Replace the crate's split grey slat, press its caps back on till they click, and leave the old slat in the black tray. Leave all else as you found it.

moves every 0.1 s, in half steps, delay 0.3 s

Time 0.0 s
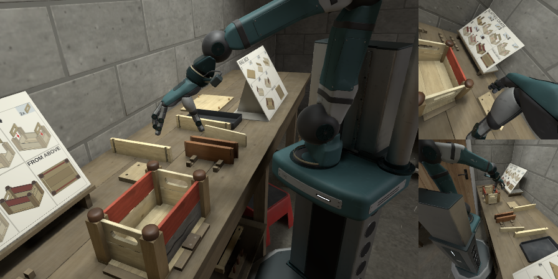C526 R474580433500600499400500498096t515488623i521606624m504606625e587502440

hold
B500500497
B500500490
B500500480
B500500469
B500500460
R500500503 B500500451
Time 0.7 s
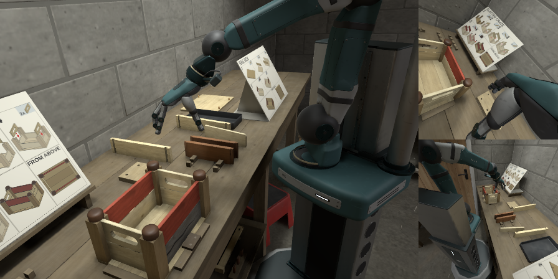C526 R473580435500600499400500500096t515488623i521606624m504606625e587502440

B500500443
B500500436
B500500430
B500500426
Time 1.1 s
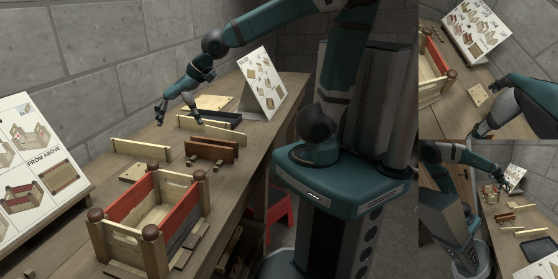C526 R473580452500600499401500515096t515488623i521606624m504606625e585502440

B500500422
B500500420
B500500418
B500500418
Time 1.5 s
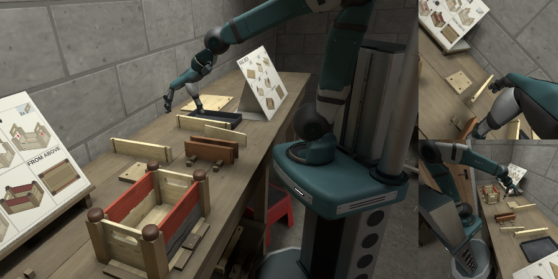C526 R476580476500600499407500536096t515488623i521606624m504606625e583502439

B500500420
B500500424
B500500428
B500500433
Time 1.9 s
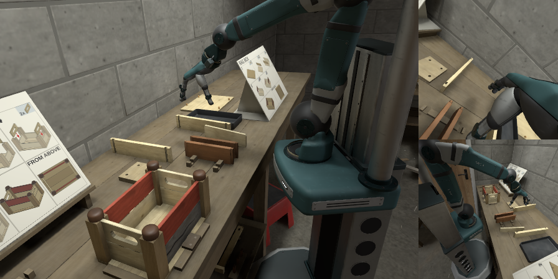C526 R486580501500600499418500558096t515488623i521606624m504606625e581502439

B500500439
B500500447
B500500456
R500500500 B500500464
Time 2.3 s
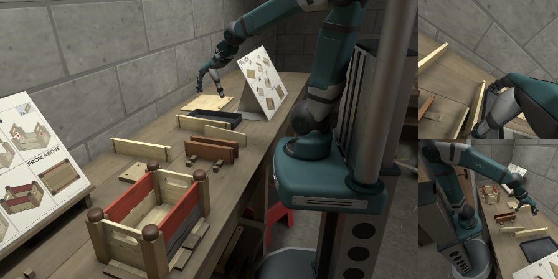C526 R498580519500600499432500573096t515488623i521606624m504606625e579502440

B500500474
R500500500 B500500484
R499500499
B500500498
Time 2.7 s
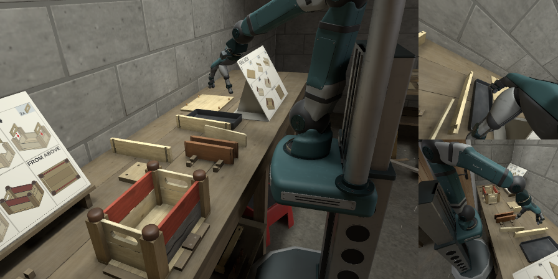C526 R506580527500600499440500580096t515488623i521606624m504606625e578502440

B500500499
B500500497
B500500495
B500500493
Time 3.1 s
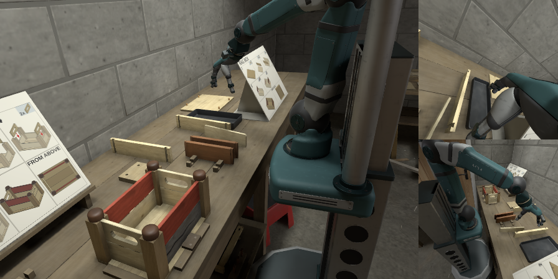C526 R507580529499600499441500581096t515488623i521606624m504606625e578502440

B500500491
B500500490
B500500489
B500500488
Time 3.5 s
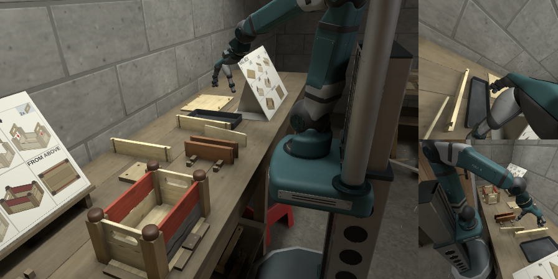C526 R509580530499600499443500582096t515488623i521606624m504606625e578502440

B500500487
B500500485
B500500485
B500500484
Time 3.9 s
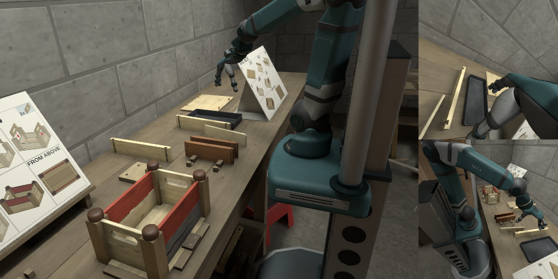C526 R512580533499600499446500584096t515488623i521606624m504606625e578502440

B500500483
B500500482
B500500483
B500500483
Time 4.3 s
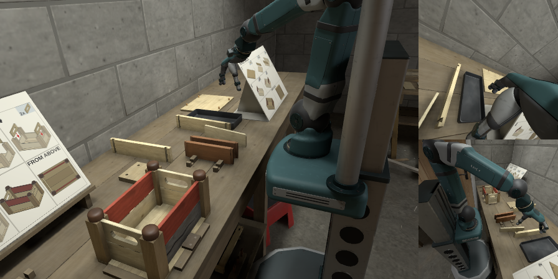C526 R516580536499600499450500587096t515488623i521606624m504606625e577502441

B500500482
B500500482
B500500482
B500500483
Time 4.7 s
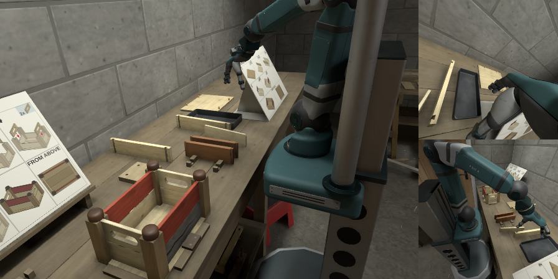C526 R521580539499600499455500589096t515488623i521606624m504606625e577502441

B500500483
B500500483
B500500484
B500500485
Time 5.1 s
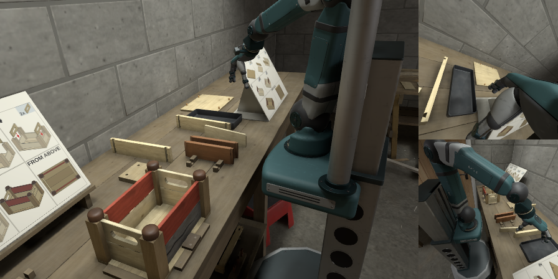C526 R526580542499600499459500591096t515488623i521606624m504606625e577502441

B500500486
B500500487
B500500488
B500500490
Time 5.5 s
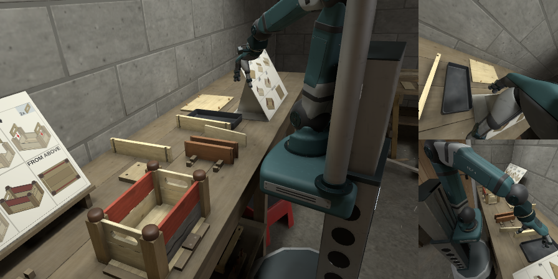C526 R530580545499600500463500593096t515488623i521606624m504606625e576502441

B500500491
B500500492
B500500493
B500500495
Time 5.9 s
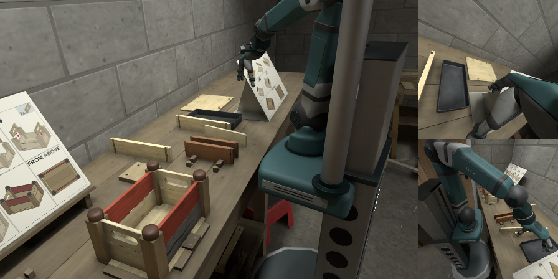C526 R533580547499600500466500594096t515488623i521606624m504606625e576502442

B500500497
hold
hold
hold
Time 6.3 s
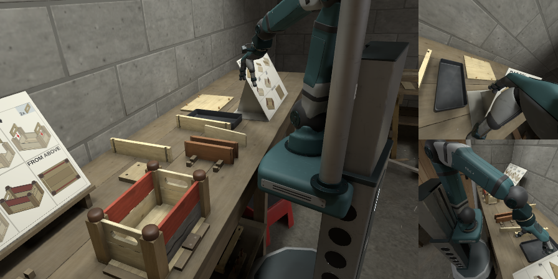C526 R535580547499600500468500595096t515488623i521606624m504606625e576502442

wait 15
B498500498
B490500491
B479500481
B468501472
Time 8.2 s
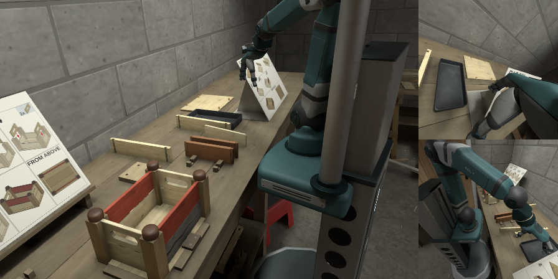C526 R535580547499600500468500595096t515488623i521606624m504606625e576502442

B459501463
R501500499 B451502456
B443503449
R503498500 B437503444
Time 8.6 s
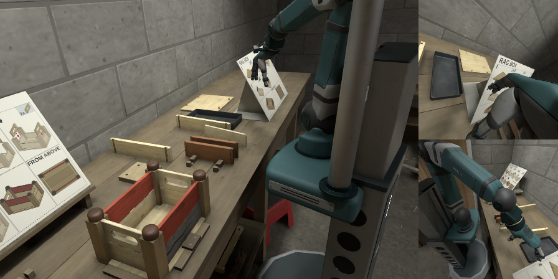C526 R552580543499600500476500597096t515488623i521606624m504606625e585502434

B434503442
B433504440
B432504439
B434504443
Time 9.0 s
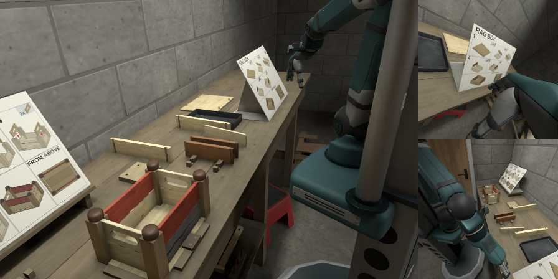C526 R583580531499600500489500599096t515488623i521606624m504606625e598502422

B438503446
B444503450
B451502457
B459502464
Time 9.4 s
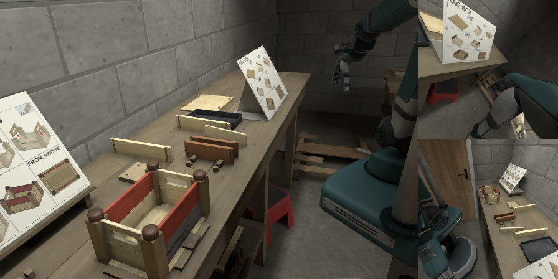C526 R623580508499600500509500600096t515488623i521606624m504606625e617502395

B469501473
R499502501 B480501483
B491501493
B498501501
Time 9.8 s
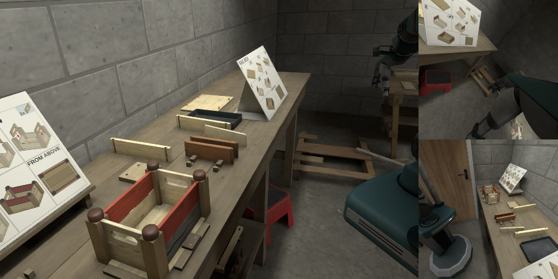C526 R643580491499600500521500598096t515488623i521606624m504606625e625502379

R499500501 B500501510
B500501518
B500501527
B500501536
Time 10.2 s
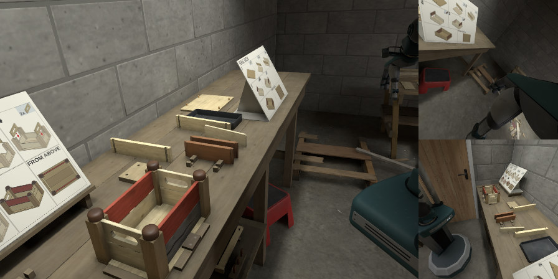C526 R644580489499600500521500598096t515488623i521606624m504606625e626502377

R499500501 B500501544
B500501551
B500501557
B500501563
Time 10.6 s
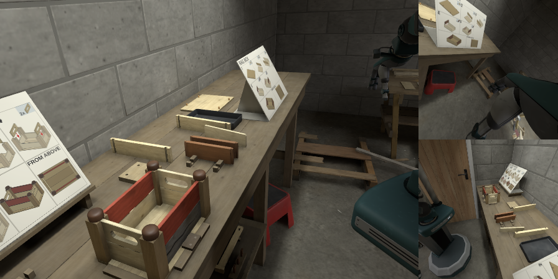C526 R632580489499600500510500599096t515488623i521606624m504606625e626502376

B500501569
B500501574
B499501577
B499501580
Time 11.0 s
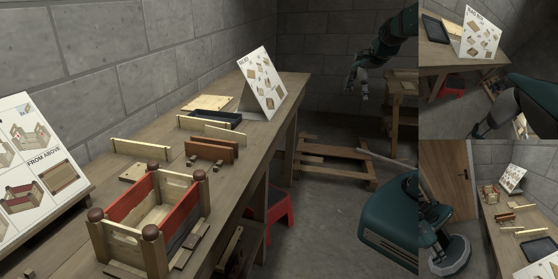C526 R612580487499600500492500600096t515488623i521606624m504606625e627502374

R499500499 B499501583
B500501585
B501501585
B500501581
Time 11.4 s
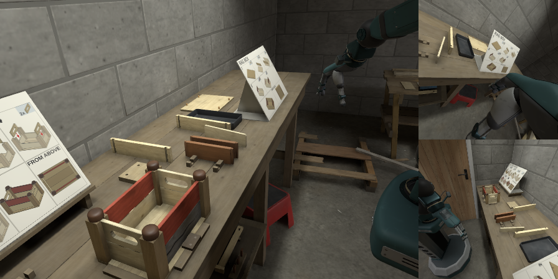C526 R591580480499600500472500596096t515488623i521606624m504606625e628502373

B498501580
B498501578
B498501576
B499501570
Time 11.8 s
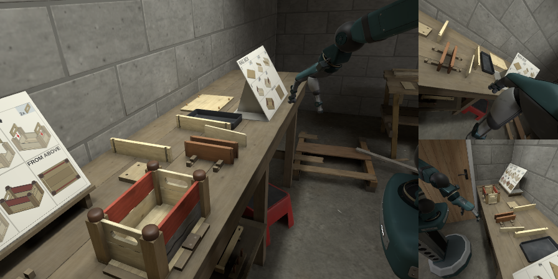C526 R567580466499600499449500586096t515488623i521606624m504606625e629502372

B499501565
B499501559
B499501553
R500500500 B499501546
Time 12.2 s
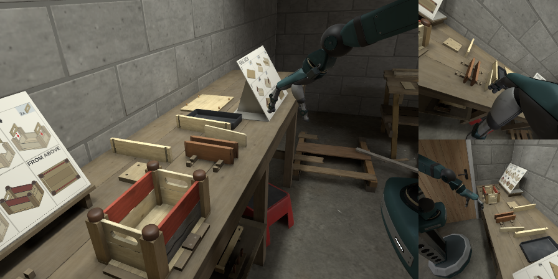C526 R550580449499600499431500572096t515488623i521606624m504606625e631502371

R499500501 B499501537
B499501529
R500500500 B499501521
R501500501 B500501513
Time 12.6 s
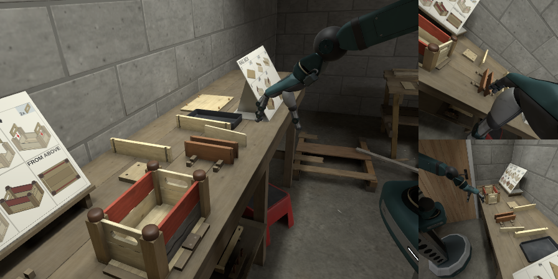C526 R540580436500600499421500561096t515488623i521606624m504606625e633502371

hold
hold
hold
hold
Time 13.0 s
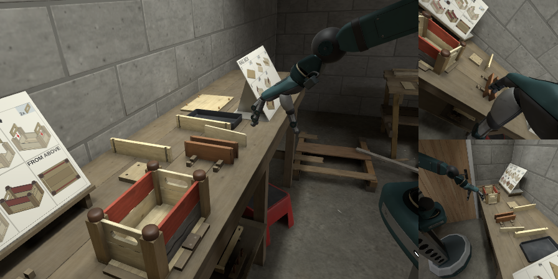C526 R537580430500600499418500557096t515488623i521606624m504606625e634502370

hold
R480500510501498501500t500502501i500498501m500498500 B500500500
R459498515505496506500t500512501i500488501m500488500
R450498504510494515500t500511501m500488500
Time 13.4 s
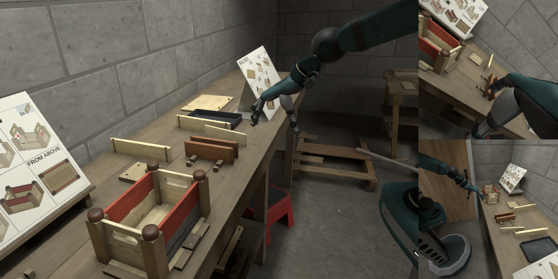C526 R537580431500600499418500557096t515488623i521606624m504606625e634502370

R451496487516490524500t500513500i500489500m500488500
R452494476518488529500t500511500i500489500m500488500
R449496476518488532500t500512500i500488500m500488500
R449496476518488532500t500513500i500489500m500488500
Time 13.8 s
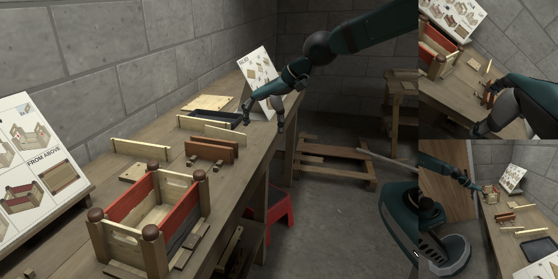C526 R528579432490599506416488552077t515501624i521593625m504594625e630501373

R448496474517488531500t500506500
R441498472515488532500t500509499i500495499m500497499
R431500468512486529500t500502500i500495500m500496500
R423504456508482515500t500503500m500496500
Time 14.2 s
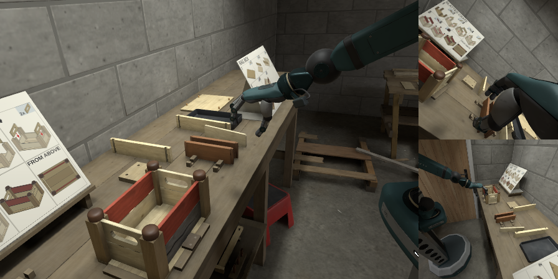C526 R516578427467593516417463542049t515515624i521579626m504579625e630501375

R418506447500480500500t501509499i500494500m500496500
R431508449494484484500t502524495i500485497m500492498
R447508456489488472500t500499500i500501500m500499500
R460508461489490467500m500502501
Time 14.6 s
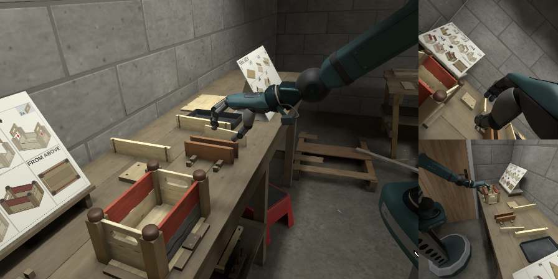C526 R500578419454587516418452529039t515520624i521573625m504575625e619500380

R467508465491490465500
R471508467491492465500
R472508469491492468500
R475508472493494471500
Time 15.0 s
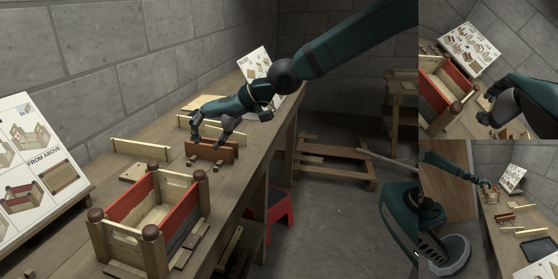C526 R491581410475597507407474525038t515521624i521573625m504574625e610501383

R479508476494494476500
R487514485497496484500
R492518491498498491500
R496514496
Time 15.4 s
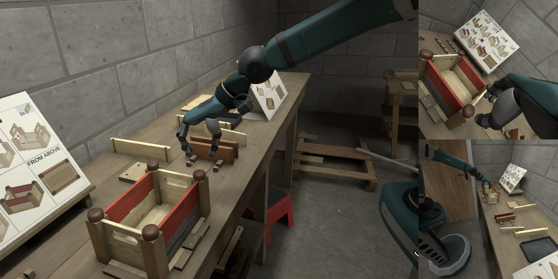C526 R487583405496600501402496521040t515519624i521574625m504574626e600502384

hold
hold
hold
R501518499
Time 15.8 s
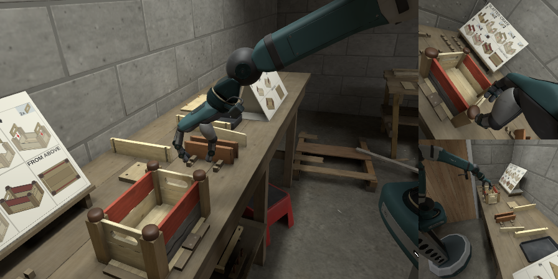C526 R486586403500600500402500520040t515519624i521574625m504574626e597503385

R501536499
R500542500
R500538500t500505500i500495500m500495500
R500530500
R500524500t500505500i500495500m500494500
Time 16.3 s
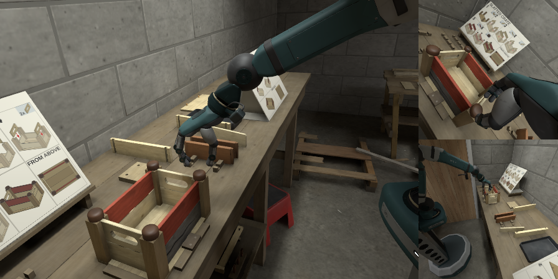C526 R486590403500600500402500520040t515519624i521574625m504574626e595504385

R503514500t500504500i500495500m500494500
Ri500495500m500494500
R500500500t500503500i500495500m500494500
Rt500504499i500496499m500498499
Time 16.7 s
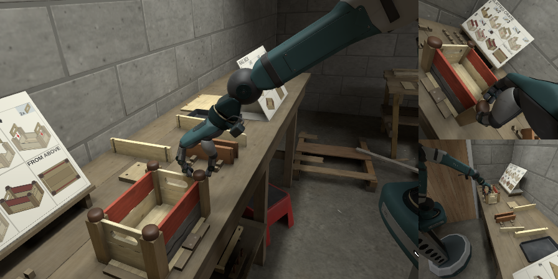C526 R486596403500600500402500520030t515524624i521569625m504569626e593504385

R500500500t501518495i499488496m500494497
Rt503530489i499481493m500491495
Rt503533487i499479491m500489495
Rt503533487i499477491m501488495
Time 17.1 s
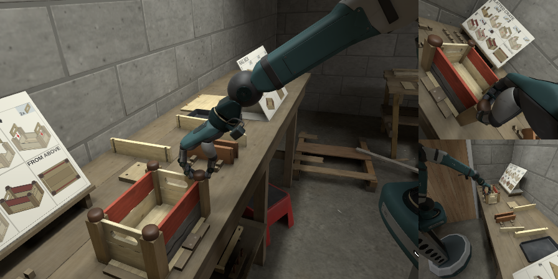C526 R486597403500600500402500520023t516527624i521565625m504565625e593504385

hold
hold
Rt503528490i500481494m501490497
hold
Rt502527490i500482493
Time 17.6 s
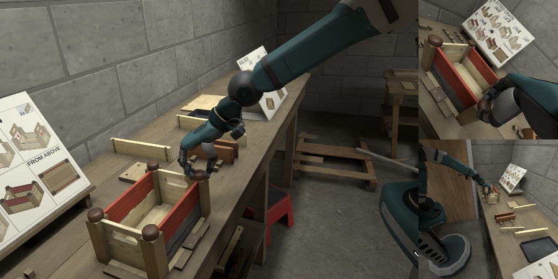C526 R487597403500600500402500520021t515528624i520564625m504564625e593504385

R500496500t502525491i499483494m500491496
R500490500t501520494i498487496m500493497
R500484500t502519494i498488496
R500478500i498488496
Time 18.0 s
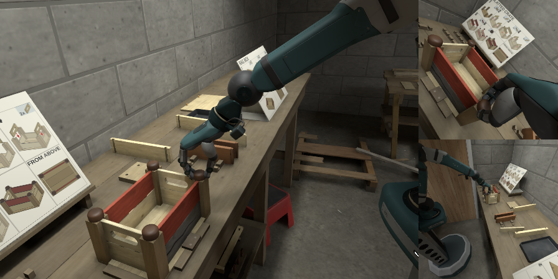C526 R487597403500600500402500520021t515528624i522564625m504564625e593504385

R500476500i499488496
R500476503i499488496m501491497
R489478515500504500500
R477484534500506500500t501518495
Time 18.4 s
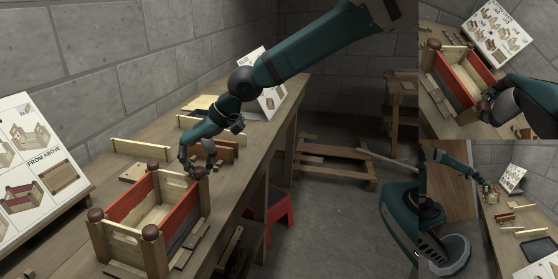C526 R487593403500600500402500520020t516528624i521563625m504564625e595504385

R458502558500510500500
R446520578500512500500
R438526587500512500500t501520494
R438528590501512501500t501523493i499487496
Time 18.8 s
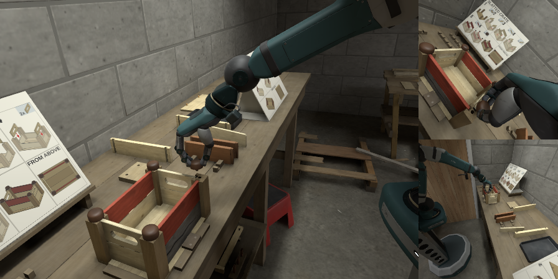C526 R483589408500600500403500523020t516528624i521563625m504564626e590505387

R441528590501512501500t502525491i499485495m500490496
R439528588501512501500t502526491i499484494
R438528590501510501500
R439528591501510501500m501489496
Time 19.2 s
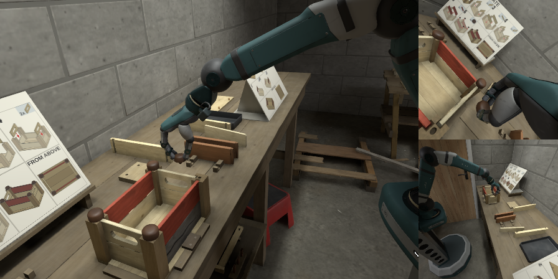C526 R470594426501600500405501532020t516528624i521563625m504564626e575514395

R441526590501510501500
R441528587501508501500
R447532576501506501500
R457536563501506501500
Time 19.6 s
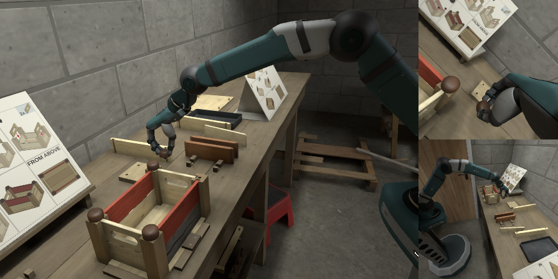C526 R456600444501600499408501539020t516528624i521562625m504563626e561528405

R474546540
R489554521
R497548508
R500536503
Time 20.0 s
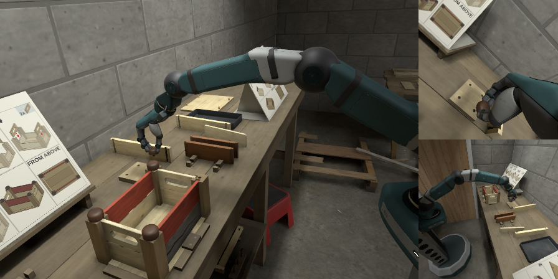C526 R446607458501600499410501543020t516528624i521562625m504563626e552545412

R500522500
R500506500500500503500
hold
R500498500
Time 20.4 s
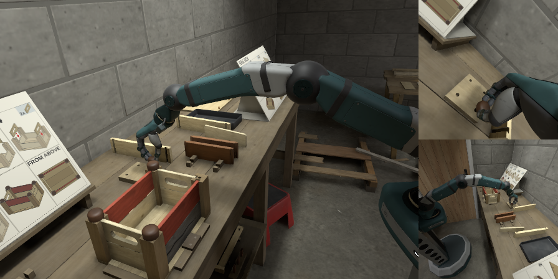C526 R445617460501600500410501543020t516528624i521562625m504563626e551548413

R500502500500500500500
R499504499
R499506496
R497508497
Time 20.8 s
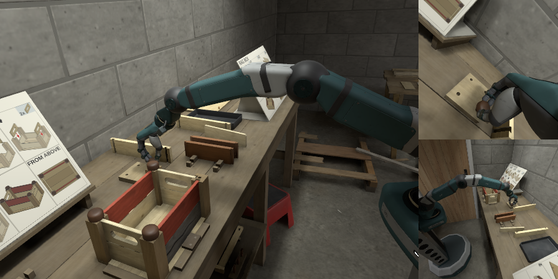C526 R445617460500600500410500544020t516528624i521562625m504563626e551547413

R499510499
R500514500
R500518500
hold
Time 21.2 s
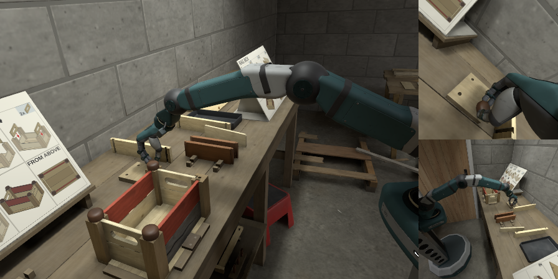C526 R444618460500600500410500543020t516528624i521562625m504563626e550548413

R500506500
hold
hold
R500498500t501520494i499489497m501492497
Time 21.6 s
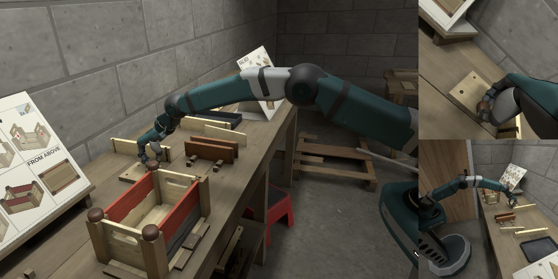C526 R444621460500600500410500543020t516528624i521562625m504563626e550549413

Rt500507498i500496499m500497499
R500496500t500499500i500501500m500501500
R500492500t500497500i500503500m500503500
R500470500t500495500i500505500m500505500
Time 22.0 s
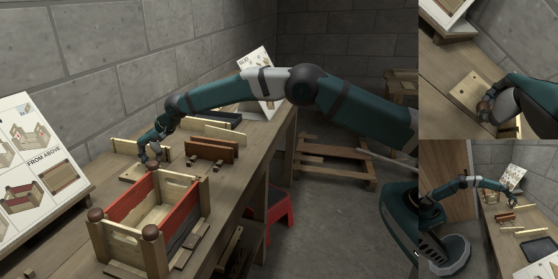C526 R444621460500600500410500543021t516528624i521563625m504564626e550549413

R501442499t500491500i500511500m500512499
R501416499t500494500i500509500m500509499
R502400496i500505500m500504500
R504398480502498506500
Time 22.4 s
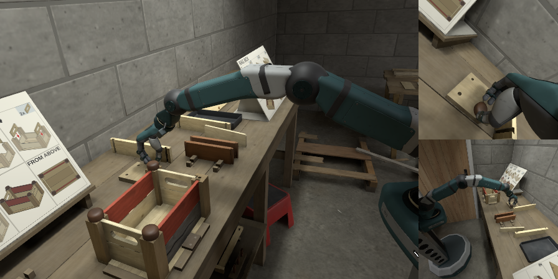C526 R444617460500600500410500543029t516524624i522567625m504568626e550548413

R508406461506494513500
R514430437511492522500
R519460419512490529500t500501500
R522480411514488531500
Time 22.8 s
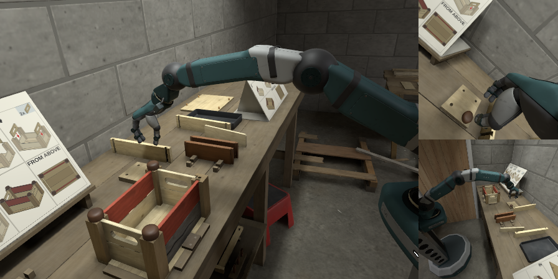C526 R445594456495600502409494542041t515519624i522574625m504575626e556536409

R521488409512488532500
R521492406512488532500
R521494401511486530500
R520494396507486526500
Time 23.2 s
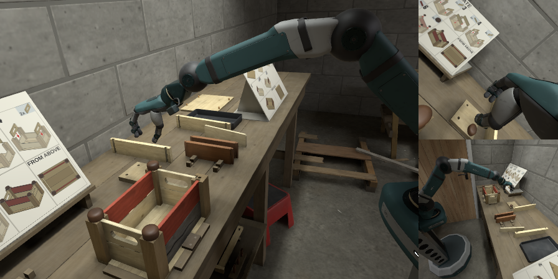C526 R449587438471595511411469532040t516519624i522574625m504574626e570518398

R520494394504484520500
R519496392502484511500
R518496391500482503500
R516498392499482493500
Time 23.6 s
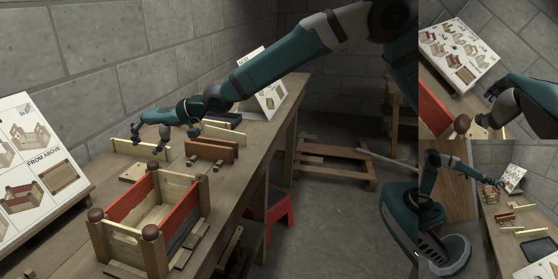C526 R453585417452587512416450521040t516520624i522574625m504574626e579511390

R515500390497482484500
R513500395496482477500
R512500399496482469500
R510500406496484466500
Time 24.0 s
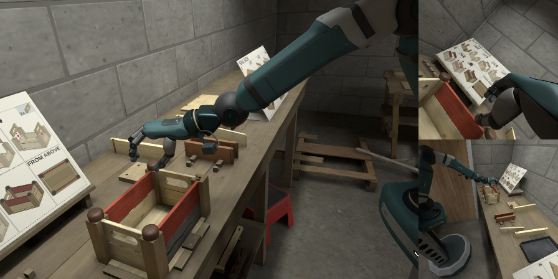C526 R458585394453588506412453509040t516520624i522574625m504574626e584508384

R510502411499484466500
R508504413499484466500
R509504414501486467500
R509504425500488470500
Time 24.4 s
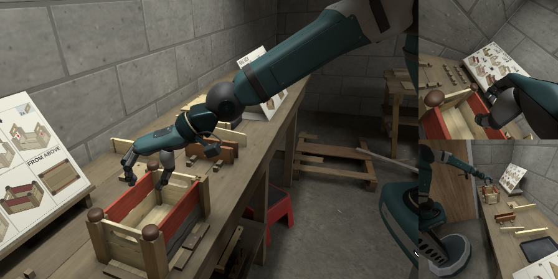C526 R461585375475597500403475499040t516520624i522574625m504574626e584508380

R507504438502490475500
R503510458502492485500
R503518476502496493500
R502512490
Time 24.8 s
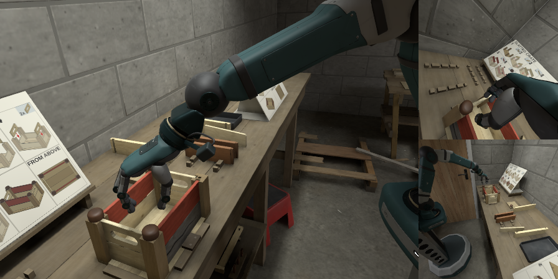C526 R464587359497600500401497489040t516520624i522574625m504574626e579511376

R502504496499500499500
hold
hold
R500520500
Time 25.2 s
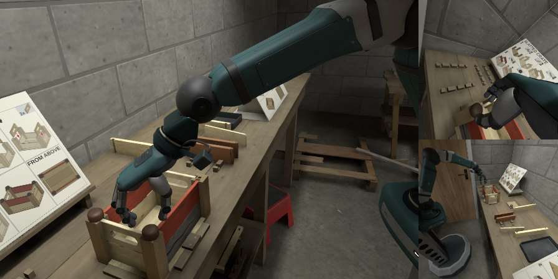C526 R465589356500600500401500487040t516520624i522574625m504574626e577512374

R500536500t500505500i500495500m500494499
R499538501
R500530500i500495500m500494500
R500516500t499503500i500494500m500495500
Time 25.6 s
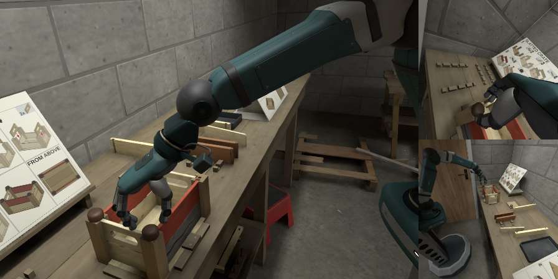C526 R465592356500600500401500487039t516520624i522574625m504574626e576512374

R500506500t499503500i500495500m500495500
Rt500501500i500494500m500495500
Rt500499500i499499500m500495500
Rt500506499i499494498m501498499
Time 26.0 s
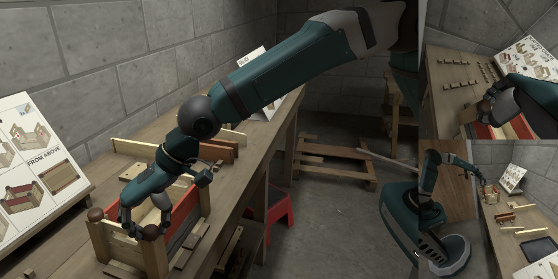C526 R465597356500600500401500487027t515525624i522567626m504565625e575513374

Rt501520494i499486495m501495497
Rt503532489i499479492m501491496
Rt503534487i499476491m500490496
Rt503533487i499475491m500489496
Ri499475490
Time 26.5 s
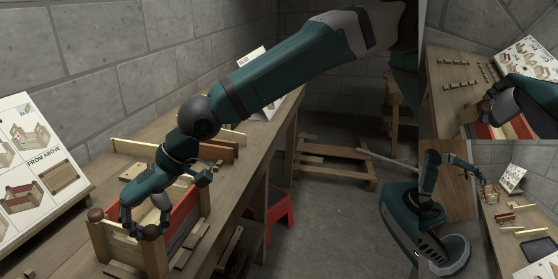C526 R464597356500600500401500487024t515526624i521566626m504563625e575513374

hold
Rt501532487
hold
R500502497
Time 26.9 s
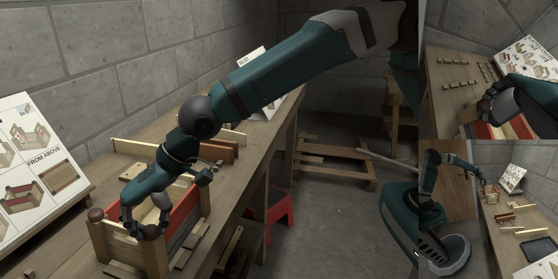C526 R465597356500600500401500488022t517527624i524566626m504562625e575513374

R499500499t503532487i496479492
hold
hold
hold
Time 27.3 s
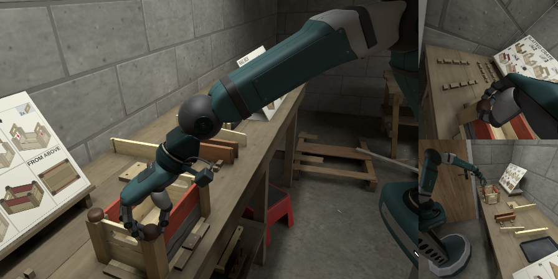C526 R465596356500600500401500487020t514528624i524563625m504563625e575513374

R500496500t504530488i496481492m501490495
R500490500t504528490i496482493
R500484500t504527490m501491496
R500478500t504526491i498482493
R500474500i498483493
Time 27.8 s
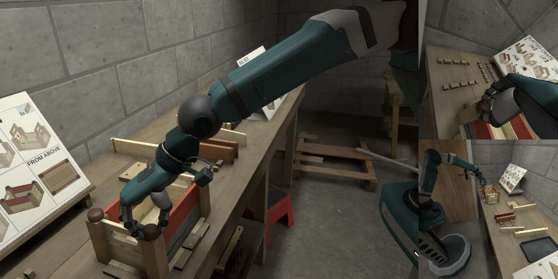C526 R465596356500600500401500487020t514528624i523563625m503563625e575513374

R500474503t504525491
R495474518500504500500
R489476539500508500500t503525492i498483494
R483486568500512500500
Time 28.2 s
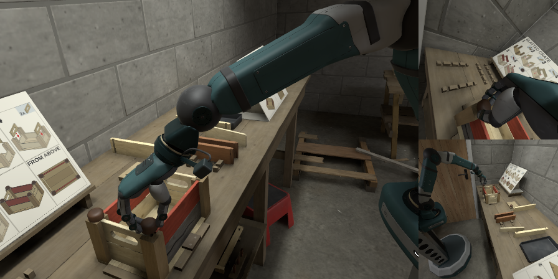C526 R465591356500600500401500487021t515528624i522564625m503563625e576512374

R476494591500516500500
R473500605500518500500
R472502607500518500500
R475502608501518501500
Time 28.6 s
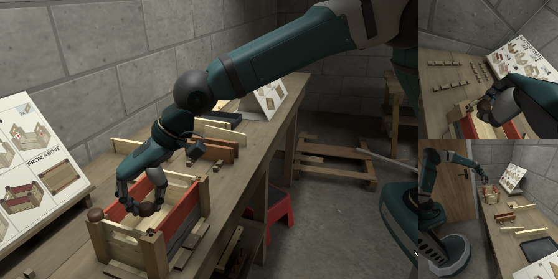C526 R462587367500600500400500494021t516528624i522564625m503563625e575513378

R474500609501518501500
R474502609500518500500
R474502606500516500500
R474500606501516501500t502524491m501492496
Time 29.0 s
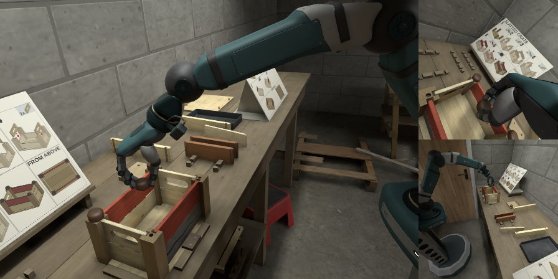C526 R456587386500600500400500506021t516528624i521564625m503563625e571515383

R475500608501516501500
R474502609500516500500
R474502609500514500500
R475506605501514501500
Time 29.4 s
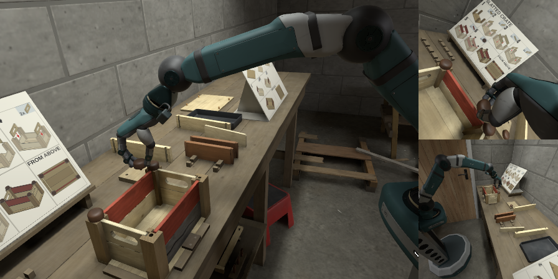C526 R449587411500600500402500520021t516528624i521564625m503563625e563523392

R477512598501512501500
R480524580501510501500
R482538561501508501500t501524492
R488548540
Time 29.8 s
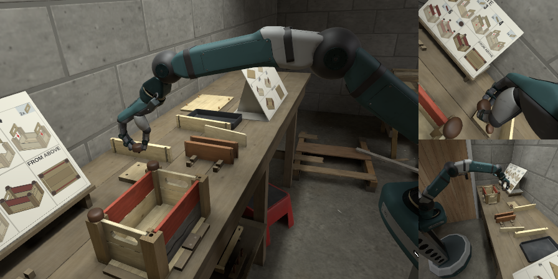C526 R443588433500600500405500531021t516528624i521564625m503563625e555534402

R491556526500502500500
R492560512500502500500
R493562507
R496560504
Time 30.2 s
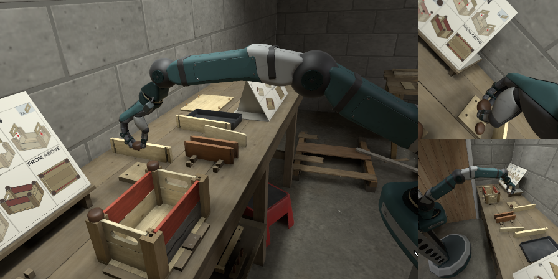C526 R440597444500600500406500535021t515528624i521564625m503563625e550543407

R497558503
R496550501
R497538500
R499518501
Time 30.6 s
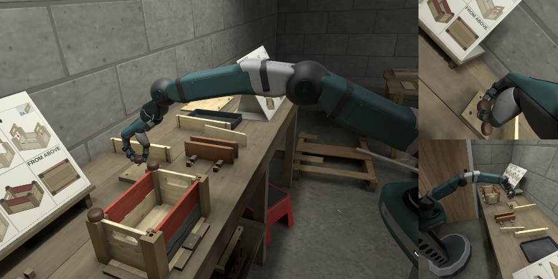C526 R438610446501600500407501536021t515528624i521564625m503563625e548547408

R500506500
hold
hold
R501504499501500501500
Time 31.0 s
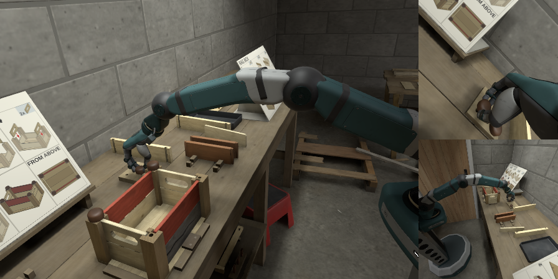C526 R438617446500600500407500536021t515528624i521564625m503563625e547549408

R504510499
R504512499
R501514499
R500516500
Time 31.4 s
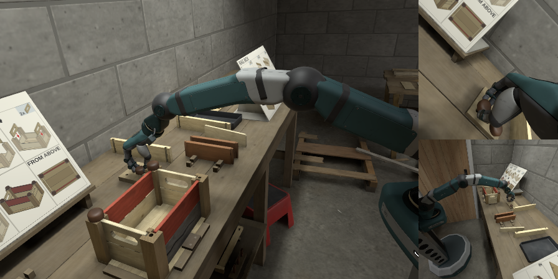C526 R438618446500600500407500536021t515528624i521564625m503563625e548549408

R500518500
R500512500
hold
hold
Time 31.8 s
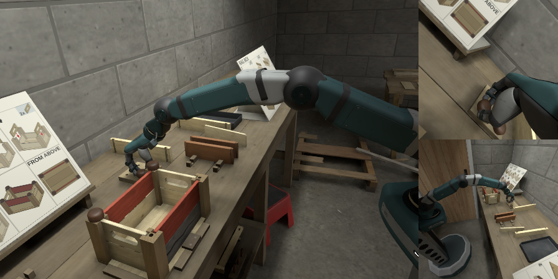C526 R438621446499600500407499536021t515528624i521564625m503563625e547549408

hold
Rt500512497i499491498m501495499
R500498500t501500500i500499500m500499500
R500496500t500498500i500502500m500502500
R501492499t500500499i500500499m500500499
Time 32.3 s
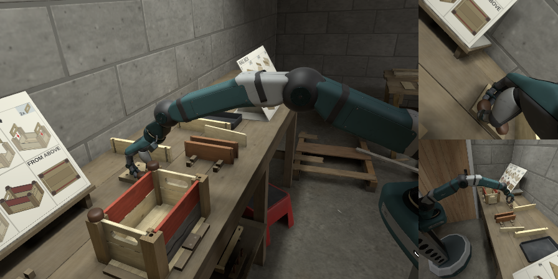C526 R438622446500600500407499536021t515528624i521564625m503563625e547550408

R501470499t500500499i500501500m500501500
R500446500i500501500m500501500
R500422500
R503404497
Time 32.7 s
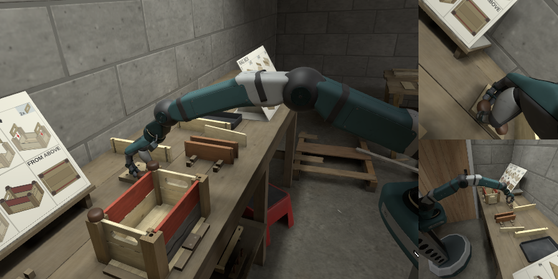C526 R438621446500600500407500536025t515525624i521566625m503565625e548548408

R509402486499502501500t500500501i500499500m501500500
R516408470497502503500t500507500i499495499m501498500
R530432447494504505500t500501501i500501500m501501500
R544458426493506507500i500502500
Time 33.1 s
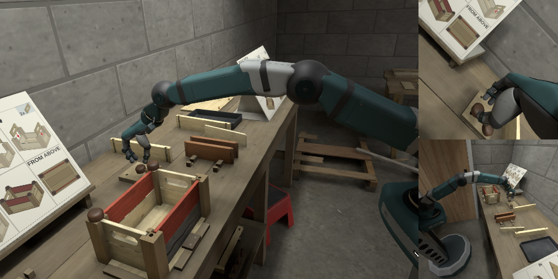C526 R439603445499600500407499536026t515525623i521567625m503566625e551542406

R550480415490504506500
R549494411490504506500
R551500410488504508500
R552498408488504508500
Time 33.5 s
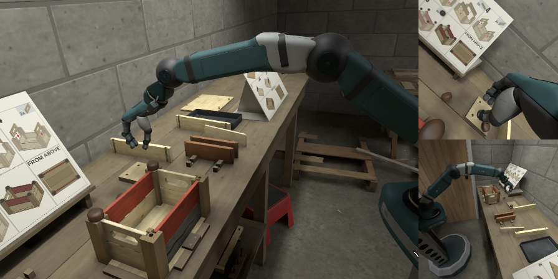C526 R445591435495600496408497539024t515527624i521566625m504566625e558529401

R551498410488502505500
R548500409488502505500
R549498408487502506500
R549498408487500506500
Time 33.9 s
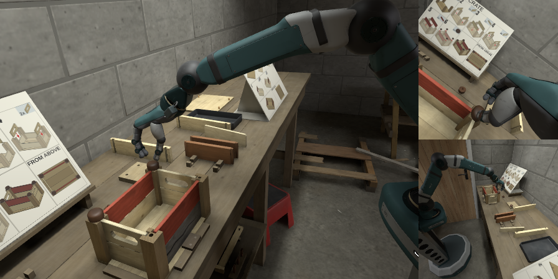C526 R457590414488599488409494542025t515527624i521567625m504567625e575514390

R549498411488500505500
R546500413488498505500
R540508427490498504500
R529518445491500502500
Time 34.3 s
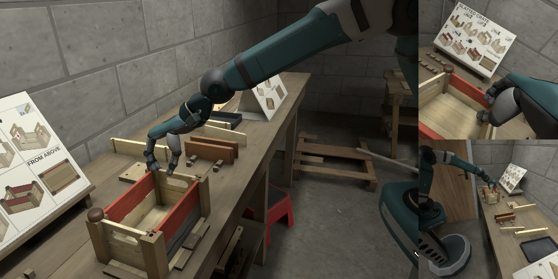C526 R468590395483596479410493543026t515527624i521567625m504567625e586507384

R513526470
R504528486
R499518496500500500500
hold
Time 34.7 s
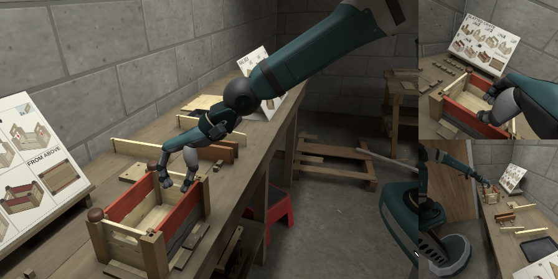C526 R476592381480594473410494543026t515527624i521567625m504567625e591505382

hold
hold
R500518500t500505500i500496500m500496500
R500536500
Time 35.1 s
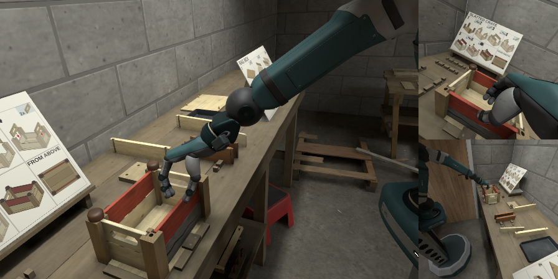C526 R476595380480594472410494543026t515527624i521567625m504567625e590505382

R500540500t500505500i500496500m500496500
R500532500t500505500i500496500m500496500
R503518500t500504500i500496500m500496500
R500506500t500504500i500495500m500496500
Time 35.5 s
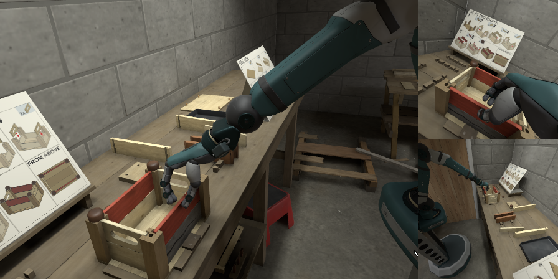C526 R476601380481594472410494543017t515531624i521563625m504563625e587506382

R500500500t500504500i500495500m500496500
Rt500504500i500495500m500496500
R500500500501500499500t499500500i500495500m500495500
Rt500502499i500499499m499500500
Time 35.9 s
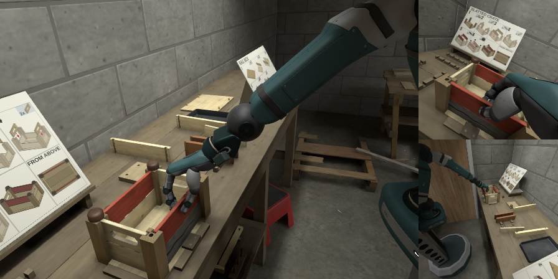C526 R476603380480594472410494543008t515535624i521559625m504559625e586507382

Rt501509497i499496498m500499499
R500500500500500500500t502517494i499492496m500497498
R500496500t502519493i499489496m501495497
R500484500
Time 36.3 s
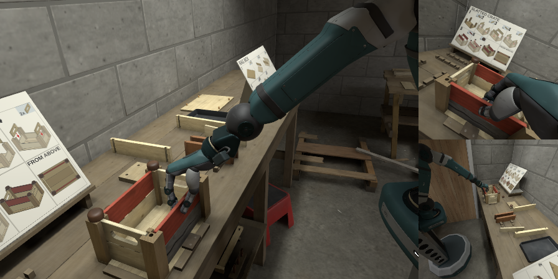C526 R476603380481594473410494543005t515536624i521556625m504557625e586507382

R500470500i499489496
R500458500m500495498
R500452500
R500452500
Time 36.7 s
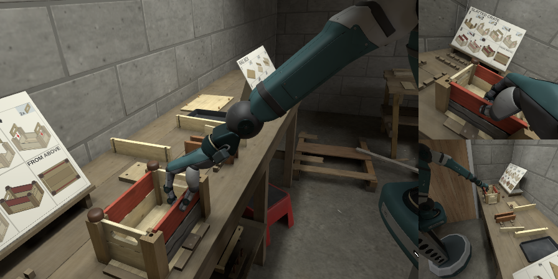C526 R476600380481594473410494543003t516538624i521556625m505556625e588506382

R499452501
R491450505
R480452510500502500500
R462470518
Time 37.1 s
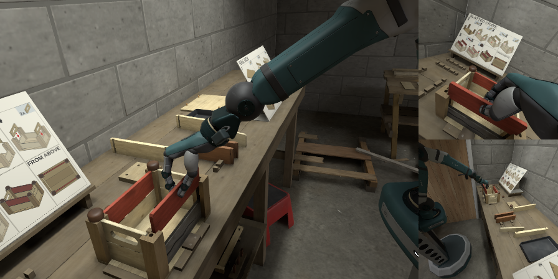C526 R476590380481594473410494543003t515538624i520556625m504556625e592504381

R448492525500504500500
R443506529500504500500
R449516527500504500500
R465532518
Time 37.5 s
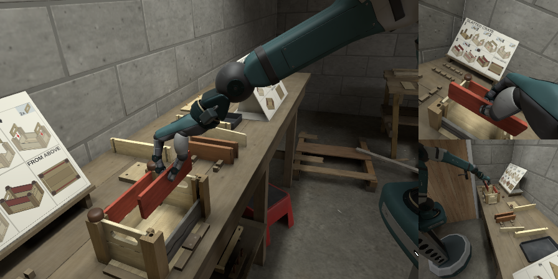C526 R468583384481594473411494544003t515538624i520556625m504556625e588506382

R482548510
R496556504
R500558503
R501558501
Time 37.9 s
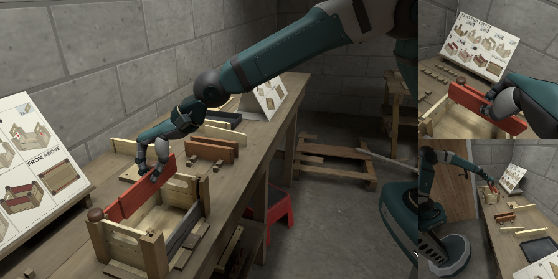C526 R460590387481594473411495546003t515538624i520556625m504556625e579510384

R501558501
R500558500t501517493i500488495
R500558500
R500552500
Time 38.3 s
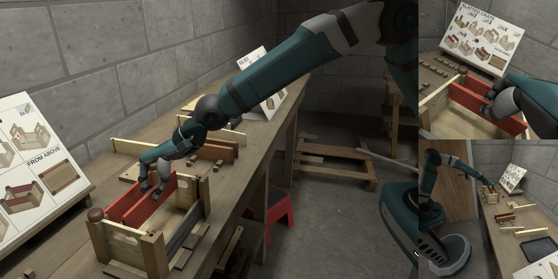C526 R460603388480594474411494546003t515538624i520556625m504556625e575513384

R501544501
R501532501
R500522500
R500510500
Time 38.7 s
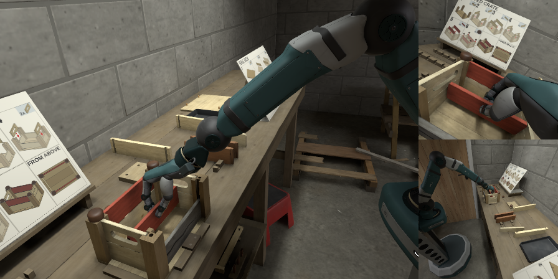C526 R460614388480594474411494546003t515538624i521556625m504556625e570516385

hold
hold
R500500500
hold
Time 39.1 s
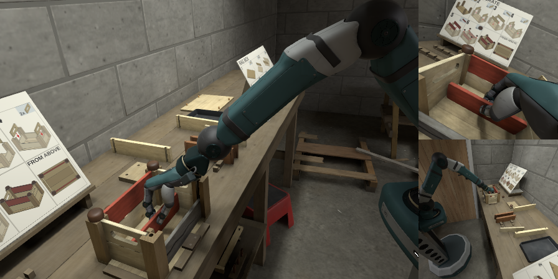C526 R460617388480594474411494546003t515538624i521556625m504556625e568517385

Rt501508498i500494498m500497499
R500498500t500499500i500499500m500499500
R500496500t500498500i500502500m500502500
Rt500497500i500504500m500504500
R503484500t500491500i500511500m500511500
R509460498t500491500m500509500
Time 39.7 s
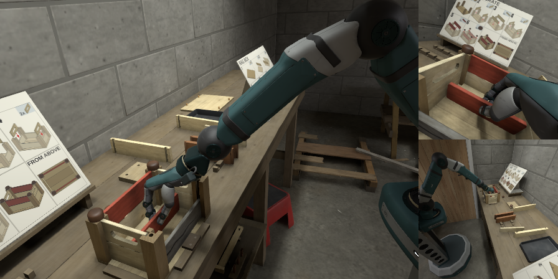C526 R460617388480594474411494546006t515536624i521556625m504557625e568517385

R526448487
R555452472500496500500
R569466466500496500500
R563484468500496500500
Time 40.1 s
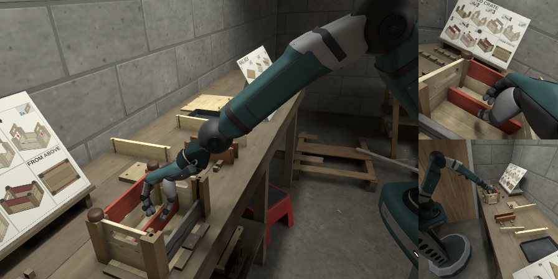C526 R463610387480594473411494546025t515527624i521567625m504567625e573514384

R541504477
R516520488499498499500
R503522495
R499512499
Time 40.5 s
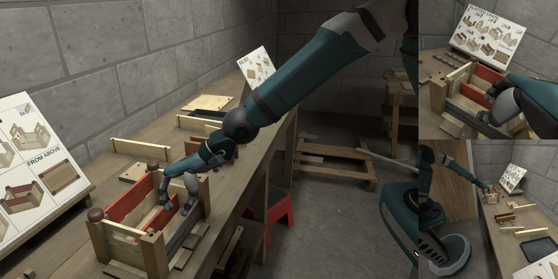C526 R475605381480594473410494543026t515526624i521567625m504567625e583508382

hold
R500500500
hold
R500510500t500505500i500495500m500495500
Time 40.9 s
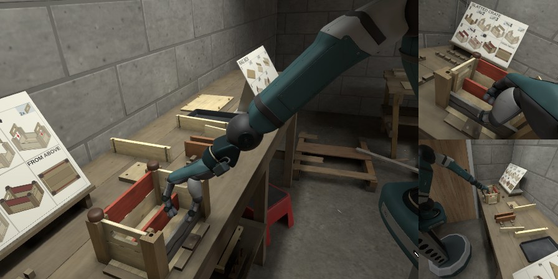C526 R476609380481594472410494543026t515526624i521567625m504567625e583508382

R500528500
R500540500t500505500i500495500m500495500
R500538500t500504500i500495500m500495500
R501526501t500504500i500495500m500495500
Rt500504500i500494500m500495500
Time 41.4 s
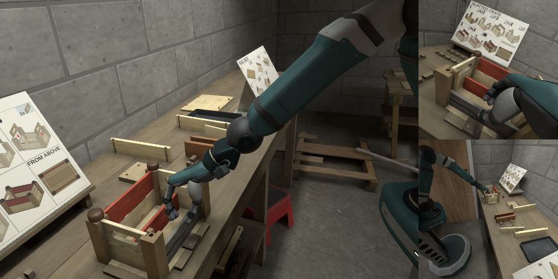C526 R476612380481594472410494543018t515530624i521563625m504563625e580510382

R500502500t500504500i500494500m500495500
R500500500t500504500i500494500m500495500
Rt500499500i500499500m500497500
Rt501507498i499495498m500498499
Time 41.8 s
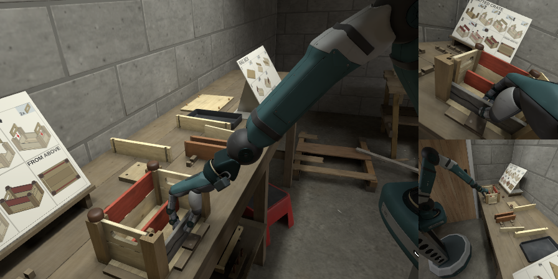C526 R476617380481594472410494543008t515535624i521558626m504558625e578511382

Rt501514495i499490496m500496497
Rt502519493i499487495m500495497
Ri499488495
R500490500i499487494m501494497
R500472500
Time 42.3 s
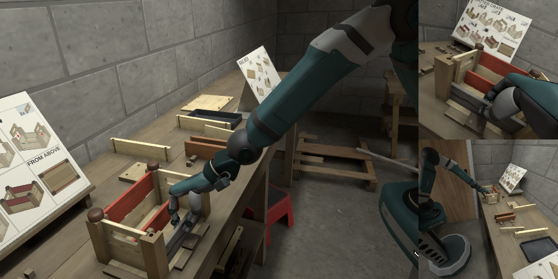C526 R476617380481594472410494543003t515537624i521555626m504555625e578511382

R500456500i499487495
R500446500
R500444500
R500444500
R500444500
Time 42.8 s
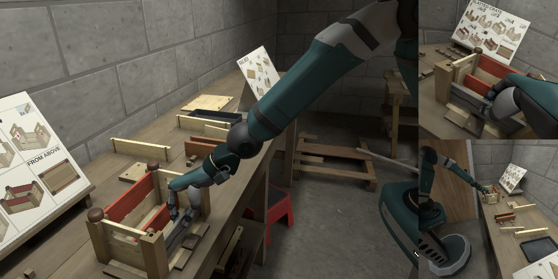C526 R476612380481594472410494543003t515537624i521554625m505555625e581509382

R500446500
R500444500
R500446500
R501444499
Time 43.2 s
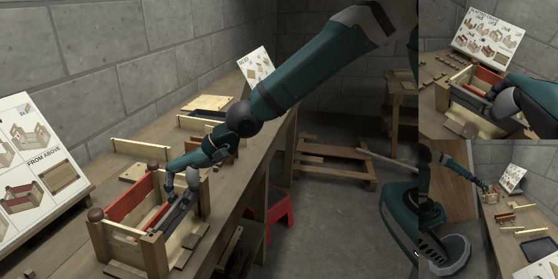C526 R476599380481594472410494543003t515537624i521554626m505555625e589506382

R500440500
R500446500
R500458500
R500474500
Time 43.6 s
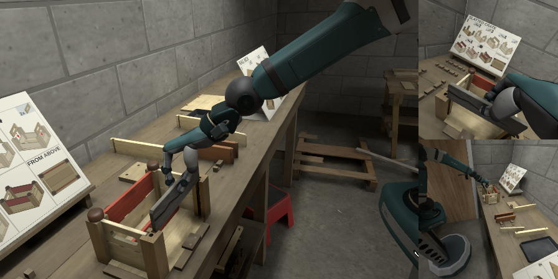C526 R476587380481594472410494543003t515537624i521554626m505555625e595504381

R500488500
hold
hold
B503500497
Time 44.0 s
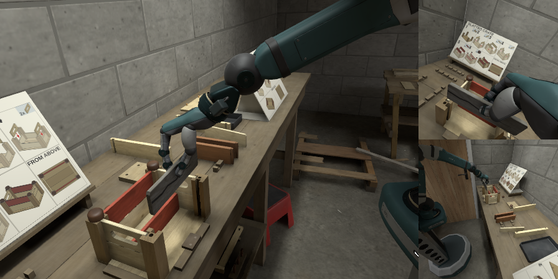C526 R476579380481594472410494543003t515537624i521554626m505555625e597503381

B513500486
B526499471
R494502502 B540498456
R497502503 B550498447
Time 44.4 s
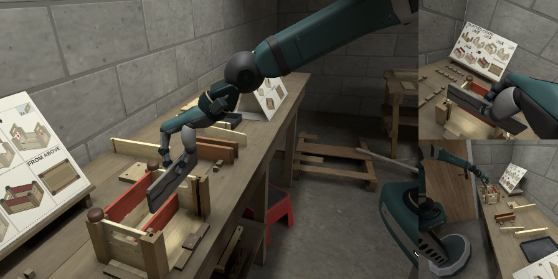C526 R475578381481594472410494544003t515537624i521554626m505555625e595503382

R499500501500500500500 B557497440
R499502501 B561496433
R500500503 B563496432
R500500503 B560497437
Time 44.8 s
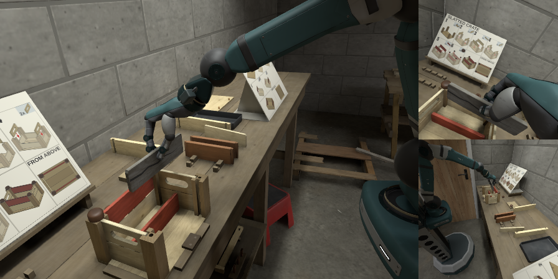C526 R461578400478594475416494553003t515537624i521554626m505555625e581503387

B553497444
B543498453
B531499467
R503498497 B518499481
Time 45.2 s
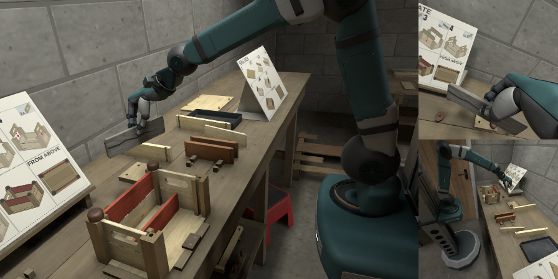C526 R442579437473594480428494569003t515537624i521554626m505555625e558503400

R502498496
hold
hold
R500500500
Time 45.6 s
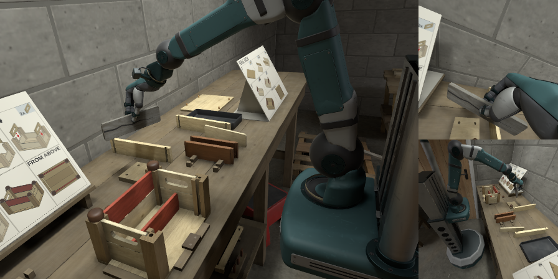C526 R435579459471594483436494576003t515537624i521554626m505555625e546503409

hold
hold
R506484510500502500500
R515472526500506500500
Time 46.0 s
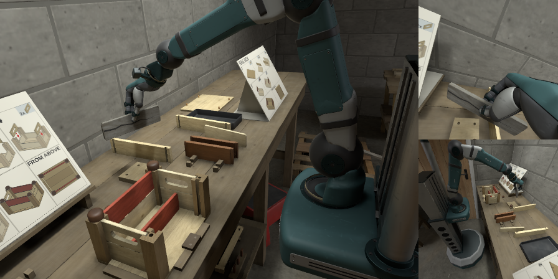C526 R436579458471594483436494576003t515537624i521554626m505555625e546503409

R534484553500512500500
R548508575500518500500
R553522587500522500500
R557524591500522500500
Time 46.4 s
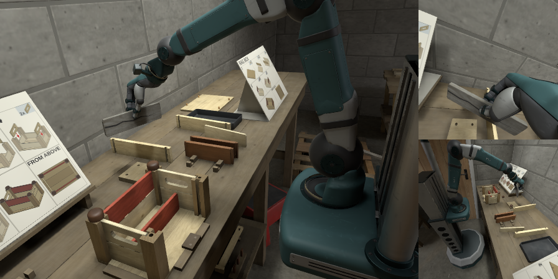C526 R438575462470594484438494578003t515537624i521554626m505555625e548503409

R560524591500522500500
R560524591500522500500
R558522593500522500500
R558522593500522500500
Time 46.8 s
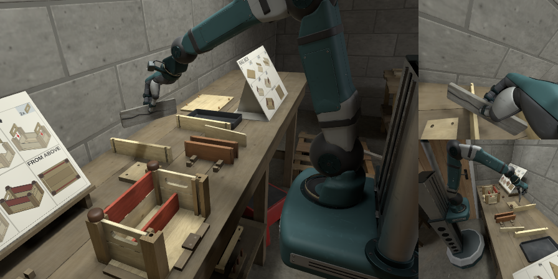C526 R449579480468594488451494587003t515537624i521554626m505555625e548503413

R560522591500520500500
R560524591500520500500
R560522591500520500500
R561524593500520500500
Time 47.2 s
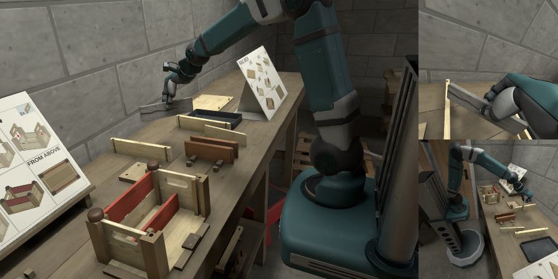C526 R460584499466594492465495594003t515537624i521554626m505555625e547505419

R560524591500518500500
R560522591500518500500
R560522591501518501500
R560522591501518501500
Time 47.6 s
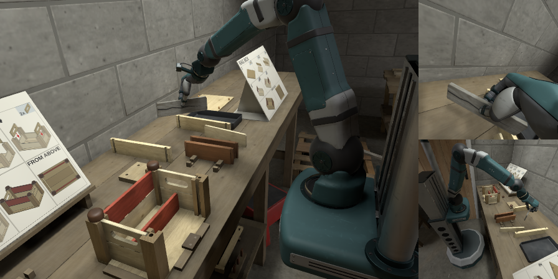C526 R472589519465594497480496598003t515537624i521554626m505555625e546508428

R560522591500516500500
R560522591501516499500
R558522590503516500500
R556524584501514501500
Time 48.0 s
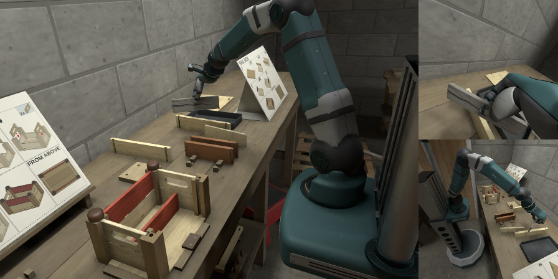C526 R481594536465594501491496600003t515537624i521554626m505555625e545512436

R547526571500512500500
R537530553500508500500
R521532530
R509530510503502500500
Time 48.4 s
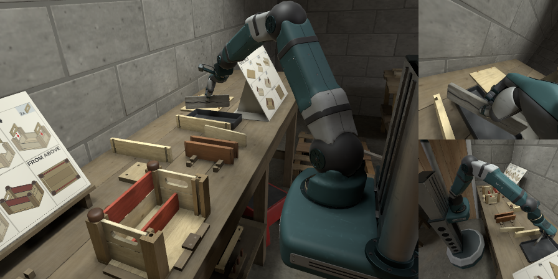C526 R493599555465594505502496600003t515537624i521554626m505555625e546519448

R504518502
hold
hold
hold
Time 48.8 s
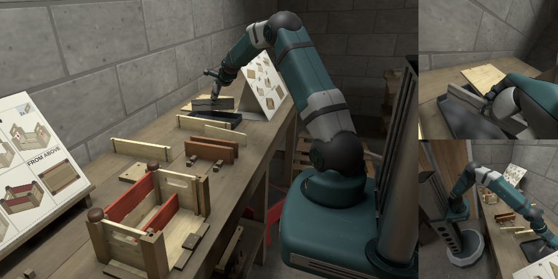C526 R497605562465594506506496600003t515537624i521554626m505555625e546524454

hold
hold
R499500499
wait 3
R499518499
R500540497m499495498
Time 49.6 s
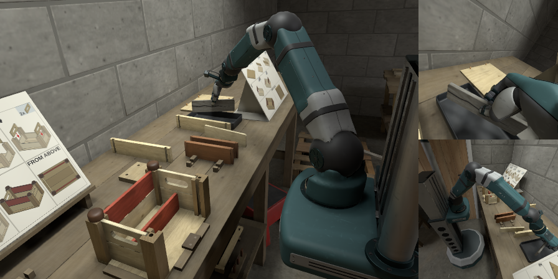C526 R498606562465593506506495600003t515537624i521554626m505555625e546524454

R500548497499498499500
R501546499
R500534500500500500500
R500524500t502513495i499490496m501496498
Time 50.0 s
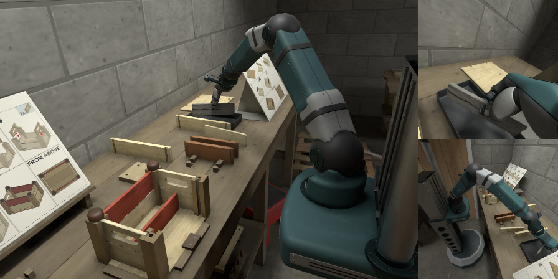C526 R498613562466594506506496600003t515537624i521554626m504555625e545526456

R500512500t501505499i500497499m500499500
R500502500t500499500i500501500m500501500
Rt500497500i500503500m500503500
Rt500495500i500505500m500505500
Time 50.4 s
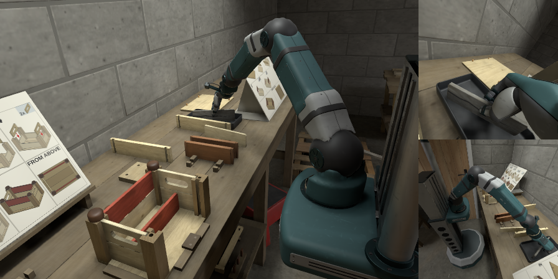C526 R497618562466594506506496600003t515537624i521554626m504555625e544528458

Rt500489500i500515500m500511500
Rt500492500i500511500
Rt500496500i500506500
R500492500
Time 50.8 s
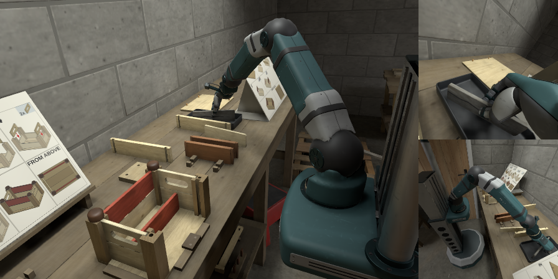C526 R497618562466594506506496600012t515532624i521559626m503560625e544528458

R500480500m501500500
R500470500i500499499
R500466500t500499500i500501499m500502500
R500460500t500498500m500502500
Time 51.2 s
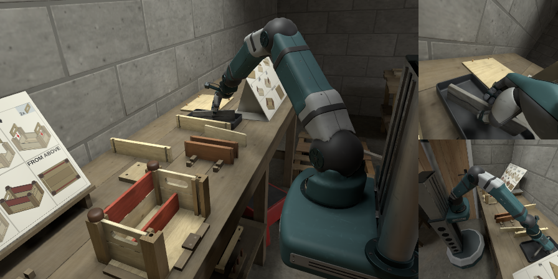C526 R497616562466594506506496600027t515526624i521568626m504568626e544527457

R500448497i500502500
R506454473493506504500
R515468441485514508500
R522482419480518510500
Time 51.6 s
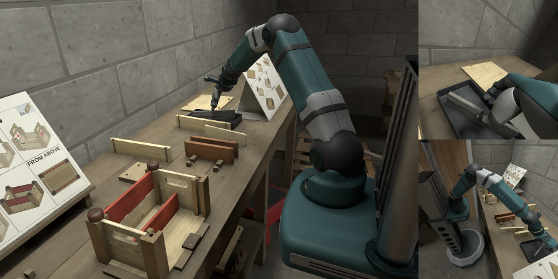C526 R498607562466594506506496600030t515524624i521569625m504569626e546524454

R522492411477520510500
R521498406475520508500
R521500404475522508500
R523500405475522508500
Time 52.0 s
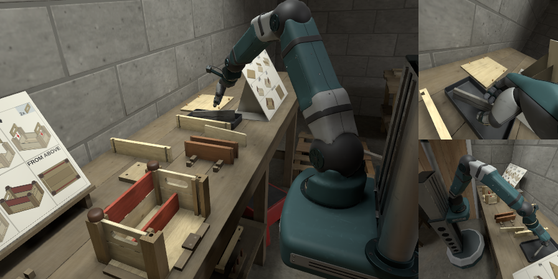C526 R501602549460592500516507598030t515524624i521569625m504569626e548517447

R523500405474522507500
R520500408476522506500
R519500410477522504500
R516506424481518503500
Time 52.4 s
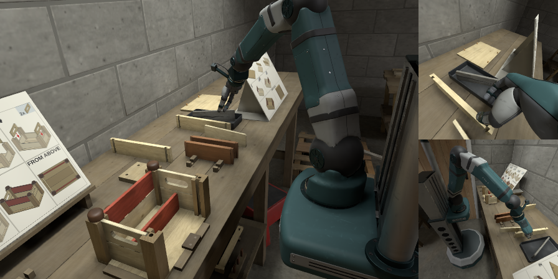C526 R507602526453588490532528591030t515524624i521569625m504569626e554507431

R512518444486514502500
R506526468490508501500
R502528487
R500520497
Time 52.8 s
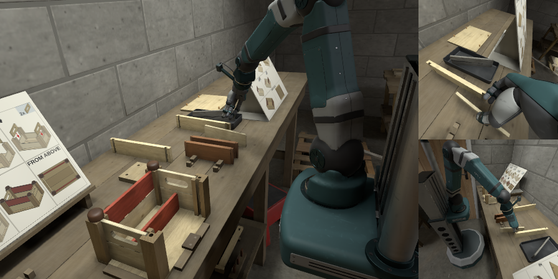C526 R510604509448584486543540581030t515524624i521569625m504569626e557504421

R500508500
hold
hold
hold
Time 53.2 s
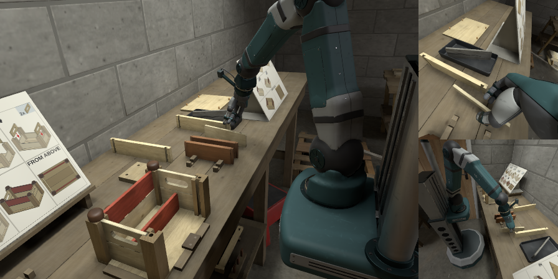C526 R511608508448584485544542580030t515524624i521569625m504569626e556504422

hold
R501518501
R503536503500498500500
R501542501
R501540501
R501536499
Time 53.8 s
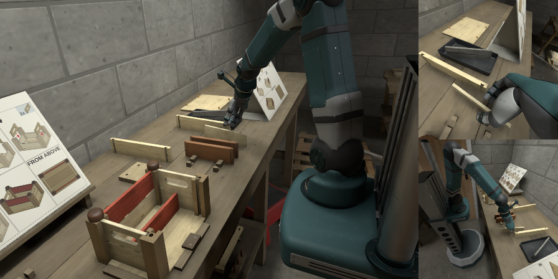C526 R511611508449584485544541580030t515524624i521569625m504569626e555505425

R500530500500500500500
R500516500
hold
R503500500
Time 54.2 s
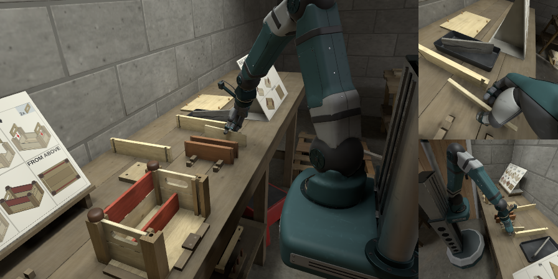C526 R511619508449584484544541580030t515524624i521569625m504569626e554507429

Rt500506500i500496500m500494500
hold
Ri500496500m500494500
Rt500504500i500496500m500494500
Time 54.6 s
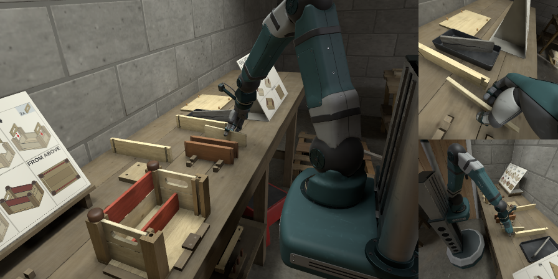C526 R511620508449584484544541580028t515525624i521568625m504568626e554507430

Rt500504500i500496500m500494500
Rt500504500i500496500m500494500
Rt500504500i500496500m500494499
Rt500505500i500496500m500494499
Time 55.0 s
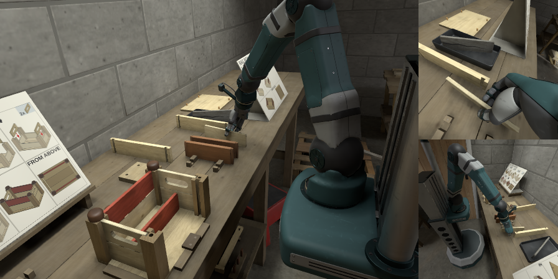C526 R511620508449584484544541580015t515532624i521563625m504560626e554507430

Rt500505500i500495500m500494500
Rt500503500i500495500m500501500
Rt501507498i500497499m500499499
Rt501514495i499494497m500496497
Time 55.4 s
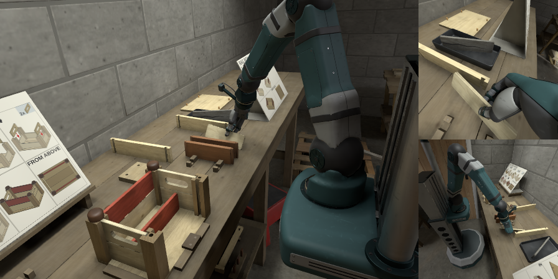C526 R511620508449584484544541580006t515535625i521559626m504553626e554507430

Rt502519492i499490495m500493496
R500500503t502517493
Rt502517494i500488496m501492497
Ri500489496
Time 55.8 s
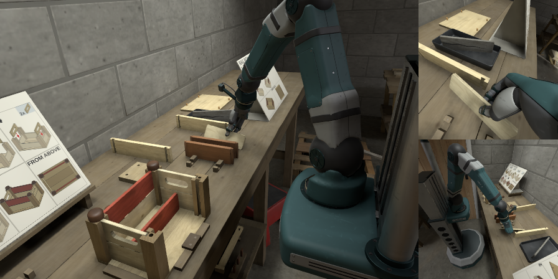C526 R511620508449584484544541580003t515538624i521558625m504554625e554507430

Rt501517494
hold
hold
R500492500
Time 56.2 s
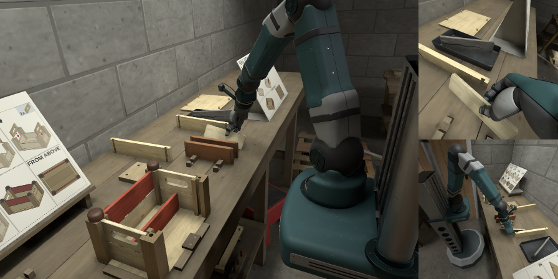C526 R511620508449584484544541580003t516537624i521557625m504553625e553507430

R500482500
R500476500
R500470500
R500456500
R497440497500498500500
R484430479503490500500
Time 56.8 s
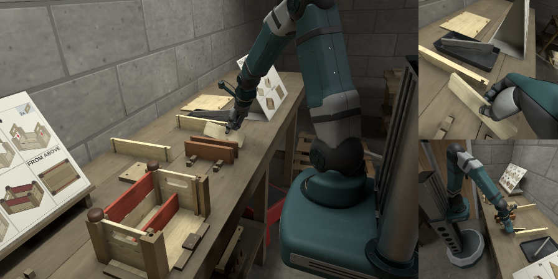C526 R511617508449584484544541580003t515537624i521557625m504553626e554506428

R468430458507482499500
R451448439510472499500
R442468429510468499500
R438478424510466499500
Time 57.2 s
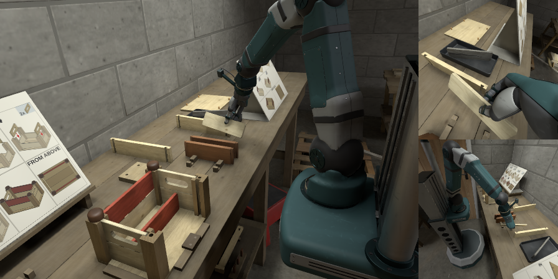C526 R509603506450585484540540583003t515537624i521557625m504553626e558502417

R437480423511464501500
R437480423513464499500
R438480424511464501500
R438480424511464501500
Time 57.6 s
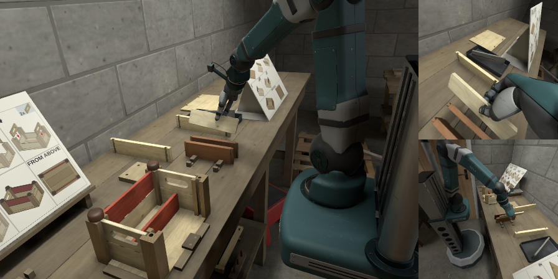C526 R499596491455587479519532593003t515537624i521557625m504553626e561500406

R438480424511464501500
R438482424511464501500
R438482424510464502500
R438480424511464503500
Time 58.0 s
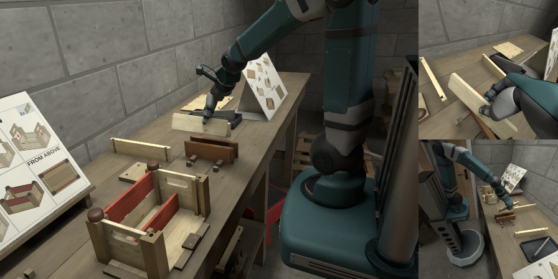C526 R487592475461589477494523597003t515537624i521557625m504553626e565500399

R438480424511464503500
R439480423511464503500
R439480423511464503500
R438480421512464505500
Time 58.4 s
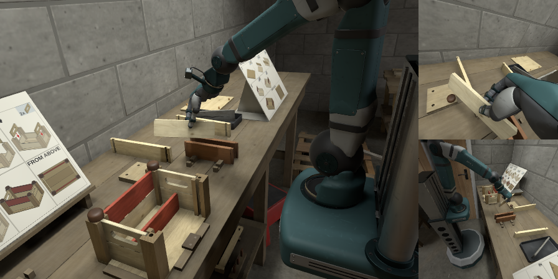C526 R477588462466591475472515595003t515537624i521557625m504553626e568500397

R440480420512464505500
R440480420511466506500
R441480421511468506500m500492495
R446482427510470505500
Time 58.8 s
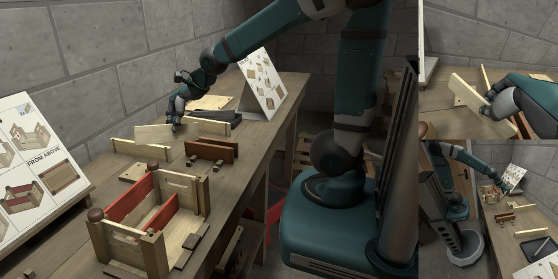C526 R464584445471592475445505583003t515537624i521557625m504553626e570500397

R454484439508474503500
R466490453505482503500
R475496466504488504500
R487498479
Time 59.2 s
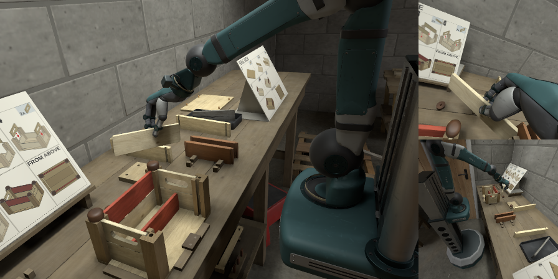C526 R454579430473594477427496569002t515537624i521557625m503553625e568500398

hold
hold
hold
R499500499500500500500 B500500501
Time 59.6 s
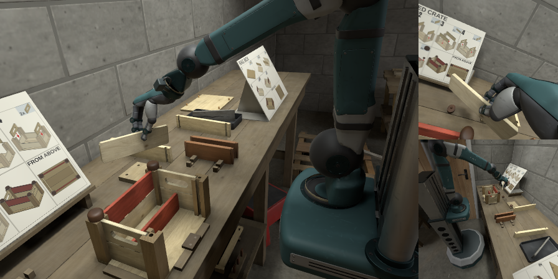C526 R450579425473594477422493563002t515537624i521557625m503553625e567500398

B500500510
R500500500 B500500525
B500500542
R500500497 B500500555
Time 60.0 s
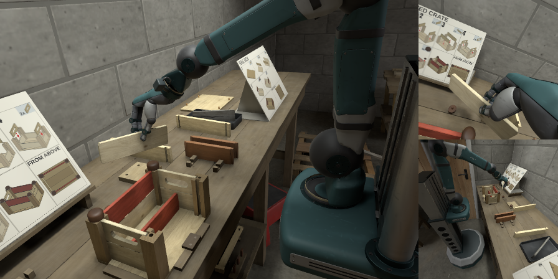C526 R449579423474594477422493562002t515537624i521557625m503553625e567500398

B500500564
B501500567
B501500566
B501500559
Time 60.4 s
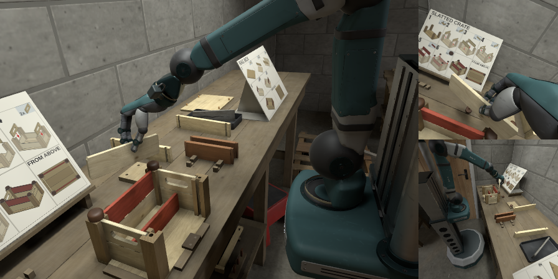C526 R446579406477594474415493551002t515537624i521557625m503553625e566500397

B500500547
B500500531
B500500514
R500500503 B494500501
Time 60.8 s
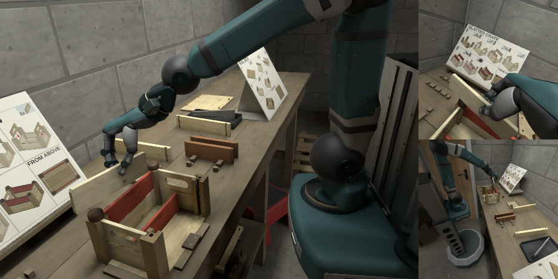C526 R446579381482594470406493535002t515537624i521557625m503553625e566500394

B479500493
B463500486
B452501479
B447502477
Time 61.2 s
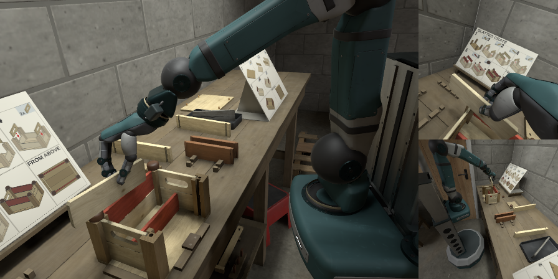C526 R448579375484594469405494530002t515537624i521557625m503553625e567500393

R499500501 B448502478
B455502483
R497500500 B467501488
B482501493
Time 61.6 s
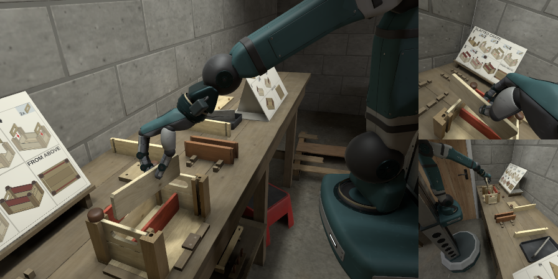C526 R469579379482594470406493535002t515537624i521557625m503553625e585500392

hold
Rt500517493
hold
hold
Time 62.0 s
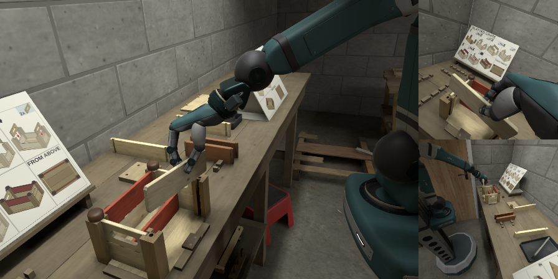C526 R480578382481594470408493538002t515537624i521557625m503553625e600500391

hold
R500500500
hold
hold
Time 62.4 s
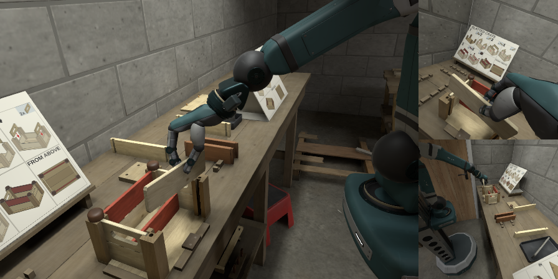C526 R480579382481594470408493537003t515537624i521556625m503553625e600500391

hold
R497508503503496500500 B500500500
R496516504507494499500
R494520505509492498500
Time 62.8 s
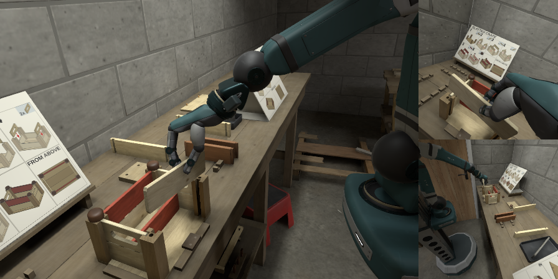C526 R480579381481594470407493537003t515537624i521556625m503553625e600500391

R494520505509492498500
R494518505508492501500
R496518504508492501500
R496518504507492499500
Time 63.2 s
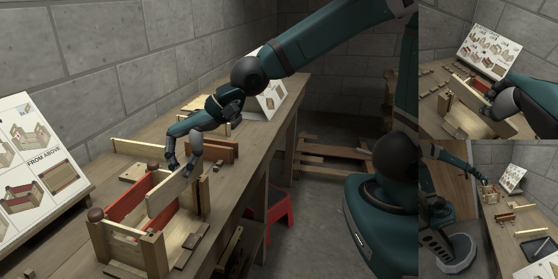C526 R479582382484595475405492532003t515537624i521556625m503553625e597500391

R496516504507494499500
R497514503504496499500
R499514501
R500514500
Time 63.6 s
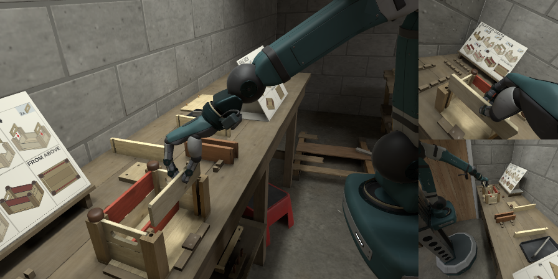C526 R478586383485597480404491526003t515537624i521556625m503553625e594500391

R500514500
R500512500
R499510501499502499500
R499508501499502496500
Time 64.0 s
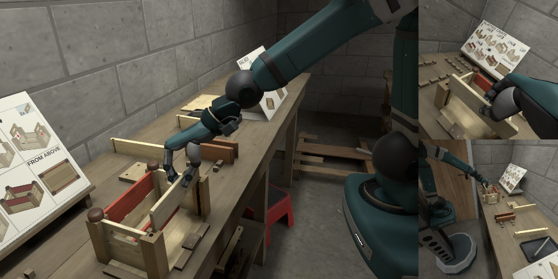C526 R478590384486597480404491525003t515537624i521556625m503553625e592500391

R499504501498502494500
hold
R500500500
hold
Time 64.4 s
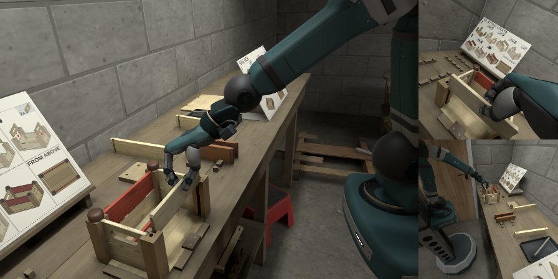C526 R478591384488597479404494527003t515537624i521556625m503553625e590500391

hold
hold
hold
R501500501
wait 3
R499500499
R499500499499502499500
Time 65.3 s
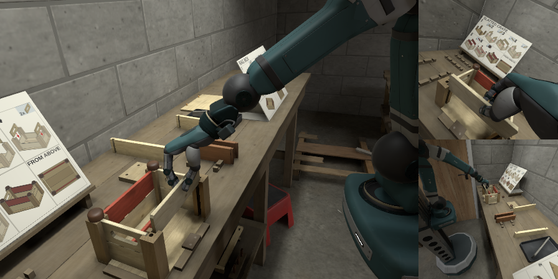C526 R478591384488597479404494527003t515537624i521556625m503553625e590500391

R496500498
R496502498499502499500
R500504500497504500500
R503506500496504501500
R503508500497506503500
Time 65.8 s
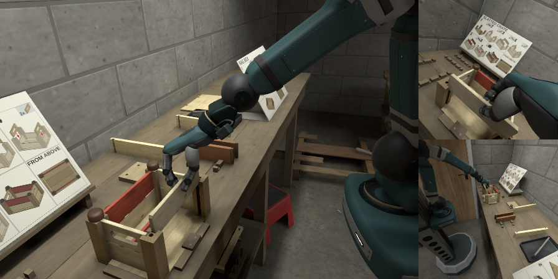C526 R477592383489597478404495528003t514537624i521556625m503553625e589501391

R501512501497506503500
R501524501497504503500
R503536503
R500546503
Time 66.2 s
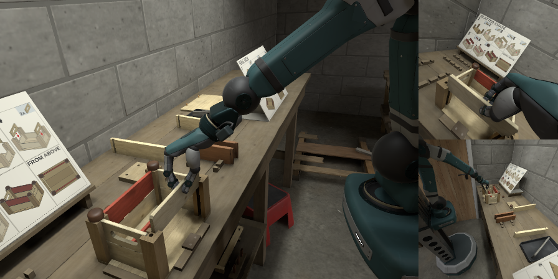C526 R477593384487596476405495531003t514537624i521556625m503554625e589501391

R500550503t502518494m502491496
R501554501
R500552500
R500550500
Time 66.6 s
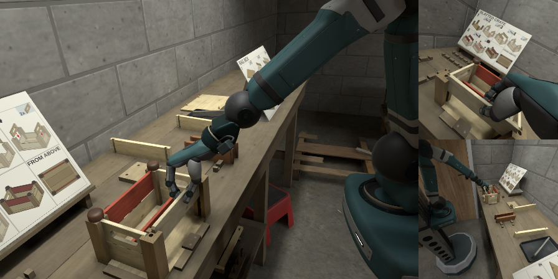C526 R477603384486596476405495532003t514537624i521556625m504554625e583501391

R500548500
R500538500
R500526500t501514495i499493497m499494497
Rt500505499i500498499m500498499
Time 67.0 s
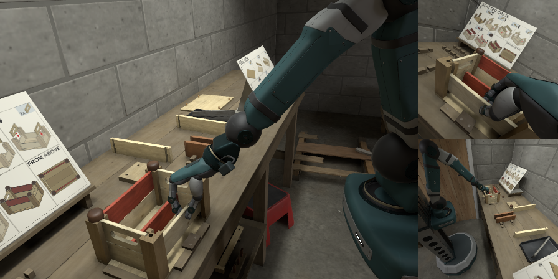C526 R478613384486596476405494532003t515537624i522556625m506554625e576503391

Rt500499500i500501500m500501500
Rt500497500i500503500m501503500
R500500500t500495500i500505500m501505500
Rt500489499i500512500m500512499
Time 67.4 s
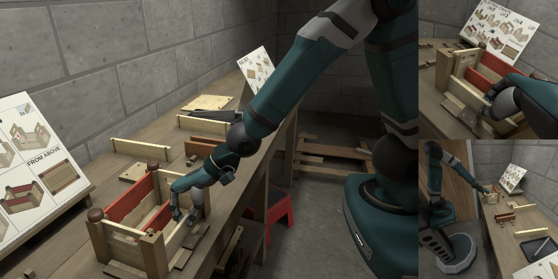C526 R478617384486596476405494532005t515536625i522557625m505555626e573504391

Rt500492500i500508501m499510500
hold
hold
R496480501m499501500
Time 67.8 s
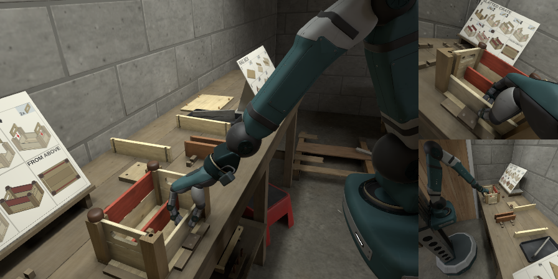C526 R478617384486596476405494532021t515529624i522566625m506563625e573504391

R490456504500502500500
R465446509496508501500
R433454514490514504500
R423472515488514505500
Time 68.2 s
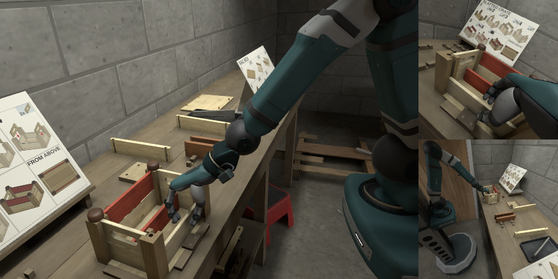C526 R477612384486596476406494533027t515526625i521567626m504567625e576503391

R433486514491512505500
R460504509496508504500
R483522505
R497520503
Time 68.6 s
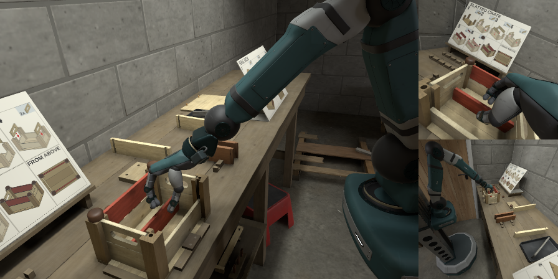C526 R462605386481594471409495542027t515526625i521567626m504568625e570505392

R501508501
hold
hold
R500508500494506502500
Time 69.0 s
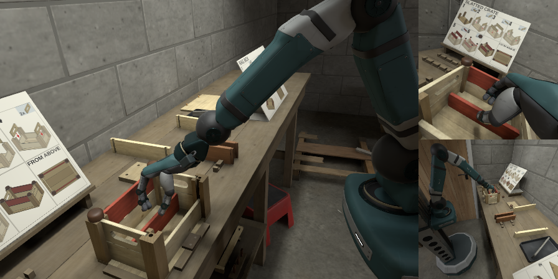C526 R460608387480593470410494543027t515526625i521567626m504568625e566507392

R500514500491510505500
R501524501491510505500
R501532501493506504500t500506500i500494500m500495500
R500534500
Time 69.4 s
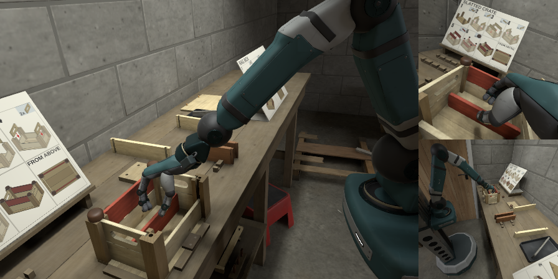C526 R460609387478592468411494546027t515526625i521567626m504568625e566507392

R500530500t500506500i500494500m500495500
R500518500500500500500t500505500i500494500m500495500
Rt500505500i500494500m500495500
Rt500505500i500493500m500495500
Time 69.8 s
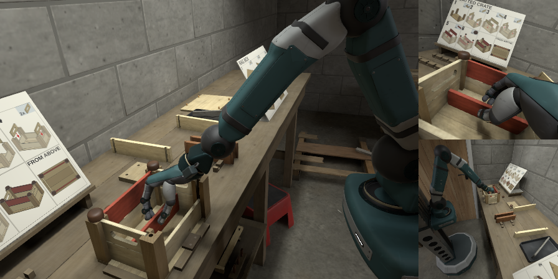C526 R460617387475590466413494549016t515531625i521562626m504563625e561509392

Rt500505500i500493500m500495500
Rt500501500i500498499m500495500
Rt500503499i499495499m500499500
Rt501511496i499492497m500498498
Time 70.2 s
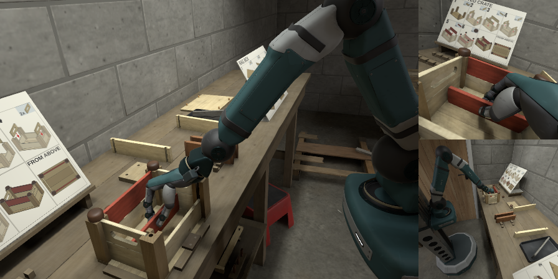C526 R460617387475590466413494549006t515536625i522555627m504557626e561509392

Rt502518493i499488495m500497497
Rt502521492i499486494m501494497
hold
R500496500
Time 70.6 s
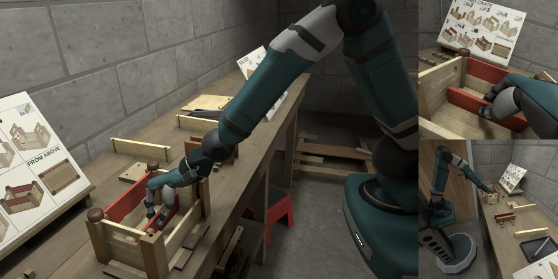C526 R460617387475590466413494549004t515536625i521554626m504556625e561509392

R500482500t503519493
R500466500
R500452500
R501446501
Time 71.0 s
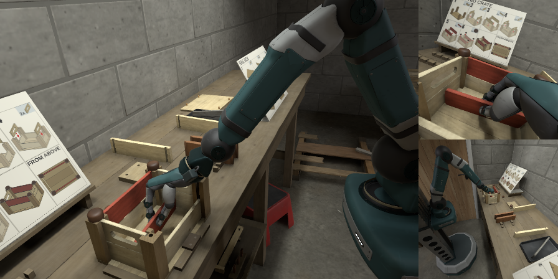C526 R460616387475590466413494549003t515537624i523553626m505557625e562509392

R501444501
R500444500
R499444499
R500444500
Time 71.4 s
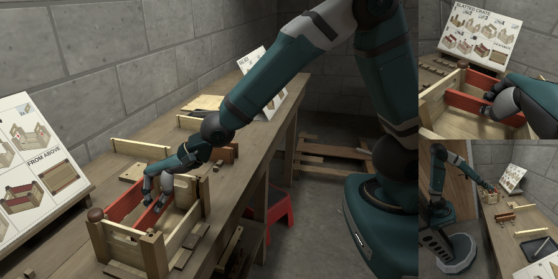C526 R460605387475590466413494549003t515537624i523553626m505557625e569506392

R500444500
R501444499
R513450494
R526458487500498500500
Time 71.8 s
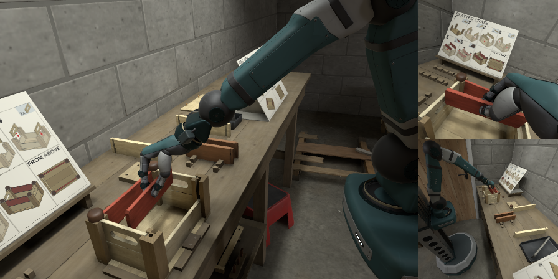C526 R460593387475590466413494549003t515537624i523553626m505556625e575503392

R542476481500496500500
R552492478501494499500
R554500476501494499500t504519493m500493497
R550502477500494500500
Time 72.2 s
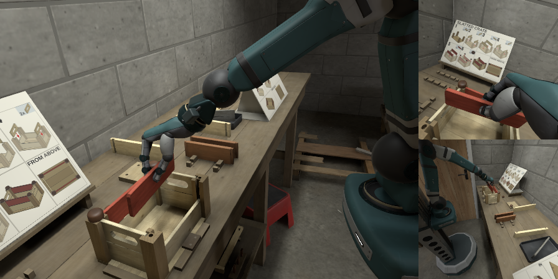C526 R465584385475590465412494548003t515537624i523553626m505556625e584501391

R534510484500496500500
R516516491
R503512495
hold
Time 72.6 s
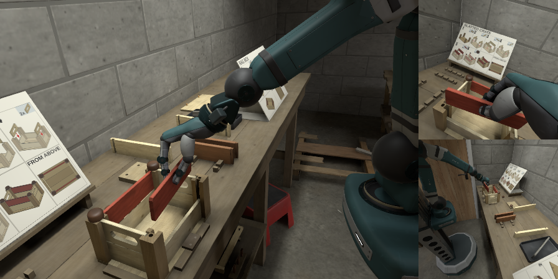C526 R475585381476591465411494545003t515537624i523553626m505556625e593500391

hold
hold
R505486514500502500500
R511474533500508500500
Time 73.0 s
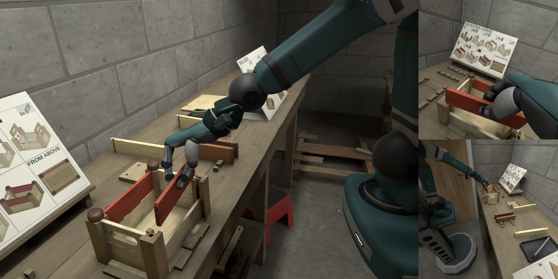C526 R476587380476591465411494544003t515537624i523553626m505556625e593500391

R520478562499516499500
R526492587500522497500
R530500600500524497500
R531500604499526499500
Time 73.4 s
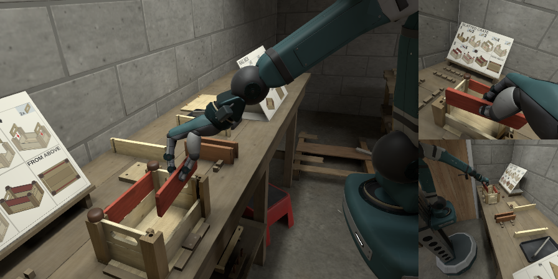C526 R478583387475591466413495550003t515537624i523553626m505556625e597500391

R532500605499528499500
R533500607499528499500
R533500607500528497500
R533500607500528497500
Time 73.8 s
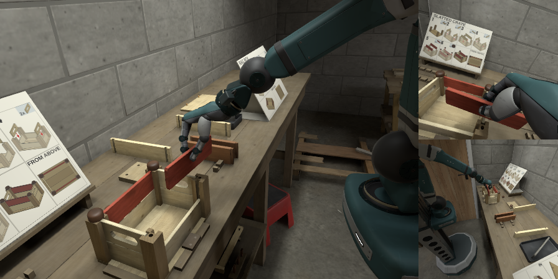C526 R484583408470590470424496565003t515537624i523553626m505556625e601500390

R533500607500528497500
R533502607499528499500t505520493
R533502607499528499500
R532500602499526499500
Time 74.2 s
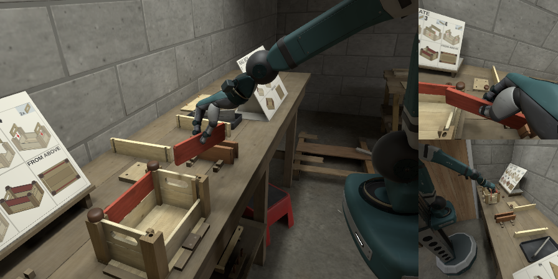C526 R489583427466590475437498577003t515537624i523553626m505556625e602500390

R530500591500522497500
R525500577500518497500
R521500556501512499500
R516502539500508500500
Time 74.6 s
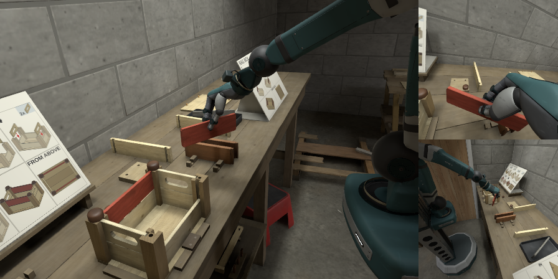C526 R495583449462590480454500589003t516537625i523554626m505556625e598500391

R510502523500506500500
hold
hold
hold
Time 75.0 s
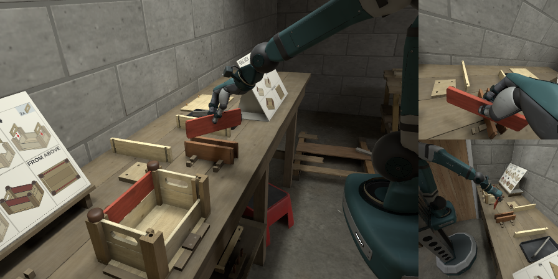C526 R498583457461591483460501592003t516537625i523554626m505556625e597500393

hold
B500500507
B501500519
B502500533
R499500499 B502500546
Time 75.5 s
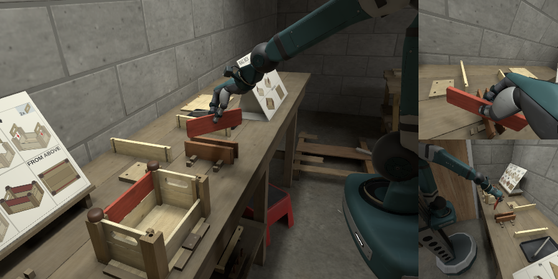C526 R498583458461591483461501592003t516537625i523554626m505556625e596500393

B502500556
B503500565
R499500499 B503500571
B503500575
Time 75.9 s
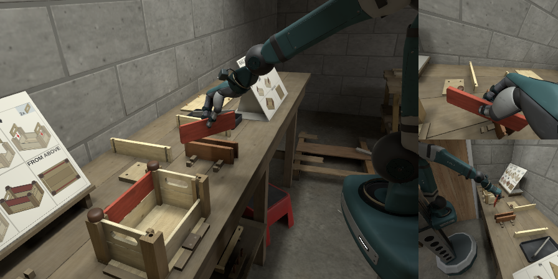C526 R492583448463591480453501588003t516537625i523554626m505556625e596500391

B503500575
B504500574
B504500570
B503500564
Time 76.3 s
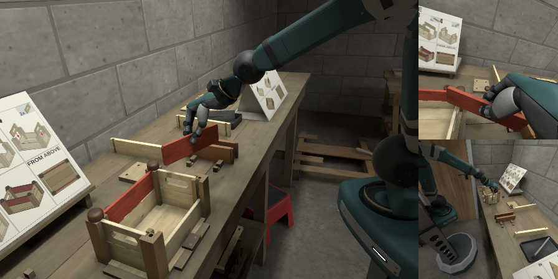C526 R480583417469591471434501575003t516537625i523554626m505556625e594500387

B502500554
B502500543
R500500500 B501500531
B501500517
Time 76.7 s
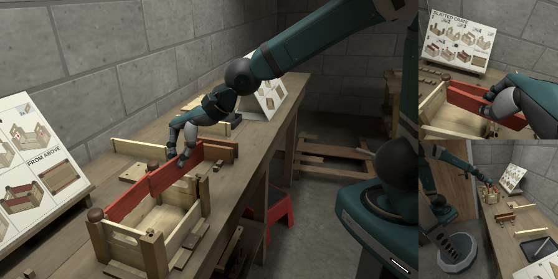C526 R476583393475591466421501561003t516537625i523554626m505556625e593500384

R501498501
hold
R499500501
Rt503519493i497486494
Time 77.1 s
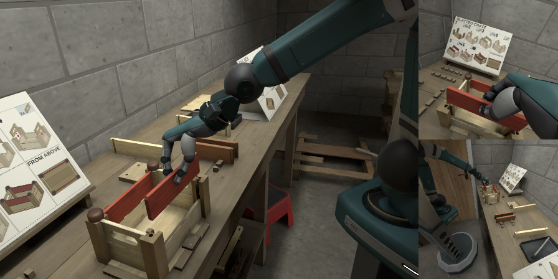C526 R476583379478591464415501553003t516537625i523554626m505556625e593500382

hold
hold
hold
R501512501501498501500
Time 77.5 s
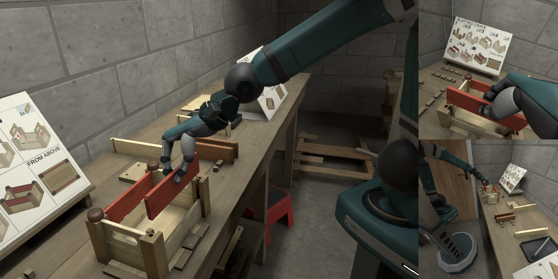C526 R475583379478591464416501554003t516537625i522554626m505556625e593500382

R501524501504496502500
R501526501505496503500
R501522501504496504500
R501520501
R500518500
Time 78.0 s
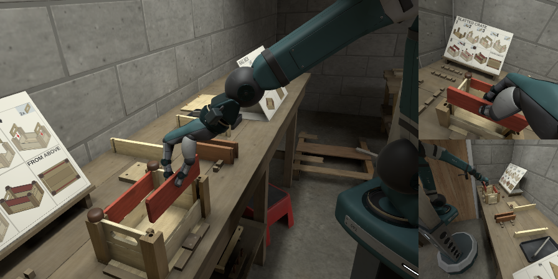C526 R475586380478591465415499552003t516537625i522554626m505556625e592500382

R499514499500498497500
R499510499502496496500
R499508499504496496500
R499508499504496496500
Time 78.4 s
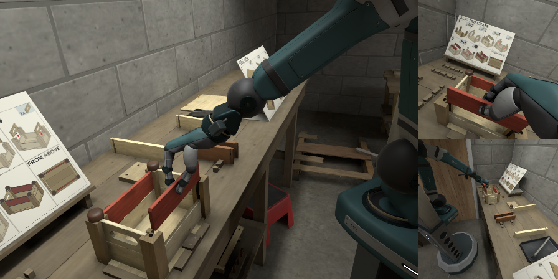C526 R475590380476591466414497551003t516537625i522554626m505556625e590500382

hold
R500502500501498499500
R500500500
hold
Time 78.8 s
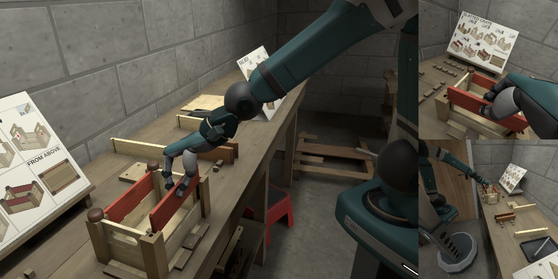C526 R475592380481593468412498548003t516537625i522554626m505555625e588500382

hold
R499500499
R496500496
R497502497499502501500
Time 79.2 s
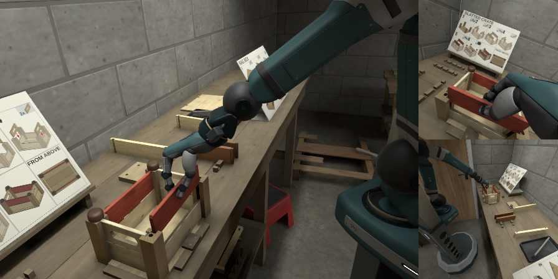C526 R475593380481593468412498548003t516537625i522554626m505555625e588500382

R500504500497504503500
R501506501496504504500
R501508501496506504500
R501516501
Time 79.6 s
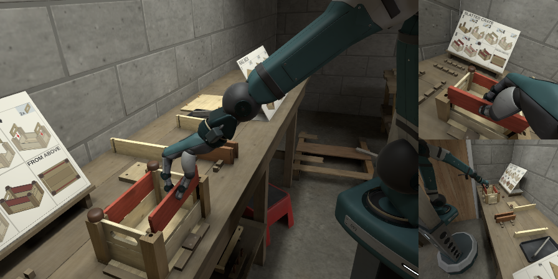C526 R475593379480593468412498548003t516537625i522554626m505555625e587500382

R501526501497502500500
R501536501
R501542501
R499534501500500500500
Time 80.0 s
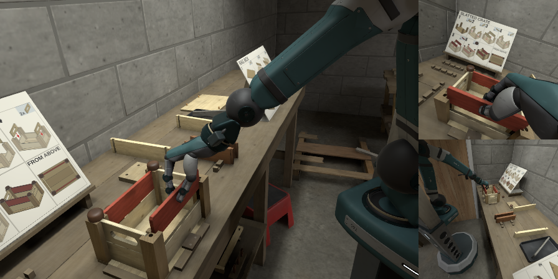C526 R475595380477591466414498551003t516537625i522553626m505555625e587501382

R500522503t502515495i498490496m500495497
R501510501t501505499i499497499m500498499
Rt500499500i500501500m500501500
Rt500497500i501503500m500503500
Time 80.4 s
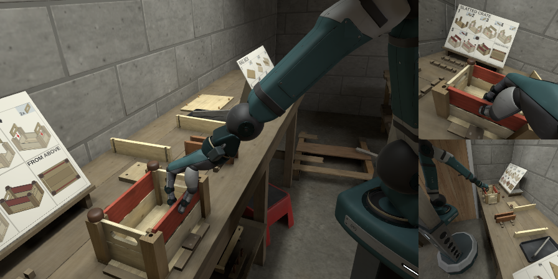C526 R475603380477591466414498551003t516537625i522553626m505556625e582501382

Rt500495500i501505500m500505500
Rt500489499i500514499m500512500
Rt500492499i499512499m500509500
Rt500496499i499507499
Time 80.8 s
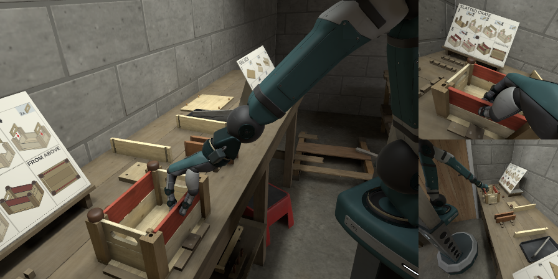C526 R475604380477591466414498551010t515533625i522557626m505559625e581501382

R500498500t500499500i499502500
R500480500t500493500i500507500m500507500
R499452501
R485430508503498500500t500495500i500505500
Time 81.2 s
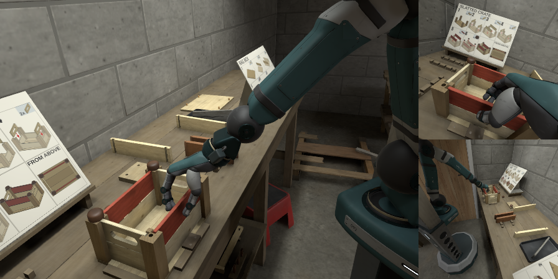C526 R475603380477591466414498552027t515526624i521568625m505568625e581501382

R468424518507496499500
R443446532513492494500
R421478546519488491500
R408500553520484490500
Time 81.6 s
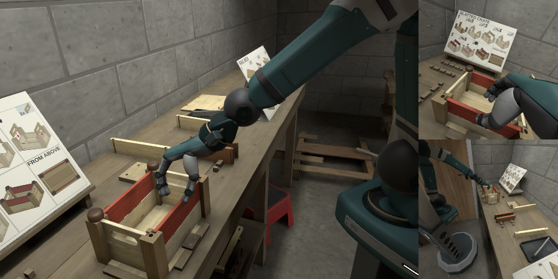C526 R472591382478592468414497550040t515519624i521574625m505574625e586501382

R405506555520484493500
R406506557520482493500
R406506557520482493500
R407506555519482491500
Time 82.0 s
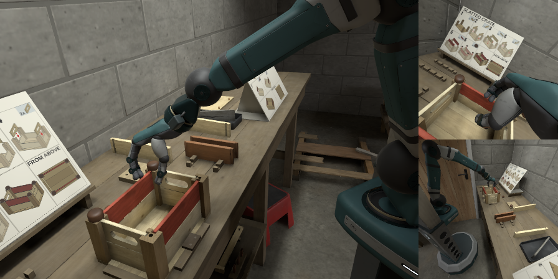C526 R454588392488597479409497540040t515519624i521574625m505574625e569505385

R409508554519480491500
R421518549516482494500
R435534539513486497500
R456546526509490498500
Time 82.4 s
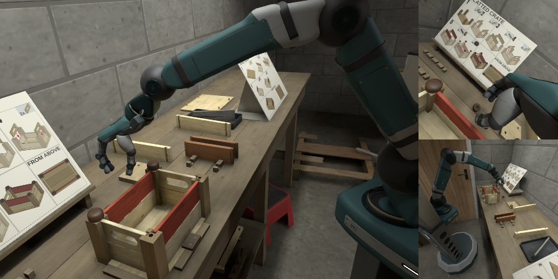C526 R437589402496599491404499529040t515519624i521574625m505574625e554512388

R475556517504494499500
R490560509503498500500
R496562504
R499562501
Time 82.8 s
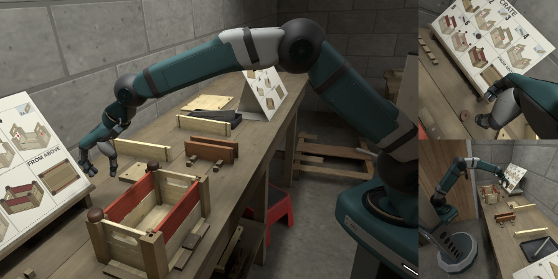C526 R424598409501600499402501519040t515519624i521574625m505575625e539524392

R500562500
R500552500
R501542499
R500524500
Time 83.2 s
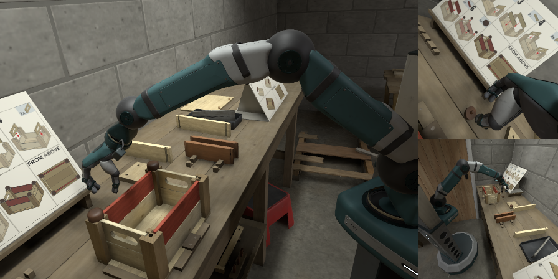C526 R423612410500600500402500519040t515519624i521574625m505575625e534529393

R500508500
hold
hold
R500518500
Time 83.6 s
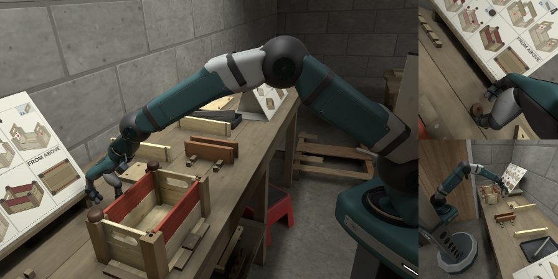C526 R423618410500600500402500519040t515519624i521574625m505575625e532531394

R500536500t500505500i500495500m500495500
R500540500
R500530500i500495500m500495500
R501518501t500504500i500495500m499495500
Ri500495500m499495500
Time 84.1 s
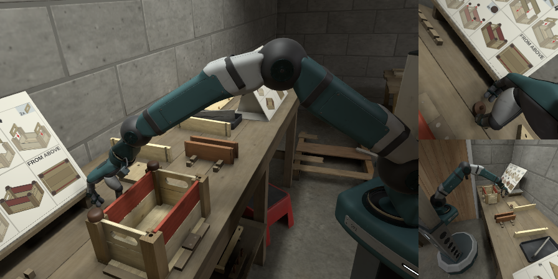C526 R423623410500600500402500519035t515522624i521572625m505572625e530533394

R500500500t500503500i500495500m500495500
Rt500499500i500501500m500495500
Ri500501500m500495500
Rt500505499i500496499m500499499
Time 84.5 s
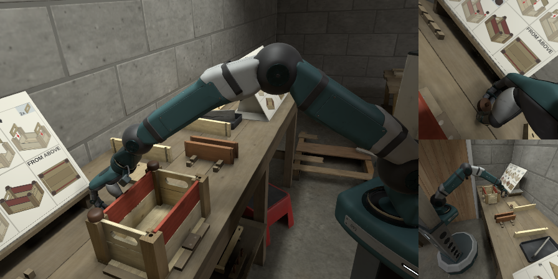C526 R423626411500600500402500519027t515525624i521567625m504566625e530534394

Rt501513498i499491498m500499499
hold
Rt501512497i499491498m500498499
Rt502512497
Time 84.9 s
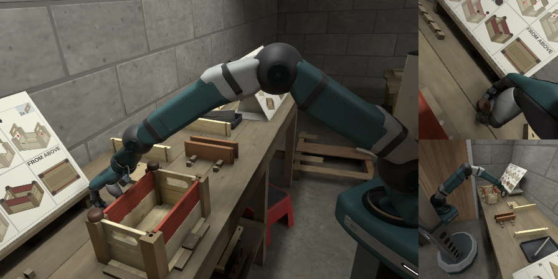C526 R423626410500600500402500519024t515525624i522566625m504562625e530534394

R500496500t502514497i500488497m501496499
R500474500
R500446500
R503420500
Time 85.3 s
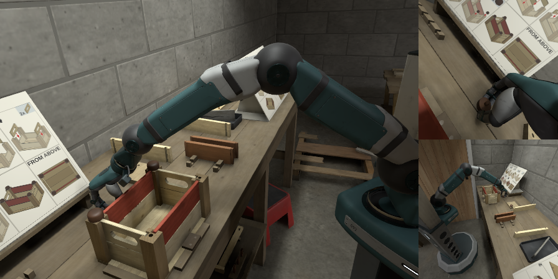C526 R423626410500600500402500519023t515527624i521566626m504563625e530534394

R505406503
R519406515500502500500
R538416528500506500500
R558438542500510500500
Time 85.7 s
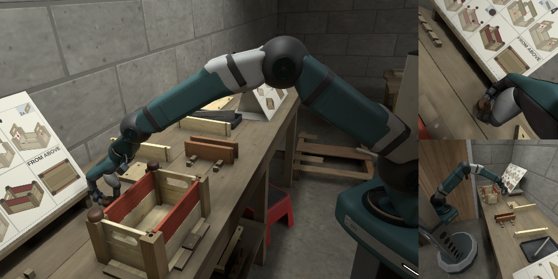C526 R423616410500600500402500519022t515526625i522565626m505562625e533530394

R573462553500512500500t502515496
R580478560499514499500t503517495i499488496m500496498
R581484562500514497500t503519494i499486496m500495498
R581486562501514499500
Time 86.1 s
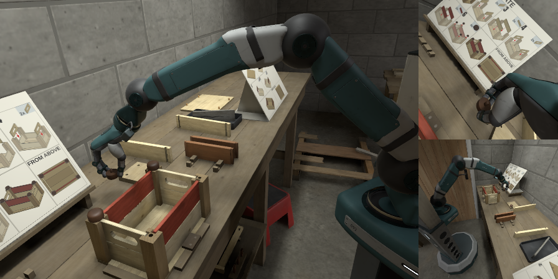C526 R431599416499600500403499523022t515526625i522565626m505562625e543521394

R580488563501514499500
R576496558500514497500
R568510552499514499500
R553524541500512500500
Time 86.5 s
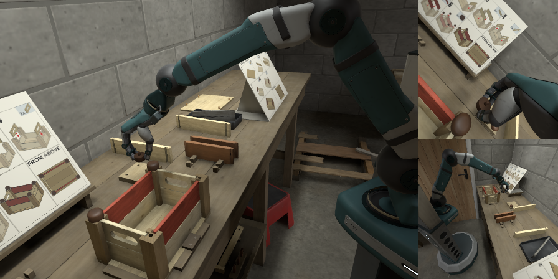C526 R450594430499600500406499534021t515527624i522566626m504562625e558511396

R536534532500508500500t503515496i498487496m500497499
R524542521t502512497i498488497m500498499
R516548515500502497500
R509550508
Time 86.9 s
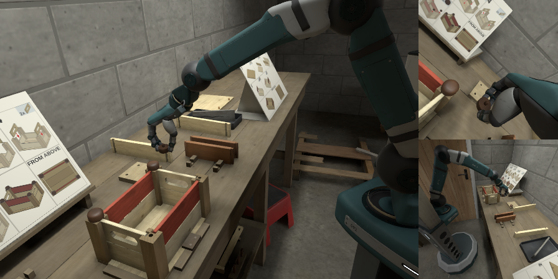C526 R462596439499600500409499542021t515528624i522566626m504562625e563508397

R504550504500502500500
R501552501
R500550500
R500552500
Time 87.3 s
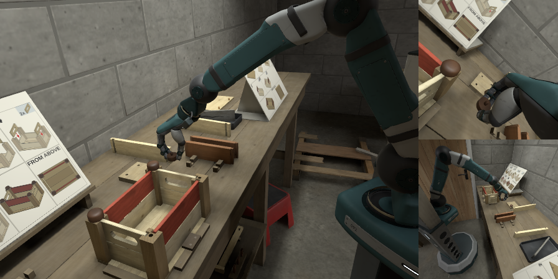C526 R466607442500600500410500544022t515527624i521566626m504562625e560510400

R500550500
R500542500
R500534500
R500524500
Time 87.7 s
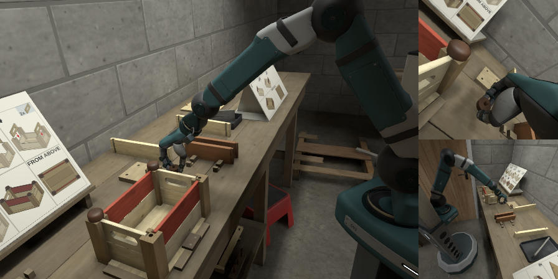C526 R466619442500600500410500545022t515527624i521566626m504562625e556513402

R500520500t501510498i499491498m500499500
Rt500503499i500497499
Rt500499500i500501500m500501500
R500496500t500497500i500503500m500503500
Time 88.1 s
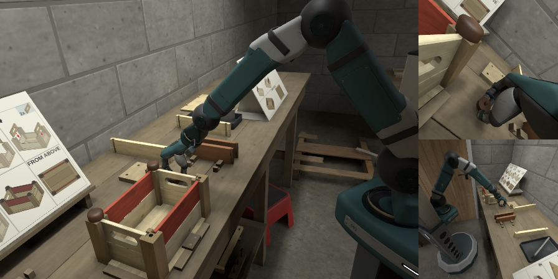C526 R465625443500600500410500545022t515527624i521566626m504562625e553516403

R500496500t500495500i500505500m500505500
R500496500t500489500i500511499m500513500
R500494500t500493500i500508499
R500480500t500497500i500504499
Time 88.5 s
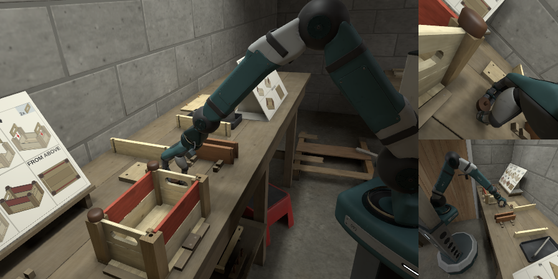C526 R465626443500600500410500545026t515525624i521568626m504563625e553516403

R500464500
R501462499
R500470500
R500484500
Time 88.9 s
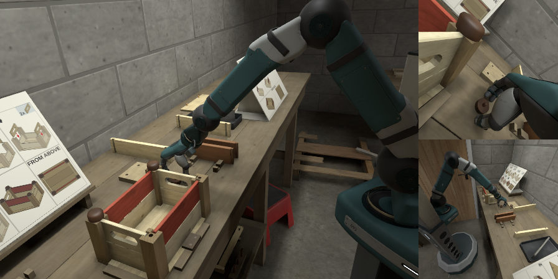C526 R465623443500600500410500545044t515517624i521577625m504576625e555514402

R500494500
hold
hold
Rt500499500i499501501
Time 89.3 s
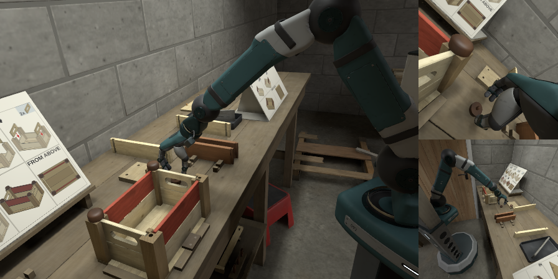C526 R466618443500600500410500545044t515517624i521577625m504576625e557513401

Rt500493501i498508502m500491497
Rt500483501i497518501m501475480
Rt500476499i495523498m502469460
Rt501478498i496519497m501481461
Rt500487498m501493476
Ri499504499m501499489
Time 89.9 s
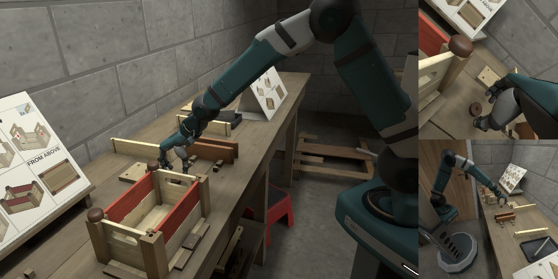C526 R466617443500600500410500545053t515505626i519591627m505556611e557513401

Rm501499494
Rt500499500m500500496
R500500500497504503500t500511501i500489501
R501500501495512507500
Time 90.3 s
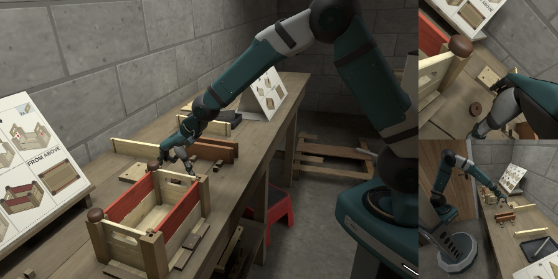C526 R466617443500600500410500545071t515489623i515606624m506543577e557513401

R505500503491520511500t500513501i500487501
R508500503486526515500i500487500
R508502503486528518500i500487500
R507504502485530519500t500503498i500489500
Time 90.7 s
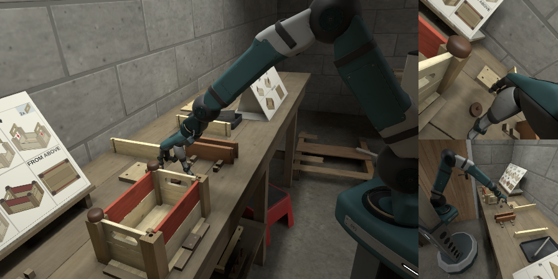C526 R466618443498600498412499548060t515495624i515596625m506543575e557513401

R507504502483530517500t500508499i500495500
R508502503483528517500t500511500i500496500
R508502503483528520500t500501500i500499500
R510502502483528520500t500503500i500493499m500500499
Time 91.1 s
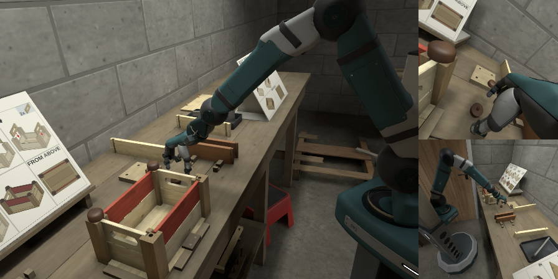C526 R467618443484598489424495565043t515504625i515581625m506543575e559512401

R510504502483526520500t500503500i500499500
R510504502485526522500
R510506502486524523500t500505500m500500501
R508506501487520522500t500505499i500494499m500500499
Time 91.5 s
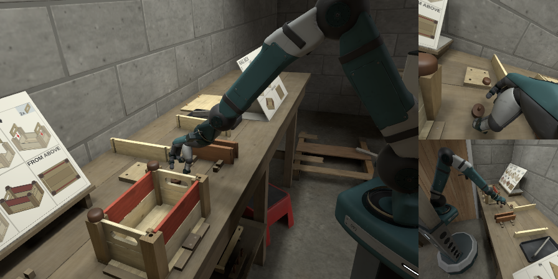C526 R468618443465592481443495582032t515512624i515574625m506543574e561511401

R507506502489518521500t500502500i499500500m500500501
R507506502490516519500i500502500
R506506500492514521500m500500501
R507508499493512519500i500501500
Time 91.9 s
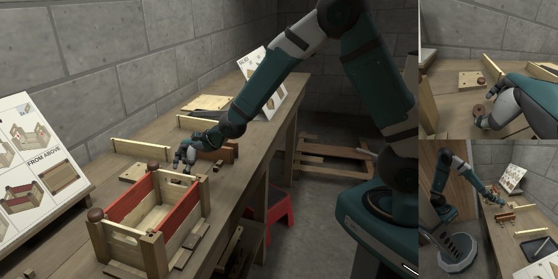C526 R469619443448583479458496591026t515518624i515573625m506543574e560511402

R507508499495512521500
R506508500493512522500
R506508500493512522500
R506508500493510522500
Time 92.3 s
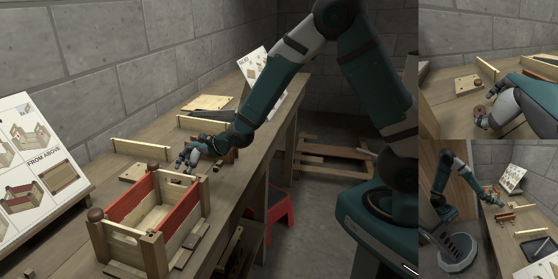C526 R470620443434572480468497595028t515517624i515576625m506543575e559512403

R507510499493510522500
R506508500494508524500
R506510500494508524500
R506510500493508522500
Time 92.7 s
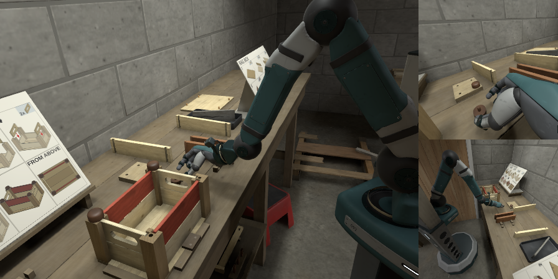C526 R471621443423561482475497597028t515517624i515576625m506543575e556514405

R506508500493506519500
R504506502495504515500
R503504500498502510500
hold
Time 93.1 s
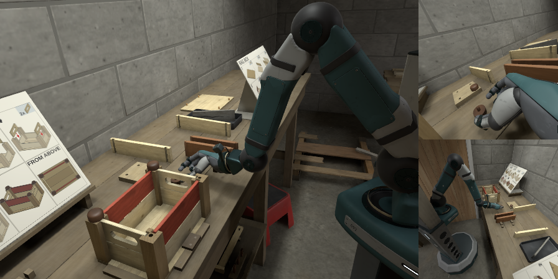C526 R472622444412545485482499598028t515517624i515576625m506543575e550520409

R500500500499500501500
hold
hold
R490512498500498500500
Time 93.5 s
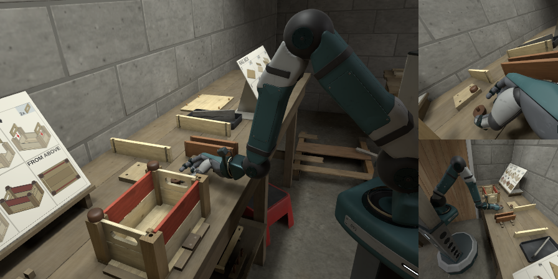C526 R472623444409539486484499599028t515517624i515576625m506543575e548521410

R479522495
R475522496500496500500
R478516496
R487506498500498500500
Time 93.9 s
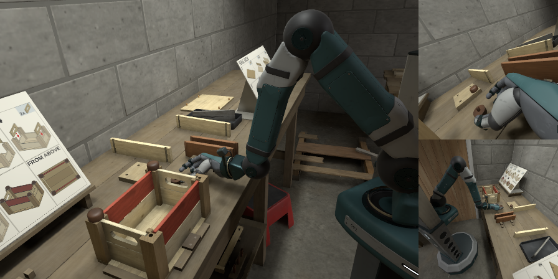C526 R471624443409539485484500599028t515517624i515576625m506543575e546523410

hold
hold
R500500500t500505500i500495500
hold
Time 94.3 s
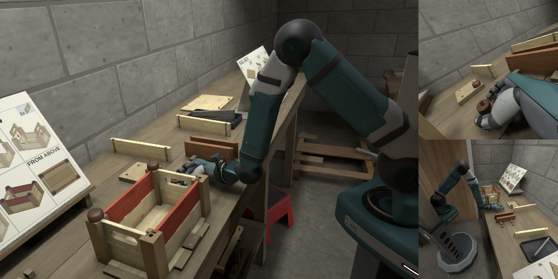C526 R467627443409539483482500598028t515517624i515576625m506543575e544525411

Rt500505500
Rt500505500i500496500
Rt500504500i500496500
Rt500504500i500496500
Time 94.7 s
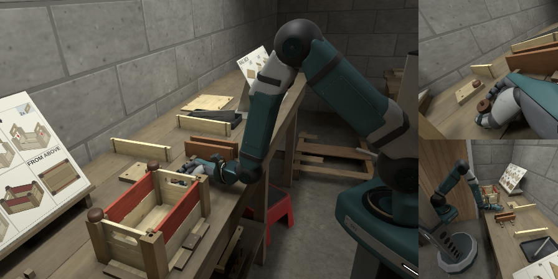C526 R467627443409539483482500598023t515520624i515573625m506543575e544525411

Rt500504500i500496500
Rt500505500i500496500
Rt500503499i500497499m500500499
Rt501509498i501491498m500500497
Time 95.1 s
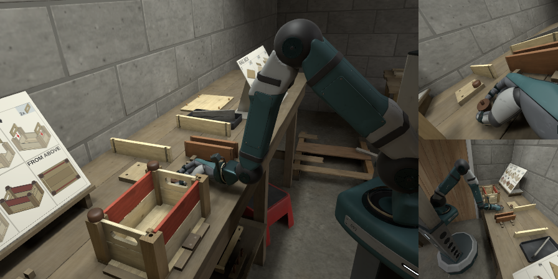C526 R467627443409539483482500598015t515526625i515568626m506543575e544525411

Rt501514496i502485496
Rt501515496m500500497
Rt501516496i502485496m500500497
Rm500500497
Rm500500497
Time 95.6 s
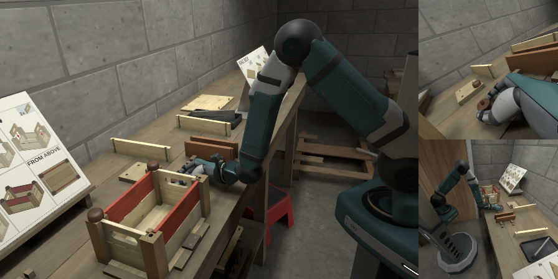C526 R467627443409539483482500598013t515527624i515567625m506543572e544525411

Rm500500497
hold
Rm500500497
hold
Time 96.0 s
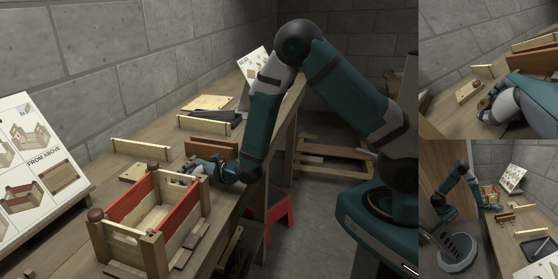C526 R467627443409539483482500598013t515527624i515567625m506544568e544525411

hold
R500480500m500501498
R500460500
R501446499501500499500
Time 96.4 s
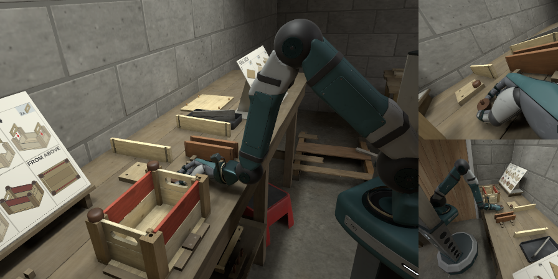C526 R467627443409539483482500598013t515527624i515567625m506544565e544525411

R499440499506498498500
R496438496516494497500
R495440491524490494500
R494444490529488490500
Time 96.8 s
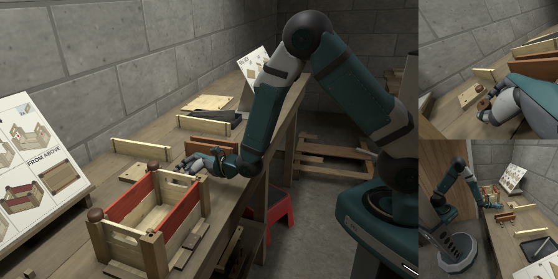C526 R467618443410540483481499598013t515527624i515567625m506545563e551518407

R492446488532488491500
R492448485533488489500
R492450485533488489500
R493452483535488491500
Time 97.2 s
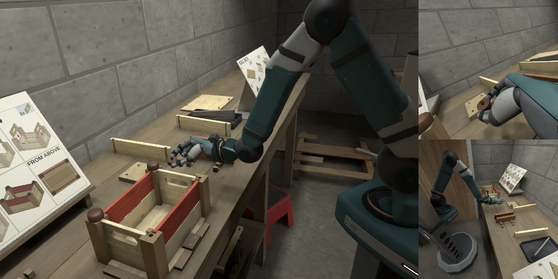C526 R466606441413547485474482595013t515527624i515567625m506545563e559512402

R493458480533488492500
R490462477533488492500
R490466474533486492500
R492472470533486492500
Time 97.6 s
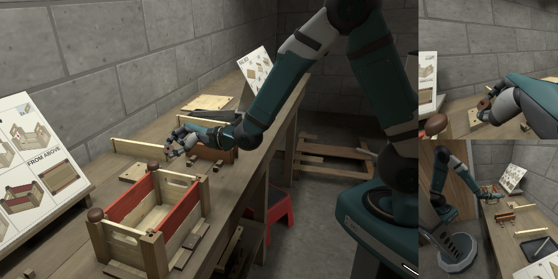C526 R465596438418556491464461585013t515527624i515567625m506545563e566507397

R492476467533486492500
R491480465533486492500
R491484463534486494500
R491488460534486494500
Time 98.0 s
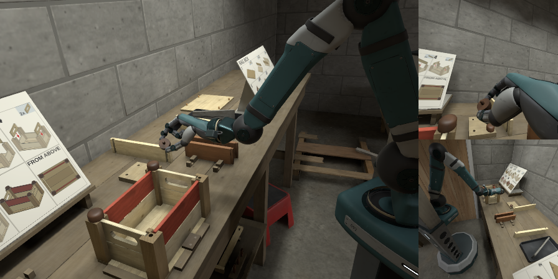C526 R463589433422563498454444569013t515527624i515567625m506545563e570505393

R490490458533486495500
R491492457533486495500
R491492457533486495500
R491492457534486496500
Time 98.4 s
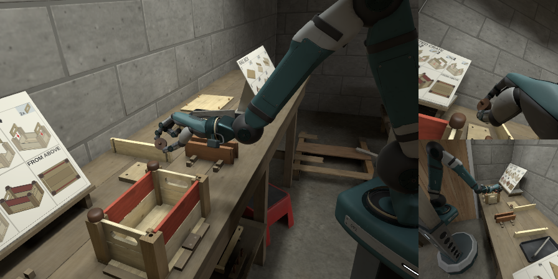C526 R462586425425566508445432548013t515527624i515567625m506545563e571505391

R490492455534486496500
R490494455534486496500
R491494457533488498500
R493494456534488499500
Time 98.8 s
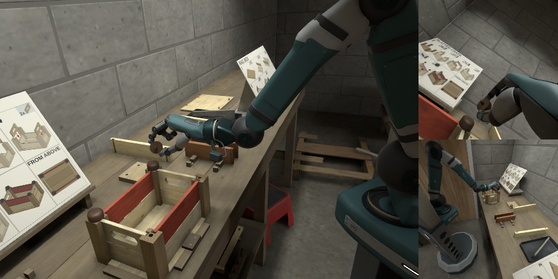C526 R460585418426565516440425527013t515527624i515567625m506545563e571504389

R493494456534488499500
R493494456535488501500
R493494456535488501500
R494496454535490501500
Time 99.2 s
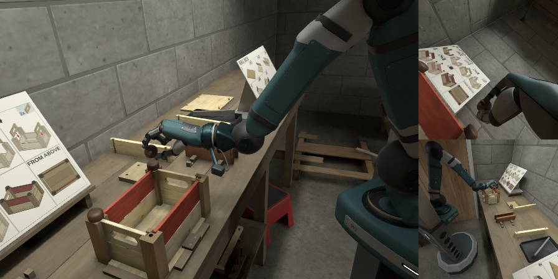C526 R458583408425560527437422498013t515527624i515567625m506545563e571504387

R496498456535490501500
R498500456535490504500
R498500456535490504500
R501500456535492504500
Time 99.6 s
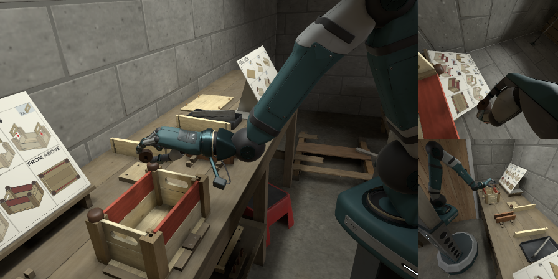C526 R457581400422551536439426473013t515527624i515567625m506545563e570504385

R504502456537492505500
R504506456535492506500
R504508456535492506500
R508508458535494506500
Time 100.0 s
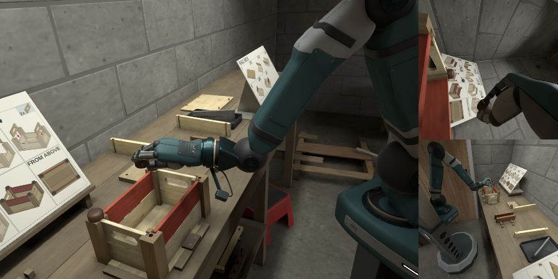C526 R457581392419539543443433453013t515527624i515567625m506545563e568505383

R510508457536494508500
R510508457535494509500
R511510458535496509500
R511512458535496509500
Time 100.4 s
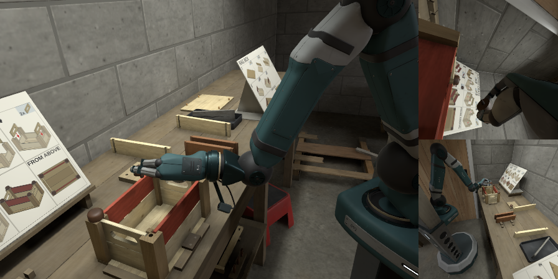C526 R459582382415521548449447432013t515527624i515567625m506545563e563507380

R510510457536496511500
R508510458535496512500
R509510459535498512500
R509510459535498512500
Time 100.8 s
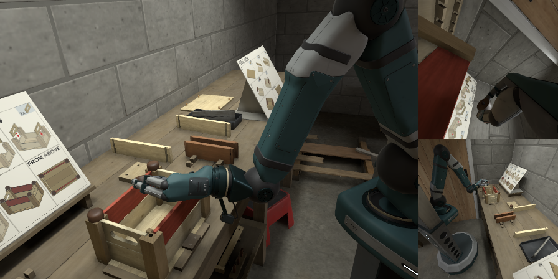C526 R461583374412502548455464419013t515527624i515567625m506545563e558509377

R510510457533498513500
R509510459532500515500
R508510464530500513500
R507512469526500511500
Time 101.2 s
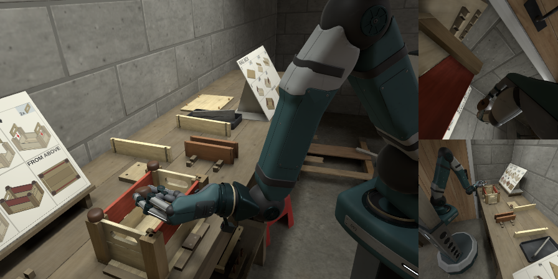C526 R463585365413481545458482411013t515527624i515567625m506545563e552513373

R506516476519500510500
R502524485512500505500
R501530492
R502532496
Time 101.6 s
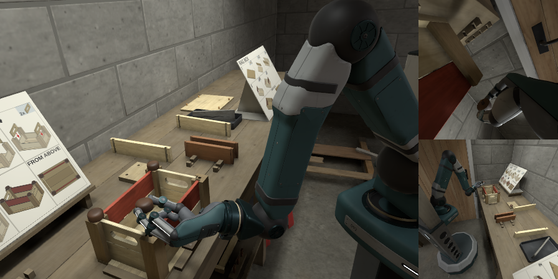C526 R465586358415464539459497409013t515527624i515567625m506545563e547518369

R501530499
R500518500
hold
hold
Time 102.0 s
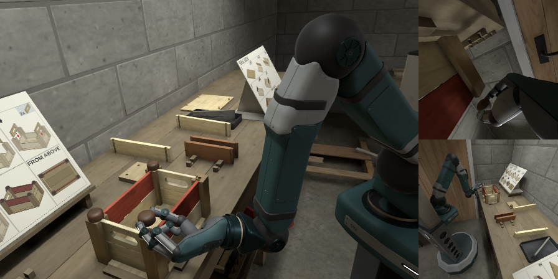C526 R466592356416462538459499409013t515527624i515567625m506545563e541523367

hold
R503504500
R504510499501500501500
R501512499
R500510500
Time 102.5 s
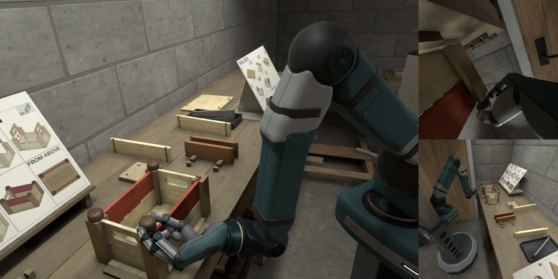C526 R466594356416462538459499409013t515527624i515567625m506545563e540523366

hold
hold
hold
R500504500
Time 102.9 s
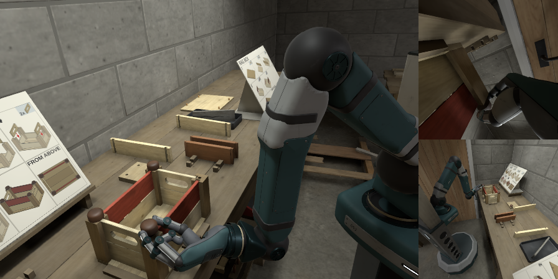C526 R466596356416461538459500409013t515527624i515567625m506545563e538525366

R500510500
R500512500
R500510500
R500506500
hold
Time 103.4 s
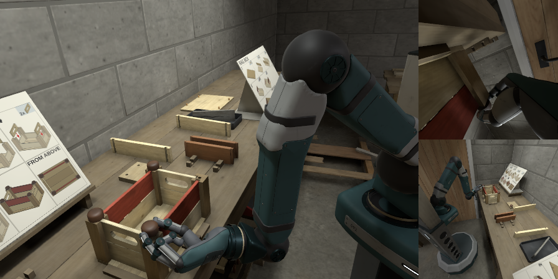C526 R466598356416461538459500409013t515527624i515567625m506545563e537527365

hold
Rt501512497i501489497
R500498500t500504499i500496499
Rt500499500i500501500
R500498500t500497500i501503500
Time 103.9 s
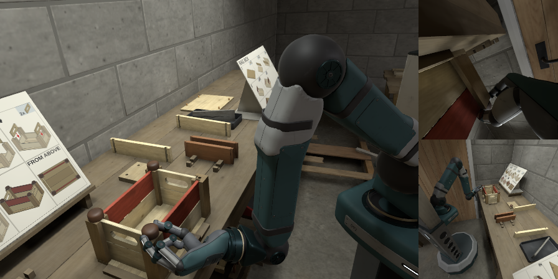C526 R466599356416461538459500409013t515527624i515567625m506545563e536527365

R500498500t500495500i500505500
R500494500t500490500i500509500m500499505
R500480500t500493500i500506500m500500506
R500466500m500500506
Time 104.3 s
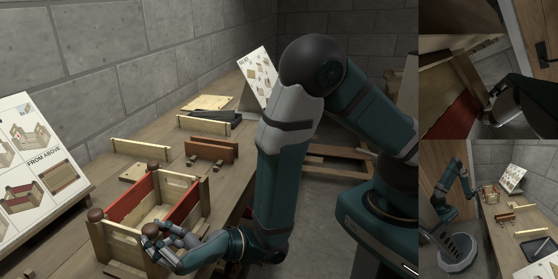C526 R466598356416461538459500409017t515525624i516570625m506545563e537527365

R500458500m500500506
R500460500m500499505
R500468500
R500476500
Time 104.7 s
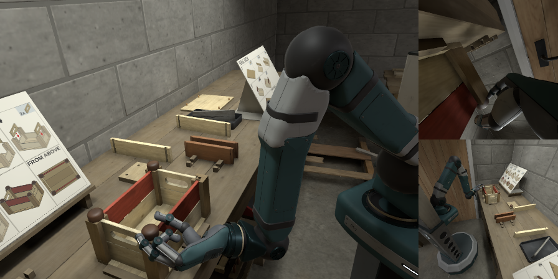C526 R466594356416461538459500409028t515517624i515576625m506544569e540524366

R500488500
hold
hold
hold
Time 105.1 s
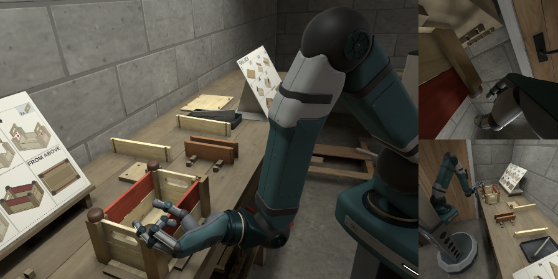C526 R466587356416461538459500409028t515517624i515576625m506543574e546518368

Rt500497501i500504501m500500505
Rt500488502i502514502m499503521
Rt500479500i504522500m498524542
Rt500477497i505520498m498555543
Rt500483497i504515497m499552527
Rm500533508
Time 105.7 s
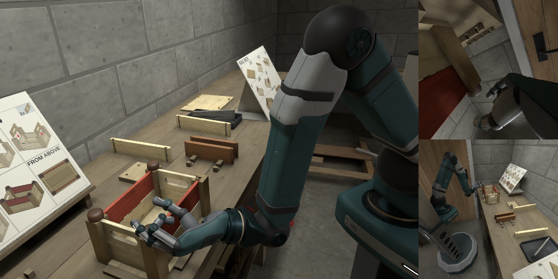C526 R466587356416461538459500409042t515509626i516587627m506544589e546518368

Rm500517500
hold
Rt500504501i500497501m500499499
R499498499496498496500t500511501i500484501m500489499
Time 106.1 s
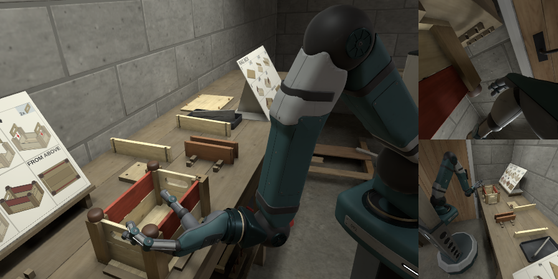C526 R466587356416461538459500409096t515488623i521605624m504599626e546518368

R496496498489496488500t500515501m500488500
R493496498484494479500t500513500i500488500m500487500
R492496499480494475500t500512500i500488500m500487500
R490494498476494473500t500513500i500487500m500488500
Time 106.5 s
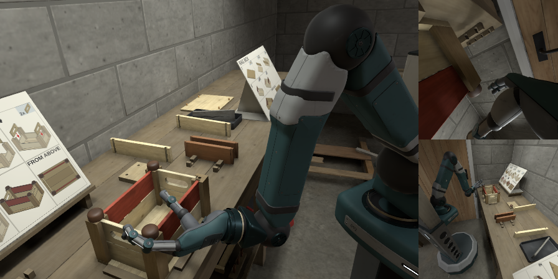C526 R466587355415462538459499409091t515493624i521599625m504600625e547517368

R490494498476496473500t500513500i500488500m500488500
R489494499476496473500t500503500i500499500m500499500
R487494498475498472500i500499500m500499500
R487496498475500472500t500503500i500498500m500496500
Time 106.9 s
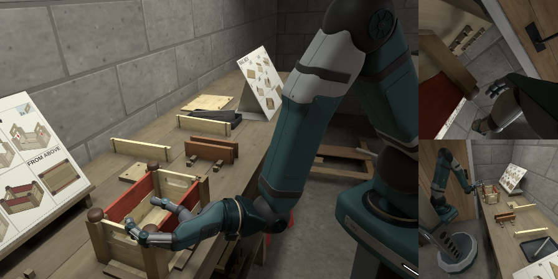C526 R464587355409486538463492408053t515512624i521579625m504581625e558510371

R490496498476500473500t500504500m500495500
R490494498476502473500t500505500
R490494498475502472500t500505499i500496499
R490494498475504472500t500501500i500499500
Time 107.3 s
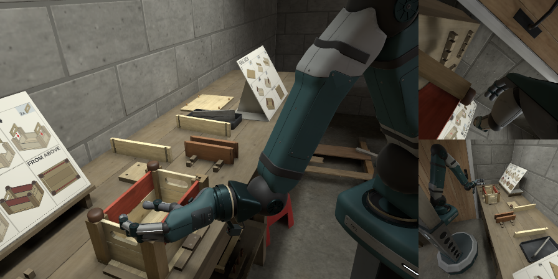C526 R461587355408511538461483410045t515516624i521575625m504577625e566506374

R490494498476506473500i500501500
R493494498476506473500
R494494500476508473500
R494496500476508473500
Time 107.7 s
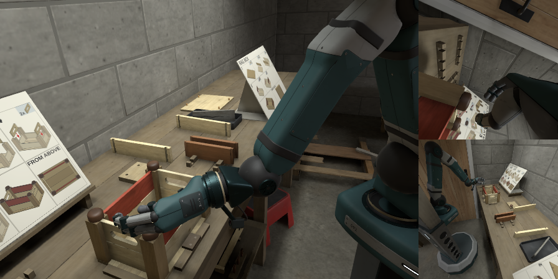C526 R459587354414537536454476414039t515520624i521573625m504575625e573504376

R496496501476510476500
R499496501476512476500
R499496501477512475500
R499496501477512475500
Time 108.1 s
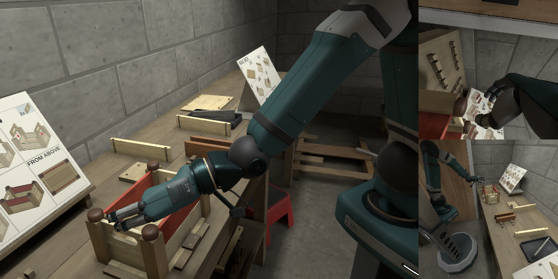C526 R458587354426558532444472422041t515519624i521574625m504575625e576503377

R500496503477514475500
R503496503477516475500
R504496502479516476500
R504498502480516475500
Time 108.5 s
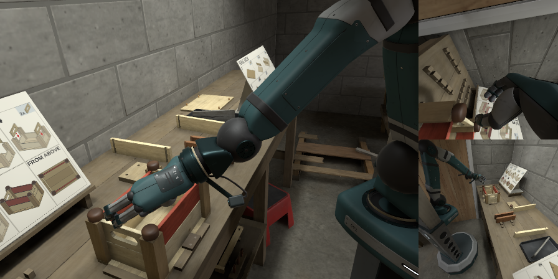C526 R458587354441576527432471433041t515519624i521574625m504575625e578502377

R504498504480518475500
R505498506480520478500
R507498505480520478500
R507498505482520476500
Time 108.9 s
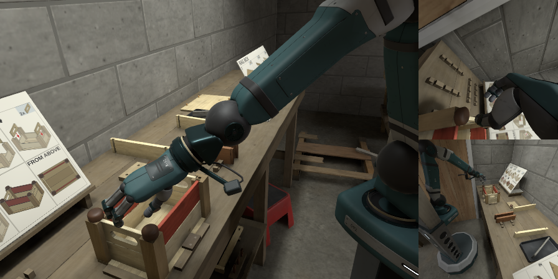C526 R460587355460589520419476446041t515519624i521574625m504575625e578502378

R504498504482522476500
R504500504483522478500
R507500505486522478500
R507500505487520479500
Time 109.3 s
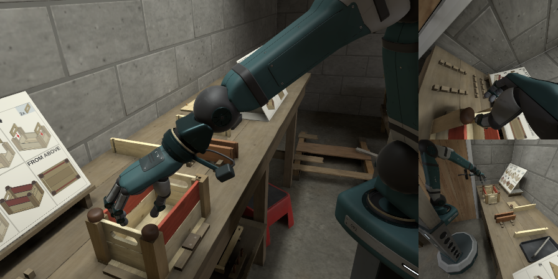C526 R462587355479597512409485463041t515519624i521574625m504575625e577502378

R504500504488518484500
R503506503492512488500
R501516501496508493500
R501516501
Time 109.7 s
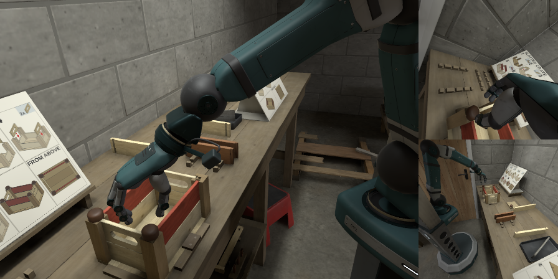C526 R464587356496600503402496479041t515519624i521574625m504575625e575503378

hold
hold
hold
R499516499
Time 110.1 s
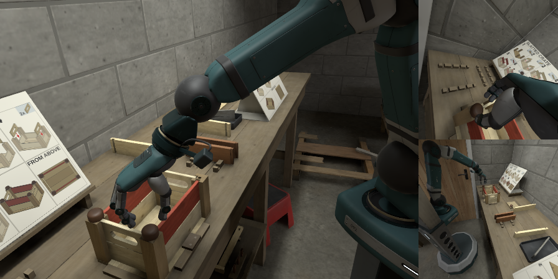C526 R464589356500600500401500484041t515519624i521574625m504575625e573503378

R499530499t500505500i500495500m500495500
R500532500
R500524500t500505500i500495500m500495500
R500514500t500504500i500495500m500495500
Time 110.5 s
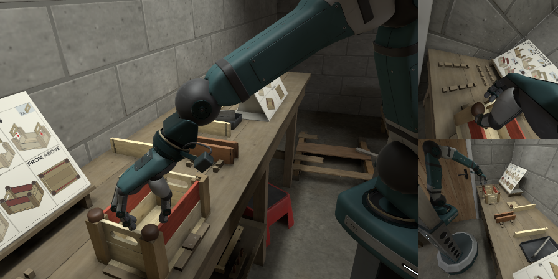C526 R464592356500600500401500484038t515520624i521573625m504574625e572504377

Rt500504500i500496500m500495500
Rt500501500i500495500m500495500
Rt500499500i500495500m500495500
Ri500501500m500495500
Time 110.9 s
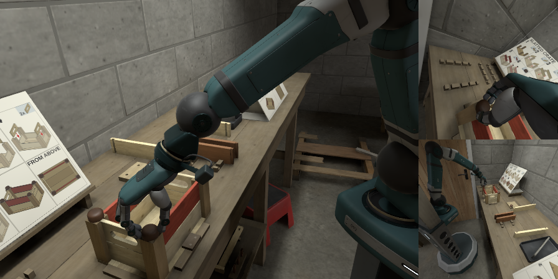C526 R464596356500600500401500484027t515525625i521567625m504568625e570504377

Ri500501500m500495500
Rt501512497i500493498m500498499
Rt502521494i499486496m500496497
Rt501515497i499491498m500497498
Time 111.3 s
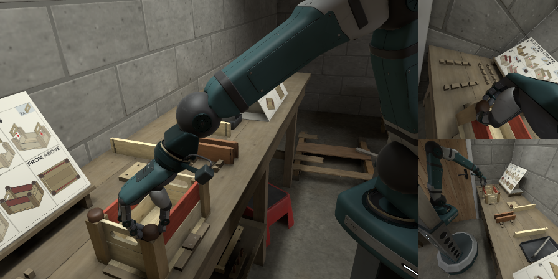C526 R464596356500600500401500484025t515524625i521566626m504562626e570504377

Rt501516496i499490497m500495498
Rt502520494i500486495m501494497
R500506500
R500510500t502522493i499485495m501493497
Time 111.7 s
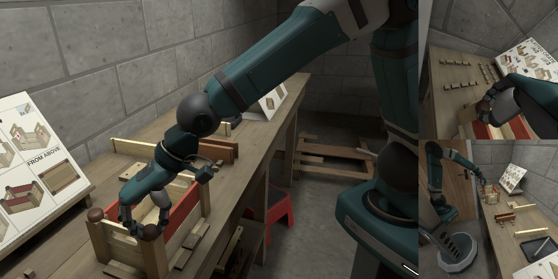C526 R464596356500600500401500484022t515527624i521564625m504563625e570504377

R500514500500500500500t502523493i498485495
R500516500t502526491i498483494m500491497
R500516500t503529490i499481494
hold
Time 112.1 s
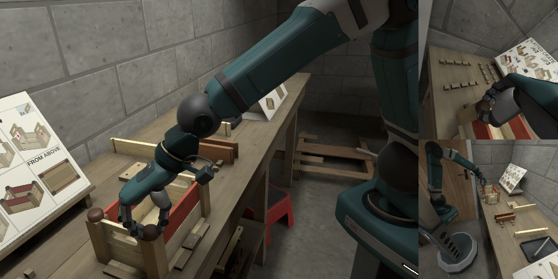C526 R464596356500600500401500484021t515527624i521563625m504562625e570504377

hold
Ri499482493
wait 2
R500506500t502515496i499491497m500496498
R500500500t499500500i500500501m500500501
R500498500t500498500i500502500m500502500
R501492501t500496500i500504500m500504500
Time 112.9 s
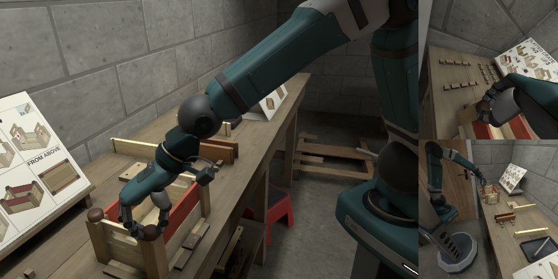C526 R464596356499600500401499484021t514527624i522563625m504562625e570504377

R500474506500502503500t500491499i500511499m500511499
R497456518498504507500t500493500m500511500
R496462544497510518500t501497500i499506500m500507500
R492482569497514527500t501501500
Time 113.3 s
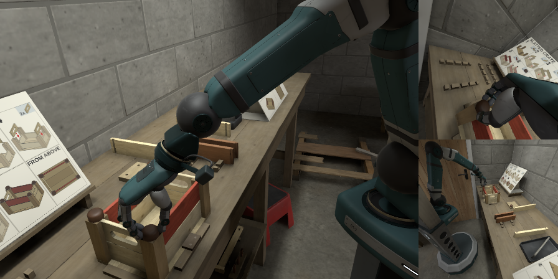C526 R464595356500600500401500484028t514523624i522567626m504565625e572504377

R489492582498516531500
R489496584499518533500m501500500
R492496585501518534500
R492496587501518534500
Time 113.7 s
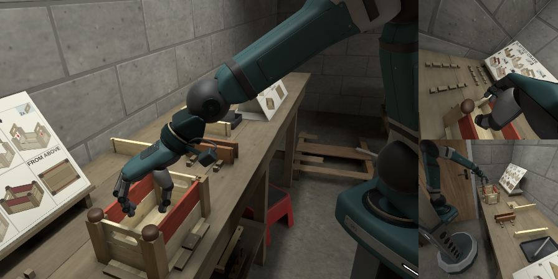C526 R463589364488599499401488490042t515518624i521575625m503574625e577502379

R487496594502520533500
R485496601504520529500
R485498607504520520500
R483500611503520513500
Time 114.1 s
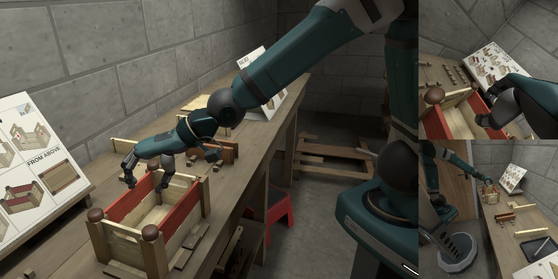C526 R459587382464593501407464503041t515519624i521575626m504574625e580502382

R481502611502520506500
R479504612500520497500
R479504612497520487500
R479506612493518477500
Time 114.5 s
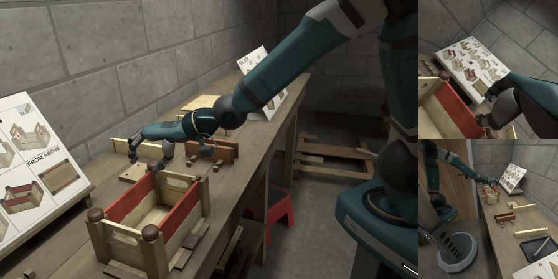C526 R455586403450586509415449516041t515519624i521575626m504574625e576503385

R480506606490516471500
R480506601488516468500
R482508597488514468500
R482508594488512468500
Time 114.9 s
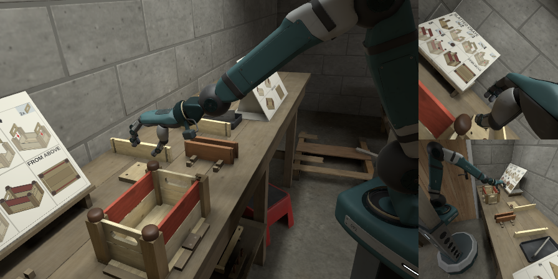C526 R450588429462592513414460531041t515519624i521575626m504574625e566506393

R482514588486512469500
R485522580487510474500
R489536560491508481500
R493550541494506487500
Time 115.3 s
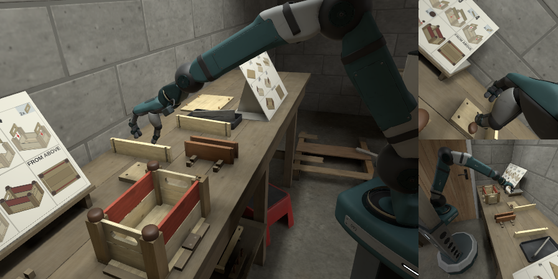C526 R446590448486599507411485542041t515519624i521575626m504574625e554514402

R497558521
R499562511
R501562504500500500500
R501562501
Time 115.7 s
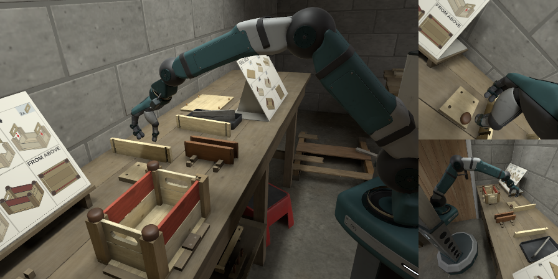C526 R444597459499600500412499547041t515519624i521575626m504574625e547521408

R500550500
R500536500
R501518499
hold
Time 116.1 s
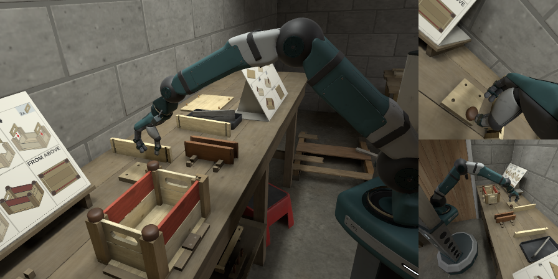C526 R444612460501600500412501547041t515519624i521575626m504574625e543526411

R500500500
hold
R500504500
R500516500
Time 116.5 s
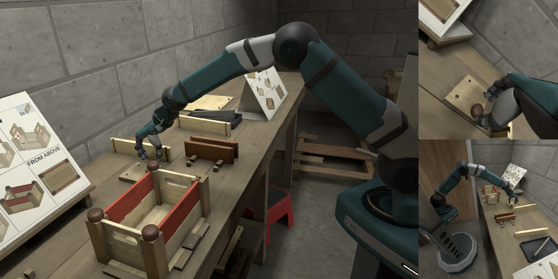C526 R444615460500600500412500547041t515519624i521575626m504574625e542527411

R500530500t500504500i500495500m500496500
R500534500
R501528499t500504500i500494500m500496500
R501514499t500503500i500494500m500496500
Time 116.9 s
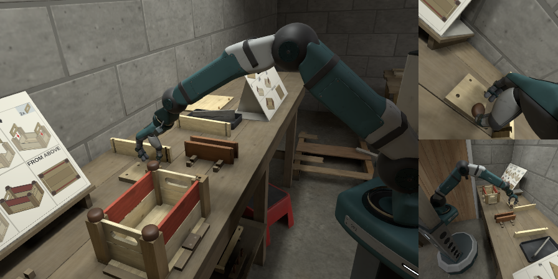C526 R444619460500600500412500547039t515520624i521574626m504574625e541528412

Rt500503500i500494500m500496500
Rt500503500i500494499m500496500
Rt500503500i500494499m500496500
Rt500499500i500499500m500496500
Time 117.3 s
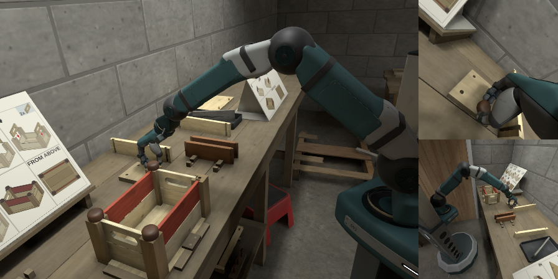C526 R444622460500600500412500547028t515524624i521566626m505568625e540529412

Rm500496500
Rt500504499i500497499m499500500
Rt501513498i500492498m500497499
Rt501518496i499489497m500495498
Rt501516496i499489497
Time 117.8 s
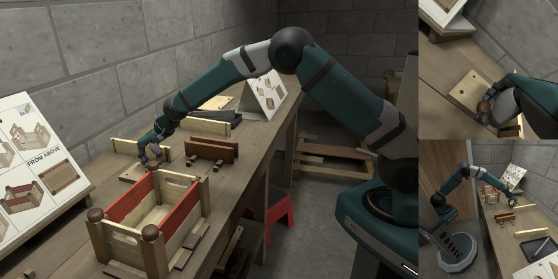C526 R444622460500600500412500547026t515524624i521564626m505564625e540529412

R500496500t501517495i499488496m500493497
R500472500i500487496
R501444499t501517495
R511420488t501518495
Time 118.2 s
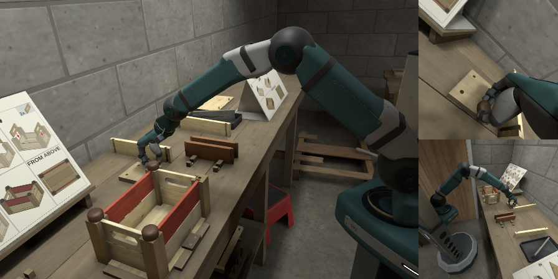C526 R444622460500600500412500547022t515527624i521563625m504564625e540529412

R522414470500498500500
R539432444500494500500
R553456424500492500500t502519495i498488496m501493498
R562472416499492499500t502522493i498487495m501492497
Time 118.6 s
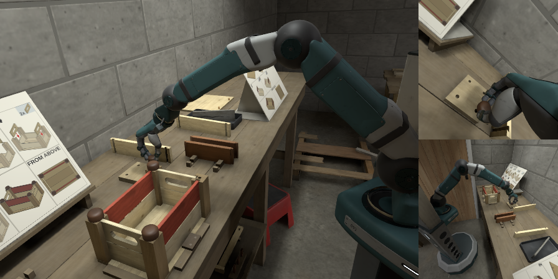C526 R445612459500600500412500547021t515527624i522561625m504564625e544525410

R562476413499490499500t502523493i498486495m501491497
R561476412499490499500
R562474410499490499500
R562474410499488499500
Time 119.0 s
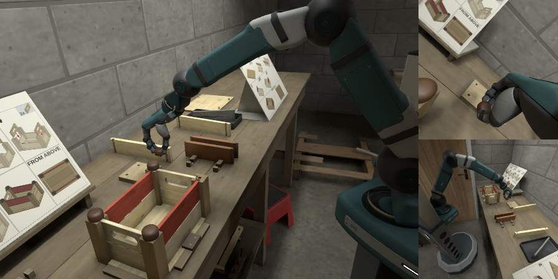C526 R458600442500600500409500542020t515527624i521561625m504564625e560510398

R562476410499486499500
R561476412499486499500
R558478414499486499500
R551480422499488499500
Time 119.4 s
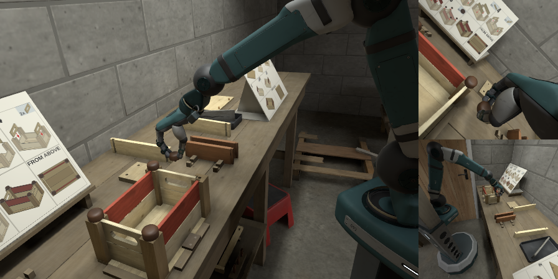C526 R471595424499600501406499535020t515527624i521561625m504563625e576503389

R541484434499488499500
R527498455499492499500
R513512472499496499500
hold
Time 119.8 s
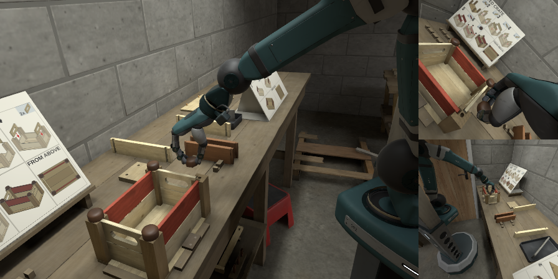C526 R484590408499600501403499526020t515527624i521561625m504563625e591500383

R500504494
R500500497
hold
hold
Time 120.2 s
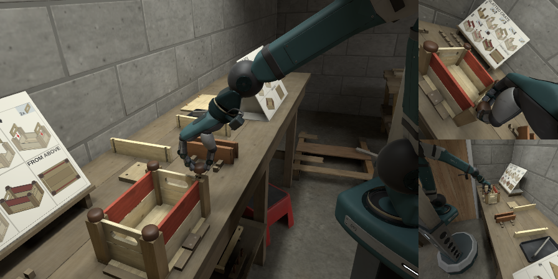C526 R487591403500600500403500523020t515527624i521561625m504563625e593500382

hold
R497504500
R495506497500498500500
R495508497
R499510499
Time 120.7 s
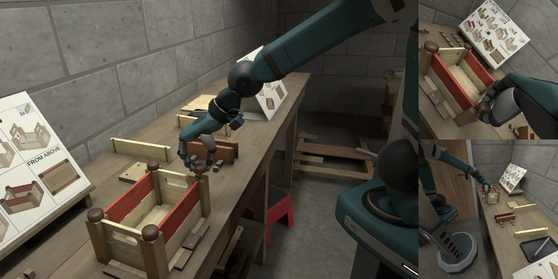C526 R487591403500600500403500523020t515527624i521561625m504563625e593500382

R500514500
R500516500
hold
hold
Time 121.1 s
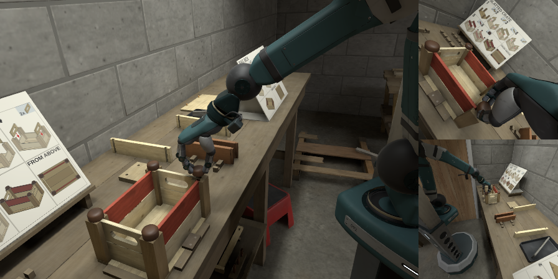C526 R486593403500600500402500522020t515527624i521561625m504563625e591500383

hold
hold
R500508500t502526491i500484494
R501514501t502528490i500483493m501491496
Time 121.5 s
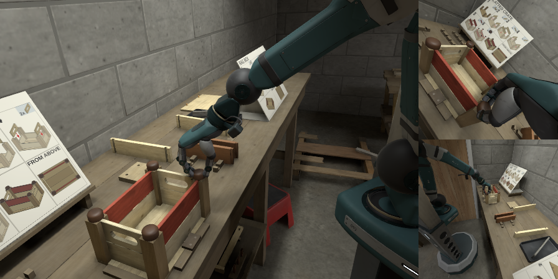C526 R486595403500600500402500522020t515527624i520561625m504563625e590500383

R500516500
R500520500m500490496
R500520500
Rt503529490m500492497
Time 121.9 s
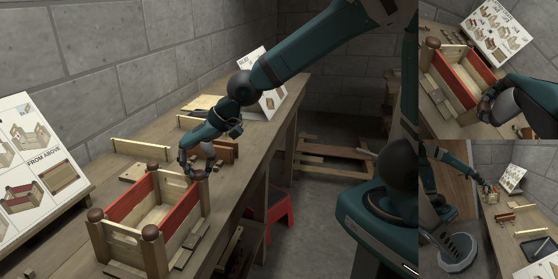C526 R486596403500600500402499522020t515527624i522560625m504563625e590500383

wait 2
R500508500t501515496i499492497m500496499
R500500500t500499500i500499500m500499500
R500498500t500498500i500502500m500502500
R500494500i500501500m500501500
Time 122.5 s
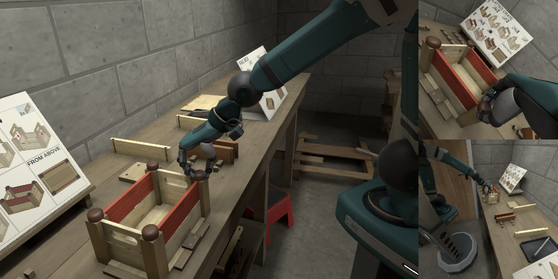C526 R486596403500600500402500522020t515527624i522560625m503563624e590500383

R500474500t500499500i500502500m500502500
R500452500501500501500t500496500i500505500m500504500
R503438500502500509500t500485499i500518500m500517500
R503436500503500519500t500485500i499520501m500518501
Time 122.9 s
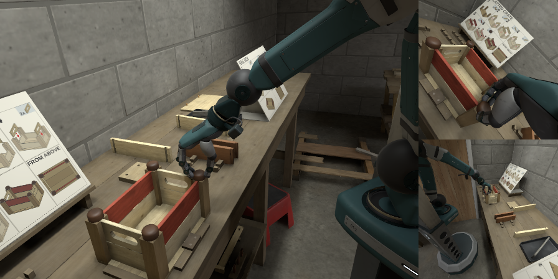C526 R486594403500600500402500522024t515524624i523562625m503565625e591500383

R504448499505500527500t500490500m501513500
R504464499508500530500i499506500
R504474499508500530500
R504476499507500529500
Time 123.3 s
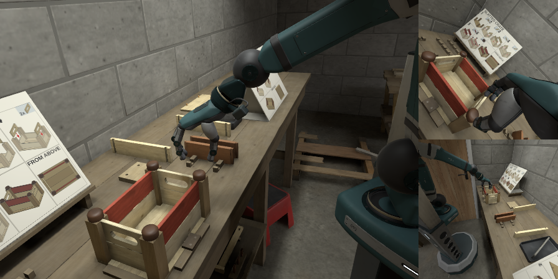C526 R486581403487599503403487522058t515510624i522582626m504583625e601500380

R504478499506500524500
R504482499506500522500
R503488500503500516500
R501492499502500511500
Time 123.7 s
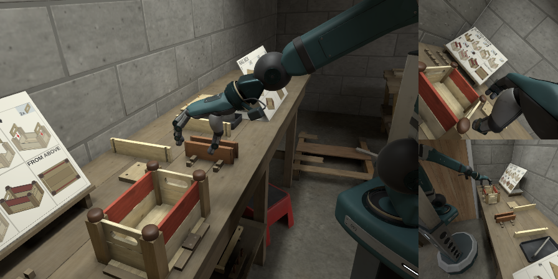C526 R486576403467594508408466521060t515509624i521584626m504584625e610501379

R500496500
hold
hold
hold
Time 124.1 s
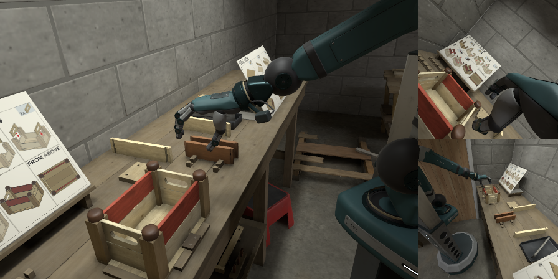C526 R486573402459591509412458520060t515509624i521584626m504584625e613502378

hold
hold
hold
hold
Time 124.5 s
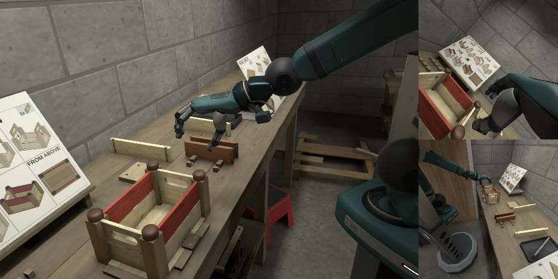C526 R486573403459591509412458520060t515509624i521584626m504584625e612501378

hold
hold
hold
hold
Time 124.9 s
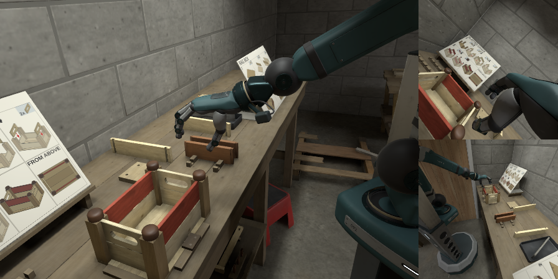C526 R486573403459591509412458520060t515509624i521584626m504584625e612501378

done
